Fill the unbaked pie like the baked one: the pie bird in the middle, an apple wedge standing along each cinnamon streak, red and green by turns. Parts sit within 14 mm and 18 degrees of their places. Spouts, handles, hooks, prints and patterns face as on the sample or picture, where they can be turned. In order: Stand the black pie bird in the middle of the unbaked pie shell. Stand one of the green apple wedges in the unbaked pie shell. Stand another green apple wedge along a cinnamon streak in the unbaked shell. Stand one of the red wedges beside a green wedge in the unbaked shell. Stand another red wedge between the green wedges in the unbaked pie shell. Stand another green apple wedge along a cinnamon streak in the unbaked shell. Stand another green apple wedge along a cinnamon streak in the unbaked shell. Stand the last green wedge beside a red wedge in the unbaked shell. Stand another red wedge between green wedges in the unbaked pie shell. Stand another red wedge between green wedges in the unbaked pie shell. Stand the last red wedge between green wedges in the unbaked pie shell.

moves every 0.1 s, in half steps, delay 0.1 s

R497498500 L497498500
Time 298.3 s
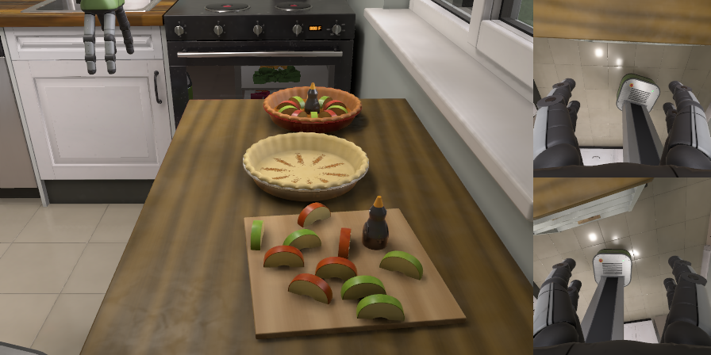C528 R401559391502600501477502403126t518426647i518574647m482574647r482426647e327524396 L423569502501600499501499400126t518574647i518426647m482426647r482574647e349528494

B501501496
B505504487
B511507473
B517511459
B522514447
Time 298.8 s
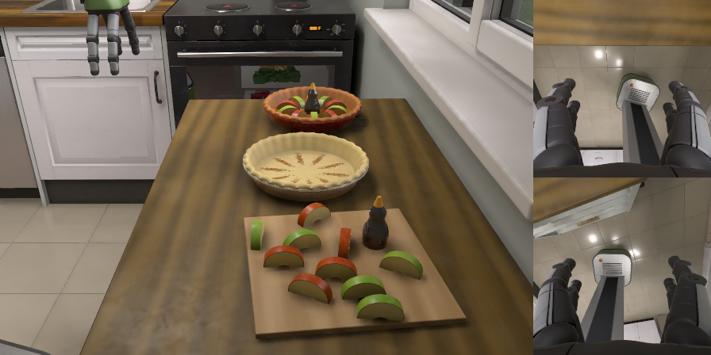C528 R400559387503600501472502404126t518426647i518574647m482574647r482426647e328524396 L428568497501600499495499400126t518574647i518426647m482426647r482574647e353528494

B527517438
B530518430
B532519425
B532520422
B532520422
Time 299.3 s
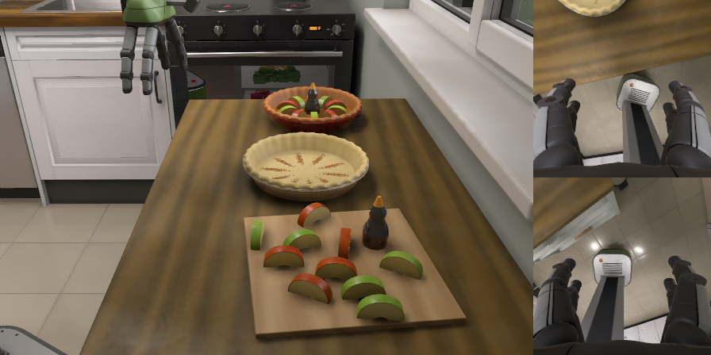C528 R400559369502600501449502414126t518426647i518574647m482574647r482426647e330524396 L453569469501600499471499404126t518574647i518426647m482426647r482574647e377528485

R496500499 L496498499 B531519424
B530517430
B526516438
B522514448
B517511459
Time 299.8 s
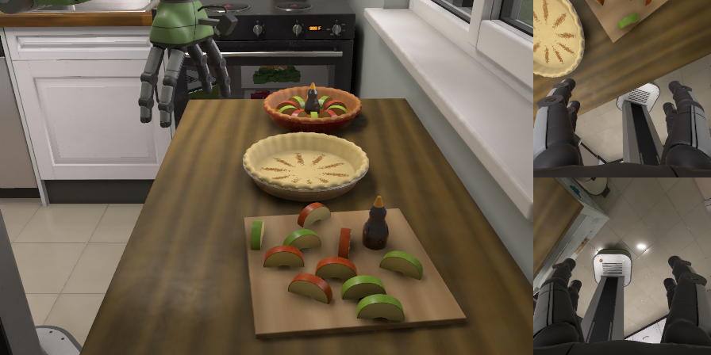C528 R394559351502600500429502429126t518426647i518574647m482574647r482426647e333524394 L471569434500600499448499415126t518574647i518426647m482426647r482574647e401528468

B511507472
B505503486
hold
hold
hold
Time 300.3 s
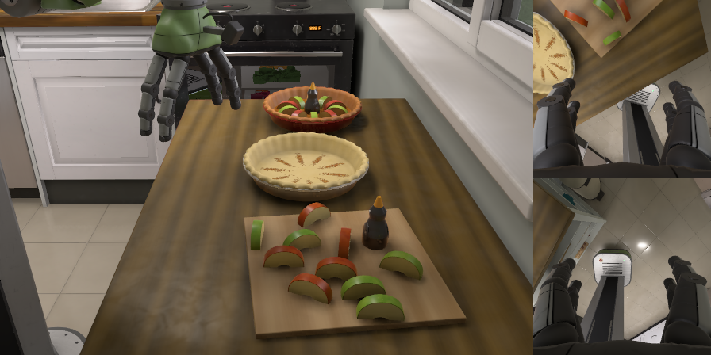C528 R390559347503600500425502434126t518426647i518574647m482574647r482426647e334524394 L473569424500600499442499418126t518574647i518426647m482426647r482574647e408528461

hold
hold
L506488497
L513476496499498496500e513496493
L530468491496494493500
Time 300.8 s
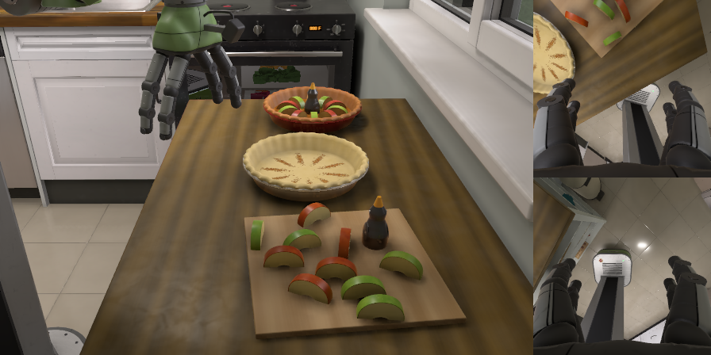C528 R391559346502600500425502434126t518426647i518574647m482574647r482426647e334524393 L474567424500600499442499418126t518574647i518426647m482426647r482574647e409527461

L550472483493492490500
L573472475490488484500
L587476472488486479500
L591476471486484474500
L588478473486482471500
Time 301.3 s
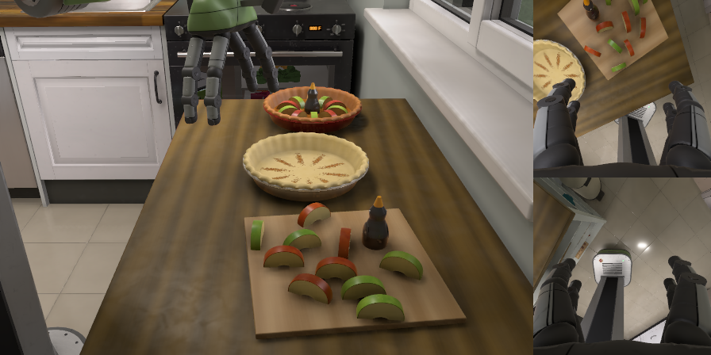C528 R390559347503600500425502434126t518426647i518574647m482574647r482426647e334524393 L491561417513599491450499413126t518574647i518426647m482426647r482574647e418527456

L577478479486480469500
L564480486486480469500
L554482490488480467500
L545484492489480469500
L538488497491480467500
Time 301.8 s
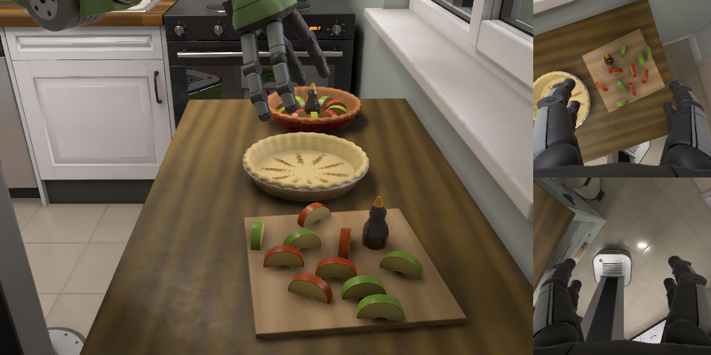C528 R390559347503600500425502434126t518426647i518574647m482574647r482426647e334524393 L510556412540591486466500406126t518574647i518426647m482426647r482574647e424532453

L535488499491480467500
L531490501492480466500
L527488502494480467500
L527490502495480469500
L528490501495480469500
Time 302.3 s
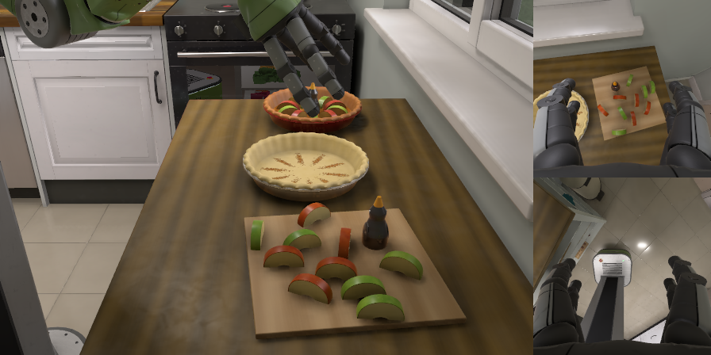C528 R390559347502600500425502434126t518426647i518574647m482574647r482426647e334524393 L520552412565575489484499401126t518574647i518426647m482426647r482574647e420538454

L528490498498484472500
L526492498499486476500
L521494499500490480500
L514498497500492486500
L507496499
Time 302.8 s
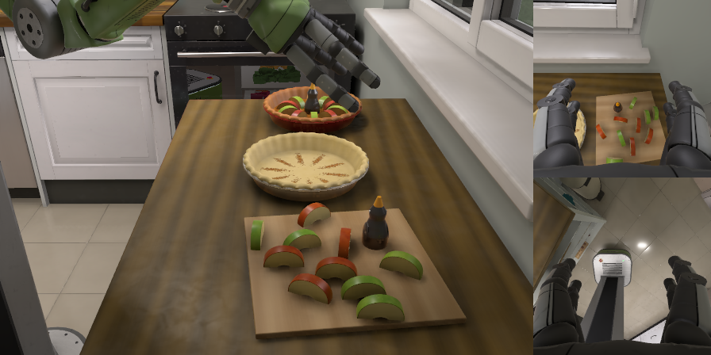C528 R390559347502600500425502434126t518426647i518574647m482574647r482426647e334524393 L528550411581559497497500400126t518574647i518426647m482426647r482574647e418542453

hold
hold
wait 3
L494498503
hold
hold
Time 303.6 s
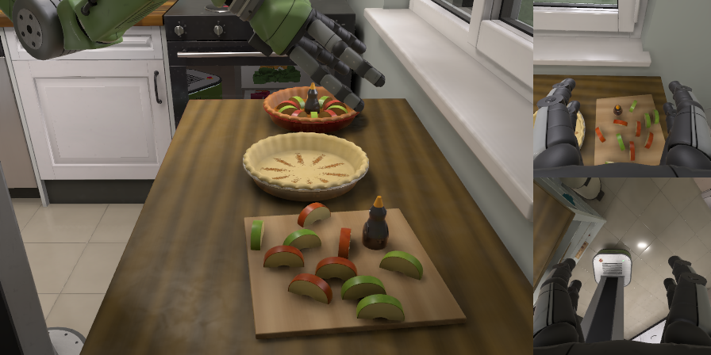C528 R390559347502600500425502434126t518426647i518574647m482574647r482426647e334524393 L528550411581558498498500400126t518574647i518426647m482426647r482574647e418542453

L499498501
hold
Le501510499
R499508501e501498499 L499506501e503516497
R499522501e500522500 L499520501e501528499
R497538500e501544499 L499538501e501540499
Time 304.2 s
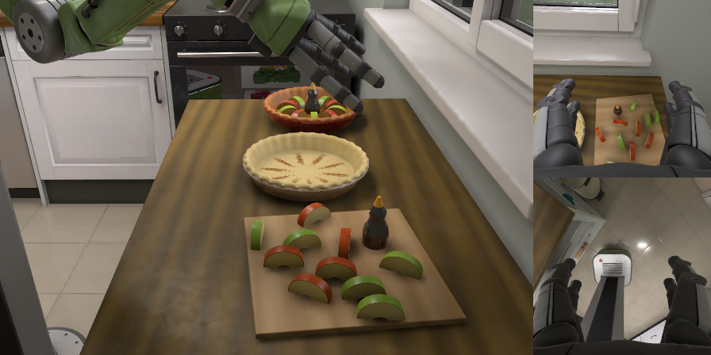C528 R390561347502600500425502434126t518426647i518574647m482574647r482426647e334524394 L528551412582558498498500400126t518574647i518426647m482426647r482574647e418544453

R497548500e501554499 L497550500e500550500
R497558500e500556500 L497556500e499552501
R499556501e500556500 L497554500e499550501
R499550501e500550500 L497548503e500548500
R497544503e500546500 L497544503e500548500
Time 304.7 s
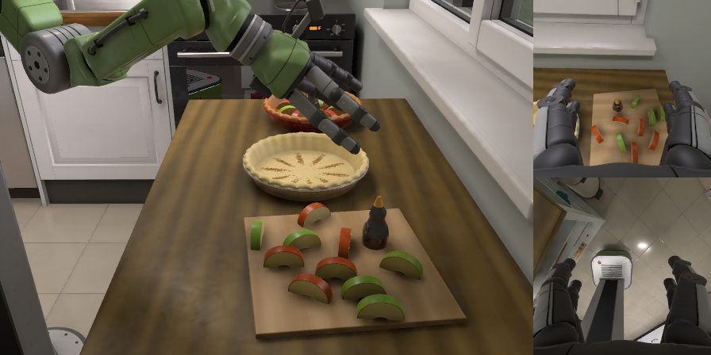C528 R391574347503600500425502434126t518426647i518574647m482574647r482426647e334537394 L528565411582558498498500400126t518574647i518426647m482426647r482574647e418556453

R497544503e501546499 L499544501e500546500
R499542501e501544499 L497540500e501544499
R497530500e503532497 L497528500e504540496
R497512500
hold
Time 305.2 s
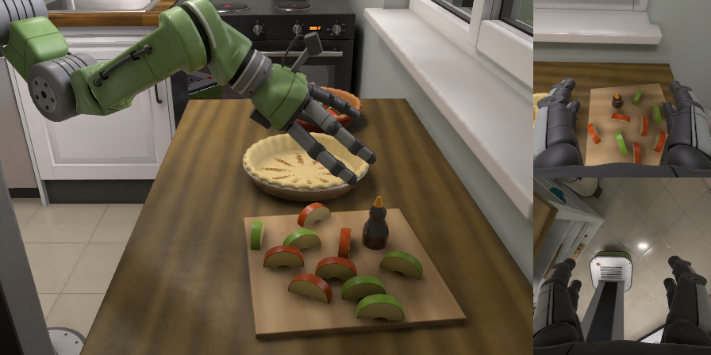C528 R390584347502600500425502434126t518426647i518574647m482574647r482426647e334548394 L528575411582558498498500400126t518574647i518426647m482426647r482574647e418568453

hold
hold
L499500501
Lt500497500i500503500m500503500r500497500
L503502503t500492500i500509500m500509500r500491500
L507504504t500488500i500512500m500512500r500488500
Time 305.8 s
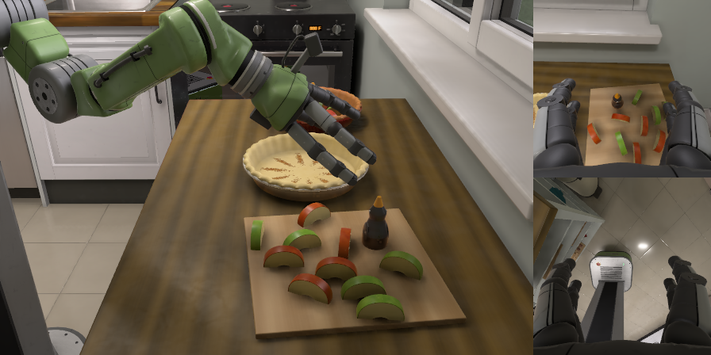C528 R390584347503600500425502434126t518426647i518574647m482574647r482426647e334549393 L528575412582558498498500400126t518573647i518427647m482427647r482573647e418568453

L508506503t500490500i500511500m500511500r500489500
L508504503t500492500i500511500m500511500r500489500
L510506504t500494500i500511500m500511500r500489500
L513508504t500495500i500511500m500511500r500489500
L515512505500498500500t500494500i500511500m500511500r500489500
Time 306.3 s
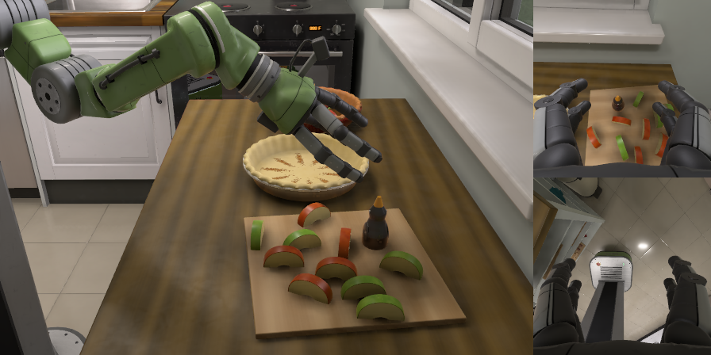C528 R390584347503600500425502434126t518426647i518574647m482574647r482426647e334549393 L531577412581558498498500400097t518558647i518445647m482445647r482555647e420568452

L518514505t500493500i500511500m500511500r500489500
L518514505t500492500i500511500m500511500r500489500
L520514506t500491500i500512500m500512500r500488500
L518518505t500491500i500512500m500512500r500488500
L517518503t500491500i500505500m500505500r500495500
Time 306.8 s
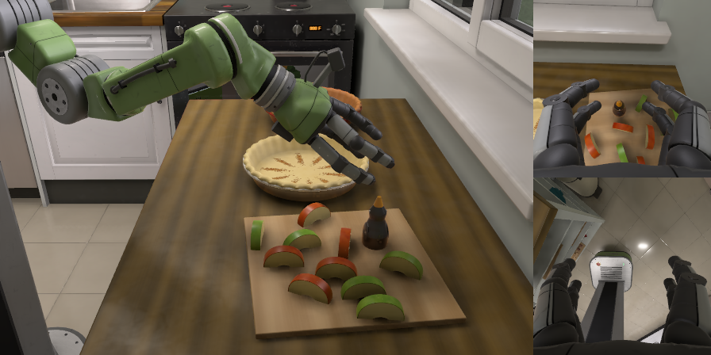C528 R390584347503600500425502434126t518426647i518574647m482574647r482426647e334549393 L536581413581558499499500400069t518547647i518462647m482462647r482538647e422568452

L515520505500498497500t500491500i500505500m500505500r500495500
L513522504t500493500i500501500m500501500r500499500
L513520504t500496499i500510498m500510498r500490498
L513520504t500498500i500501500m500501500r500499500
L508518503t500497499i500503499m500503499r500497499
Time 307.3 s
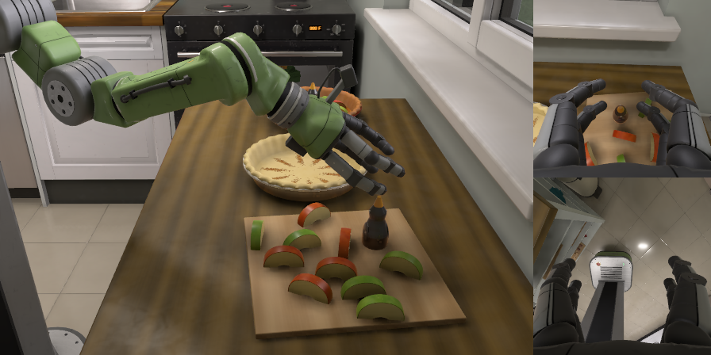C528 R390584347503600500425502434126t518426647i518574647m482574647r482426647e334549394 L541587414582557500500500400048t518534647i518470647m482470647r482530647e424569451

L504514501t500490499i500510498m500510498r500490498
L501514501t500497500i500498500m500498500r500502500
L499512501
L499510501
L499510501
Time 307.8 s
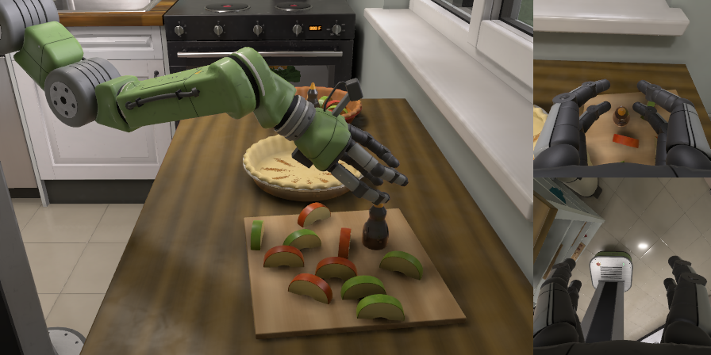C528 R390584347502600500425502434126t518426647i518574647m482574647r482426647e334549394 L543591414582557500500500400039t518529646i518473646m482473646r482527646e425569452

hold
L497502500
L497498500
hold
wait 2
L497516500
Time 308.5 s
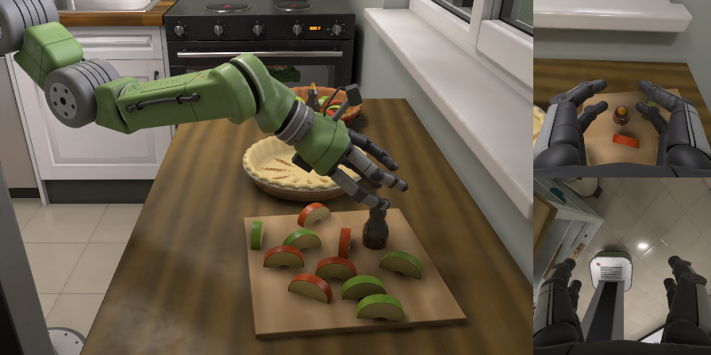C528 R390584347502600500425502434126t518426647i518574647m482574647r482426647e334549394 L543593414582557500500500400043t518530646i518471646m482471646r482529646e425570452

L497534500
L497542500
L497540500
L497532500
L497520500
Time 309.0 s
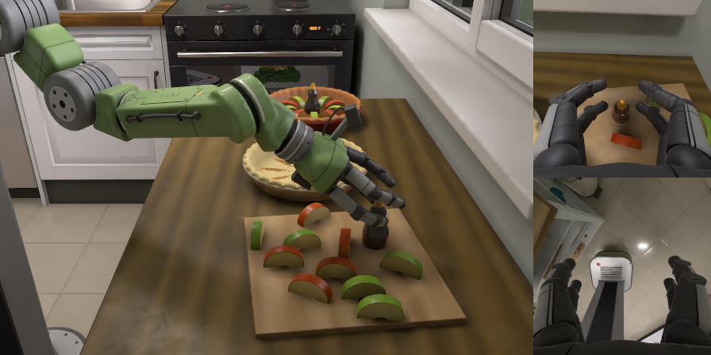C528 R390584347502600500425502434126t518426647i518574647m482574647r482426647e334549394 L543601414582557500500500400043t518530646i518471646m482471646r482529646e424571452

L499508501
hold
hold
L497498500
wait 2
Lt500490500i500505501m500504501r500496501
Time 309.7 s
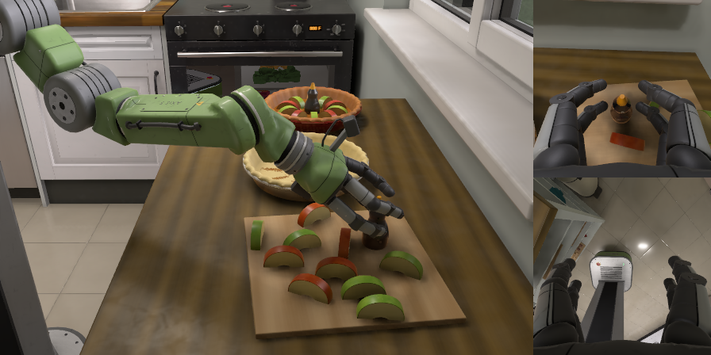C528 R390584347502600500425502434126t518426647i518574647m482574647r482426647e334549394 L543604414582557500500500400043t518530646i518471646m482471646r482529646e424572452

hold
Lt500490500i500506501m500505501r500495501
Li500507500m500506500r500494500
Li500507499m500507500r500493500
Lm500507499r500493499
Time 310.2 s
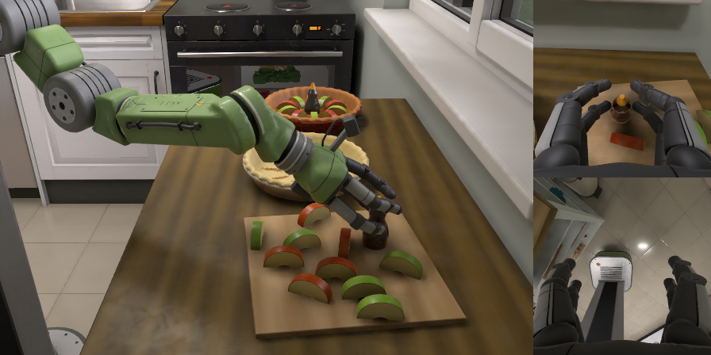C528 R390584347502600500425502434126t518426647i518574647m482574647r482426647e334549394 L543604414582557500500500400024t518518647i518478647m482477647r482523647e424572452

Lm500507499r500493499
Lm500507499r500493499
hold
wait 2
L499484504500502500500
L497470508500506500500
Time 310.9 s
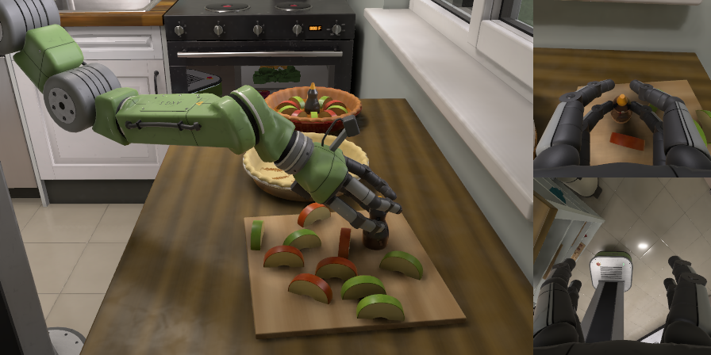C528 R390584347502600500425502434126t518426647i518574647m482574647r482426647e334549394 L543604414582557500500500400020t518518647i518482646m482481648r482519648e424572452

L493462521500514500500r500494499
L487466535500522500500
L486470546500530500500
L483476552500536500500
L482482556500540500500
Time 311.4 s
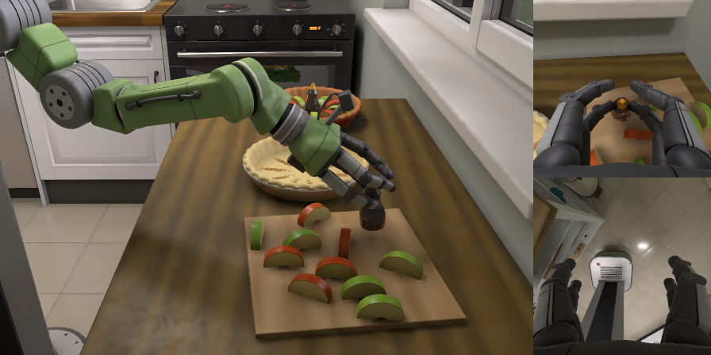C528 R390584347502600500425502434126t518426647i518574647m482574647r482426647e334549394 L541596420581558487484500401020t518518647i518482646m482482648r482518648e420572458

L481486555500540500500
L481488555500540500500
L479490553500540500500
L476490553499540499500
L475492555499540499500
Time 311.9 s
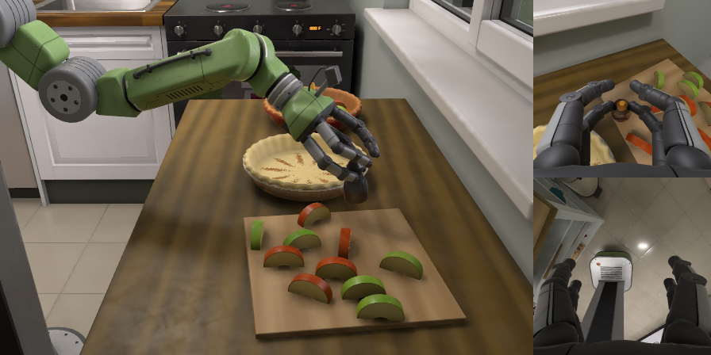C528 R390584347502600500425502434126t518426647i518574647m482574647r482426647e334549393 L536593434571558460451500413020t518518647i518482646m482482647r482518648e416573466

L475494555500540500500
L478496555500540500500
L476496553499540501500
L475496555500540503500
L475496555501540501500
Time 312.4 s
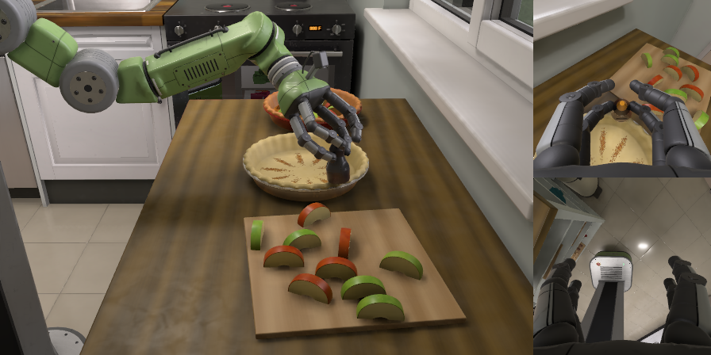C528 R390584347503600500425502434126t518426647i518574647m482574647r482426647e334549393 L530592448553557437424500435020t518518647i518482646m482482647r482518648e422570472

L475498555500540500500
L475500555500540500500
L475500555501540501500
L475500552501540501500
L476502550501538501500
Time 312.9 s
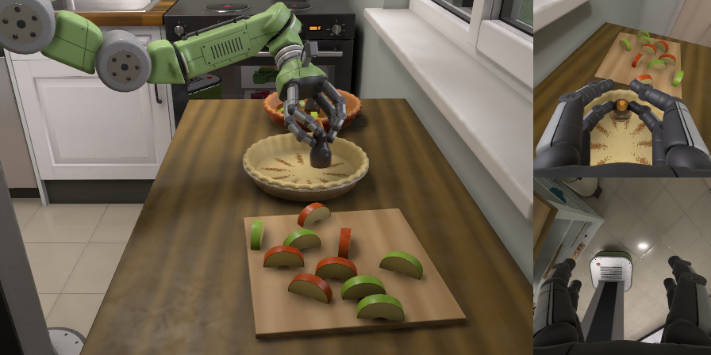C528 R390584347503600500425502434126t518426647i518574647m482574647r482426647e334549393 L523592462528557423406500466020t518518647i518482646m482482647r482518648e434564482

L481504546500534500500
L482506539500530500500
L485510528501522501500
L490512518501514501500
hold
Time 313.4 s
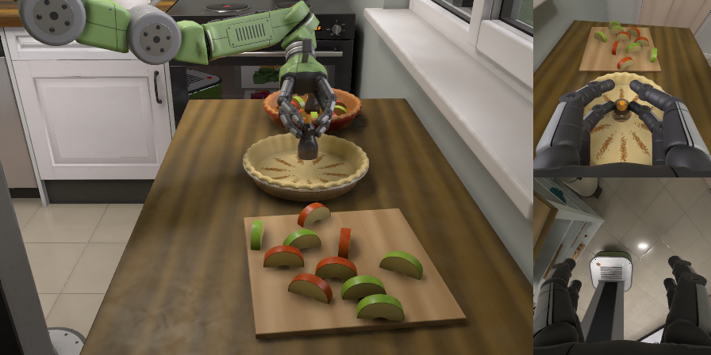C528 R391584347502600500425502434126t518426647i518574647m482574647r482426647e334549393 L519594473505557418400500494020t518518647i518482646m482482647r482518648e446555491

hold
hold
L497498500
hold
L497502500506500500500
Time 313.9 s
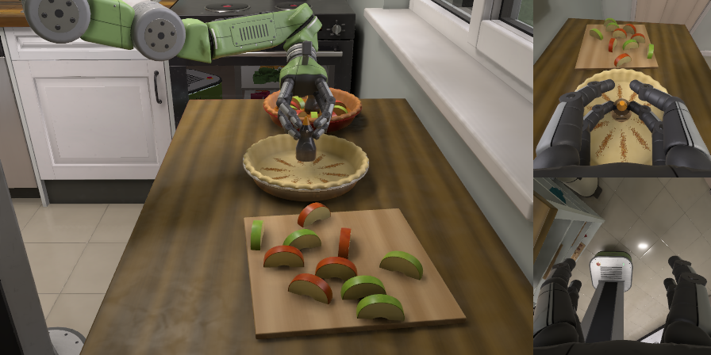C528 R390584347502600500425502434126t518426647i518574647m482574647r482426647e334549393 L518595474503557418400500497020t518518647i518482646m482482648r482518648e447554492

L497508497511500500500
L496514493516500499500
L497518491517500500500
L496524493511500500500
L497526497506500500500
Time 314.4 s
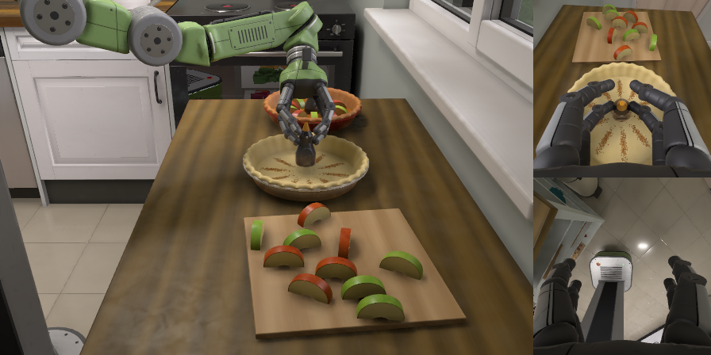C528 R391584347502600500425502434126t518426647i518574647m482574647r482426647e334549393 L518598473503564423400500497020t518518647i518482646m482482648r482518648e446556489

L497524500
L499516501
L497508500
hold
hold
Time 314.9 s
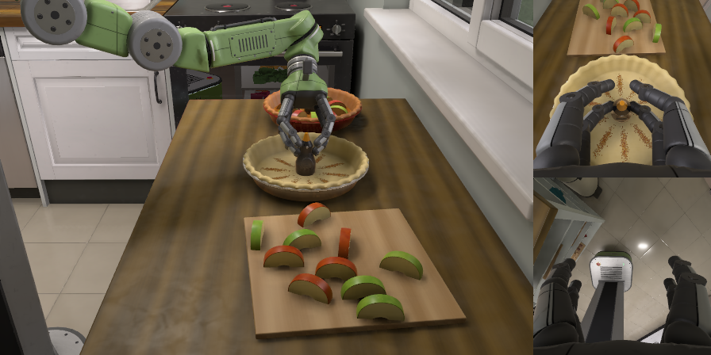C528 R390584347502600500425502434126t518426647i518574647m482574647r482426647e334549393 L518604473503567426400500497020t518518647i518482646m482482647r482517648e446557489

hold
Lm500494500r500506500
hold
Lm500495499r500505499
Lm500494499r500506499
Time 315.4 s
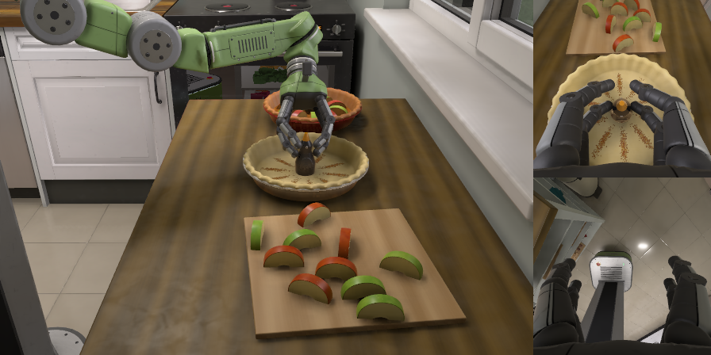C528 R391584347502600500425502434126t518426647i518574647m482574647r482426647e334549393 L518605472502567426400500497020t518518647i518482646m482478647r482522648e446558489

Lm500494499r500506499
Lm500495500r500506500
hold
Lr500502500
Lm500499500
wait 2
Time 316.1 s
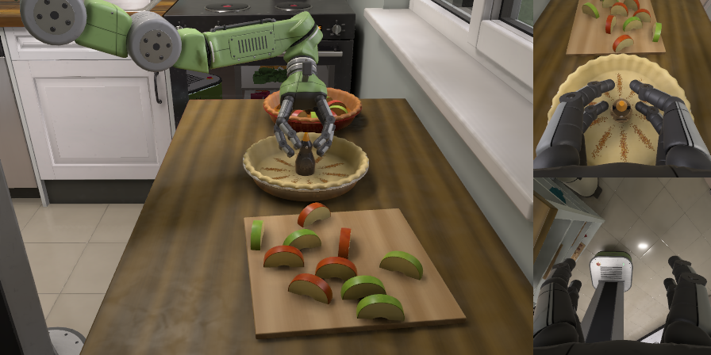C528 R391584347502600500425502434126t518426647i518574647m482574647r482426647e334549393 L518604472502567426400500497020t518518647i518482646m482471647r482529647e446558489

hold
hold
L497496500
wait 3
L496490493501504499500t500501500i500499500m500505500r500494500
L496482484503510500500m500510500e507496493
L494480470504516499500m500505500r500494500e514494486
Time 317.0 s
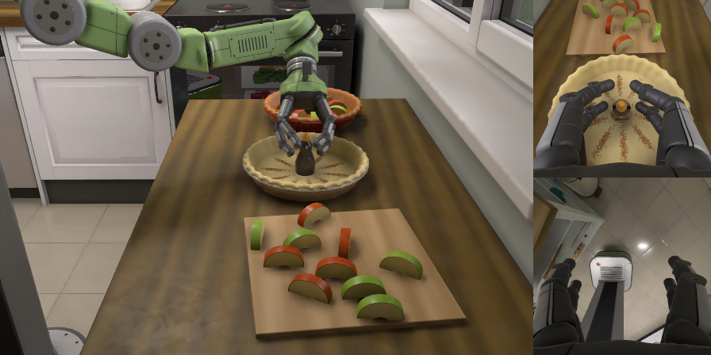C528 R390584347502600500425502434126t518426647i518574647m482574647r482426647e334549393 L518604472502567426400500498020t518518647i518482646m482472647r482528647e446557488

L495482457506524500500m500505500r500494500e520488481
L494486445507530499500t500498499i500503499m500502499r500497499e527482474
L494490436510536499500t500501500i500500501m500503500r500497500
L493492435510538499500t500501500i500499500r500498500
L491492433509538497500
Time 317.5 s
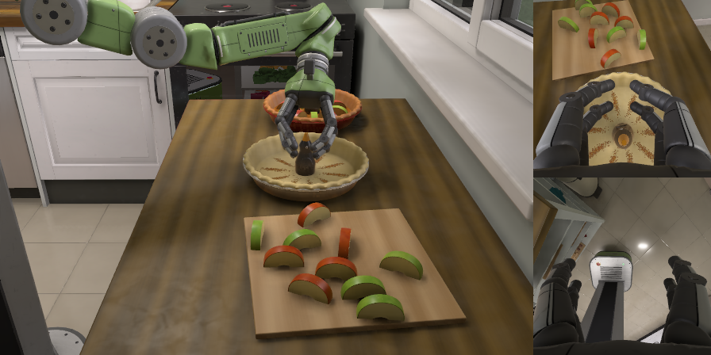C528 R390584347502600500425502434126t518426647i518574647m482574647r482426647e334549393 L516600460486571431402500520020t518518646i518482646m482479646r482521646e451554483

L493494432509538497500
L491494433510536496500
L491494433509536495500
L491496431507538493500
L491498431507538493500
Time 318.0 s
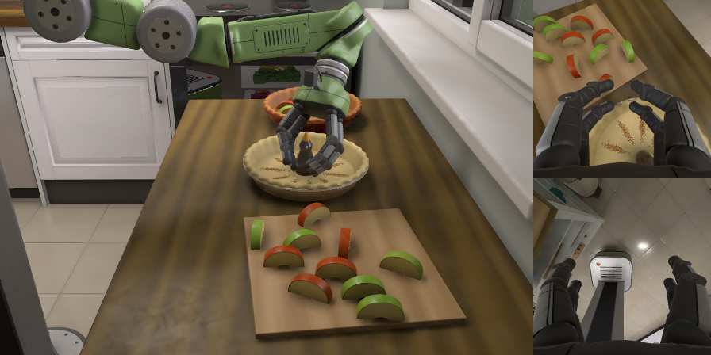C528 R391584347502600500425502434126t518426647i518574647m482574647r482426647e334549393 L514599443467577446414500552023t518519646i518480646m482481647r482519647e458549472

L491498433507536493500
L491498433507536493500
L490498432507538493500
L490500432507538493500
L490502435504536493500
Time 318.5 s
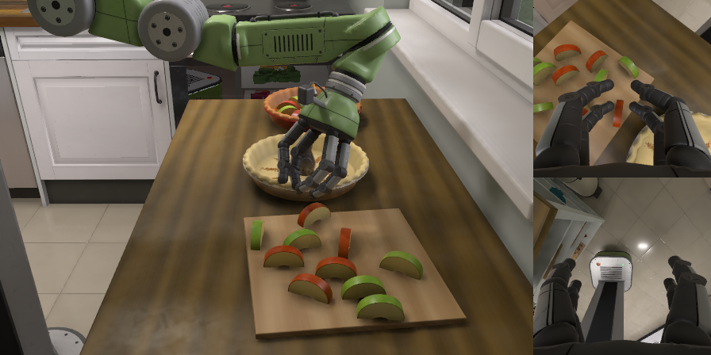C528 R390584347502600500425502434126t518426647i518574647m482574647r482426647e334549394 L512600425456583465437500578023t518519646i518480646m482481647r482519647e463544458

L491502439503532492500
L493504449503528492500
L492510466503520494500
L493512479501512496500
L495508489
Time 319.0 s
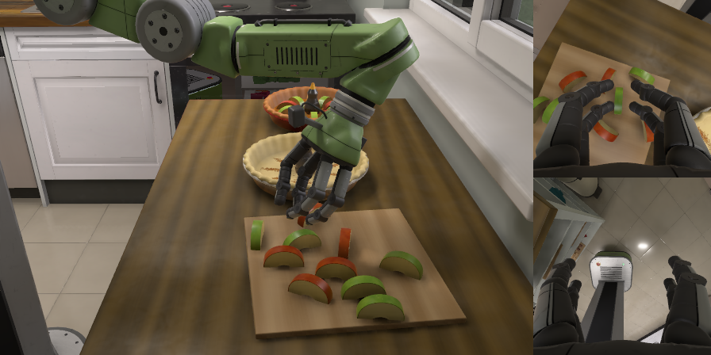C528 R390584347502600500425502434126t518426647i518574647m482574647r482426647e334549394 L510602412453586480461500592023t518519646i518480646m482481647r482519647e466542447

hold
hold
hold
L497508503
L497522503
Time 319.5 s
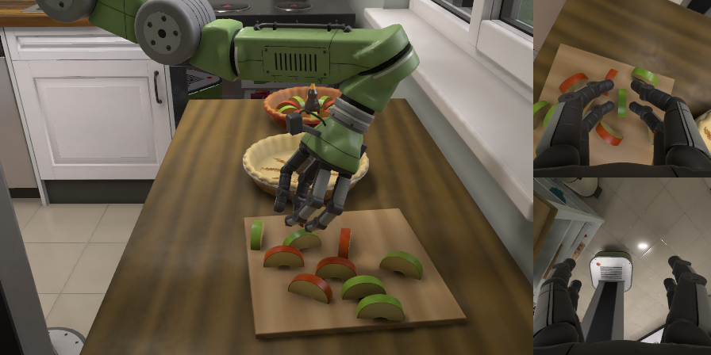C528 R390584347502600500425502434126t518426647i518574647m482574647r482426647e334549394 L510603410454587481462500593023t518519646i518480646m482481647r482519647e466542445

L499528501
L499526501
L497518500
L496512501
hold
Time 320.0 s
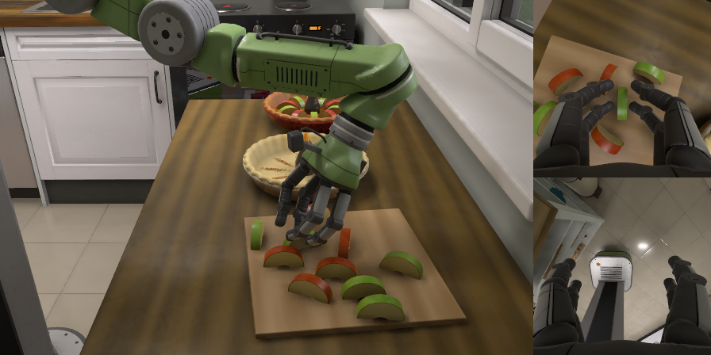C528 R391584347502600500425502434126t518426647i518574647m482574647r482426647e334549394 L511610410454587481462500593023t518519646i518480646m482481647r482519647e467542445

L496500501
hold
hold
Lm500504501r500496501
Lm500509497r500491497
Lm500509497r500490497
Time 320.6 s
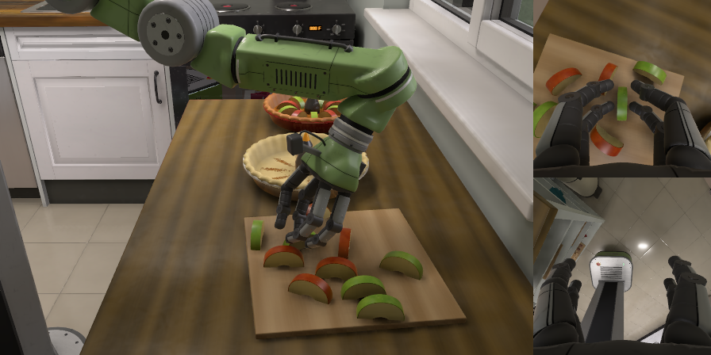C528 R390584347502600500425502434126t518426647i518574647m482574647r482426647e334549394 L511611410454587481462500593023t518519646i518480646m482481647r482519647e467543445

Lm500509496r500490496
Lm500509497r500491496
Lr500490496
hold
hold
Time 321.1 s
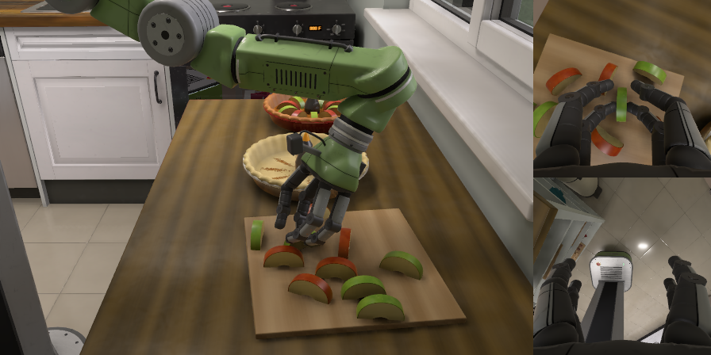C528 R390584347502600500425502434126t518426647i518574647m482574647r482426647e334549394 L511611410454587481462500593023t518519646i518480646m482486645r482513645e467543445

hold
L496484501
L496468504
L495454515500494500500
L494446531500488500500
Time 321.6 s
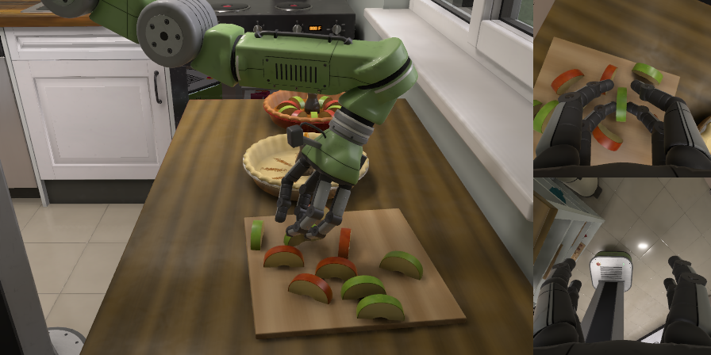C528 R391584347502600500425502434126t518426647i518574647m482574647r482426647e334549394 L511607411454587481462500593023t518519646i518480646m482486645r482513645e466543446

L492446558500478500500
L490454579499470501500
L488468592500466503500
L490478593500464503500
L491488595500464503500
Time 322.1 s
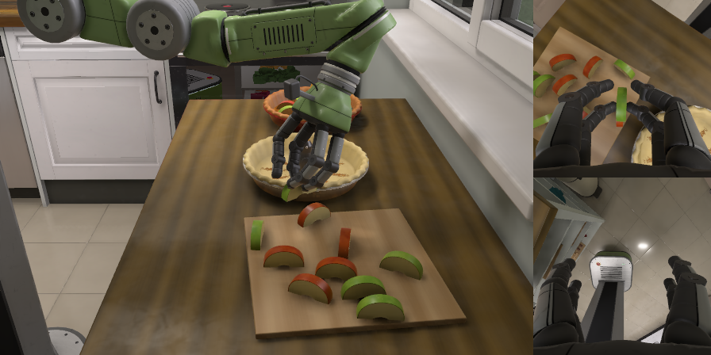C528 R390584347502600500425502434126t518426647i518574647m482574647r482426647e334549394 L510596428460587470441501581023t518519646i518480646m482486645r482513645e459544457

L491494592499464501500
L491500592500464500500
L493506588501466501500
L491516578501472501500
L493522562500476500500
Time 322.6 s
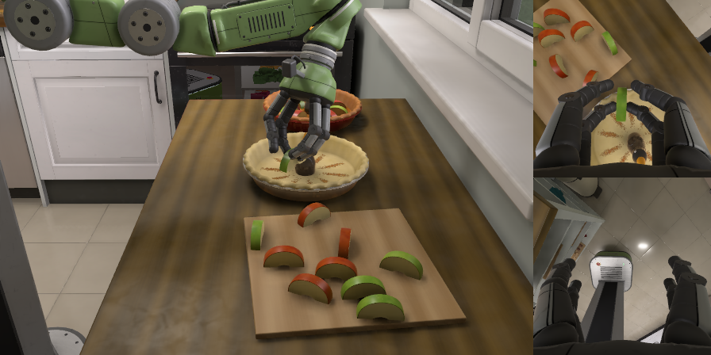C528 R390584347502600500425502434126t518426647i518574647m482574647r482426647e334549393 L509596452471586459418500558023t518519646i518480646m482486645r482513645e451545471

L495528538500484500500
L498526518
L497516506
hold
L496498501501500499500
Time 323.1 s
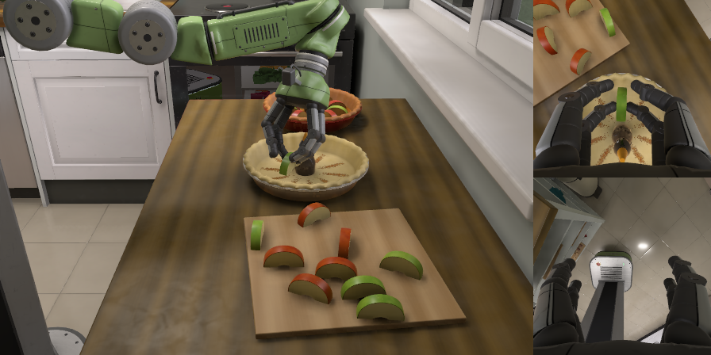C528 R391584347502600500425502434126t518426647i518574647m482574647r482426647e334549393 L509602459475586456413500550023t518519646i518480646m482486645r482513645e448551475

hold
hold
L499512499500496500500
L500526500500492500500e499514501
L499534499e499514501
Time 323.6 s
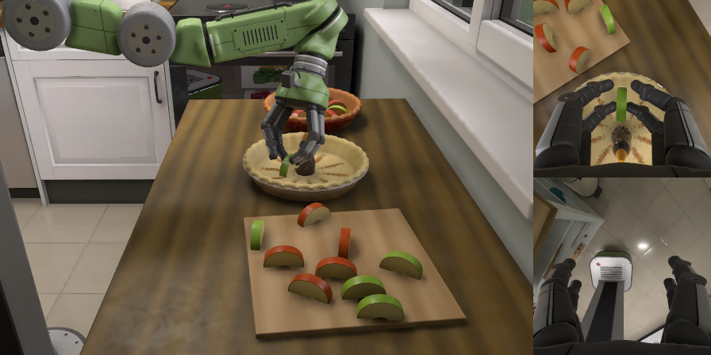C528 R390584347502600500425502434126t518426647i518574647m482574647r482426647e334549393 L509604459476587456412500548023t518519646i518480646m482486645r482513645e448552475

L497532500500496500500
L497526500
L499516501
L497506500
hold
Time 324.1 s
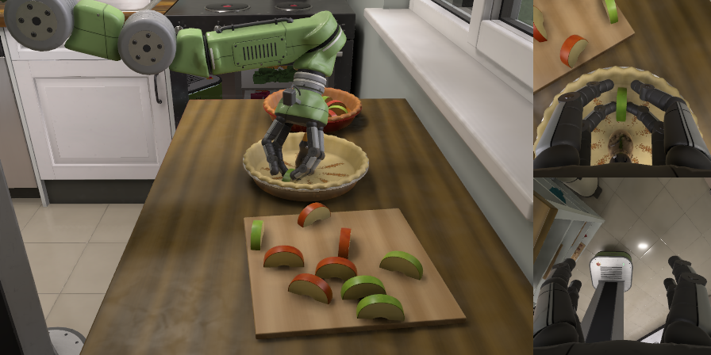C528 R390584347502600500425502434126t518426647i518574647m482574647r482426647e334549393 L509611459477586455411500546023t518519646i518480646m482486645r482513645e447555475

hold
Lm500494500r500505500
Lm500495499r500504499
Lr500504499
Lm500498500r500504500
Lm500500501r500502501
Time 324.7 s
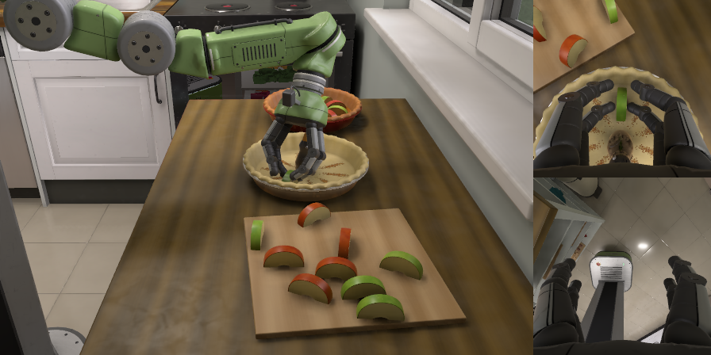C528 R390584347502600500425502434126t518426647i518574647m482574647r482426647e334549393 L509611459477586455411500546023t518519646i518480646m482482645r482516644e447555475

Lm500501502r500501502
hold
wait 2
L499486499
L497472494
L491460479496496501500
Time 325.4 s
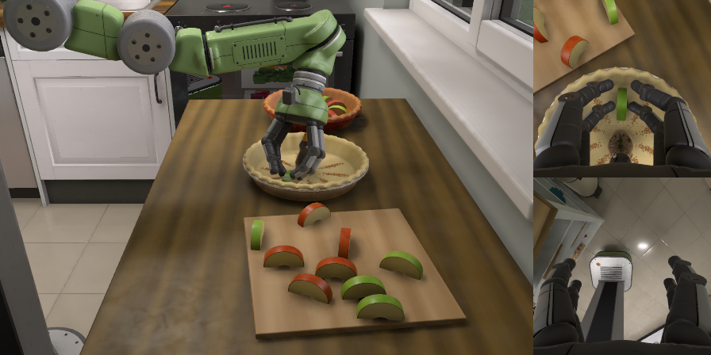C528 R391584347502600500425502434126t518426647i518574647m482574647r482426647e334549393 L509610459477587456411500546023t518519646i518480646m482482647r482518646e447555475

L484458460490490504500
L477464436484484507500
L472470419481480507500
L469480407480476508500
Re501498499 L468486403479476507500e452532479
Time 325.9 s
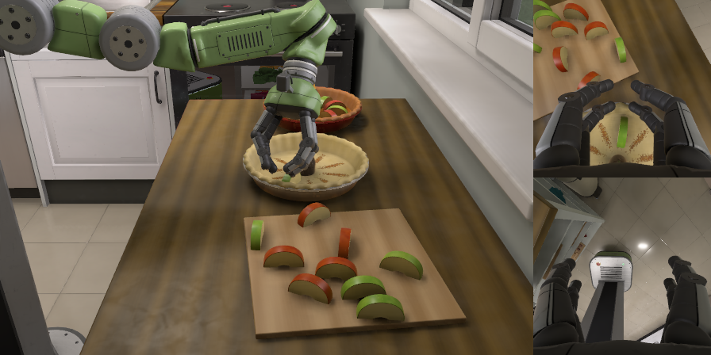C528 R390584347502600500425502434126t518426647i518574647m482574647r482426647e334549393 L504601443480580444406500534023t518519646i518480646m482482647r482518646e441552472

L468494403477476505500
L468500409477478505500
L472504419479480504500
L477508433483482502500
L483514453487488501500
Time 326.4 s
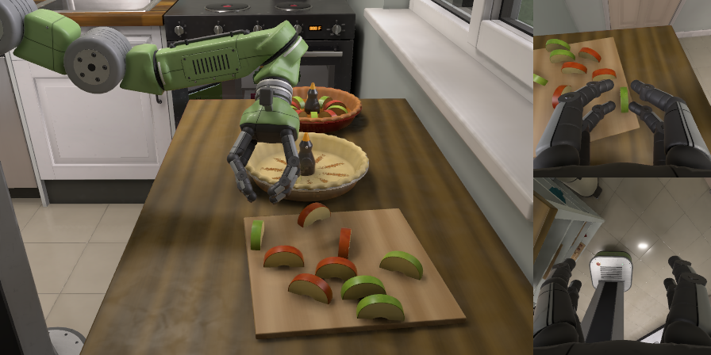C528 R390584347502600500425502434126t518426647i518574647m482574647r482426647e334548393 L498600421488569429401500516023t518519646i518480646m482482647r482518646e428560467

L489516474492494500500
L495510489
hold
L499500501500498500500
hold
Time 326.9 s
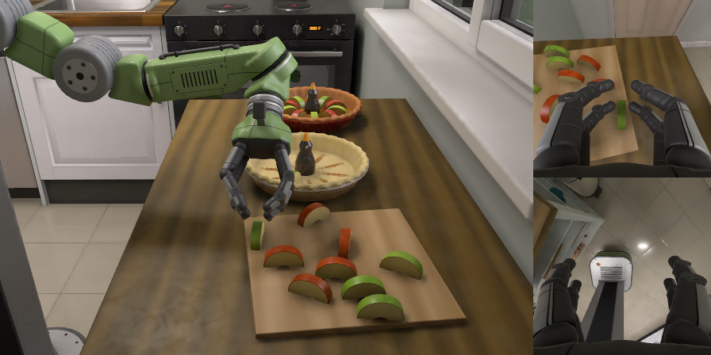C528 R390584347502600500425502434126t518426647i518574647m482574647r482426647e334548393 L495603414492564424401500511023t518519646i518480646m482482647r482518646e423564466

hold
L496510501
L496522501
L497528500
L497526500
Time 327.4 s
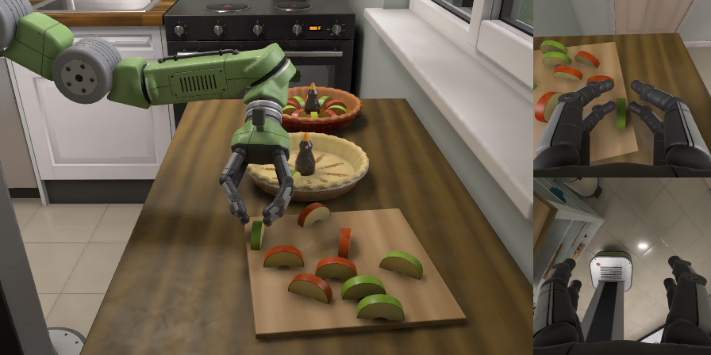C528 R390584347502600500425502434126t518426647i518574647m482574647r482426647e334548393 L495606414492564424400500510023t518519646i518480646m482482647r482518646e423565466

L497522500
L499512501
L499504501
hold
hold
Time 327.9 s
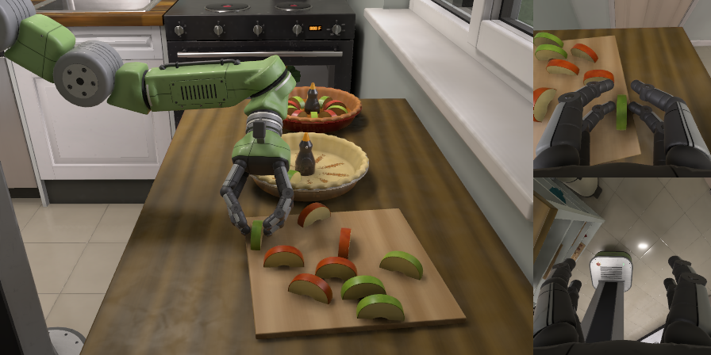C528 R390584347502600500425502434126t518426647i518574647m482574647r482426647e334548393 L495610414492564424400500510023t518519646i518480646m482482647r482518646e423566466

L497498500m500505501r500496501
Lm500509497r500492498
Lm500510496r500491497
Lm500510496r500490496
Lm500510496r500490496
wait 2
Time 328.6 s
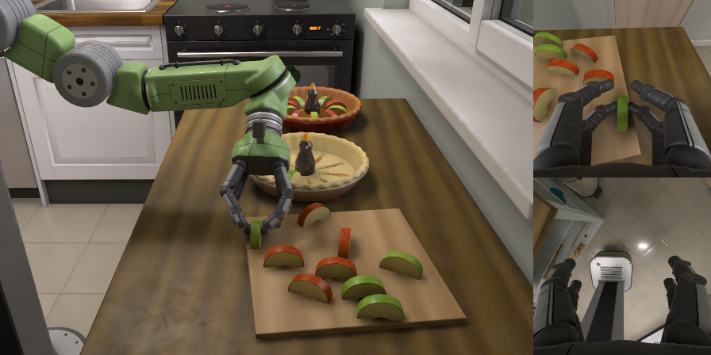C528 R390584347502600500425502434126t518426647i518574647m482574647r482426647e334548393 L495610414492564424400500510023t518519646i518480646m482488645r482514646e423566466

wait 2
L499484501500498500500
L499470504500496500500
L500456517500488500500
L499454531500480500500
L502458545499472499500
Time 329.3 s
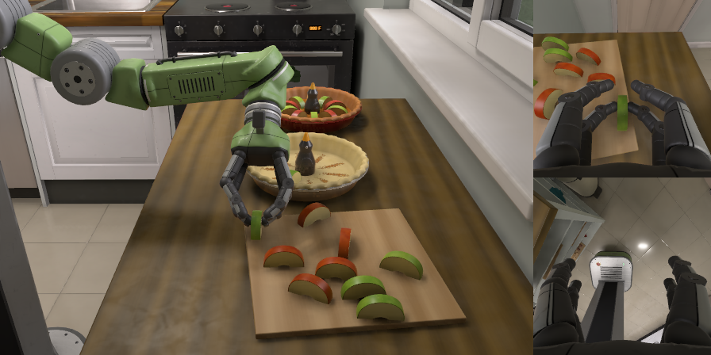C528 R391584347502600500425502434126t518426647i518574647m482574647r482426647e334548393 L496605416496565424400500506023t518519646i518480646m482488645r482514646e421565466

L503466552499466499500
L503474555500464500500
L503482555499462501500
L505486557499462501500
L505488557500462500500
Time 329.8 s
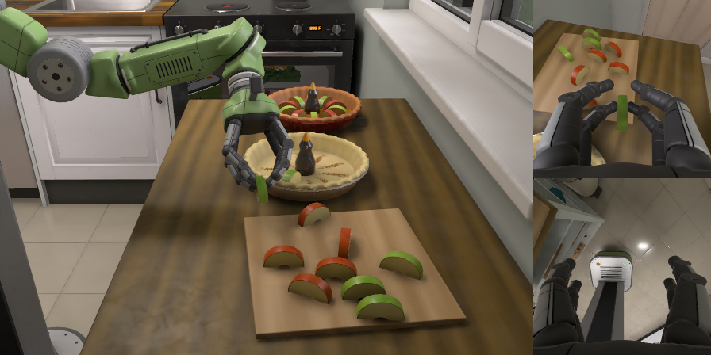C528 R390584347502600500425502434126t518426647i518574647m482574647r482426647e334548393 L498597429519564426403500476023t518519646i518480646m482488645r482514646e410565469

L503490555501462499500
L503492555500462500500
L503494555500462500500
L505496554500462500500
L505498554500462500500
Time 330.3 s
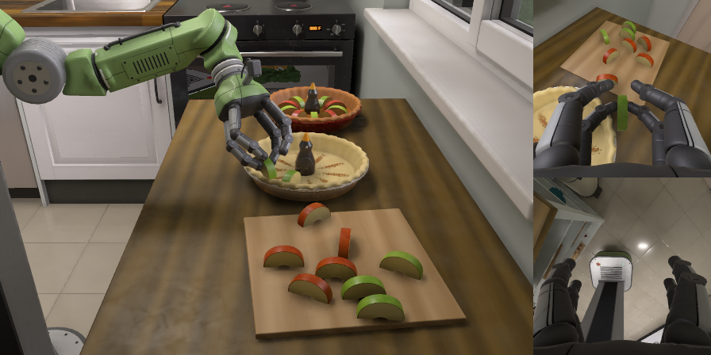C528 R390584347502600500425502434126t518426647i518574647m482574647r482426647e334548393 L500595444543564436417500444023t518519646i518480646m482488645r482514646e399565468

L506498555500462500500
L505498557501462499500
L505500557501462499500
L505502554500462500500
L506504555500462500500
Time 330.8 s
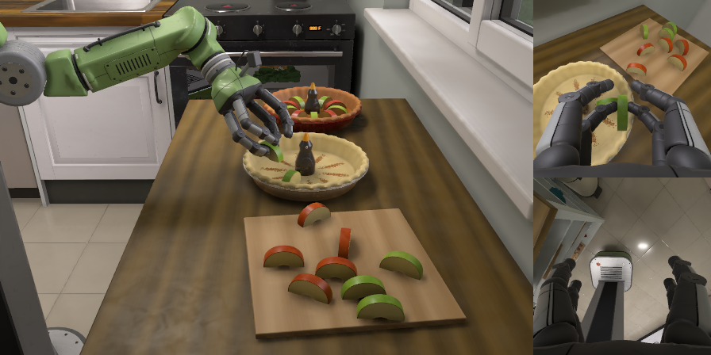C528 R390584347502600500425502434126t518426647i518574647m482574647r482426647e334548393 L503595459562564454441500420023t518519646i518480646m482488645r482514646e391566466

L506506555500462500500
L506510552501464499500
L505514545501466499500
L503518538500472500500
L501522527500480500500
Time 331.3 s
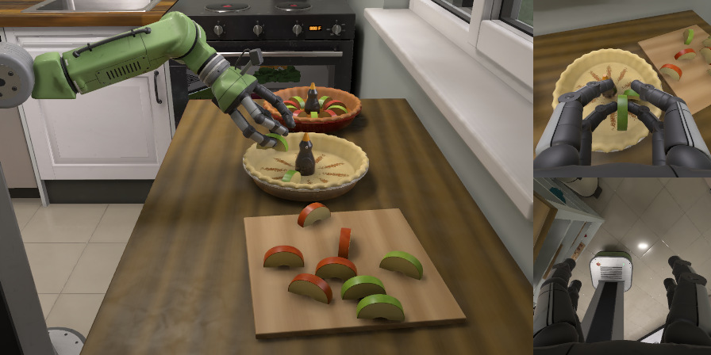C528 R390584347502600500425502434126t518426647i518574647m482574647r482426647e334548393 L505597473573564477470500405023t518519646i518480646m482488645r482514646e387566464

L500524517500488500500
L500516508
L500506503
hold
hold
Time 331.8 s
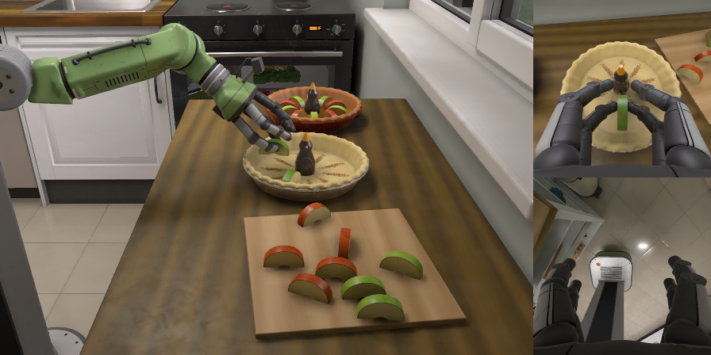C528 R390584347502600500425502434126t518426647i518574647m482574647r482426647e334548393 L506602477575564484479499402023t518519646i518480646m482488645r482514646e386567464

L497512500503498500500
L497526500
L497534500500498500500
L499532501
L499526501
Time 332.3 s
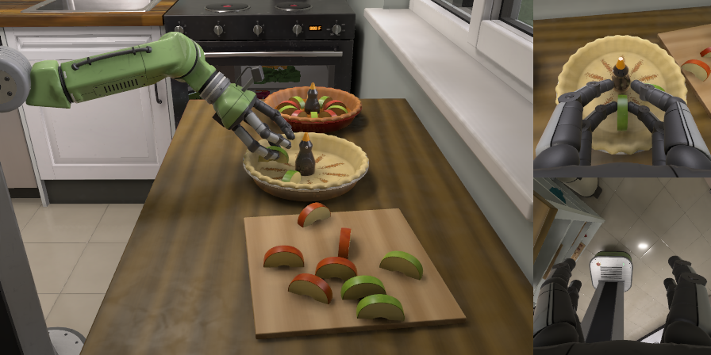C528 R390584347503600500425502434126t518426647i518574647m482574647r482426647e334548393 L506606477575564485481500402023t518519646i518480646m482488645r482514646e385568464

L499518501
L497508500
hold
hold
hold
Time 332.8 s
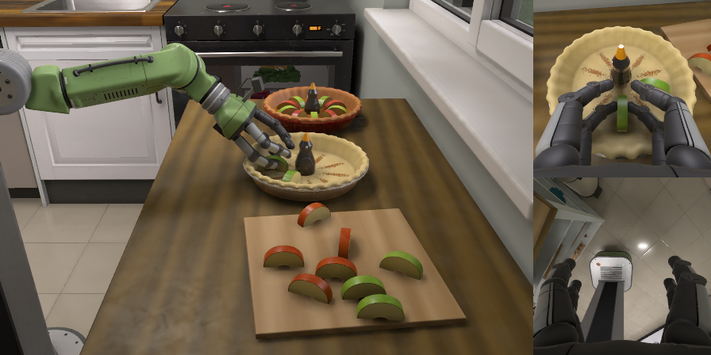C528 R390584347503600500425502434126t518426647i518574647m482574647r482426647e334548393 L506611477575564485481500402023t518519646i518480646m482488645r482514646e385569464

hold
L499500501
hold
L500502503
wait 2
L500500500
Lm500494500r500504500
Lm500496499r500505500
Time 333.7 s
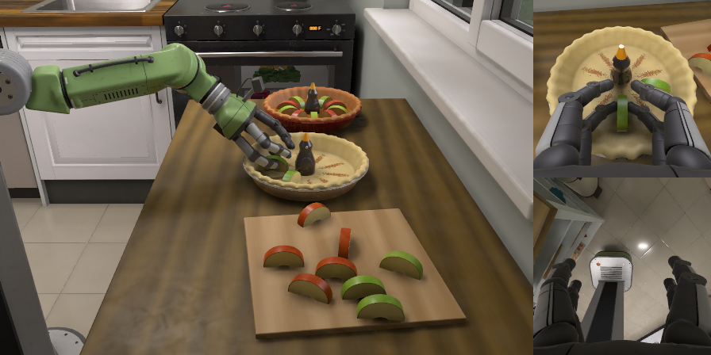C528 R390584347503600500425502434126t518426647i518574647m482574647r482426647e334548393 L506611477575564485481500402023t518519646i518480646m482488645r482514646e385569464

Lm500496499r500505499
L499498501m500496500r500504500
Lm500498501r500501501
Lm500499502r500499501
Lr500498501
hold
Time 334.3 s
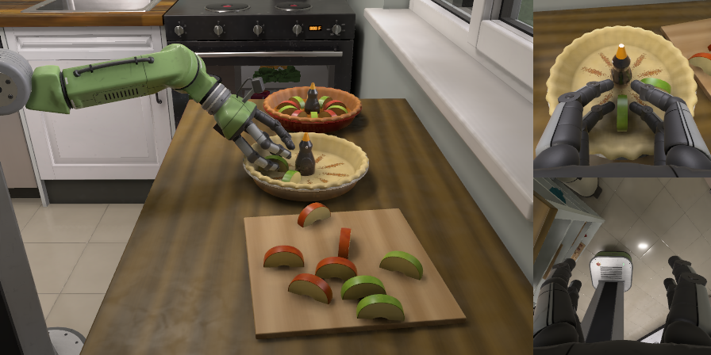C528 R390584347503600500425502434126t518426647i518574647m482574647r482426647e334548393 L506611477575564485481500402023t518519646i518480646m482482646r482519646e385569464

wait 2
L499484501
L499466499
L502444490500506500500
Re500498500 L506432480500514500500e517494506
L513432468501526501500
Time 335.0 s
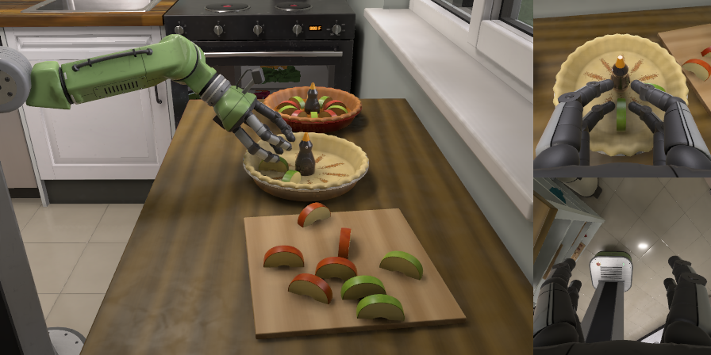C528 R390584347502600500425502434126t518426647i518574647m482574647r482426647e334548393 L506605476575564484479500402023t518519646i518480646m482482646r482518646e386567464

L518442455500536503500
L519456448500540503500
L521466447500540503500
L522474445500540503500
L521480447499540501500
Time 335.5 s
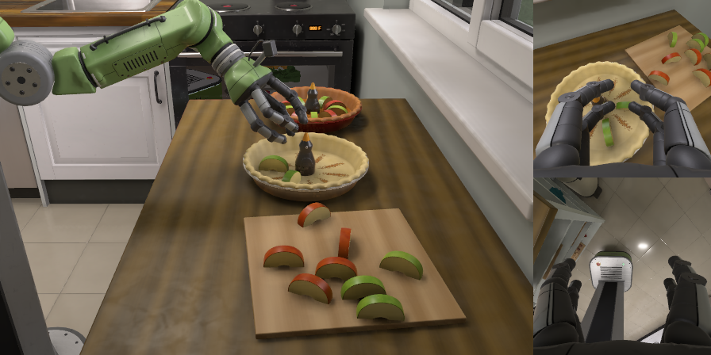C528 R390584347502600500425502434126t518426647i518574647m482574647r482426647e334548393 L511591464566566464452500412023t518519646i518480646m482482646r482518646e396565467

L519484445500540500500
L521486447501540501500
L521488447501540501500
L521492447501540501500
L521494447501538501500
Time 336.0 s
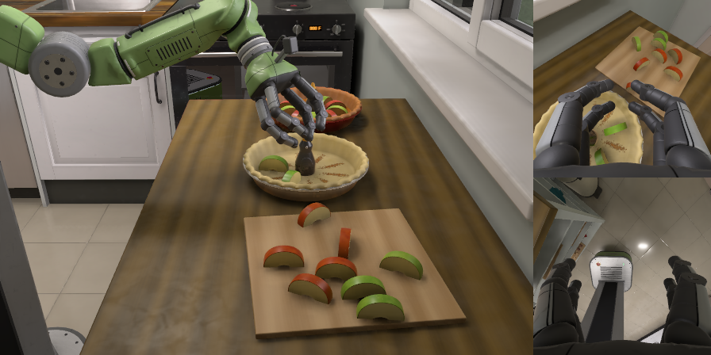C528 R390584347503600500425502434126t518426647i518574647m482574647r482426647e334548393 L516587449548567444424500435023t518519646i518480646m482482646r482518646e412563470

L521496447501538501500
L519498445501540501500
L519500445501540501500
L521502444503538500500
L521504444501538499500
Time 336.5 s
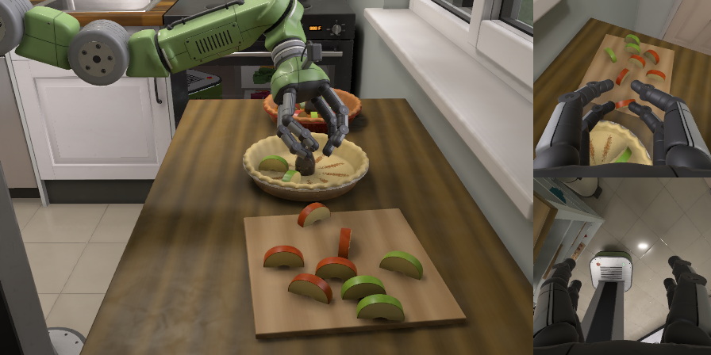C528 R390584347503600500425502434126t518426647i518574647m482574647r482426647e334548394 L521587434524569432406500466023t518519646i518480646m482482646r482518646e430557470

L521508444501538499500
L522512445503538500500
L522518445503538500500
L519524445501538499500
L516536454501532499500
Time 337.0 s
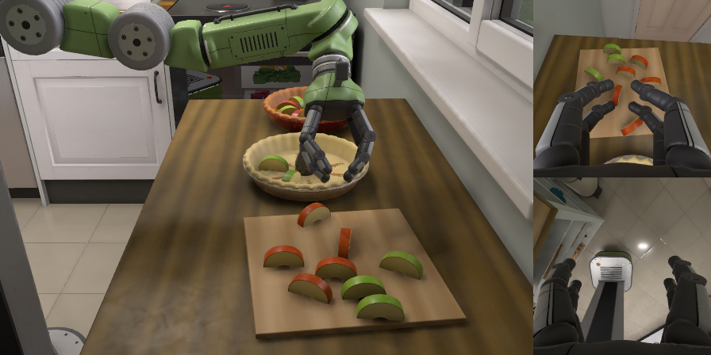C528 R390584347503600500425502434126t518426647i518574647m482574647r482426647e334548394 L527591419499570429400500501023t518519646i518480646m482482646r482518646e450549466

L512544463501526499500
L506544477501514499500
L500534492501504499500
L497518500
hold
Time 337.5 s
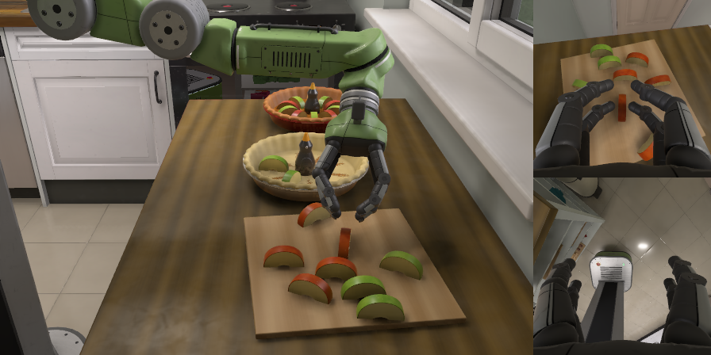C528 R391584347502600500425502434126t518426647i518574647m482574647r482426647e334548394 L529602410485571431402499521023t518519646i518480646m482482646r482518646e462545461

L499498501
hold
L497500500
L497510500
L497520500
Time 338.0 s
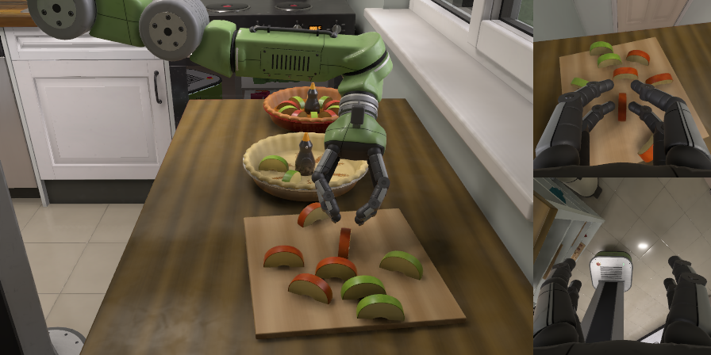C528 R390584347502600500425502434126t518426647i518574647m482574647r482426647e334548394 L529603411486571431402500520023t518519646i518480646m482482646r482518646e462545461

L496526501
L496524501
L496520501
L497512500
L497504500
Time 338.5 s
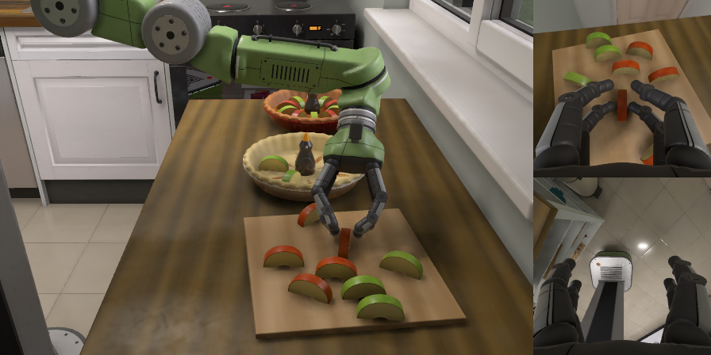C528 R390584347502600500425502434126t518426647i518574647m482574647r482426647e334548394 L529609411485571431402500520023t518519646i518480646m482482646r482518646e463546461

L497500500
hold
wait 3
L494496500
hold
hold
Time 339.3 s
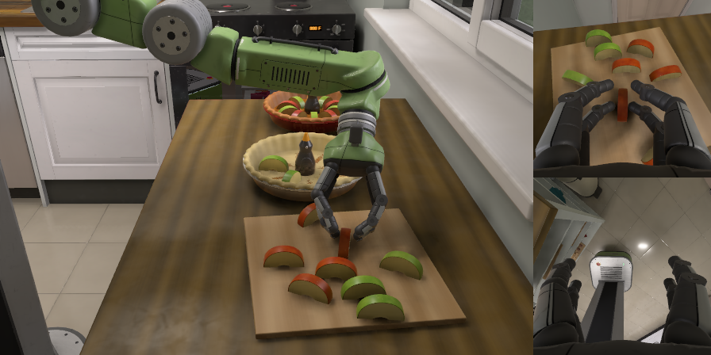C528 R391584347502600500425502434126t518426647i518574647m482574647r482426647e334548394 L529610411486571431402500520023t518519646i518480646m482482646r482518646e463547461

hold
Lm500504501r500495501
Lm500509498r500491498
Lm500510497r500490497
Lm500510496r500490496
Lm500510496r500490496
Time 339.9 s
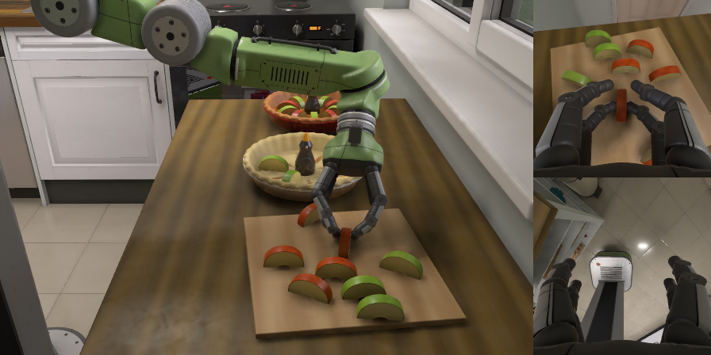C528 R391584347502600500425502434126t518426647i518574647m482574647r482426647e334548394 L529610411486571431402500520023t518519646i518480646m482486646r482513646e463547461

hold
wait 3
L497482500
L496464501
L496442507
L493428515500496500500
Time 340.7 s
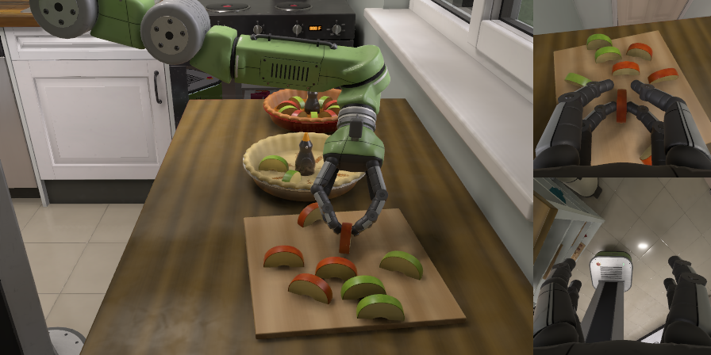C528 R391584347502600500425502434126t518426647i518574647m482574647r482426647e334548394 L529607411486571431402500520023t518519646i518480646m482486646r482513646e462546461

L487414535500486500500e461502518
L476416556500480500500e446514527
L470426579500472500500
L467442593499468501500
L465458600499464501500
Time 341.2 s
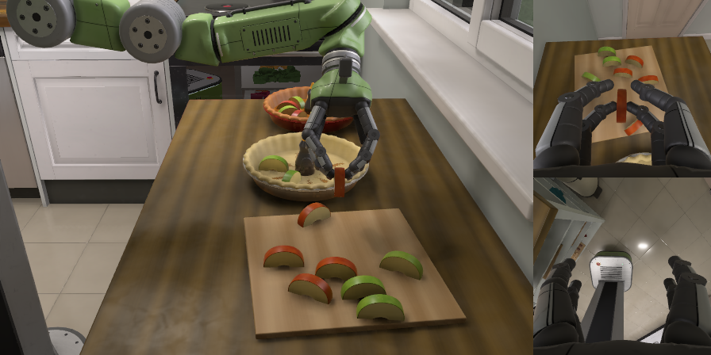C528 R390584347502600500425502434126t518426647i518574647m482574647r482426647e333548394 L526587422497571430400501506023t518519646i518480646m482486646r482513646e451548467

L465470603499462501500
L464482604499462501500
L464488604499462501500
L464498604499462501500
L463506605500460500500
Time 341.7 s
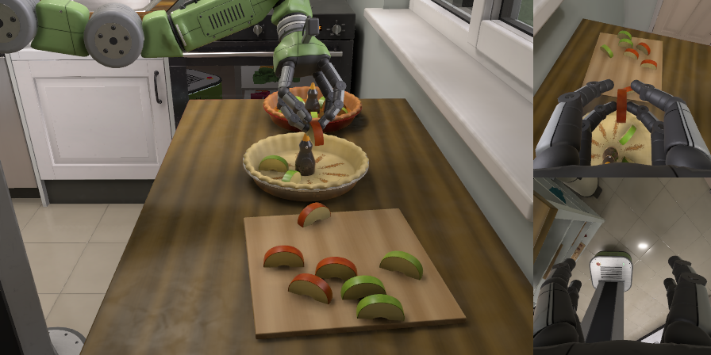C528 R390584347502600500425502434126t518426647i518574647m482574647r482426647e334548394 L518580448520571432404500472023t518519646i518480646m482486646r482513646e432552475

L464516604500460500500
L465524603500462500500
L468540597501464501500
L470556587501468501500
L478568563500476500500
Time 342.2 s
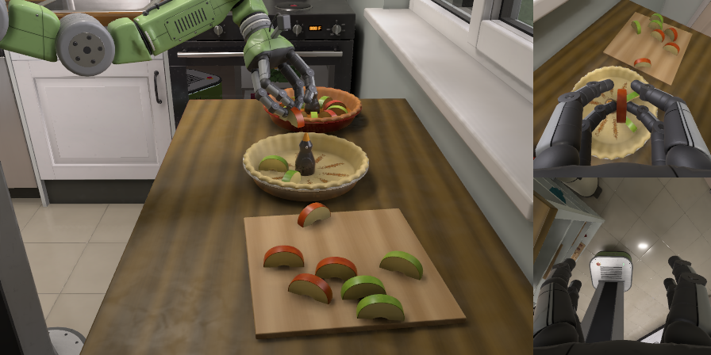C528 R390584347502600500425502434126t518426647i518574647m482574647r482426647e334548394 L511585475542570443419500441023t518519646i518480646m482486646r482513646e417557478

L485570539500484500500
L493558518
L496542507
L497522500
hold
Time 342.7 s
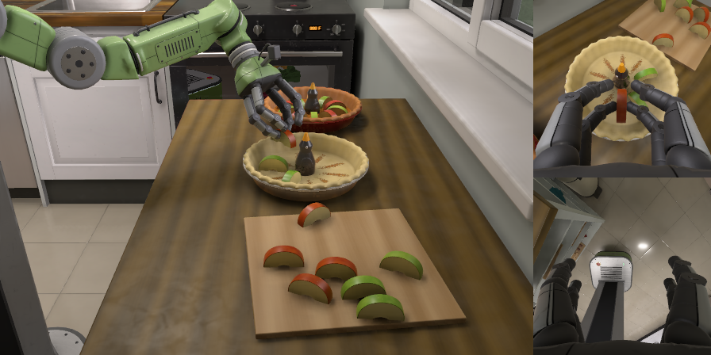C528 R390584347502600500425502434126t518426647i518574647m482574647r482426647e334548394 L508601485549570448427500431023t518519646i518480646m482486646r482513646e412563477

hold
hold
L497512500
L497526500
L497534500
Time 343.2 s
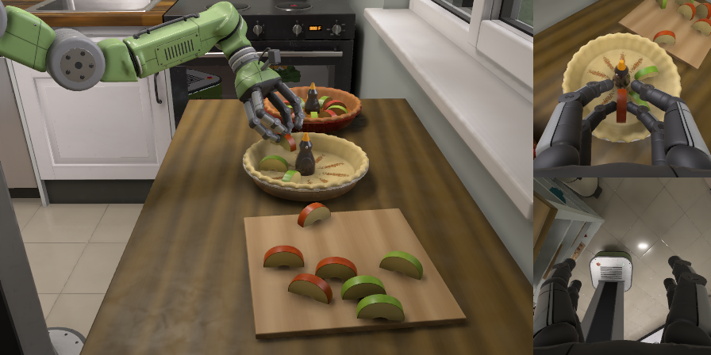C528 R390584347502600500425502434126t518426647i518574647m482574647r482426647e334548394 L508602485549571449427500431023t518519646i518480646m482486646r482513646e412563477

L497532500
L496526501
L497516500
L497506500
hold
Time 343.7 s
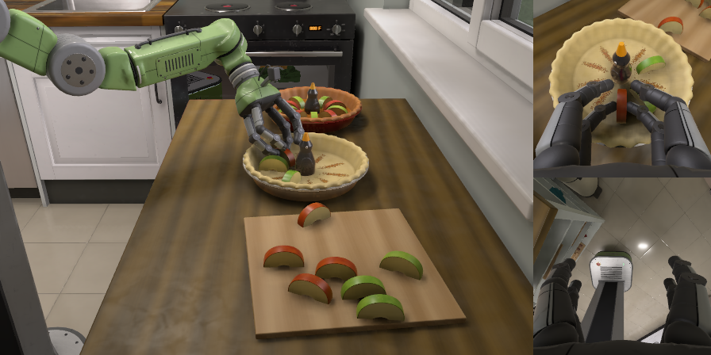C528 R390584347502600500425502434126t518426647i518574647m482574647r482426647e334548394 L508610485549571448427500431023t518519646i518480646m482486646r482513646e412565477

hold
hold
Lm500494500r500505499
Lm500495499
hold
Lm500497500r500504501
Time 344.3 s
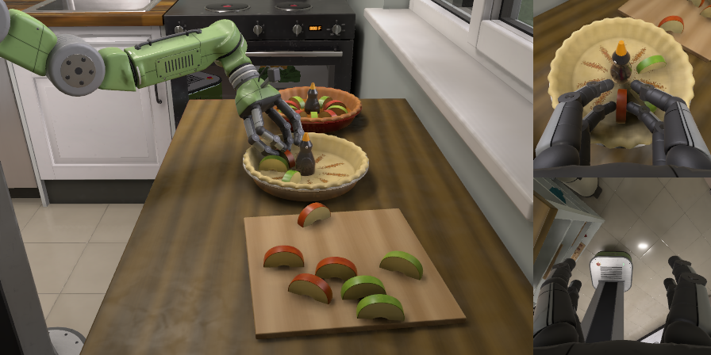C528 R390584347502600500425502434126t518426647i518574647m482574647r482426647e334548394 L508610485549571449427500431023t518519646i518480646m482483646r482516645e412565477

Lm500500501r500502501
Lr500500501
Lm500501501
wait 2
L497484500
L499466499500498500500
L502444493501498501500
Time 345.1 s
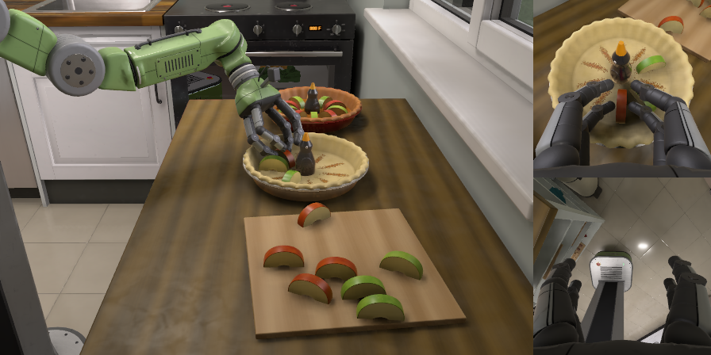C528 R390584347502600500425502434126t518426647i518574647m482574647r482426647e334548394 L508609485549571449427500431023t518519646i518480646m482482647r482518646e412565477

L503428480503496503500e499490493
L511418459504492504500e497488486
L517422434507486507500
L526432414510484510500
L527448402508482511500
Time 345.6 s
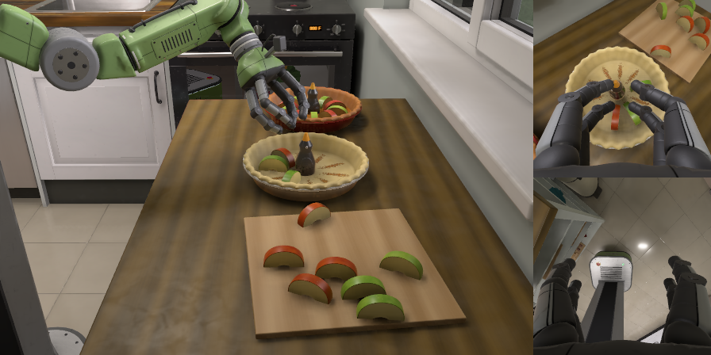C528 R390584347502600500425502434126t518426647i518574647m482574647r482426647e334548394 L510592477549574455432500426023t518519646i518480646m482482647r482518646e411561474

L528460396510480513500
L528470393510478513500
L528478390508476514500
L525484390508476514500
L522490390507478516500
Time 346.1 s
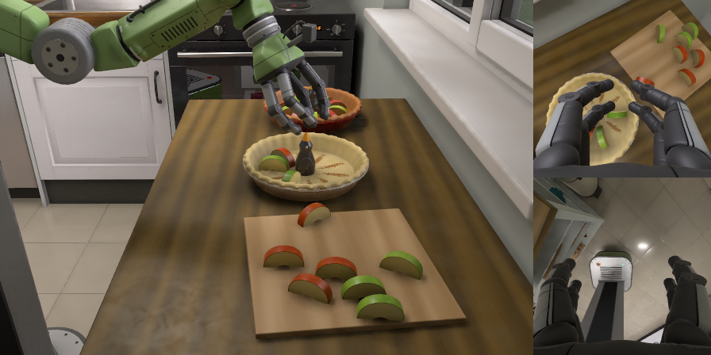C528 R390584347502600500425502434126t518426647i518574647m482574647r482426647e334548394 L518583450547584471447500415023t518519646i518480646m482482647r482518646e416556468

L521494389507478516500
L522500387507478516500
L519506387505476514500
L518514389504476516500
L515522391502478517500
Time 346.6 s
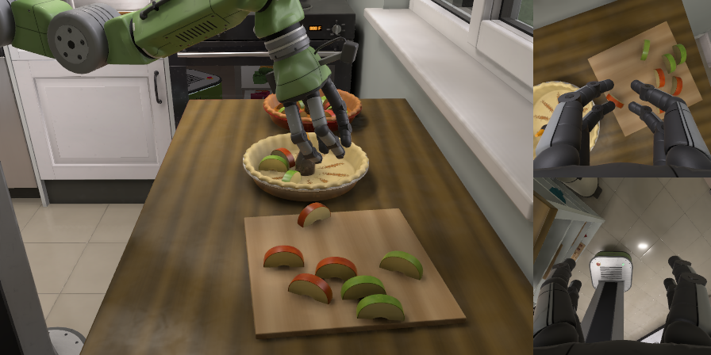C528 R390584347502600500425502434126t518426647i518574647m482574647r482426647e334548394 L524583421538591487466501406023t518519646i518480646m482482647r482518646e430548455

L513536398502480517500
L512550408503480514500
L508562434501484510500e539492451
L504566458500490506500e525508471
Re503500497 L500558483e512518486
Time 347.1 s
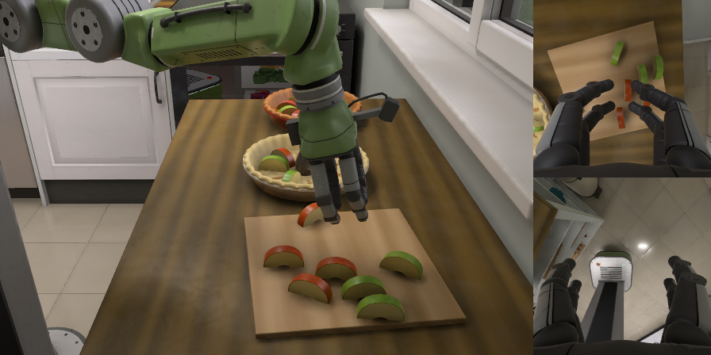C528 R391584346503600500425502434126t518426647i518574647m482574647r482426647e333548394 L527594396527596497484501401023t518519646i518480646m482482647r482518646e444540438

L500540497
L497522503497500500500
hold
hold
hold
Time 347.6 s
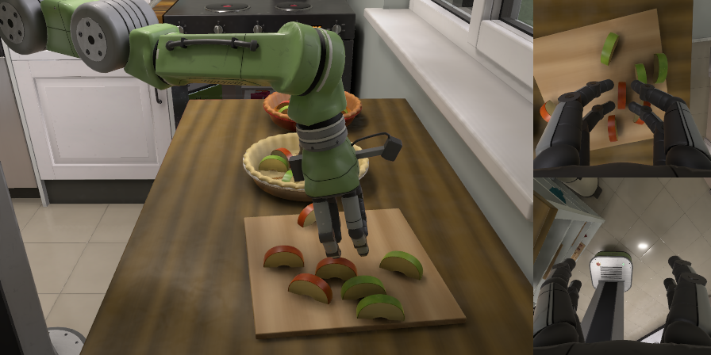C528 R390584347503600500425502434126t518426647i518574647m482574647r482426647e333548394 L527603394526597496485500401023t518519646i518480646m482482647r482518646e445543437

hold
hold
L497500503
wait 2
L499498501
hold
L499500501
L497510500
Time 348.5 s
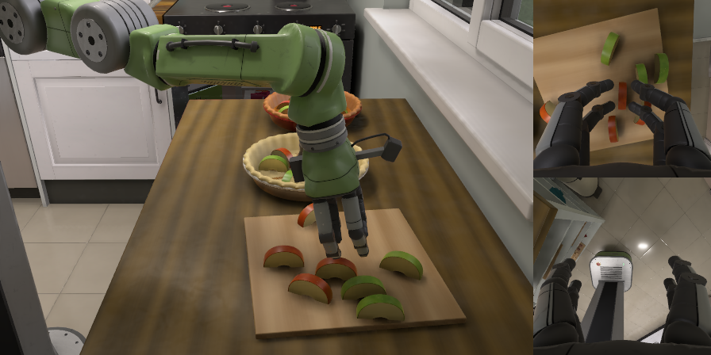C528 R390584347502600500425502434126t518426647i518574647m482574647r482426647e333548394 L527604394526597496485500401023t518519646i518480646m482482647r482518646e445543437

L496520501
L496526501
L497526500
L497520500
L497512500
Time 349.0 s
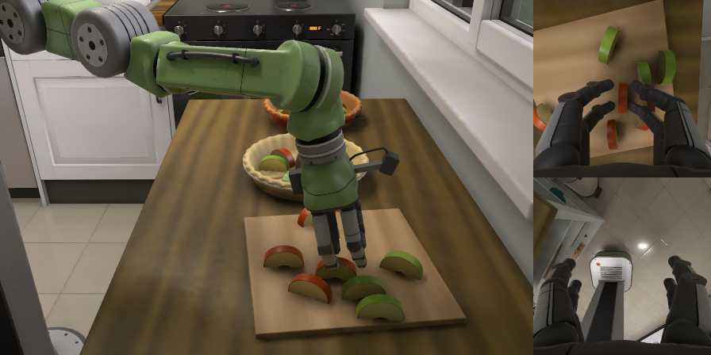C528 R390584347502600500425502434126t518426647i518574647m482574647r482426647e333548394 L527609394525597496485500401023t518519646i518480646m482482647r482518646e445545437

hold
hold
hold
L499498501
Lm500505501r500496501
Lm500509497r500492498
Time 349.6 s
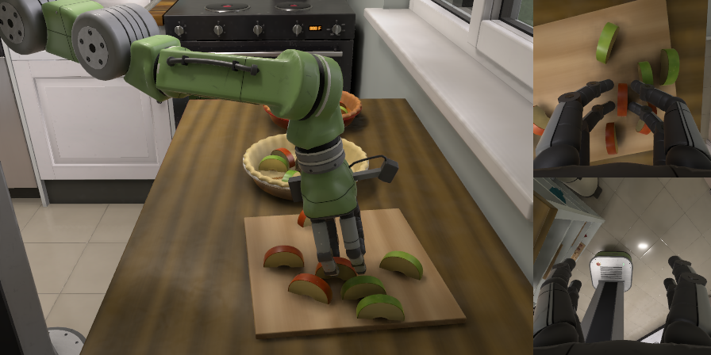C528 R390584347502600500425502434126t518426647i518574647m482574647r482426647e333548394 L527611394526597496485500401023t518519646i518480646m482482647r482518646e445546437

Lm500510497r500491497
Lm500510496r500490496
Lm500510496r500490496
hold
hold
hold
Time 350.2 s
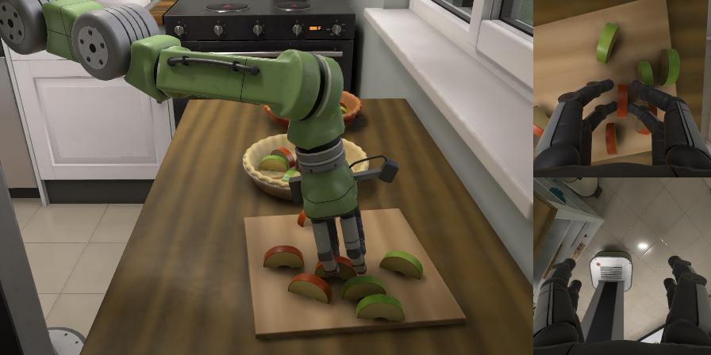C528 R390584347502600500425502434126t518426647i518574647m482574647r482426647e333548394 L527611394526597496485500401023t518519646i518480646m482487646r482514646e445546437

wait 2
L496482504
L494468511500498500500
L487460535500492500500
L480460560500486500500
L474466586500482500500
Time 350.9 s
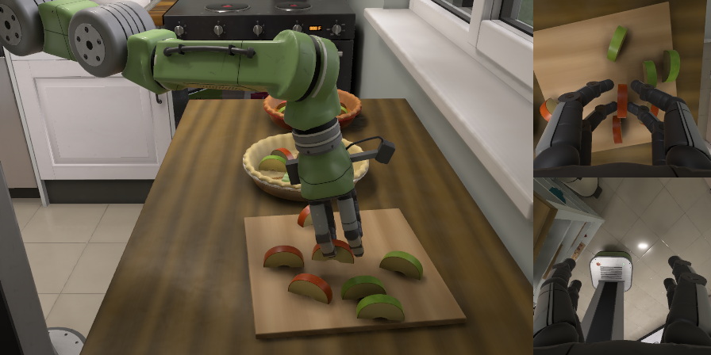C528 R391584347502600500425502434126t518426647i518574647m482574647r482426647e333548394 L526605399526597497489500401023t518519646i518480646m482487646r482514646e444545439

L468474603500478500500
L465480611501474501500
L467484613501474501500e457514547
L467488613501474501500e460516544
L467492613501474501500
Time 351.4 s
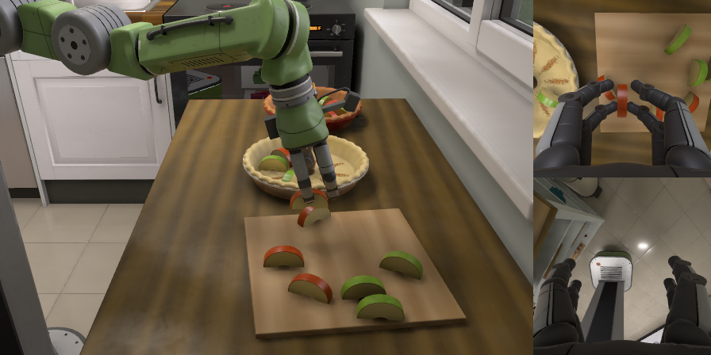C528 R390584347502600500425502434126t518426647i518574647m482574647r482426647e334548394 L518599426526596502509499400023t518519646i518480646m482487646r482514646e432548452

L467494613501474501500
L465496614501474501500
Re501498499 L465496614501474501500e464516532
L467496610501476501500e468520528
L470500601503478500500e473514524
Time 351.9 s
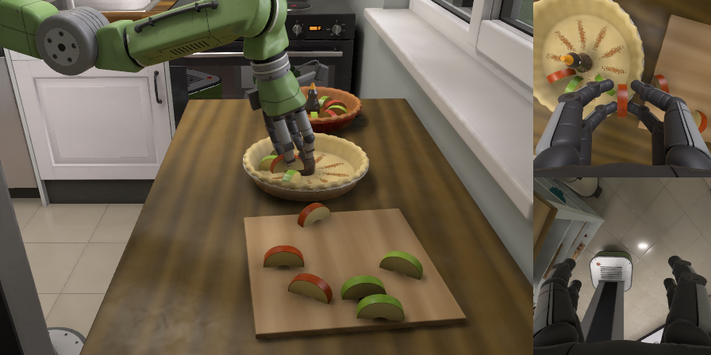C528 R390584347502600500425502434126t518426647i518574647m482574647r482426647e334548394 L511598455525597508532499405023t518519646i518480646m482487646r482514646e421551463

L474504583503480500500e477508517
L483516549e487510510
L494526520500496500500
L497522506
hold
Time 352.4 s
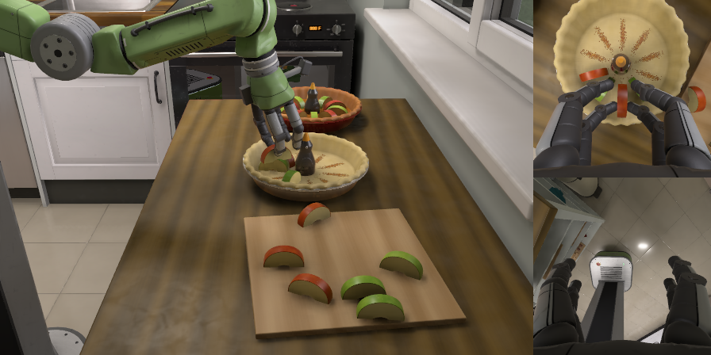C528 R390584347502600500425502434126t518426647i518574647m482574647r482426647e334548394 L507602470524597510542500409023t518519646i518480646m482487646r482514646e416555466

hold
hold
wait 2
L499512499501498501500
L499526499
L497536500500498500500
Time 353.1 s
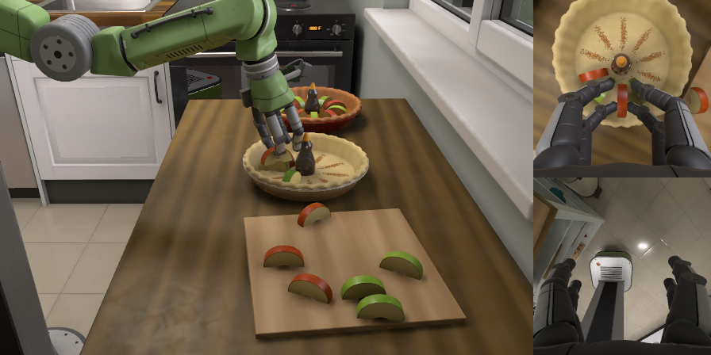C528 R390584347502600500425502434126t518426647i518574647m482574647r482426647e334548394 L507603470523597511543500409023t518519646i518480646m482487646r482514646e416555466

L497534503
L496526501
L497516500
hold
hold
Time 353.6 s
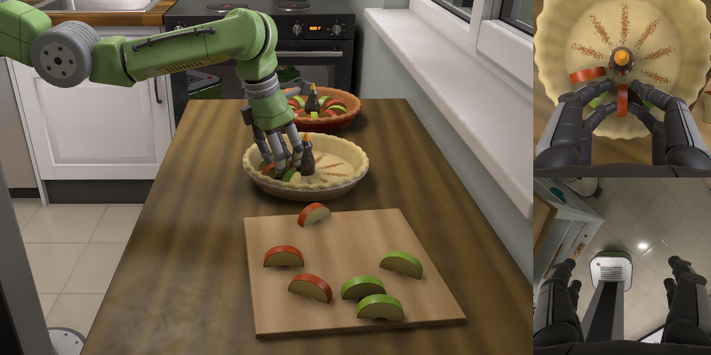C528 R390584347502600500425502434126t518426647i518574647m482574647r482426647e334548394 L507611470523597511543500410023t518519646i518480646m482487646r482514646e415558466

hold
hold
Lm500494500r500504500
Lm500496499r500505500
Lm500496499r500505499
Lm500496500r500503500
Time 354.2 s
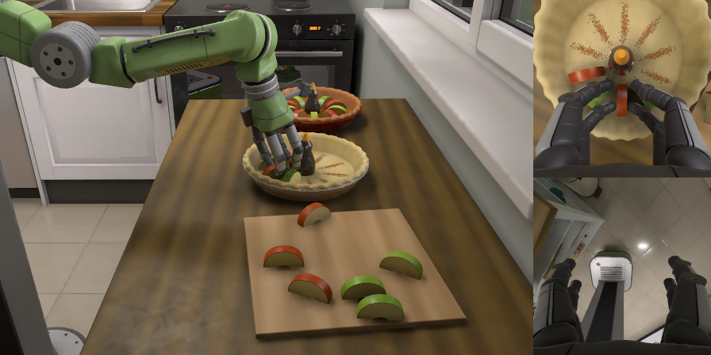C528 R390584347502600500425502434126t518426647i518574647m482574647r482426647e334548394 L507611469523597511543500410023t518519646i518480646m482484645r482517645e415558466

Lm500498501r500501501
Lr500500501
Lm500501501r500499501
Lm500501501
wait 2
L499484501
L500470497
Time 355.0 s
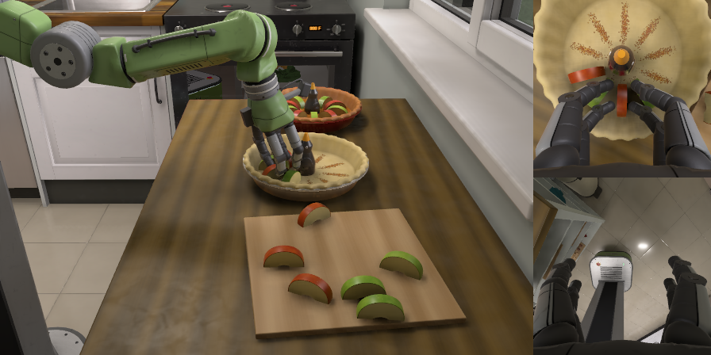C528 R390584347502600500425502434126t518426647i518574647m482574647r482426647e334548394 L507611469523597511543500410023t518519646i518480646m482482647r482518646e415558466

L506460475501504496500
L511462448503508492500
L517470420506510486500
L523480403507512485500
L528486393507514482500
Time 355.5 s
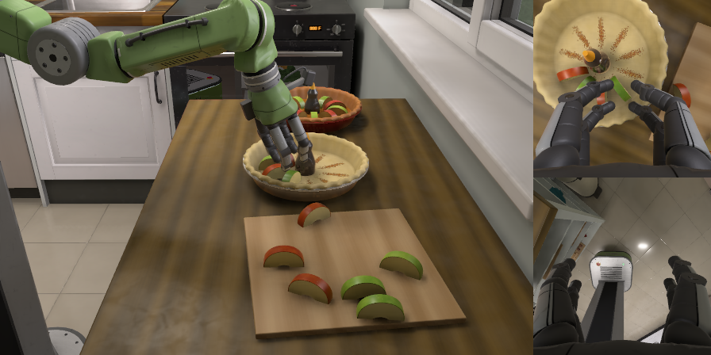C528 R390584347502600500425502434126t518426647i518574647m482574647r482426647e334548394 L510603457531594513538500408023t518519646i518480646m482482647r482518646e416556464

L526490392505516482500
L526492392505516482500
L526494394505514482500
L528496393505514482500
L526498392503516480500
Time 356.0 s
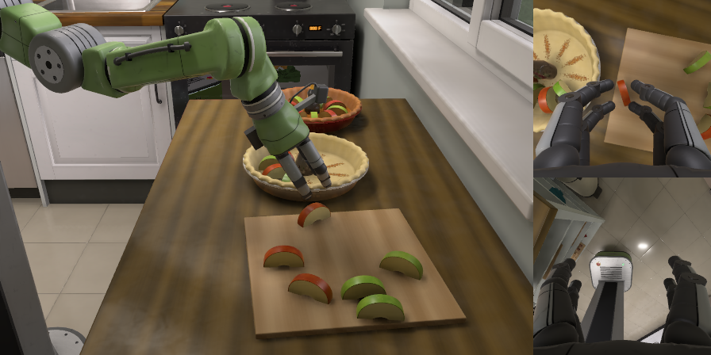C528 R390584347502600500425502434126t518426647i518574647m482574647r482426647e334548394 L518601429547587513526501403023t518519646i518480646m482482647r482518646e420557456

L525498393503516480500
L526500394503516480500
L526502394502516479500
L526504397500514480500
L523506409500512483500
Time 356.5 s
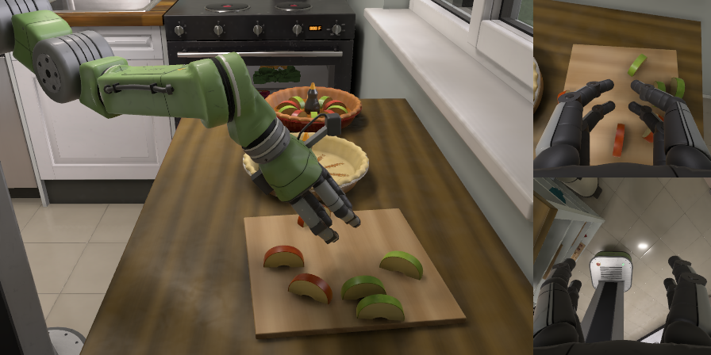C528 R390584347502600500425502434126t518426647i518574647m482574647r482426647e334548394 L525601400563578508513501401023t518519646i518480646m482482647r482518646e426557445

L520508423500512486500
L514512445500510489500
L508514468500506492500
L502510487
hold
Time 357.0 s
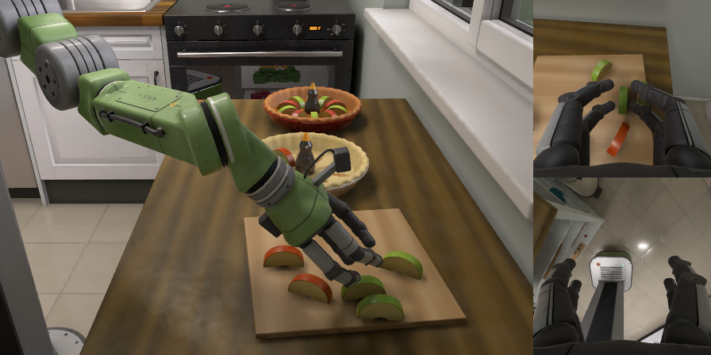C528 R390584347503600500425502434126t518426647i518574647m482574647r482426647e334548394 L529604384570571504505501400023t518519646i518480646m482482647r482518646e430556435

L500498503
hold
L500500503
L499510504499502499500
L498520507499506499500
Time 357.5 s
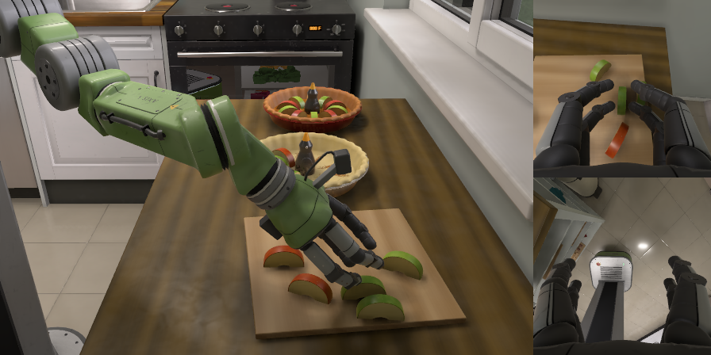C528 R390584347502600500425502434126t518426647i518574647m482574647r482426647e334548394 L530604384571571504505500400023t518519646i518480646m482482647r482518646e430557435

L497528506
L499526501
L497522500
L499512501
L499506501
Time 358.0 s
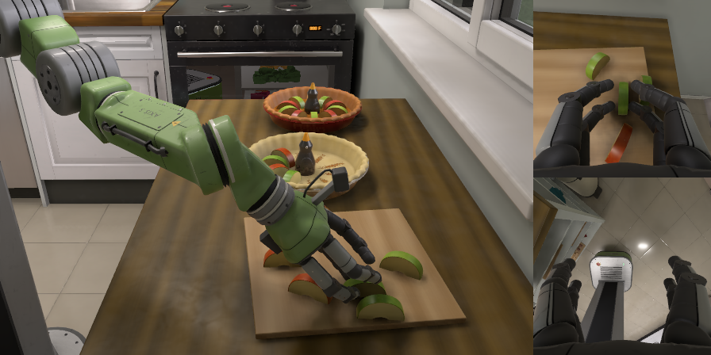C528 R390584347502600500425502434126t518426647i518574647m482574647r482426647e334548394 L530611384571570502503500400023t518519646i518480646m482482647r482518646e429559436

hold
hold
Lm500505501r500495501
Lm500509497r500491497
Lm500510497r500490497
Lm500510496r500490496
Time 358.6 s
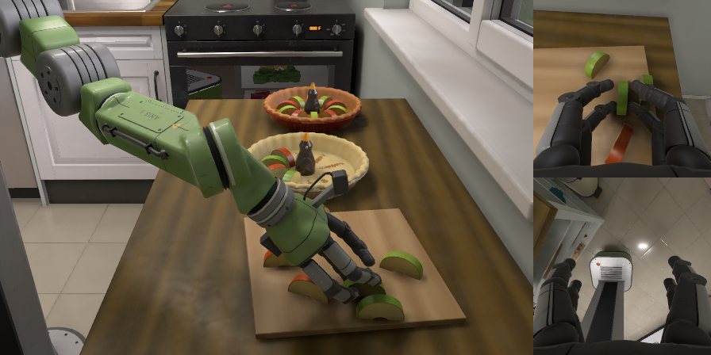C528 R390584347503600500425502434126t518426647i518574647m482574647r482426647e334548394 L530611384571570502502500400023t518519646i518480646m482486647r482514647e429559436

Lm500510496r500490496
hold
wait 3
L497484503
L497466506
L498448521500498500500
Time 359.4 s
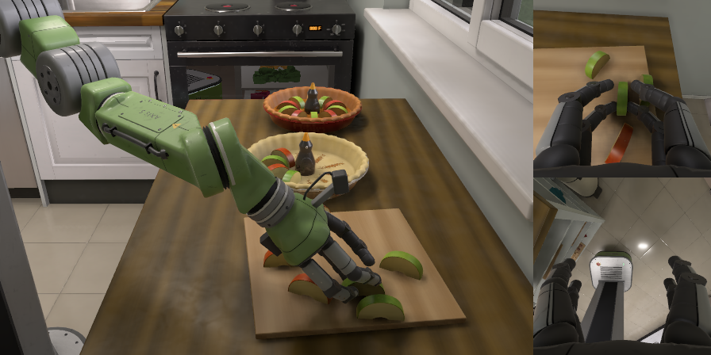C528 R390584347502600500425502434126t518426647i518574647m482574647r482426647e334548394 L530611384571570502502500400023t518519646i518480646m482487646r482513646e429559436

L499438542500494500500
L503442572500490500500
L507452596500488500500
L509464608500486500500
L512472611501486501500
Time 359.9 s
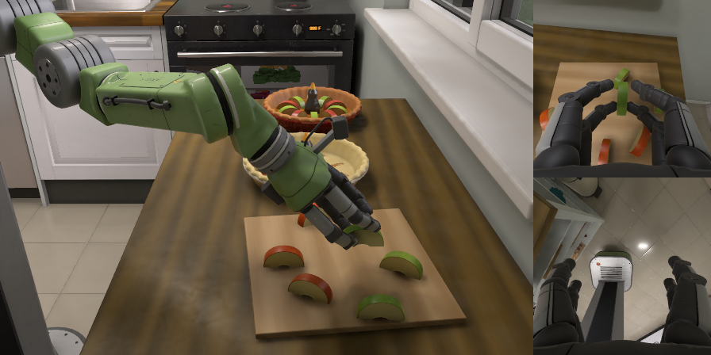C528 R390584347503600500425502434126t518426647i518574647m482574647r482426647e334548394 L531597398571570505508500400023t518519646i518480646m482487646r482513646e426558443

L513480612501484501500
L515486613500484500500
L512490613500484500500
L510492615501484499500
L506496616501484499500
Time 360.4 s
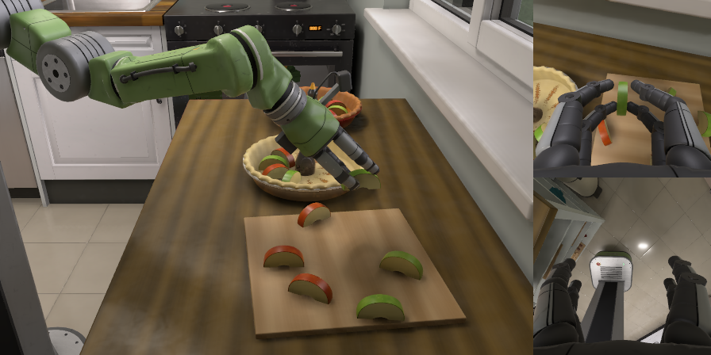C528 R390584347502600500425502434126t518426647i518574647m482574647r482426647e334548394 L535592428569571514521499402023t518519646i518480646m482487646r482513646e423559454

L502500615500486500500
L495504613500486500500
L489506613503486500500
L482512611503486500500
L475516607500486500500
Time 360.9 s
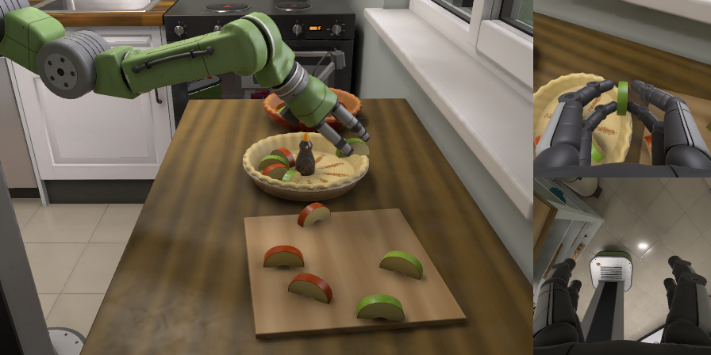C528 R390584347502600500425502434126t518426647i518574647m482574647r482426647e334548394 L535593458566571523533500406023t518519646i518480646m482487646r482513646e420561462

L473526593500488500500
L474532574501490499500
L481534546
L488532522
L494520506500498500500
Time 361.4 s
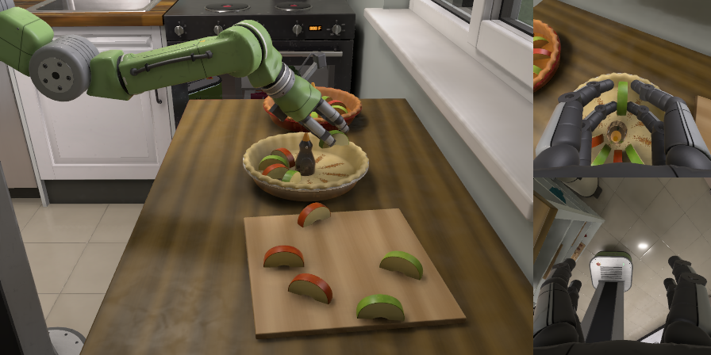C528 R390584347502600500425502434126t518426647i518574647m482574647r482426647e334548394 L530600480564571529542500409023t518519646i518480646m482487646r482513646e413564466

hold
hold
hold
L500510500500496500500
L503526500501492499500
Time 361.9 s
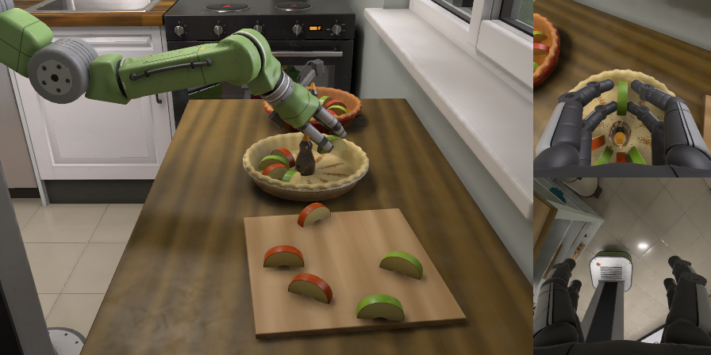C528 R390584347502600500425502434126t518426647i518574647m482574647r482426647e334548394 L530603480564571530543500410023t518519646i518480646m482487646r482513646e413565466

L501534499
L499532499500498500500
L497526500
L499514501
L496506501
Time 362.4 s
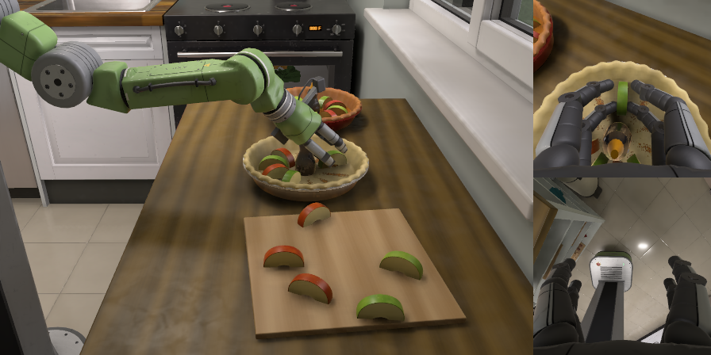C528 R390584347502600500425502434126t518426647i518574647m482574647r482426647e334548394 L530611480563571532546500411023t518519646i518480646m482487646r482513646e414566466

hold
hold
L500498500
hold
Lm500494500r500506500
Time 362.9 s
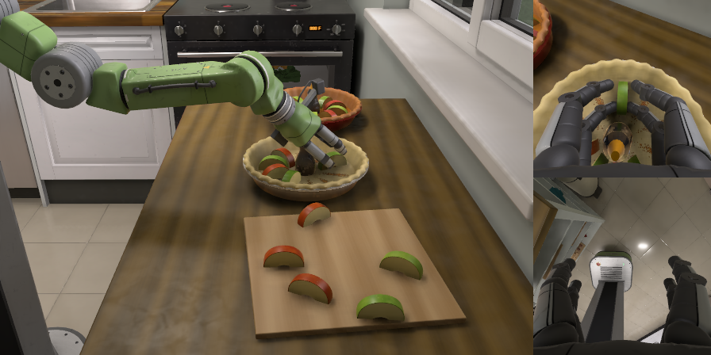C528 R390584347502600500425502434126t518426647i518574647m482574647r482426647e334548394 L530612480563571532546500411023t518519646i518480646m482487646r482513646e414567466

Lm500496499r500504499
Lm500496499r500504499
Lm500496500r500504500
Lm500498501r500502501
Lm500500501r500500501
Lm500501501r500499501
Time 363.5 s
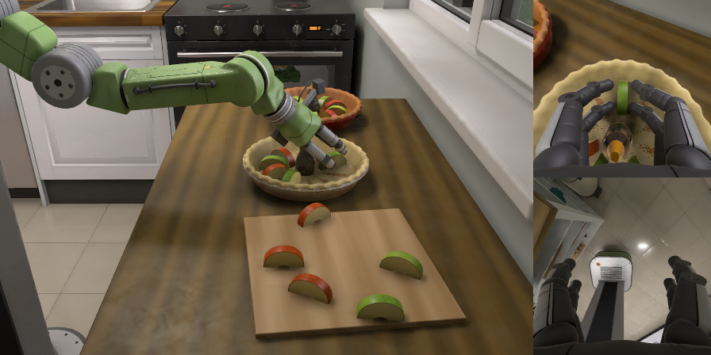C528 R390584347502600500425502434126t518426647i518574647m482574647r482426647e334548394 L530612480563571532546500411023t518519646i518480646m482481646r482519646e414567466

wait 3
L497484500
L499468499
L500446492501502499500
L505432479501508499500
L512428455500516497500
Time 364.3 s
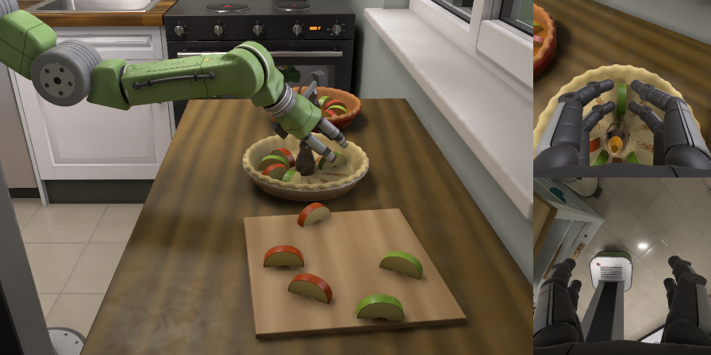C528 R390584347502600500425502434126t518426647i518574647m482574647r482426647e334548394 L530606480563571532545500411023t518519646i518480646m482482646r482518646e414565466

L520432431501524496500
L522444413501530496500
L522458404501534496500
L523468400502536493500
L522476399500536492500
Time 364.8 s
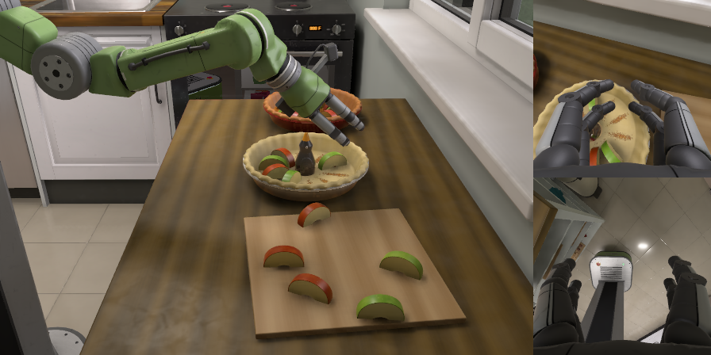C528 R390584347502600500425502434126t518426647i518574647m482574647r482426647e334548394 L535591461571568518525500403023t518519646i518480646m482482646r482518646e417562464

L519486396499538493500
L518490394499538493500
L518494394499540493500
L516500396499540493500
L518506397497538494500
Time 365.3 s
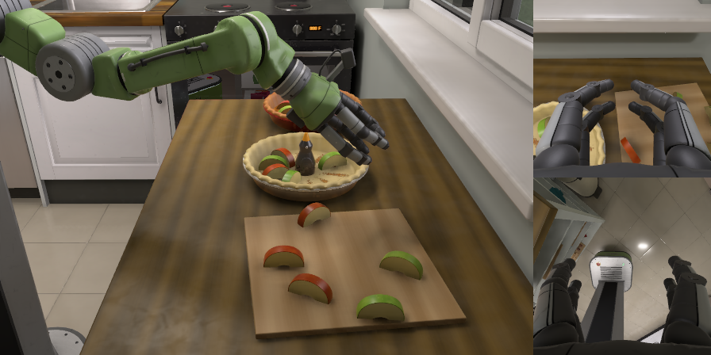C528 R390584347502600500425502434126t518426647i518574647m482574647r482426647e334548394 L541587432577563494491501400023t518519646i518480646m482482646r482518646e421561460

L518514397497538494500
L518522400496538493500
L516532407496536493500
L513544424497528494500
L508552448497520497500
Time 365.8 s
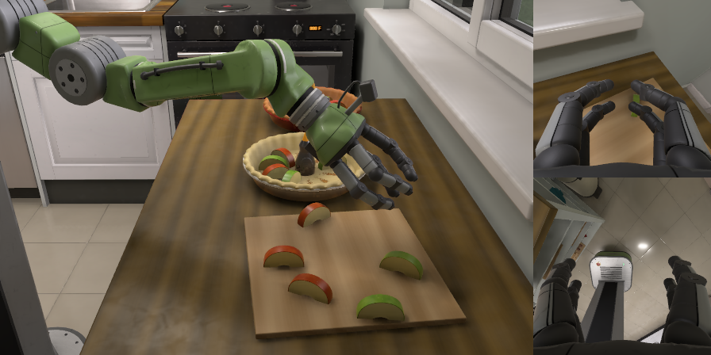C528 R390584347503600500425502434126t518426647i518574647m482574647r482426647e334548394 L546592405574559467459500409023t518519646i518480646m482482646r482518646e428561455

L503550475
L500538492499504499500
L497522500
hold
hold
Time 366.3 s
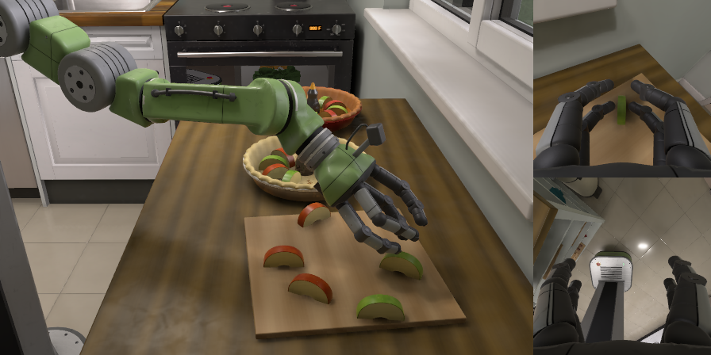C528 R390584347502600500425502434126t518426647i518574647m482574647r482426647e334548394 L547603397571558460451500413023t518519646i518480646m482482646r482518646e431563453

hold
L499510501
L499522501500502500500
L497528503
L497524503
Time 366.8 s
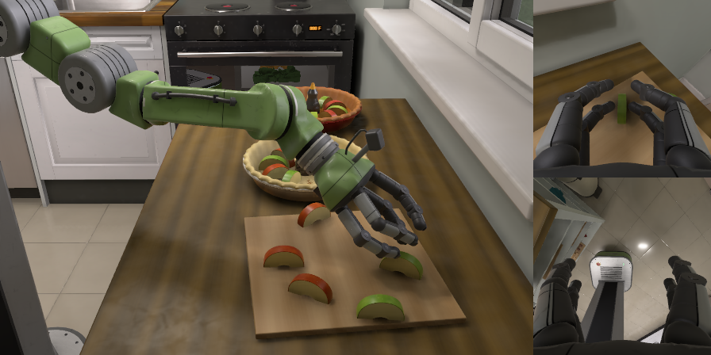C528 R390584347502600500425502434126t518426647i518574647m482574647r482426647e334548394 L547605397571558460451500413023t518519646i518480646m482482646r482518646e432564453

L496520501
L497512500
L497506500
hold
hold
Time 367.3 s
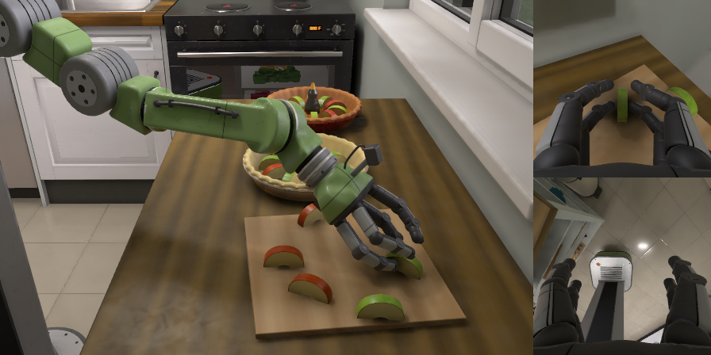C528 R390584347502600500425502434126t518426647i518574647m482574647r482426647e334548394 L547610397571558459450500413023t518519646i518480646m482482646r482518646e432565453

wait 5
Lm500509498r500492498
hold
Lm500509498r500492498
Lm500509497r500492498
L497496500m500510496r500491497
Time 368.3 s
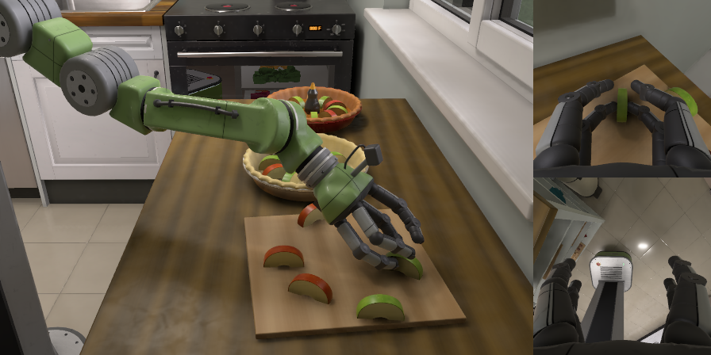C528 R390584347502600500425502434126t518426647i518574647m482574647r482426647e334548394 L547610397571558459450500413023t518519646i518480646m482487646r482514646e432565453

hold
Lm500509496
hold
hold
L499484501
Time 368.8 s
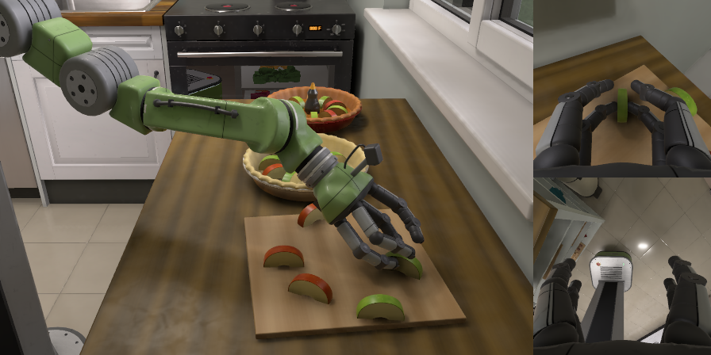C528 R390584347502600500425502434126t518426647i518574647m482574647r482426647e334548394 L547610397571558459450500413023t518519646i518480646m482488645r482514646e432565453

L497468506
L493454521500502500500
L486450541500506500500
L479450565500510500500
L473460587500510500500
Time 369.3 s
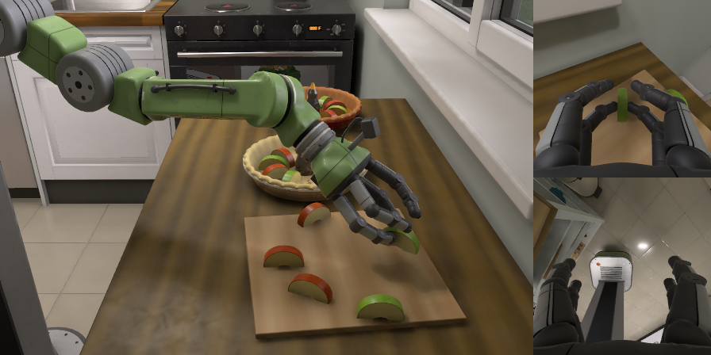C528 R390584347502600500425502434126t518426647i518574647m482574647r482426647e334548394 L545601403570558457448500415023t518519646i518480646m482488645r482514646e429564455

L471470600500512500500
L470478604500514500500
L470486604499514499500
L470492604500512500500
L470496607500512500500
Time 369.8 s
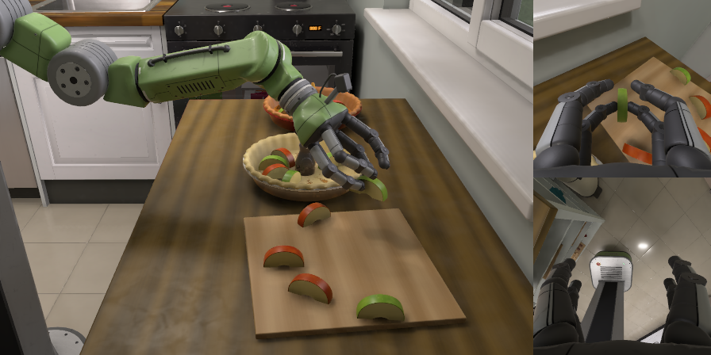C528 R390584347502600500425502434126t518426647i518574647m482574647r482426647e334548394 L538595429565557450439500421023t518519646i518480646m482488645r482514646e421565465

L470498607500514500500
L468506605500514500500
L471510603500514500500
L473516590500512500500
L479522573500508500500
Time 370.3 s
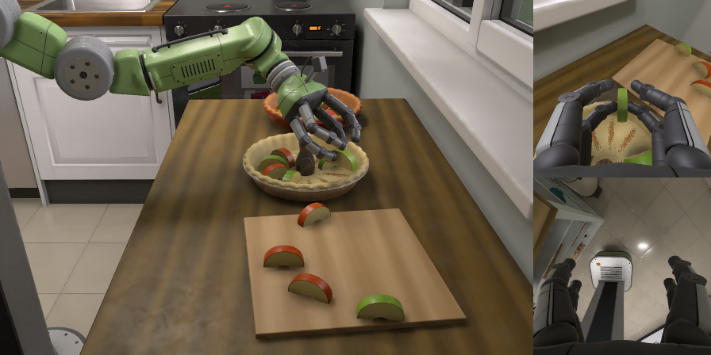C528 R390584347503600500425502434126t518426647i518574647m482574647r482426647e334548394 L531596456559557442430500429023t518519646i518480646m482488645r482514646e419565472

L486526546501504501500
L492526524501502501500
L494518508
hold
hold
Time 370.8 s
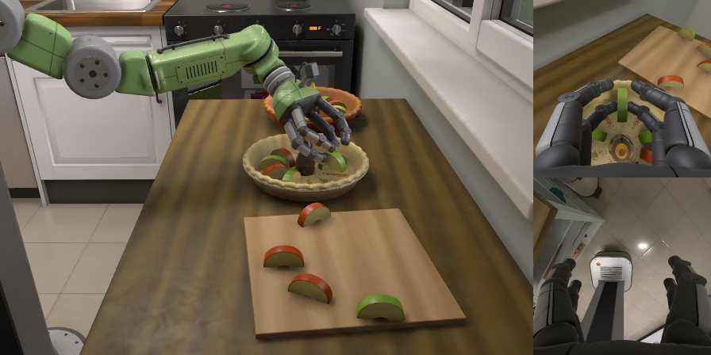C528 R391584347502600500425502434126t518426647i518574647m482574647r482426647e334548393 L529602464556557441427500431023t518519646i518480646m482488645r482514646e421566476

hold
hold
L496510499500504500500
L494524497500506500500
L496534499500506500500
L497532500
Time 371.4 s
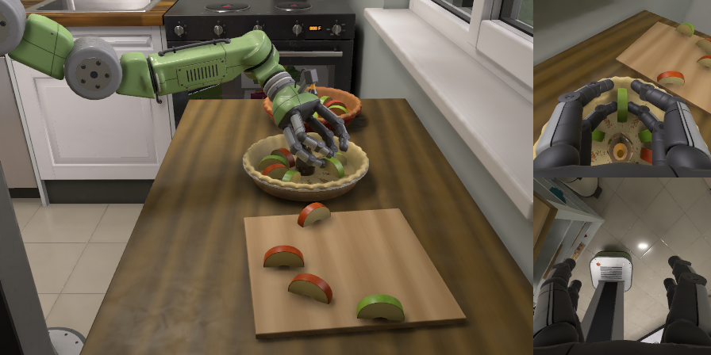C528 R390584347502600500425502434126t518426647i518574647m482574647r482426647e334548394 L528605464555558439426500433023t518519646i518480646m482488645r482514646e421566476

L497526500
L497518500
L497506500
hold
hold
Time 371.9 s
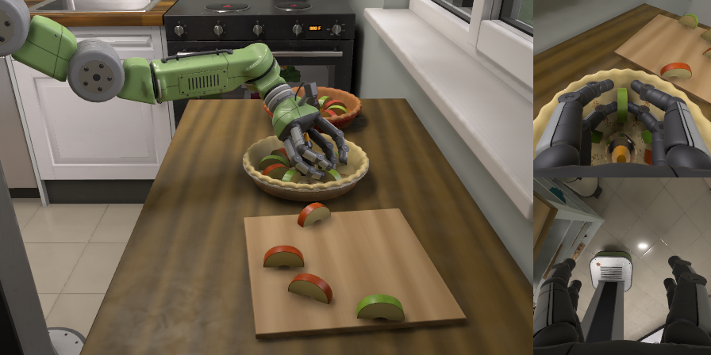C528 R390584347502600500425502434126t518426647i518574647m482574647r482426647e334548394 L528611464554558439425500434023t518519646i518480646m482488645r482514646e422568476

hold
Lm500495500r500506500
Lm500496499r500505499
Lm500496499r500505499
Lm500495500r500502500
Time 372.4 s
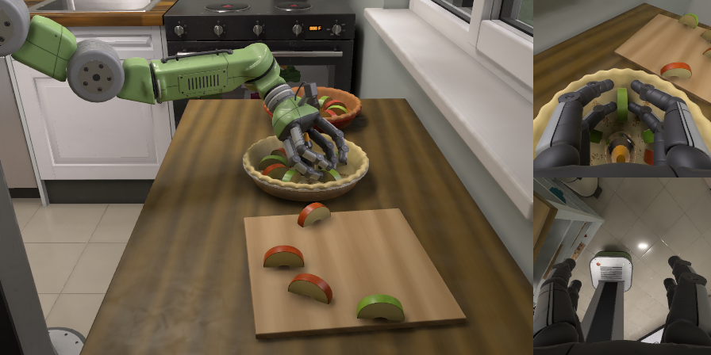C528 R390584347502600500425502434126t518426647i518574647m482574647r482426647e334548394 L528611464554558439425500434023t518519646i518480646m482485645r482518645e422568476

Lm500497501r500500501
Lm500499502
Lr500499501
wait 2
L497482500
L497466497
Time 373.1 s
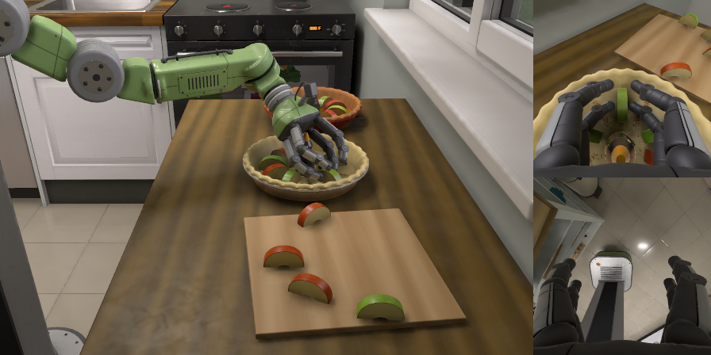C528 R390584347502600500425502434126t518426647i518574647m482574647r482426647e334548394 L528610464554558439425500434023t518519646i518480646m482482646r482518646e422568476

L502452482500496500500
L505450459500490503500
L511460428503482503500
L513476401503476503500
L514486384503472503500
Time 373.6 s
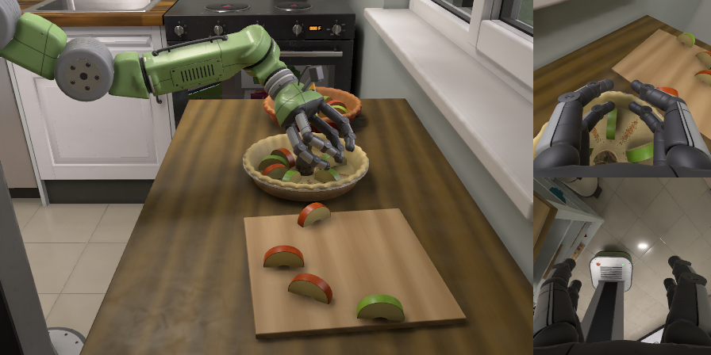C528 R390584347502600500425502434126t518426647i518574647m482574647r482426647e334548394 L530600453558560445432500427023t518519646i518480646m482482646r482518646e419566473

Re500498500 L512490383504470504500e484504466
L509494383504470504500
L509494383503472506500
L507496383503472506500
L507494383501470504500
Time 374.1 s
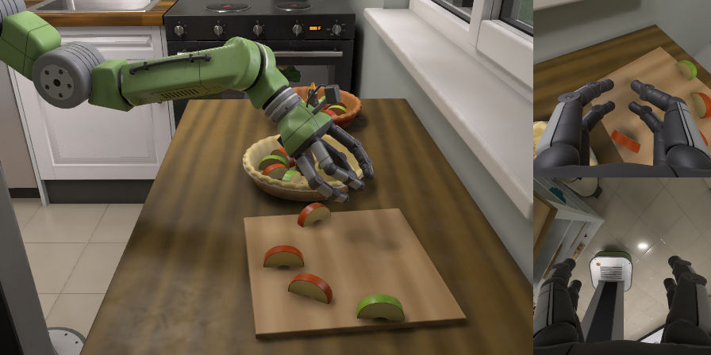C528 R390584347502600500425502434126t518426647i518574647m482574647r482426647e334548394 L534599422567564463453500412023t518519646i518480646m482482646r482518646e416566464

L507496383501470504500
L505498384503472506500
L505500384501472507500
L505502387500470506500
L505504398500472506500
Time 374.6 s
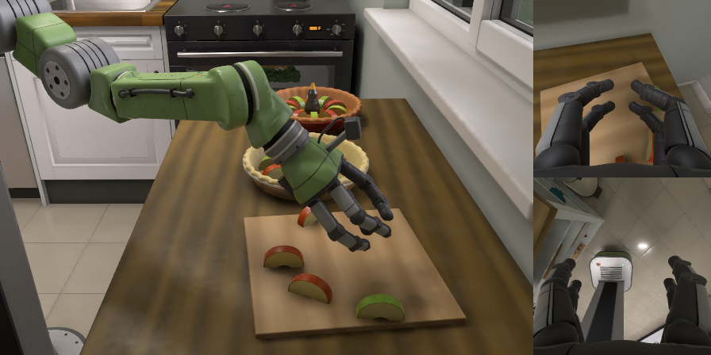C528 R390584347502600500425502434126t518426647i518574647m482574647r482426647e334548394 L535599392571568483477500403023t518519646i518480646m482482646r482518646e426561448

L505506412501478504500
L504508438500484503500
L501510463499490501500
L499508484
hold
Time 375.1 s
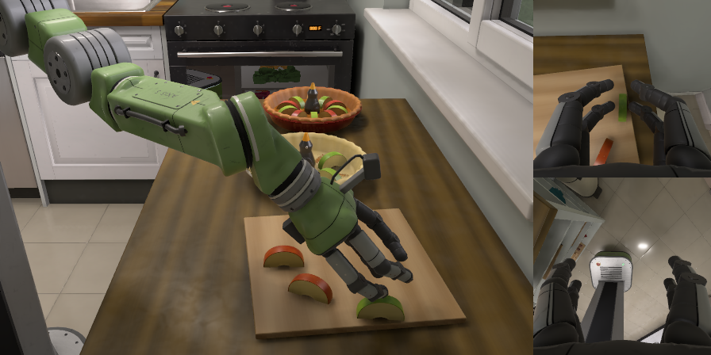C528 R390584346503600500425502434126t518426647i518574647m482574647r482426647e333548394 L537602374571570495493500400023t518519646i518480646m482482646r482518646e436553431

hold
hold
hold
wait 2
L499500501
hold
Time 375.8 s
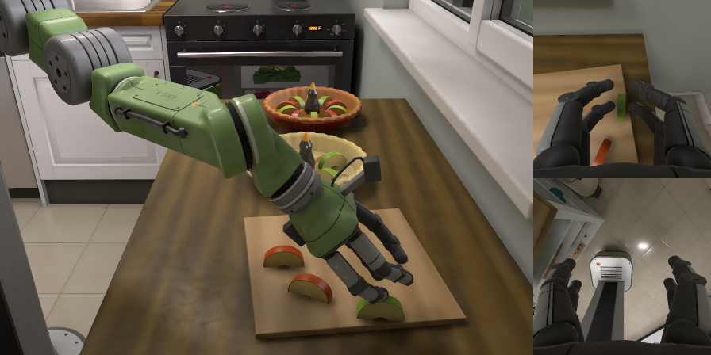C528 R390584347502600500425502434126t518426647i518574647m482574647r482426647e333548394 L537602374571570495493500400023t518519646i518480646m482482646r482518646e436553430

hold
hold
L499508501
L499520501
L499528501
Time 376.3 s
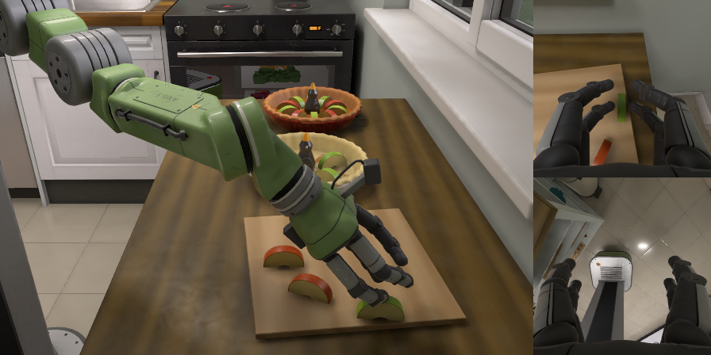C528 R390584347503600500425502434126t518426647i518574647m482574647r482426647e333548394 L537603374571570494493500400023t518519646i518480646m482482646r482518646e436553430

L499528501
L499522501
L497514503
L497504503500500500500
hold
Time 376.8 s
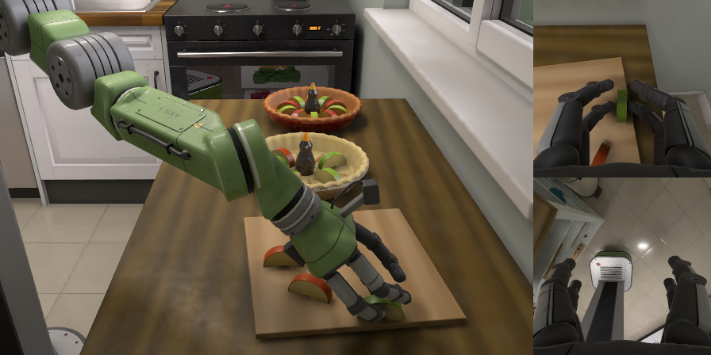C528 R390584347502600500425502434126t518426647i518574647m482574647r482426647e333548394 L537610374571571495493500400023t518519646i518480646m482482646r482518646e437554430

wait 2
Lm500509498r500491498
hold
Lm500509498r500492498
Lm500509497r500491497
Lm500510496r500490496
hold
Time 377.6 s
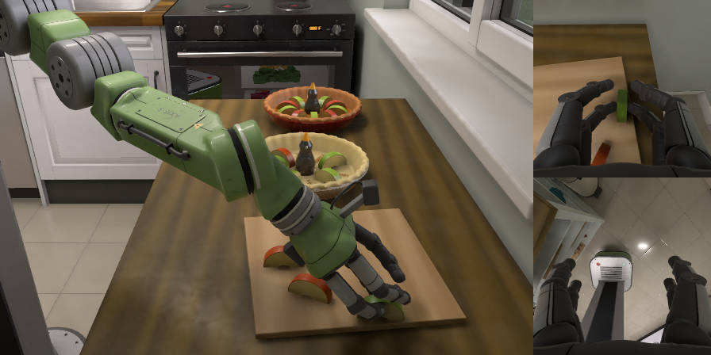C528 R390584347502600500425502434126t518426647i518574647m482574647r482426647e333548394 L537610374571571495493500400023t518519646i518480646m482487646r482514646e437554430

hold
hold
hold
L499482501
L497464503
L496442510500502500500
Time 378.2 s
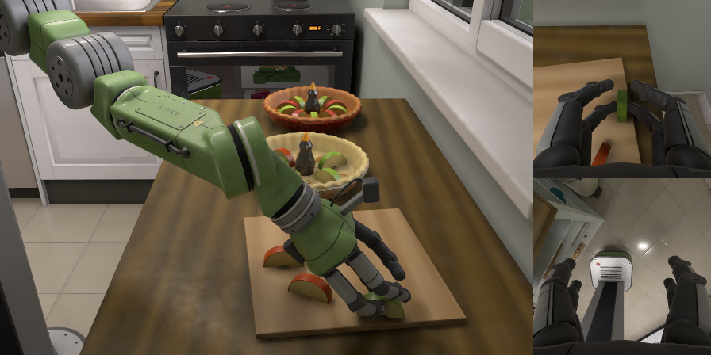C528 R390584347502600500425502434126t518426647i518574647m482574647r482426647e333548394 L537608374571571495493500400023t518519646i518480646m482487646r482513646e436554430

L492428524500508500500
L491418551500516500500
L486424575501524501500
L483436594500530500500
L480448606500534500500
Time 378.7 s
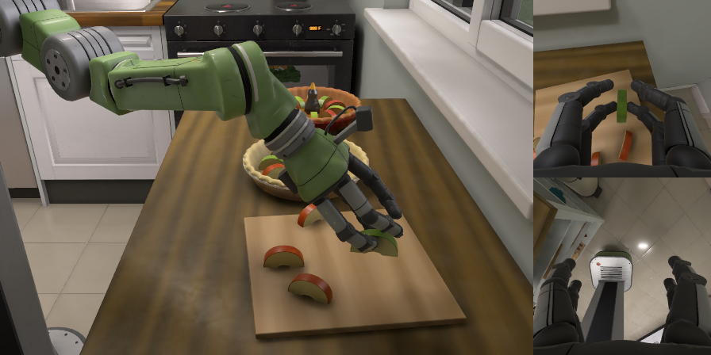C528 R390584347502600500425502434126t518426647i518574647m482574647r482426647e333548394 L535590386569571485479500402023t518519646i518480646m482487646r482513646e431554440

L479460614500538500500
L479468614500540500500
L479476614501538501500e475508557
L479480614500538500500e483506549
L478484616500540500500e491500545
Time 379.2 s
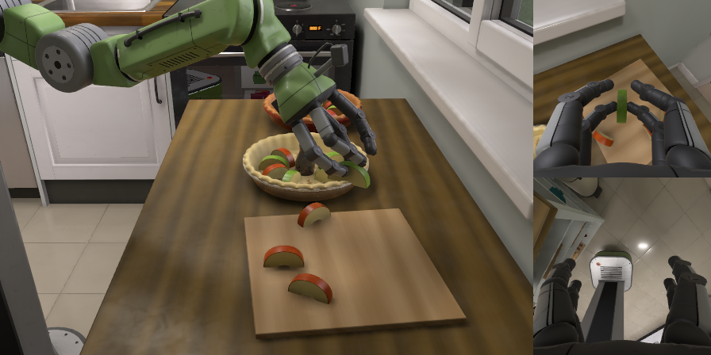C528 R390584347502600500425502434126t518426647i518574647m482574647r482426647e334548394 L530581414560571463448500415023t518519646i518480646m482487646r482513646e422557458

L478488618500540500500e502494542
L478490618500540500500e513492540
L478494618500540500500
L478498618501540501500
L479502620501540501500
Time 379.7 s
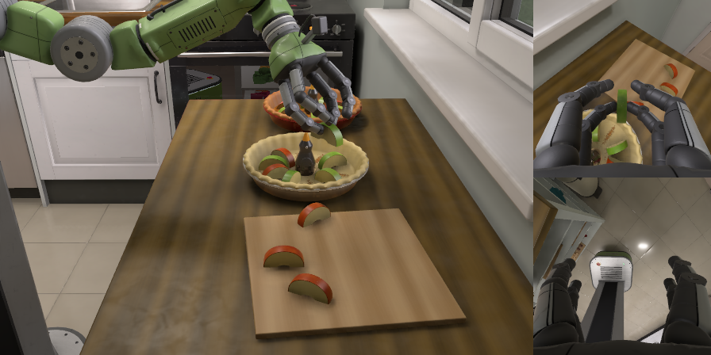C528 R390584347503600500425502434126t518426647i518574647m482574647r482426647e334548394 L524578444544570444421500438023t518519646i518480646m482487646r482513645e422556469

L479504620501540501500
L479508617499540501500
L478514616499540501500
L478522613501540501500
L480536603503536500500
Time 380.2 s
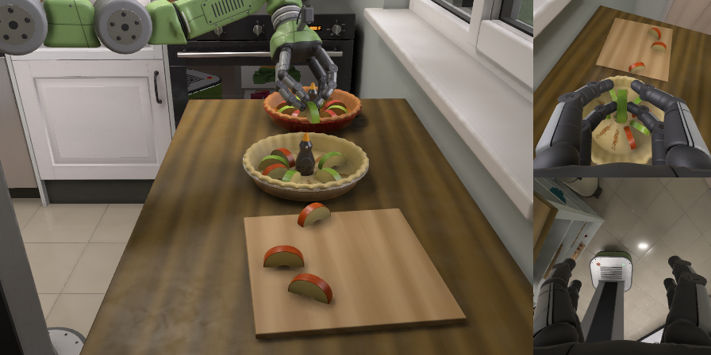C528 R390584347503600500425502434126t518426647i518574647m482574647r482426647e334548394 L519581474521570432405500470023t518519646i518480646m482487646r482513645e434548483

L483554589503530500500
L488570554501518501500
L493576521
L496564501
L496544499
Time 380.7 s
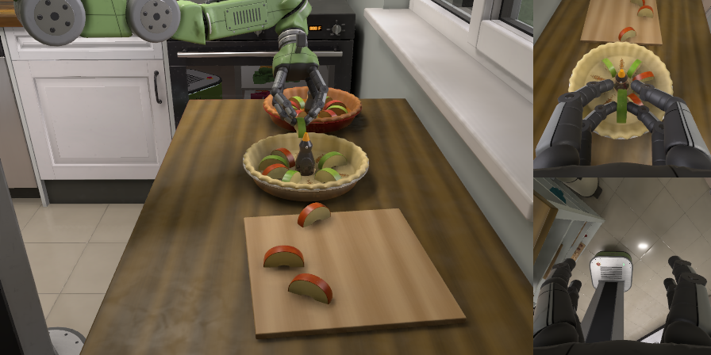C528 R391584347502600500425502434126t518426647i518574647m482574647r482426647e334548394 L516597489507570429401499488023t518519646i518480646m482487646r482513645e444546495

L497520500
L497506500
hold
hold
hold
hold
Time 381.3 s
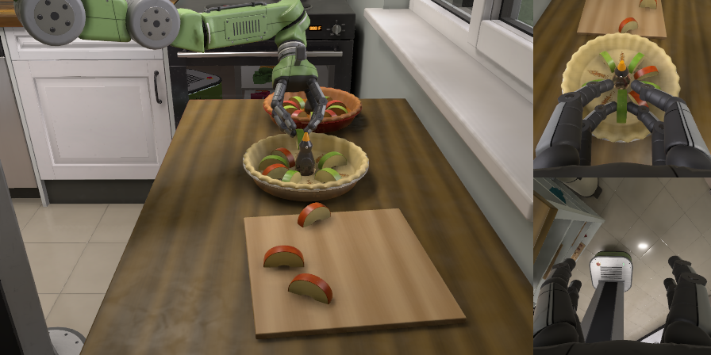C528 R390584347502600500425502434126t518426647i518574647m482574647r482426647e334548394 L516602489508571430401499488023t518519646i518480646m482487646r482513645e444549495

hold
L496496499
hold
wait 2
Re500498500 L499512501499500499500e501514501
Re501506499 L499526501e501512501
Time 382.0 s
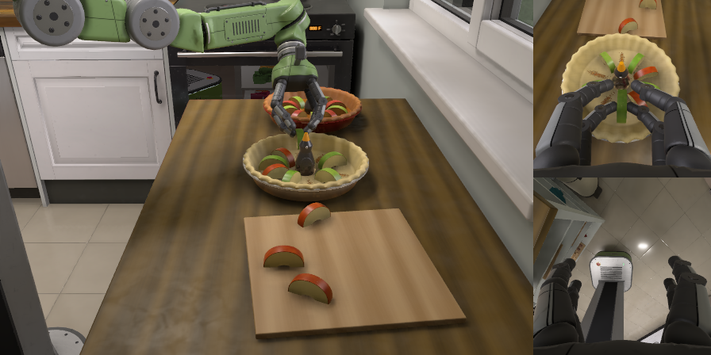C528 R390584347502600500425502434126t518426647i518574647m482574647r482426647e334548394 L516601489508571430401499488023t518519646i518480646m482487646r482513645e444549494

L499534501
L499532501
L497526500501498499500
L497516500
L497508500
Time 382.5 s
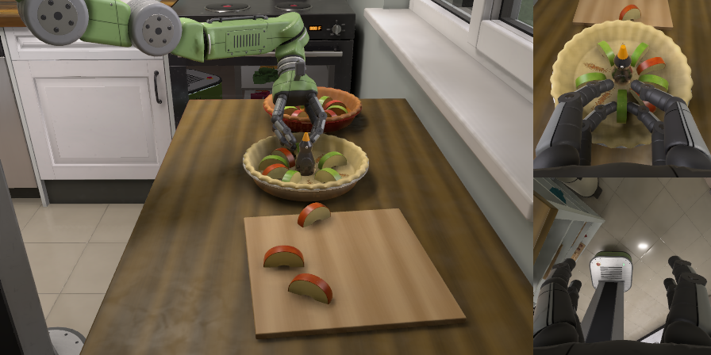C528 R391584347502600500425502434126t518426647i518574647m482574647r482426647e334549393 L516610489509571430401500487023t518519646i518480646m482487646r482513645e444552495

hold
hold
hold
Lm500494500r500506500
Lm500496499r500504499
Lm500496499r500504499
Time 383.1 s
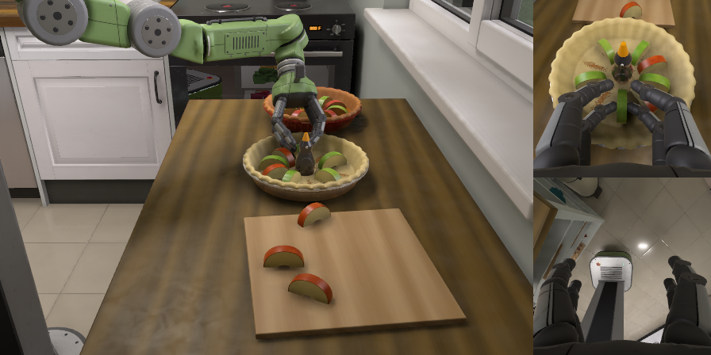C528 R390584347502600500425502434126t518426647i518574647m482574647r482426647e334549393 L516610489509571430401500487023t518519646i518480646m482485645r482515645e444553495

Lm500496500r500504500
Lm500498501r500502501
Lm500500502r500500502
hold
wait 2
L497482500e500500500
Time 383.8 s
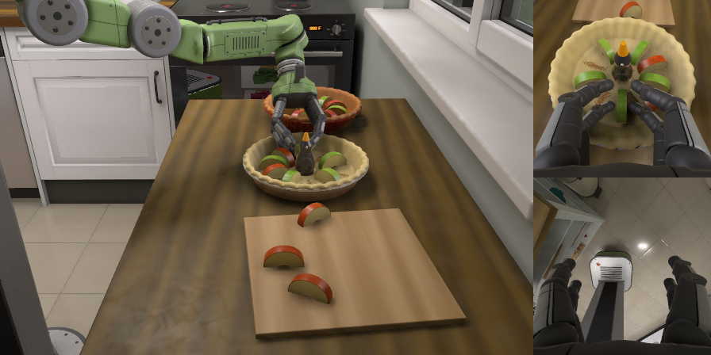C528 R390584347502600500425502434126t518426647i518574647m482574647r482426647e334549393 L516611489509571430401500487023t518519646i518480646m482482647r482518646e444553495

L496464499e497496497
L497444491500498500500
L496430479500496500500
L497422456503490500500
L496424432504482501500
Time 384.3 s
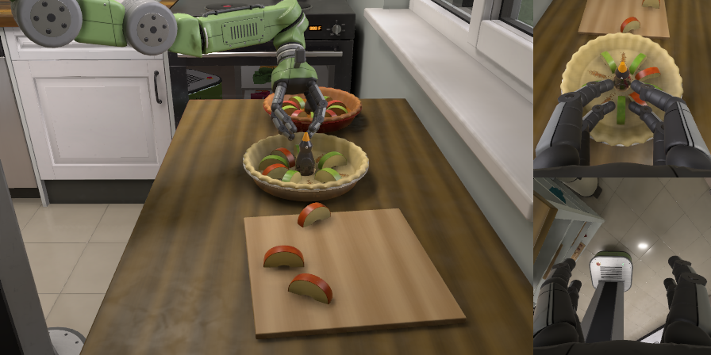C528 R390584347502600500425502434126t518426647i518574647m482574647r482426647e334549393 L516602488510571430401500486023t518519646i518480646m482482647r482518647e442551493

L496436409504476501500
L495448399506474503500
Re500498500 L496462392506472503500e452522441
L497470390506472503500
L495478388506472503500
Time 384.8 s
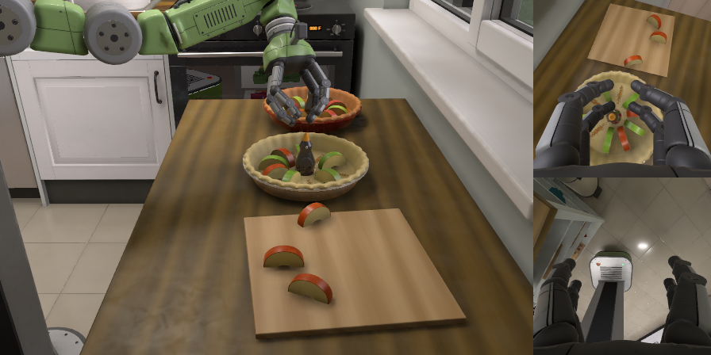C528 R390584347502600500425502434126t518426647i518574647m482574647r482426647e334548393 L516585464523576439406500465023t518519646i518480646m482482647r482518647e429553479

L497482390506470503500
L495488388504470504500
L497492387504470504500
L497496387506472503500
L497500387504470504500
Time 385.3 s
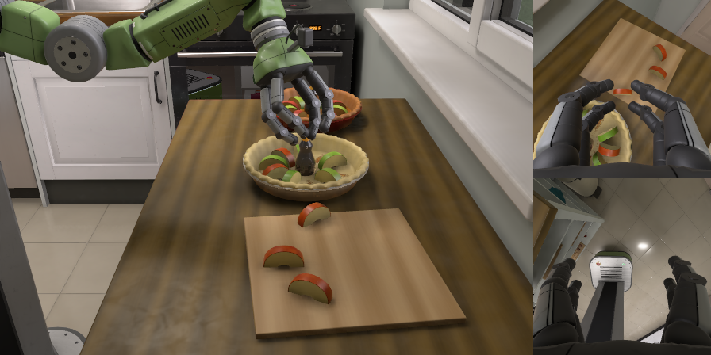C528 R390584347502600500425502434126t518426647i518574647m482574647r482426647e334548394 L515582435536580451419500441023t518519646i518480646m482482647r482518647e420556467

L497506387504470504500
L498510388506470506500
L497516390506470506500
L498522391503472506500
L496536398503474506500
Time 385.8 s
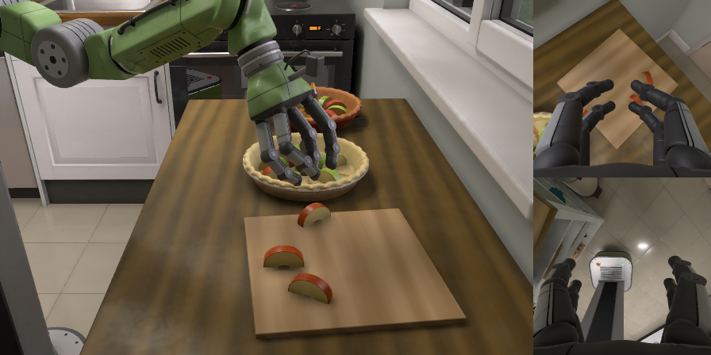C528 R390584347502600500425502434126t518426647i518574647m482574647r482426647e334548394 L515584406543584467438500421023t518519646i518480646m482482647r482518647e421555457

L496548407503474506500
L497560431503480503500
L498564458501488501500
L498558483
L497542497
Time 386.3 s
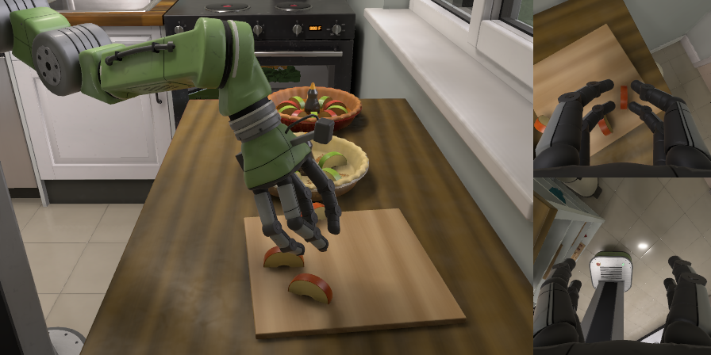C528 R390584346502600500425502434126t518426647i518574647m482574647r482426647e334548394 L515597385545587478455501411023t518519646i518480646m482482647r482518647e426555445

L499520501
hold
hold
L499500501
L499502501
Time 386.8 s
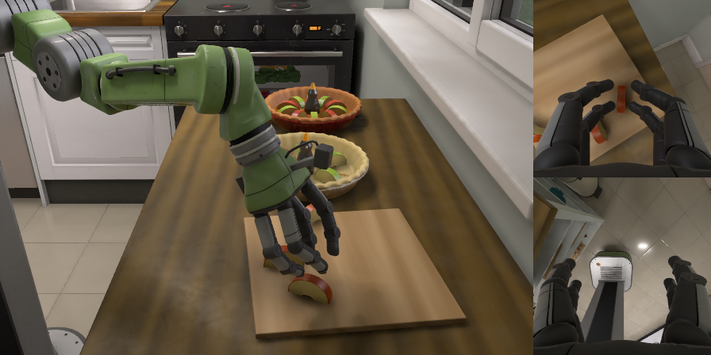C528 R390584347502600500425502434126t518426647i518574647m482574647r482426647e334548394 L515603384545587478455500411023t518519646i518480646m482482647r482518647e426556445

L500510503
L500522503
L500528503
L499528501
L499522501
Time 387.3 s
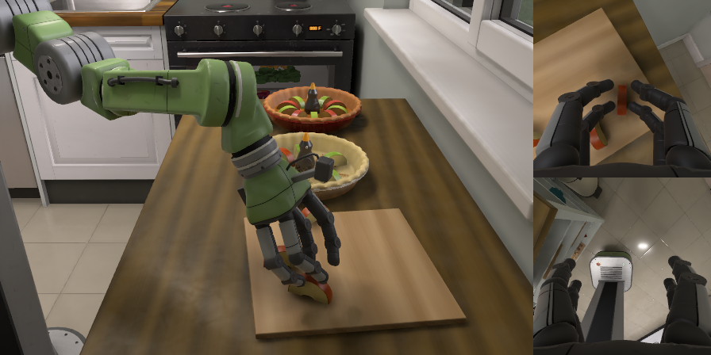C528 R390584347503600500425502434126t518426647i518574647m482574647r482426647e334548394 L515608384545587478455500411023t518519646i518480646m482482647r482518647e426558445

L497514500
L499506501
hold
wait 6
Lm500509497r500491497
hold
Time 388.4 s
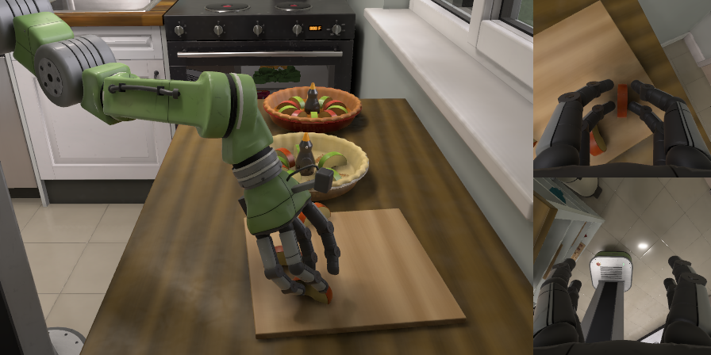C528 R390584347502600500425502434126t518426647i518574647m482574647r482426647e334548394 L515611384545587478455500411023t518519646i518480646m482482647r482518647e426559445

Lm500509498r500492498
Lm500509497r500492498
hold
Lr500491497
hold
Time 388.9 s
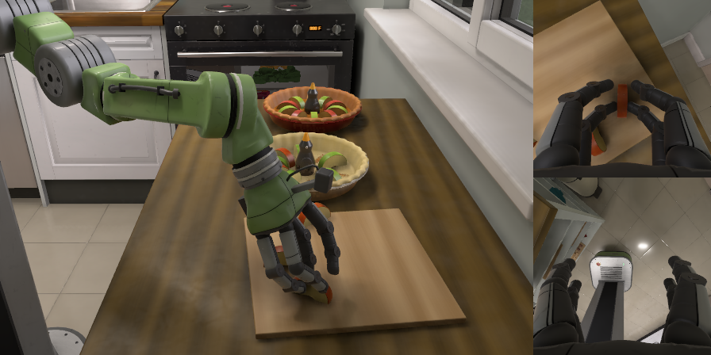C528 R390584347502600500425502434126t518426647i518574647m482574647r482426647e334548394 L515611384545587478455500411023t518519646i518480646m482487646r482514646e426559445

hold
hold
L497484503
L500466506500502500500
L502444517500508500500
Re501498499 L508430531500514500500e505490514
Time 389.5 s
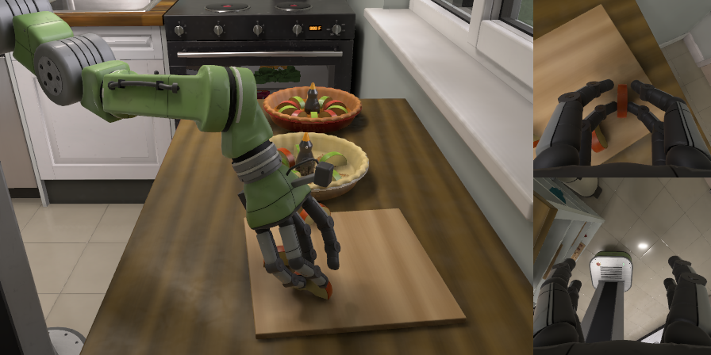C528 R390584347502600500425502434126t518426647i518574647m482574647r482426647e334548394 L515608384545587477454500411023t518519646i518480646m482487646r482514646e426558445

L516430557499524501500
L521440580500534500500
L522454590500538500500
L522466590500540500500
L522474590500540500500
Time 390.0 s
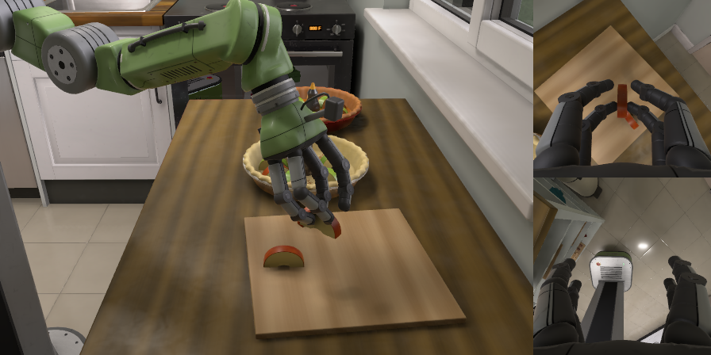C528 R390584347503600500425502434126t518426647i518574647m482574647r482426647e334548394 L519593400538586467435500424023t518519646i518480646m482487646r482514646e427555453

L519480589500540500500
L515484591500540500500
L514486592500540500500
L512490591501540501500
L511492589501540501500
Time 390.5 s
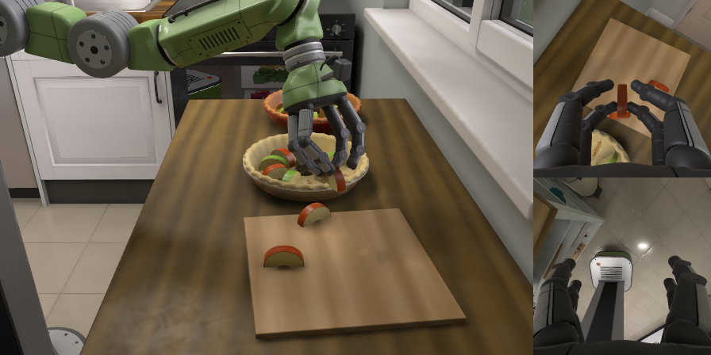C528 R390584347503600500425502434126t518426647i518574647m482574647r482426647e334548394 L525588423524586455412500453023t518519646i518480646m482487646r482514646e435551462

L507494588500540500500
L505496589501540499500
L502498589501538499500
L502500589500538500500
L500502589500540500500
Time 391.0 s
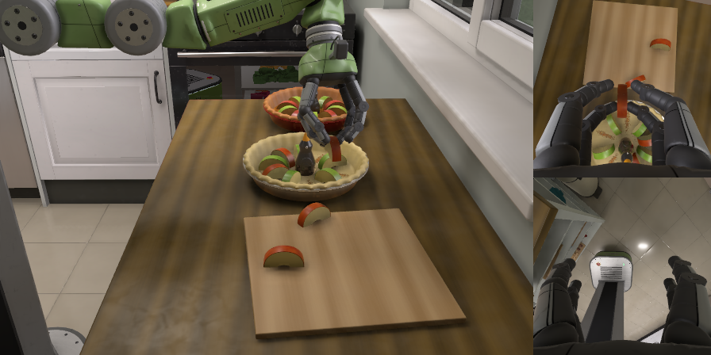C528 R391584347503600500425502434126t518426647i518574647m482574647r482426647e334548394 L527587446507586450401500487023t518519646i518480646m482487646r482514646e447544471

L498506590501540499500
L495510590501540499500
L494512589503540500500
Re501498499 L491518589503538500500e546480542
Re501496499 L488526586501538499500e542488540
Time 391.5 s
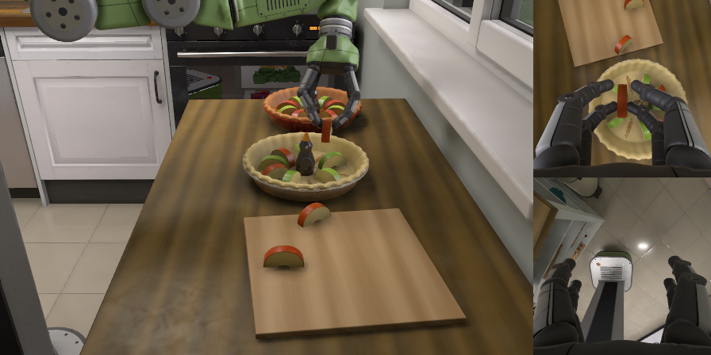C528 R391584347503600500425502434126t518426647i518574647m482574647r482426647e334548394 L527590470488586451403500524023t518519646i518480646m482487646r482514646e459536483

Re500496500 L489538575500534500500e535496536
L492546558501526499500
Re503508497 L492548535503514500500e512506513
L494538514503506500500
L496522501
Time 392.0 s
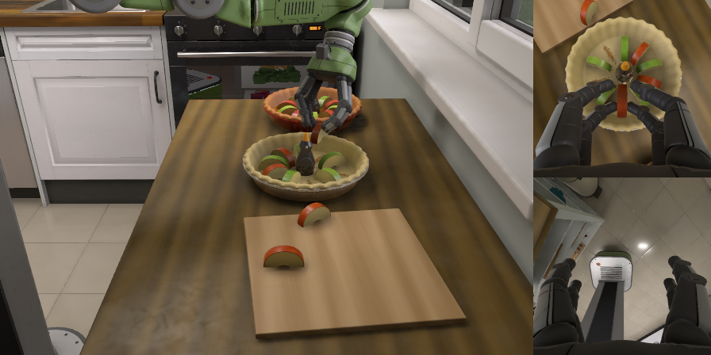C528 R391584347502600500425502434126t518426647i518574647m482574647r482426647e334548394 L525600487476586455412500548023t518519646i518480646m482487646r482514646e467535491

hold
hold
hold
L497510500
L497524497500500497500
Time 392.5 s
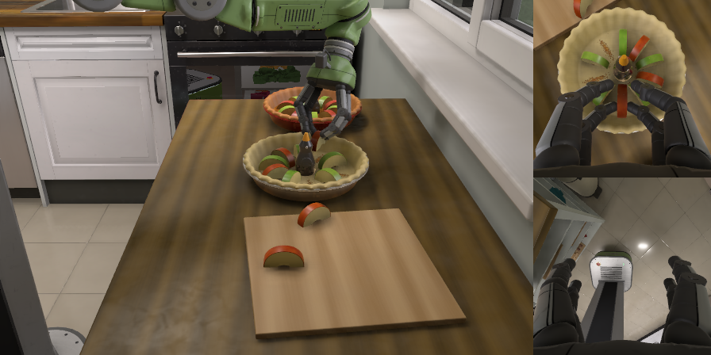C528 R390584347502600500425502434126t518426647i518574647m482574647r482426647e334549393 L525603487475586456413500549023t518519646i518480646m482487646r482514646e468535491

L497532497
L496532499
L497524500
L496516501
hold
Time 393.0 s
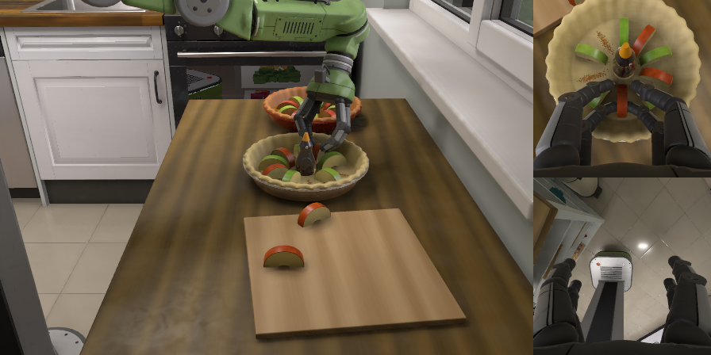C528 R391584347502600500425502434126t518426647i518574647m482574647r482426647e334549393 L525610487476587456413500549023t518519646i518480646m482487646r482514646e468538491

hold
hold
hold
hold
L496500499
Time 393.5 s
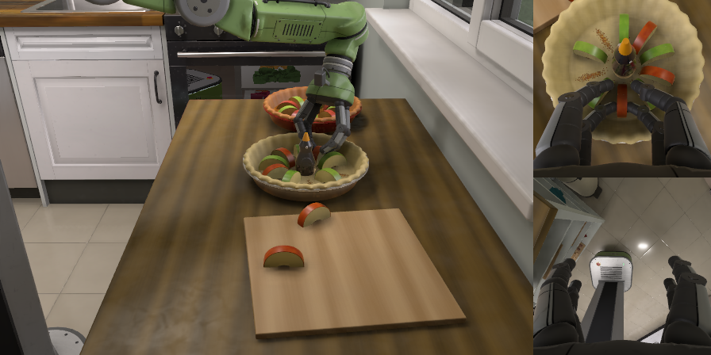C528 R390584347502600500425502434126t518426647i518574647m482574647r482426647e334549393 L525612487476587456413501549023t518519646i518480646m482487646r482514646e469538491

L494500497
hold
hold
hold
Lm500495499r500505499
Lm500496499r500504499
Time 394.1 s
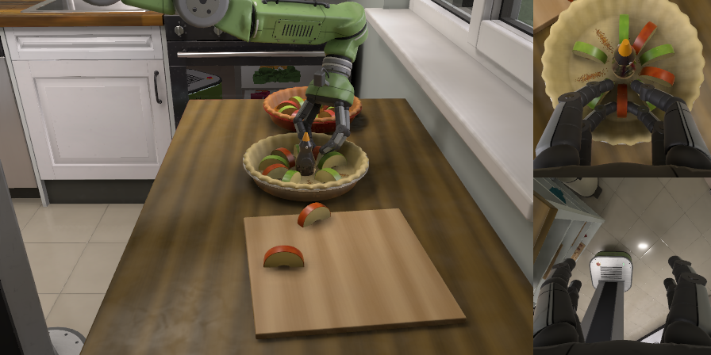C528 R390584347502600500425502434126t518426647i518574647m482574647r482426647e334549393 L525612487476587456413501549023t518519646i518480646m482487645r482514646e468538491

Lm500496499r500504499
Lm500495501r500504501
L497496500500500500500m500498501r500502501
Lm500499502r500500502
Lm500501501
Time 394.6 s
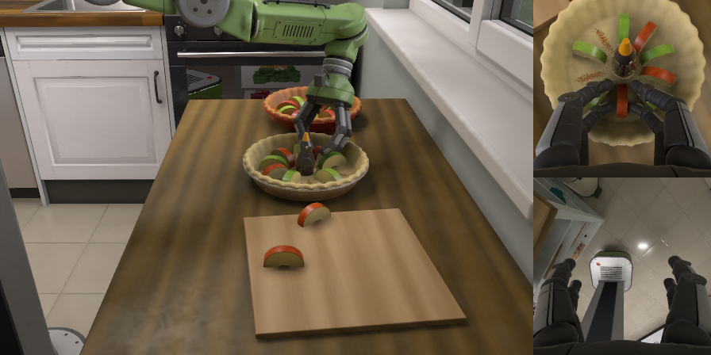C528 R390584347502600500425502434126t518426647i518574647m482574647r482426647e334549393 L525612487476587456413500549023t518519646i518480646m482481645r482519645e469538491

Lm500501501
hold
hold
L494482500
L494464500
L494442494e490498493
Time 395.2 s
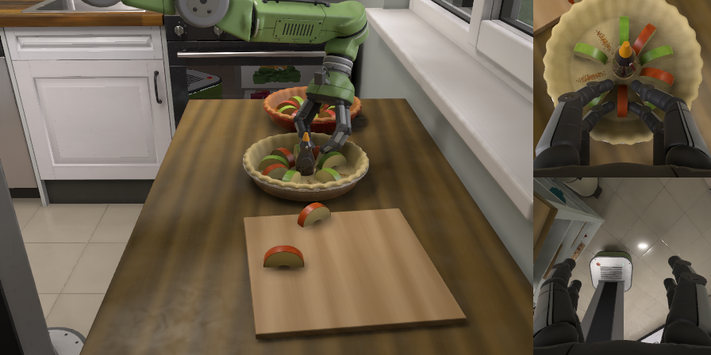C528 R391584347502600500425502434126t518426647i518574647m482574647r482426647e334549393 L525610487476587456413500549023t518519646i518480646m482482647r482518647e468538491

L493428484501504499500
L491420459504510499500
L487424432507516496500
L485438409509520495500
L482454395510524493500
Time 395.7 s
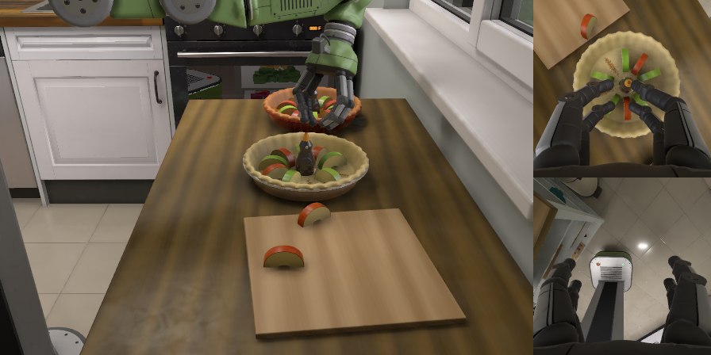C528 R390584347502600500425502434126t518426647i518574647m482574647r482426647e334548393 L523592477476589462417501555023t518519646i518480646m482482647r482518647e464536485

L482470389510526493500
L482482386510526493500
L482494386510526493500e486502433
L482504386509526492500e484506435
L484518391507526490500e486514439
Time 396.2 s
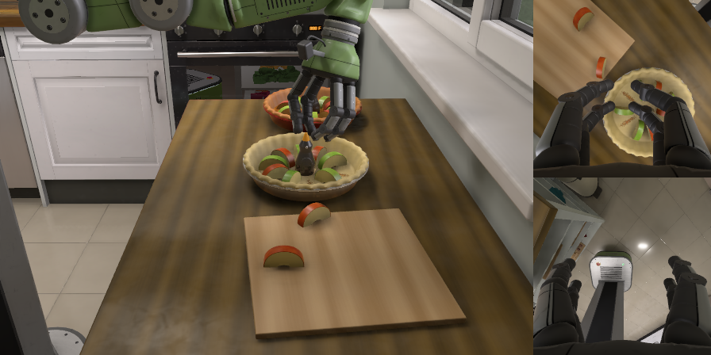C528 R390584347502600500425502434126t518426647i518574647m482574647r482426647e334548394 L519587448475594477432500573023t518519646i518480646m482482647r482518647e458535467

L484534399507524490500e486520445
L489550428506516492500
L491562459503508494500
L493556484500504497500
L497540497
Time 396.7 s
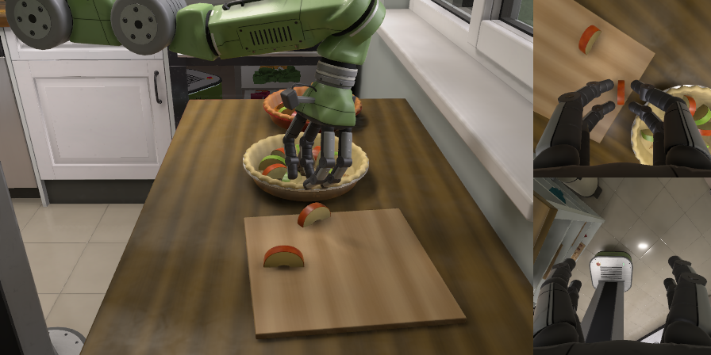C528 R390584347502600500425502434126t518426647i518574647m482574647r482426647e334548394 L516598430478597486443500582023t518519646i518480646m482482647r482518647e455541455

L499518501
hold
L497498500
hold
L499500501
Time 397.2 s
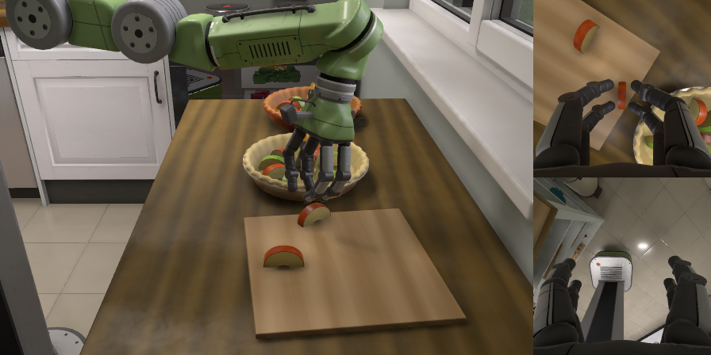C528 R390584347502600500425502434126t518426647i518574647m482574647r482426647e334548394 L516604429479597485444500583023t518519646i518480646m482482647r482518647e454544455

L499508501
L500520503500498500500
L499528501
L497526500
L496520501
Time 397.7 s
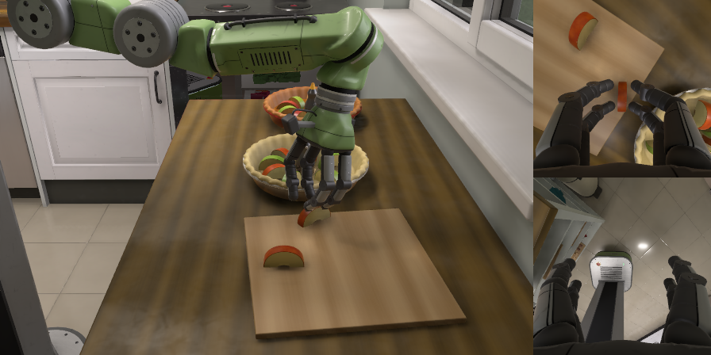C528 R391584347502600500425502434126t518426647i518574647m482574647r482426647e334548394 L517608429479597485443500582023t518519646i518480646m482482647r482518647e455546455

L497512500
L497506500
hold
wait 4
L499496501
hold
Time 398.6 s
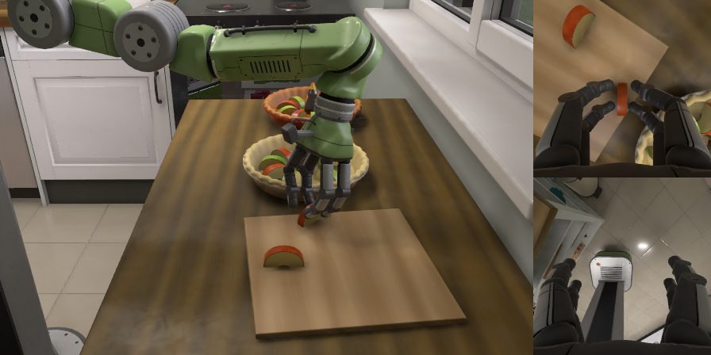C528 R390584347502600500425502434126t518426647i518574647m482574647r482426647e334548394 L517611429479597485443500582023t518519646i518480646m482482647r482518647e454548455

hold
hold
Lm500509497r500491497
hold
Lm500509498r500491498
Lm500508497r500492497
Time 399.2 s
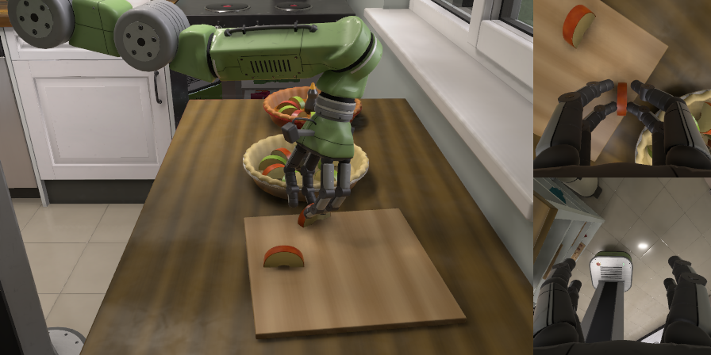C528 R390584347502600500425502434126t518426647i518574647m482574647r482426647e334548394 L517611429479597485443500582023t518519646i518480646m482486645r482514645e455547455

Lm500509497r500491497
hold
Lm500508497
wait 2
L497482503
L497466506500502500500
L502450520500510500500
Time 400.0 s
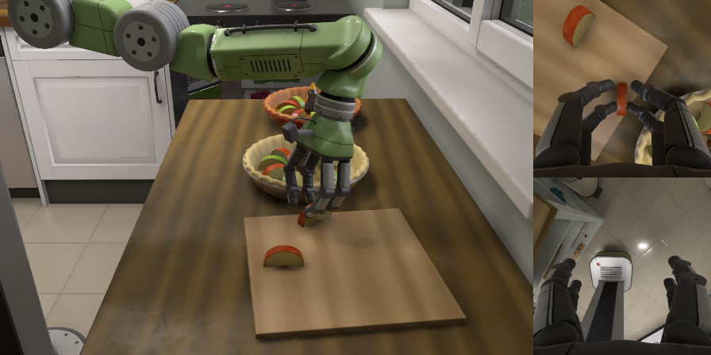C528 R391584347502600500425502434126t518426647i518574647m482574647r482426647e334548394 L517610429479597485443500582023t518519646i518480646m482487646r482513646e455547455

L508442537500520500500
L516446554500530500500
L517460567500536500500
L520474573500540500500
L521482574501540501500
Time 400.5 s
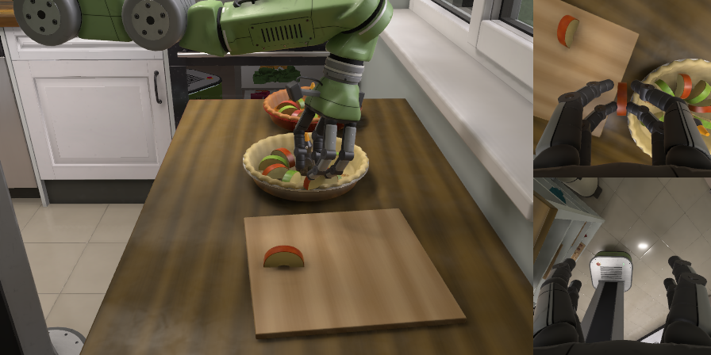C528 R390584347502600500425502434126t518426647i518574647m482574647r482426647e334548394 L520598440477597489461501592023t518519646i518480646m482487646r482513646e458539458

L520488573501540501500
L518494574501540499500e525482523
L518500574501540499500
L518504571501538499500
L516512565501534499500
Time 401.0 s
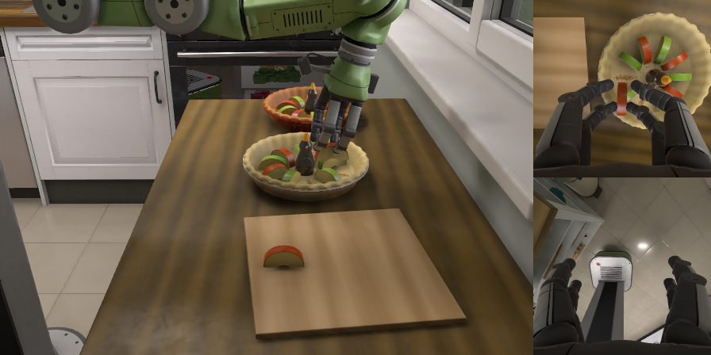C528 R390584347502600500425502434126t518426647i518574647m482574647r482426647e334548394 L526596460474596499496500600023t518519646i518480646m482487646r482513646e466535464

L514518555500530497500
L508526537499520499500
L502528520500512500500
L498518507
hold
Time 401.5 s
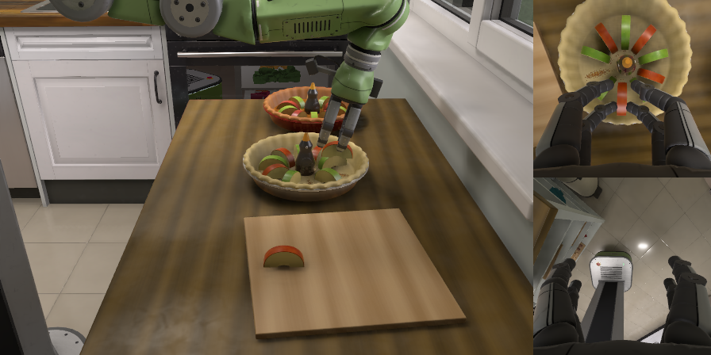C528 R391584347502600500425502434126t518426647i518574647m482574647r482426647e334548394 L530602472474596504519501598023t518519646i518480646m482487646r482513646e469538468

hold
hold
L497512500
L499526499501500499500
L497532500
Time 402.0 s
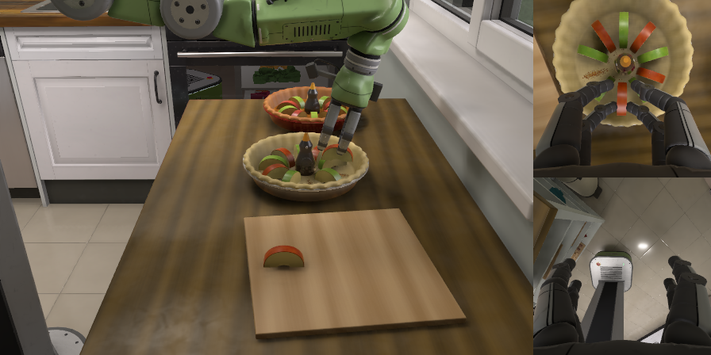C528 R390584347502600500425502434126t518426647i518574647m482574647r482426647e334548394 L530603472474597505519500598023t518519646i518480646m482487646r482513646e469538468

L497530500
L497524500
L497516500
L497506500
hold
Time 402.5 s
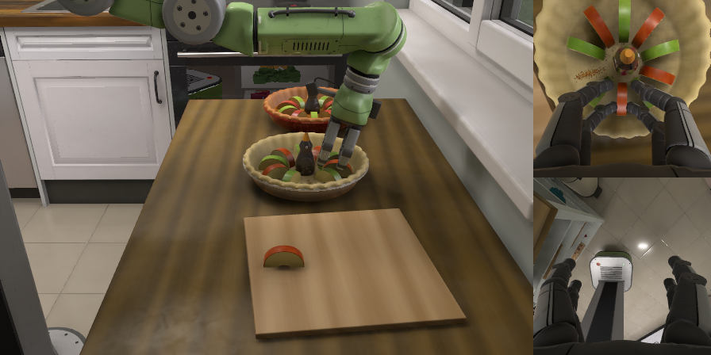C528 R391584347502600500425502434126t518426647i518574647m482574647r482426647e334548394 L531611472474596505519500598023t518519646i518480646m482487646r482513646e470540468

hold
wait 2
Lm500495499r500505499
Lm500496499r500504499
Lm500496499r500504499
Lm500496501r500504501
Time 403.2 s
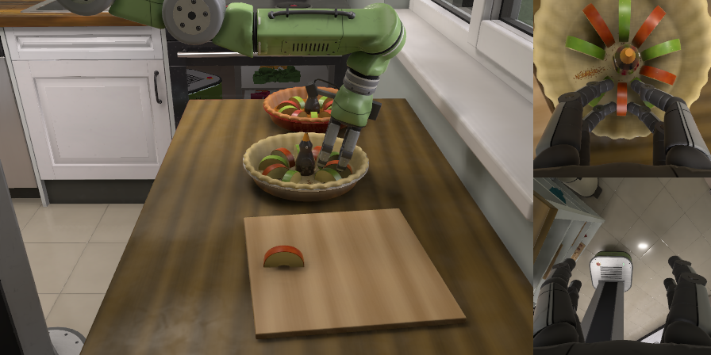C528 R390584347502600500425502434126t518426647i518574647m482574647r482426647e334548394 L531611472475597505519500598023t518519646i518480646m482484645r482516645e470540468

Lm500498502r500502502
Lm500500502
Lr500499501
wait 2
L496482501
L494466497499498499500
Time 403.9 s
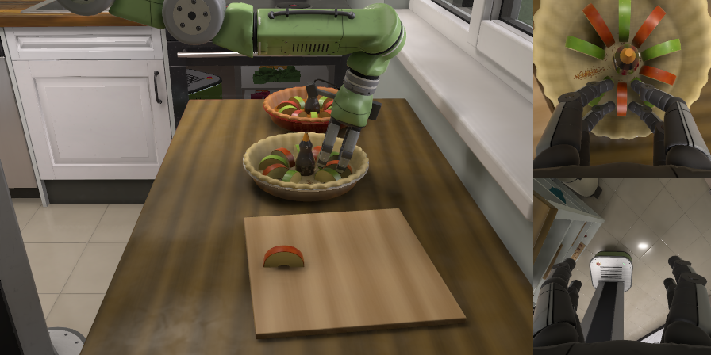C528 R390584347502600500425502434126t518426647i518574647m482574647r482426647e334548394 L531611472475597505519500598023t518519646i518480646m482482646r482518646e470540468

L489450480500498500500
L480444459500496503500
L473448429500494506500
L465462406500494508500
L460476395501492510500
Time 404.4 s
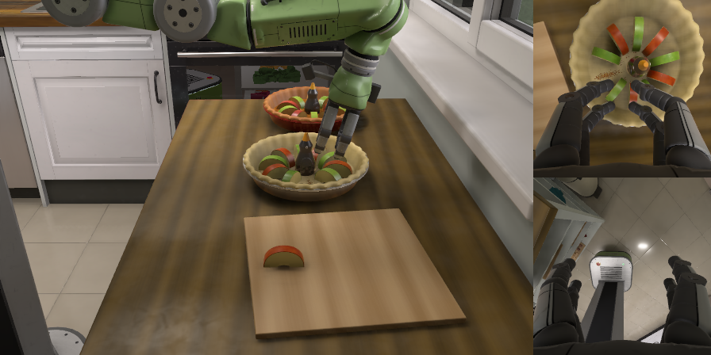C528 R390584347502600500425502434126t518426647i518574647m482574647r482426647e334548394 L528600464474596504516500599023t518519646i518480646m482482646r482518646e467538465

L458484390500492508500
L457488389500492508500
L458492390500492508500
L458496390500492508500
L458500390500490508500e497492450
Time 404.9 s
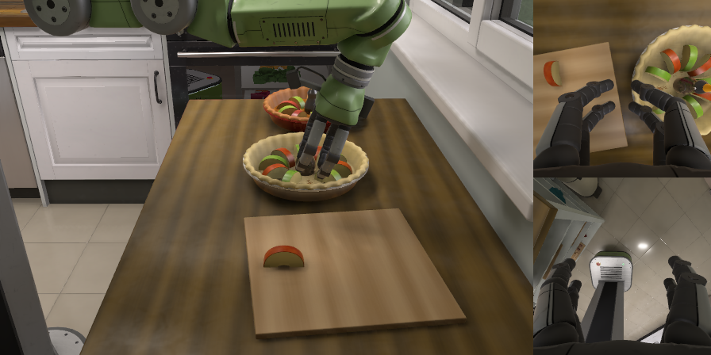C528 R390584347502600500425502434126t518426647i518574647m482574647r482426647e334548394 L517596436467594504509499600023t518519646i518480646m482482646r482518646e463532452

Re501500499 L460502392500490508500e497506450
Re501498499 L460508395498492507500e500508450
Re501496499 L465514406498494507500e501502455
L469520422498494507500
L477524450
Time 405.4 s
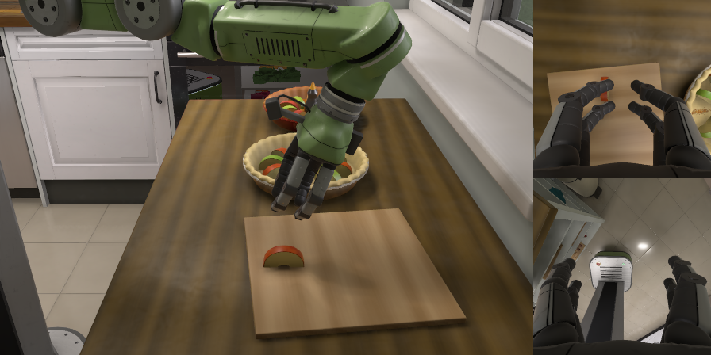C528 R391584347502600500425502434126t518426647i518574647m482574647r482426647e333548394 L507598408460592502502499600023t518519646i518480646m482482646r482518646e462532439

L486526474499496501500
L493518493
hold
L499498501
hold
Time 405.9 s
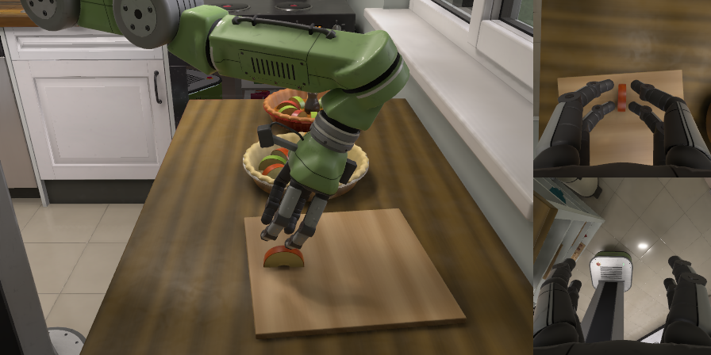C528 R391584347502600500425502434126t518426647i518574647m482574647r482426647e333548394 L504604401458591500500500600023t518519646i518480646m482482646r482518646e462534435

hold
L499508501
L499520501499502499500
L497528503
L496528501
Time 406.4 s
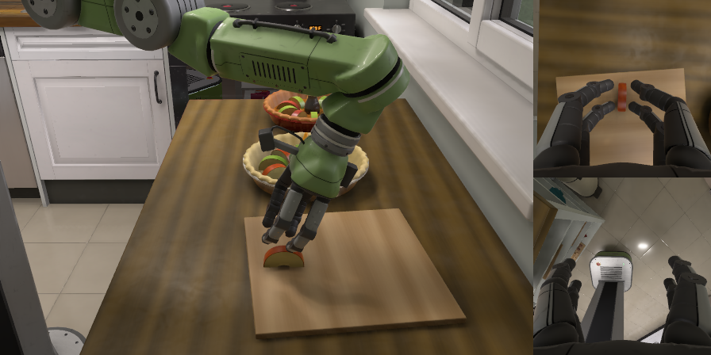C528 R390584347502600500425502434126t518426647i518574647m482574647r482426647e333548394 L505606401458591500500500600023t518519646i518480646m482482646r482518646e463535435

L496520501500500500500
L497512500
hold
hold
hold
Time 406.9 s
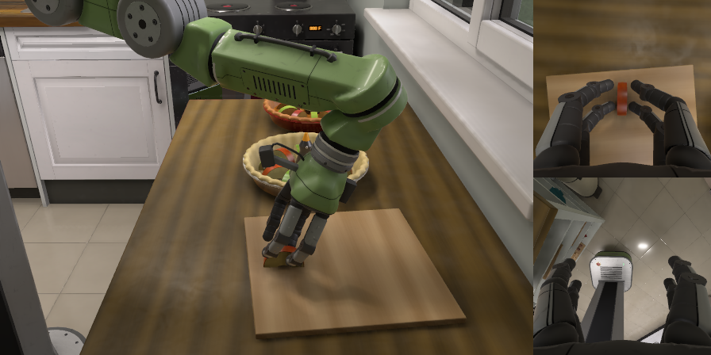C528 R390584347502600500425502434126t518426647i518574647m482574647r482426647e333548394 L504611401458591500501500600023t518519646i518480646m482482646r482518646e463537435

Lm500509498r500491498
hold
Lm500509497r500491497
Lm500510496r500490496
hold
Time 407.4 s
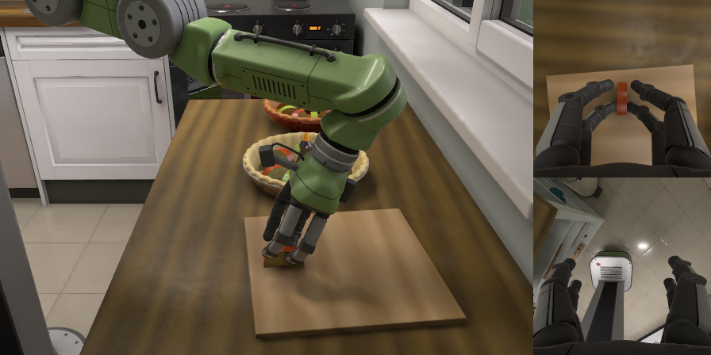C528 R390584347502600500425502434126t518426647i518574647m482574647r482426647e333548394 L505611401458591500501500600023t518519646i518480646m482486646r482514646e463537435

hold
hold
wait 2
L496484501
L497468506500502500500
L500456517500512500500
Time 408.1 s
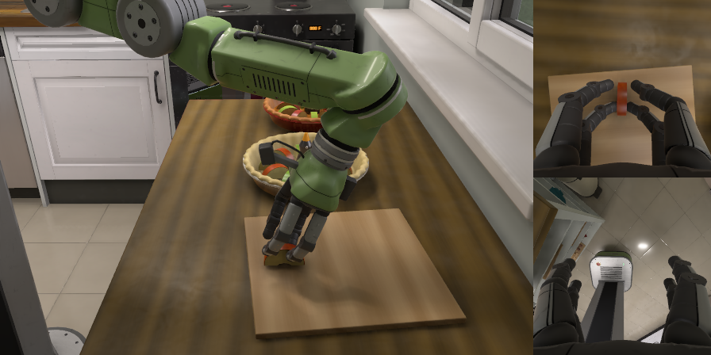C528 R391584347502600500425502434126t518426647i518574647m482574647r482426647e333548394 L505609401458591500501500600023t518519646i518480646m482487645r482513645e463537435

L502452528500520500500
L506456541500528500500
L508466548501534501500
L509474553503538500500
L509480553501538499500
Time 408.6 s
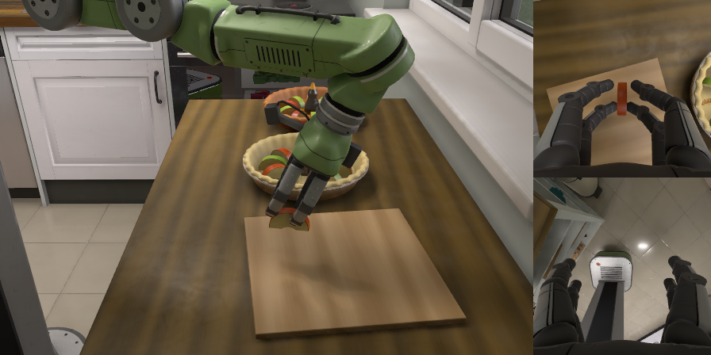C528 R390584347502600500425502434126t518426647i518574647m482574647r482426647e333548394 L507599411459591509523500597023t518519646i518480646m482487645r482513645e463532437

L509484553500538500500
L509488553501538501500
L509490553501538501500
L509490553500538500500
L507492554501538499500e488512514
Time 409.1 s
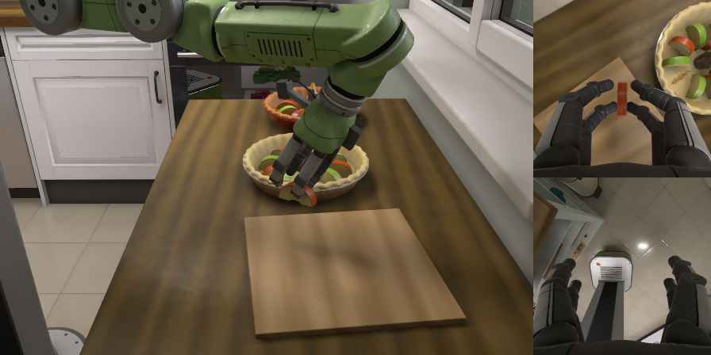C528 R390584347502600500425502434126t518426647i518574647m482574647r482426647e333548394 L511596425464591523555501584023t518519646i518480646m482487645r482513645e462533440

L507494554501538499500e486514514
L507496554501538499500e487518515
L509496553500536500500e486522517
L509498553500536500500e486526517
L509500553500538500500e483528517
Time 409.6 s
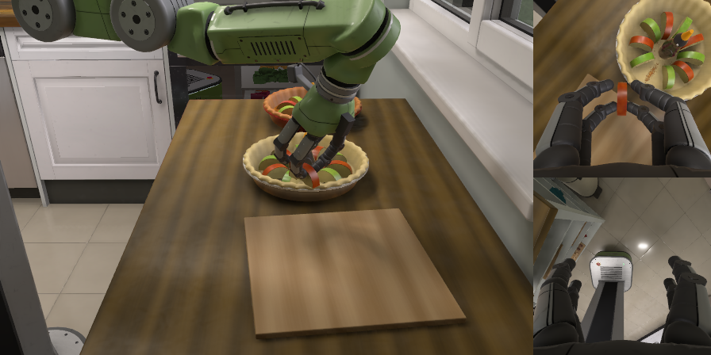C528 R390584347502600500425502434126t518426647i518574647m482574647r482426647e333548394 L514595439474591533579500561023t518519646i518480646m482487645r482513645e458537444

L509502553501538499500e481532518
L509502553501538499500e481534518
Re501500499 L507506554500538500500e480540519
L507506551500538500500e480536519
L506512547503534500500e481534518
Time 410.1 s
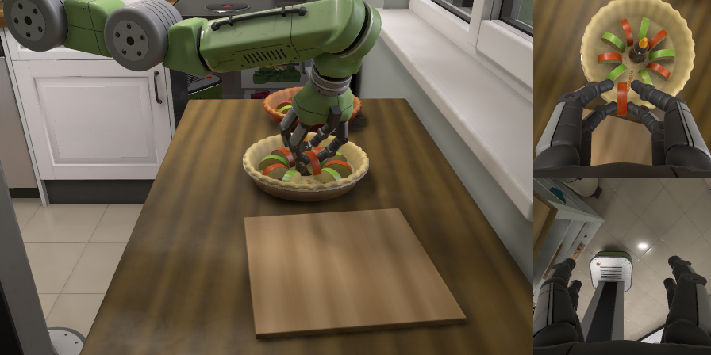C528 R390584347502600500425502434126t518426647i518574647m482574647r482426647e333548394 L518596451486591539594500534023t518519646i518480646m482487645r482513645e453546450

L505516540501528499500
L504522527500518500500
L501524516500510500500
L500516506501506499500
hold
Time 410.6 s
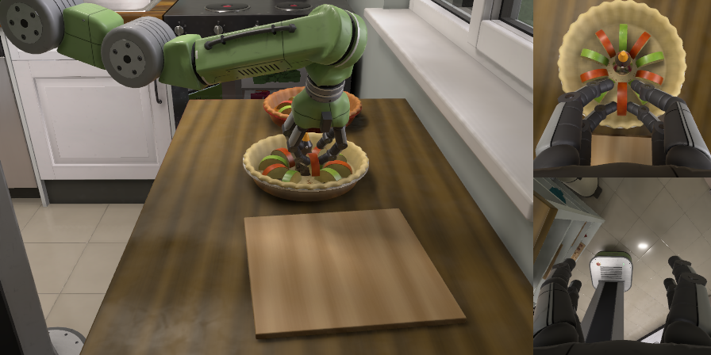C528 R390584347502600500425502434126t518426647i518574647m482574647r482426647e334548394 L520602461494591542599500512023t518519646i518480646m482487645r482513645e449554454

L496498499
hold
L497500500
L497512500
L496524499500498500500
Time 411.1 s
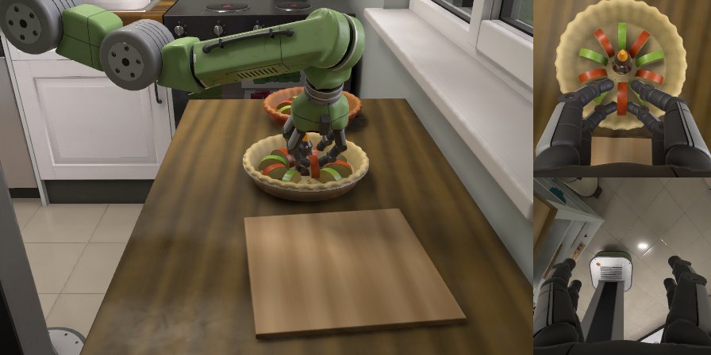C528 R390584347502600500425502434126t518426647i518574647m482574647r482426647e334548394 L520603461495591542599500512023t518519646i518480646m482487645r482513645e449555454

L496532499
L496532499
L494526500
L496516501
L497506500
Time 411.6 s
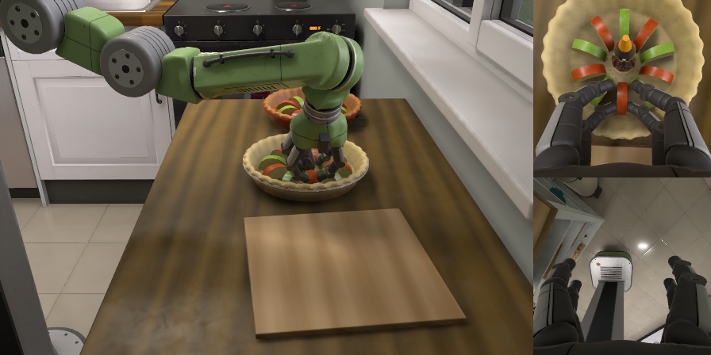C528 R391584347502600500425502434126t518426647i518574647m482574647r482426647e334548394 L519611460495591542599500513023t518519646i518480646m482487645r482513645e448557454

hold
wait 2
Lm500495499r500505499
Lm500496499r500504499
Lm500496499r500504499
Lm500496501r500504501
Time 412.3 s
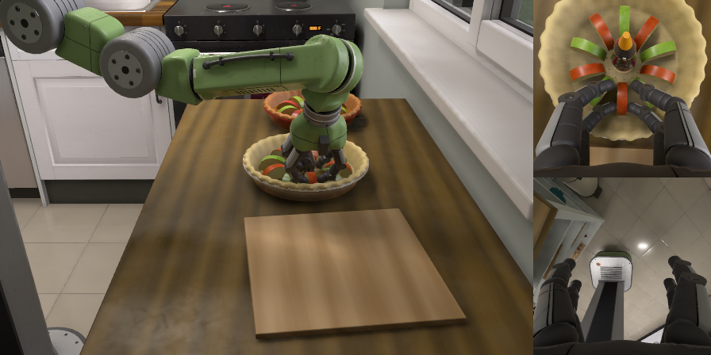C528 R391584347502600500425502434126t518426647i518574647m482574647r482426647e334548394 L519612460495591542599500512023t518519646i518480646m482484644r482516644e448558454

Lm500498502r500502502
Lr500500502
Lm500501501
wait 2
L499484501t500506500i500494500m500493500r500507500
L497466503t500512500i500489500m500487500r500513500
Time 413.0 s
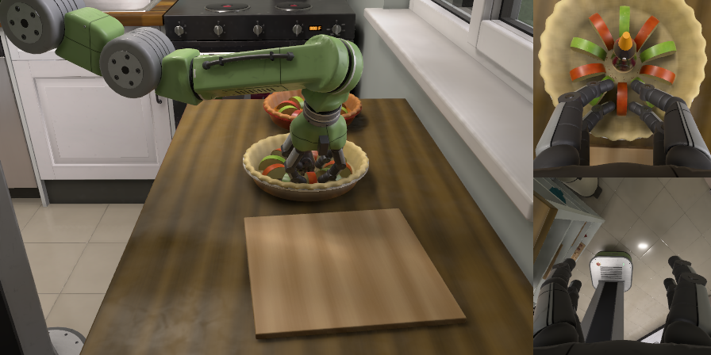C528 R390584347502600500425502434126t518426647i518574647m482574647r482426647e334548394 L519611460495591542599500512023t518519646i518480646m482482646r482518646e448558454

L493444507501500501500t500516500i500484500m500483500r500517500
L487430512504500501500t500517500i500482500m500482500r500518500
L477420525513500502500t500512500m500486500r500514500
L465420539520500503500t500507500i500492500
L455426554527500505500
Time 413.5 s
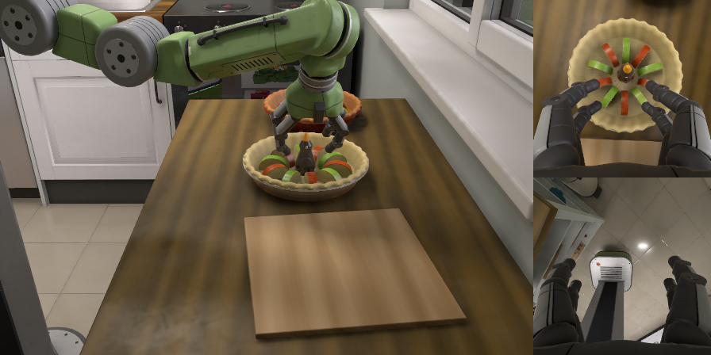C528 R390584347502600500425502434126t518426647i518574647m482574647r482426647e334548394 L516595464495588547599500512066t518541647i518459646m482459647r482541647e447553454

L448436564532500505500
L442448570537498506500
L441456571537498506500
L442466570535500508500
L448474564532500505500
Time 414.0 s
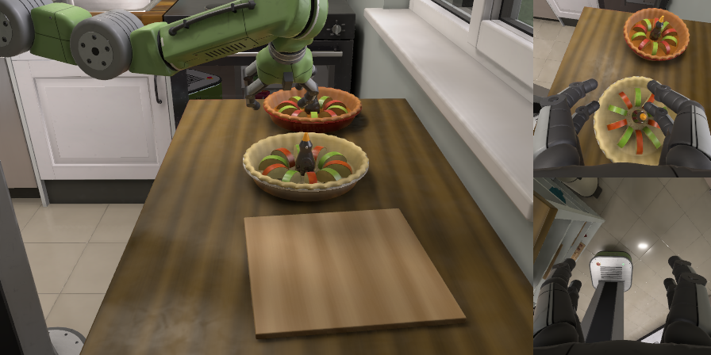C528 R390584347502600500425502434126t518426647i518574647m482574647r482426647e334548394 L503580482492571570599500512069t518543647i518458646m482457647r482543647e437551457

L458482552527498505500
L470488538520498503500
L483494522511500503500
hold
hold
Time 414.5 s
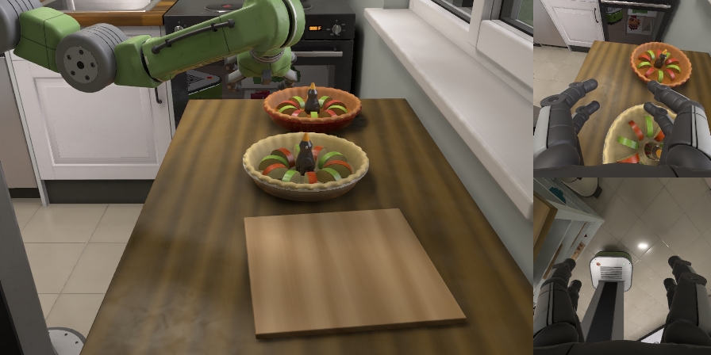C528 R390584347502600500425502434126t518426647i518574647m482574647r482426647e334548394 L496576492490558581599500512069t518543647i518458646m482457647r482543647e429557460

hold
hold
hold
L497498500
hold
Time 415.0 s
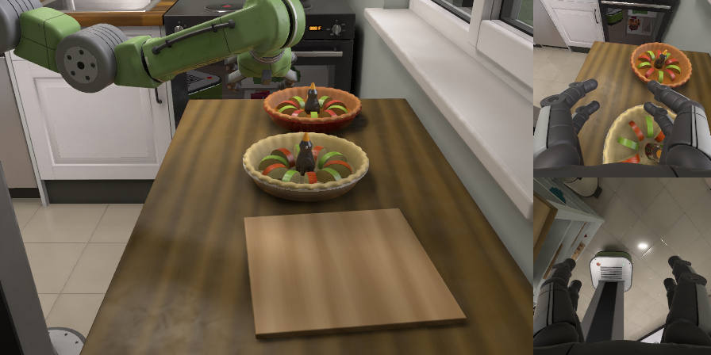C528 R390584347502600500425502434126t518426647i518574647m482574647r482426647e334548394 L496577492490558581599501512069t518543647i518458646m482457647r482543647e429558460

hold
hold
hold
hold
hold
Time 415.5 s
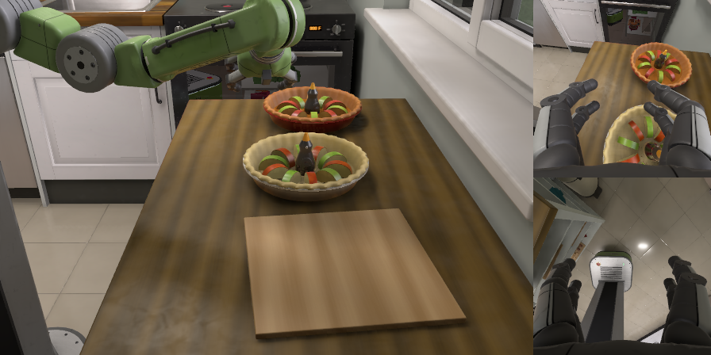C528 R390584347502600500425502434126t518426647i518574647m482574647r482426647e334548394 L496577492490558581599501512069t518543647i518458646m482457647r482543647e429557459

done
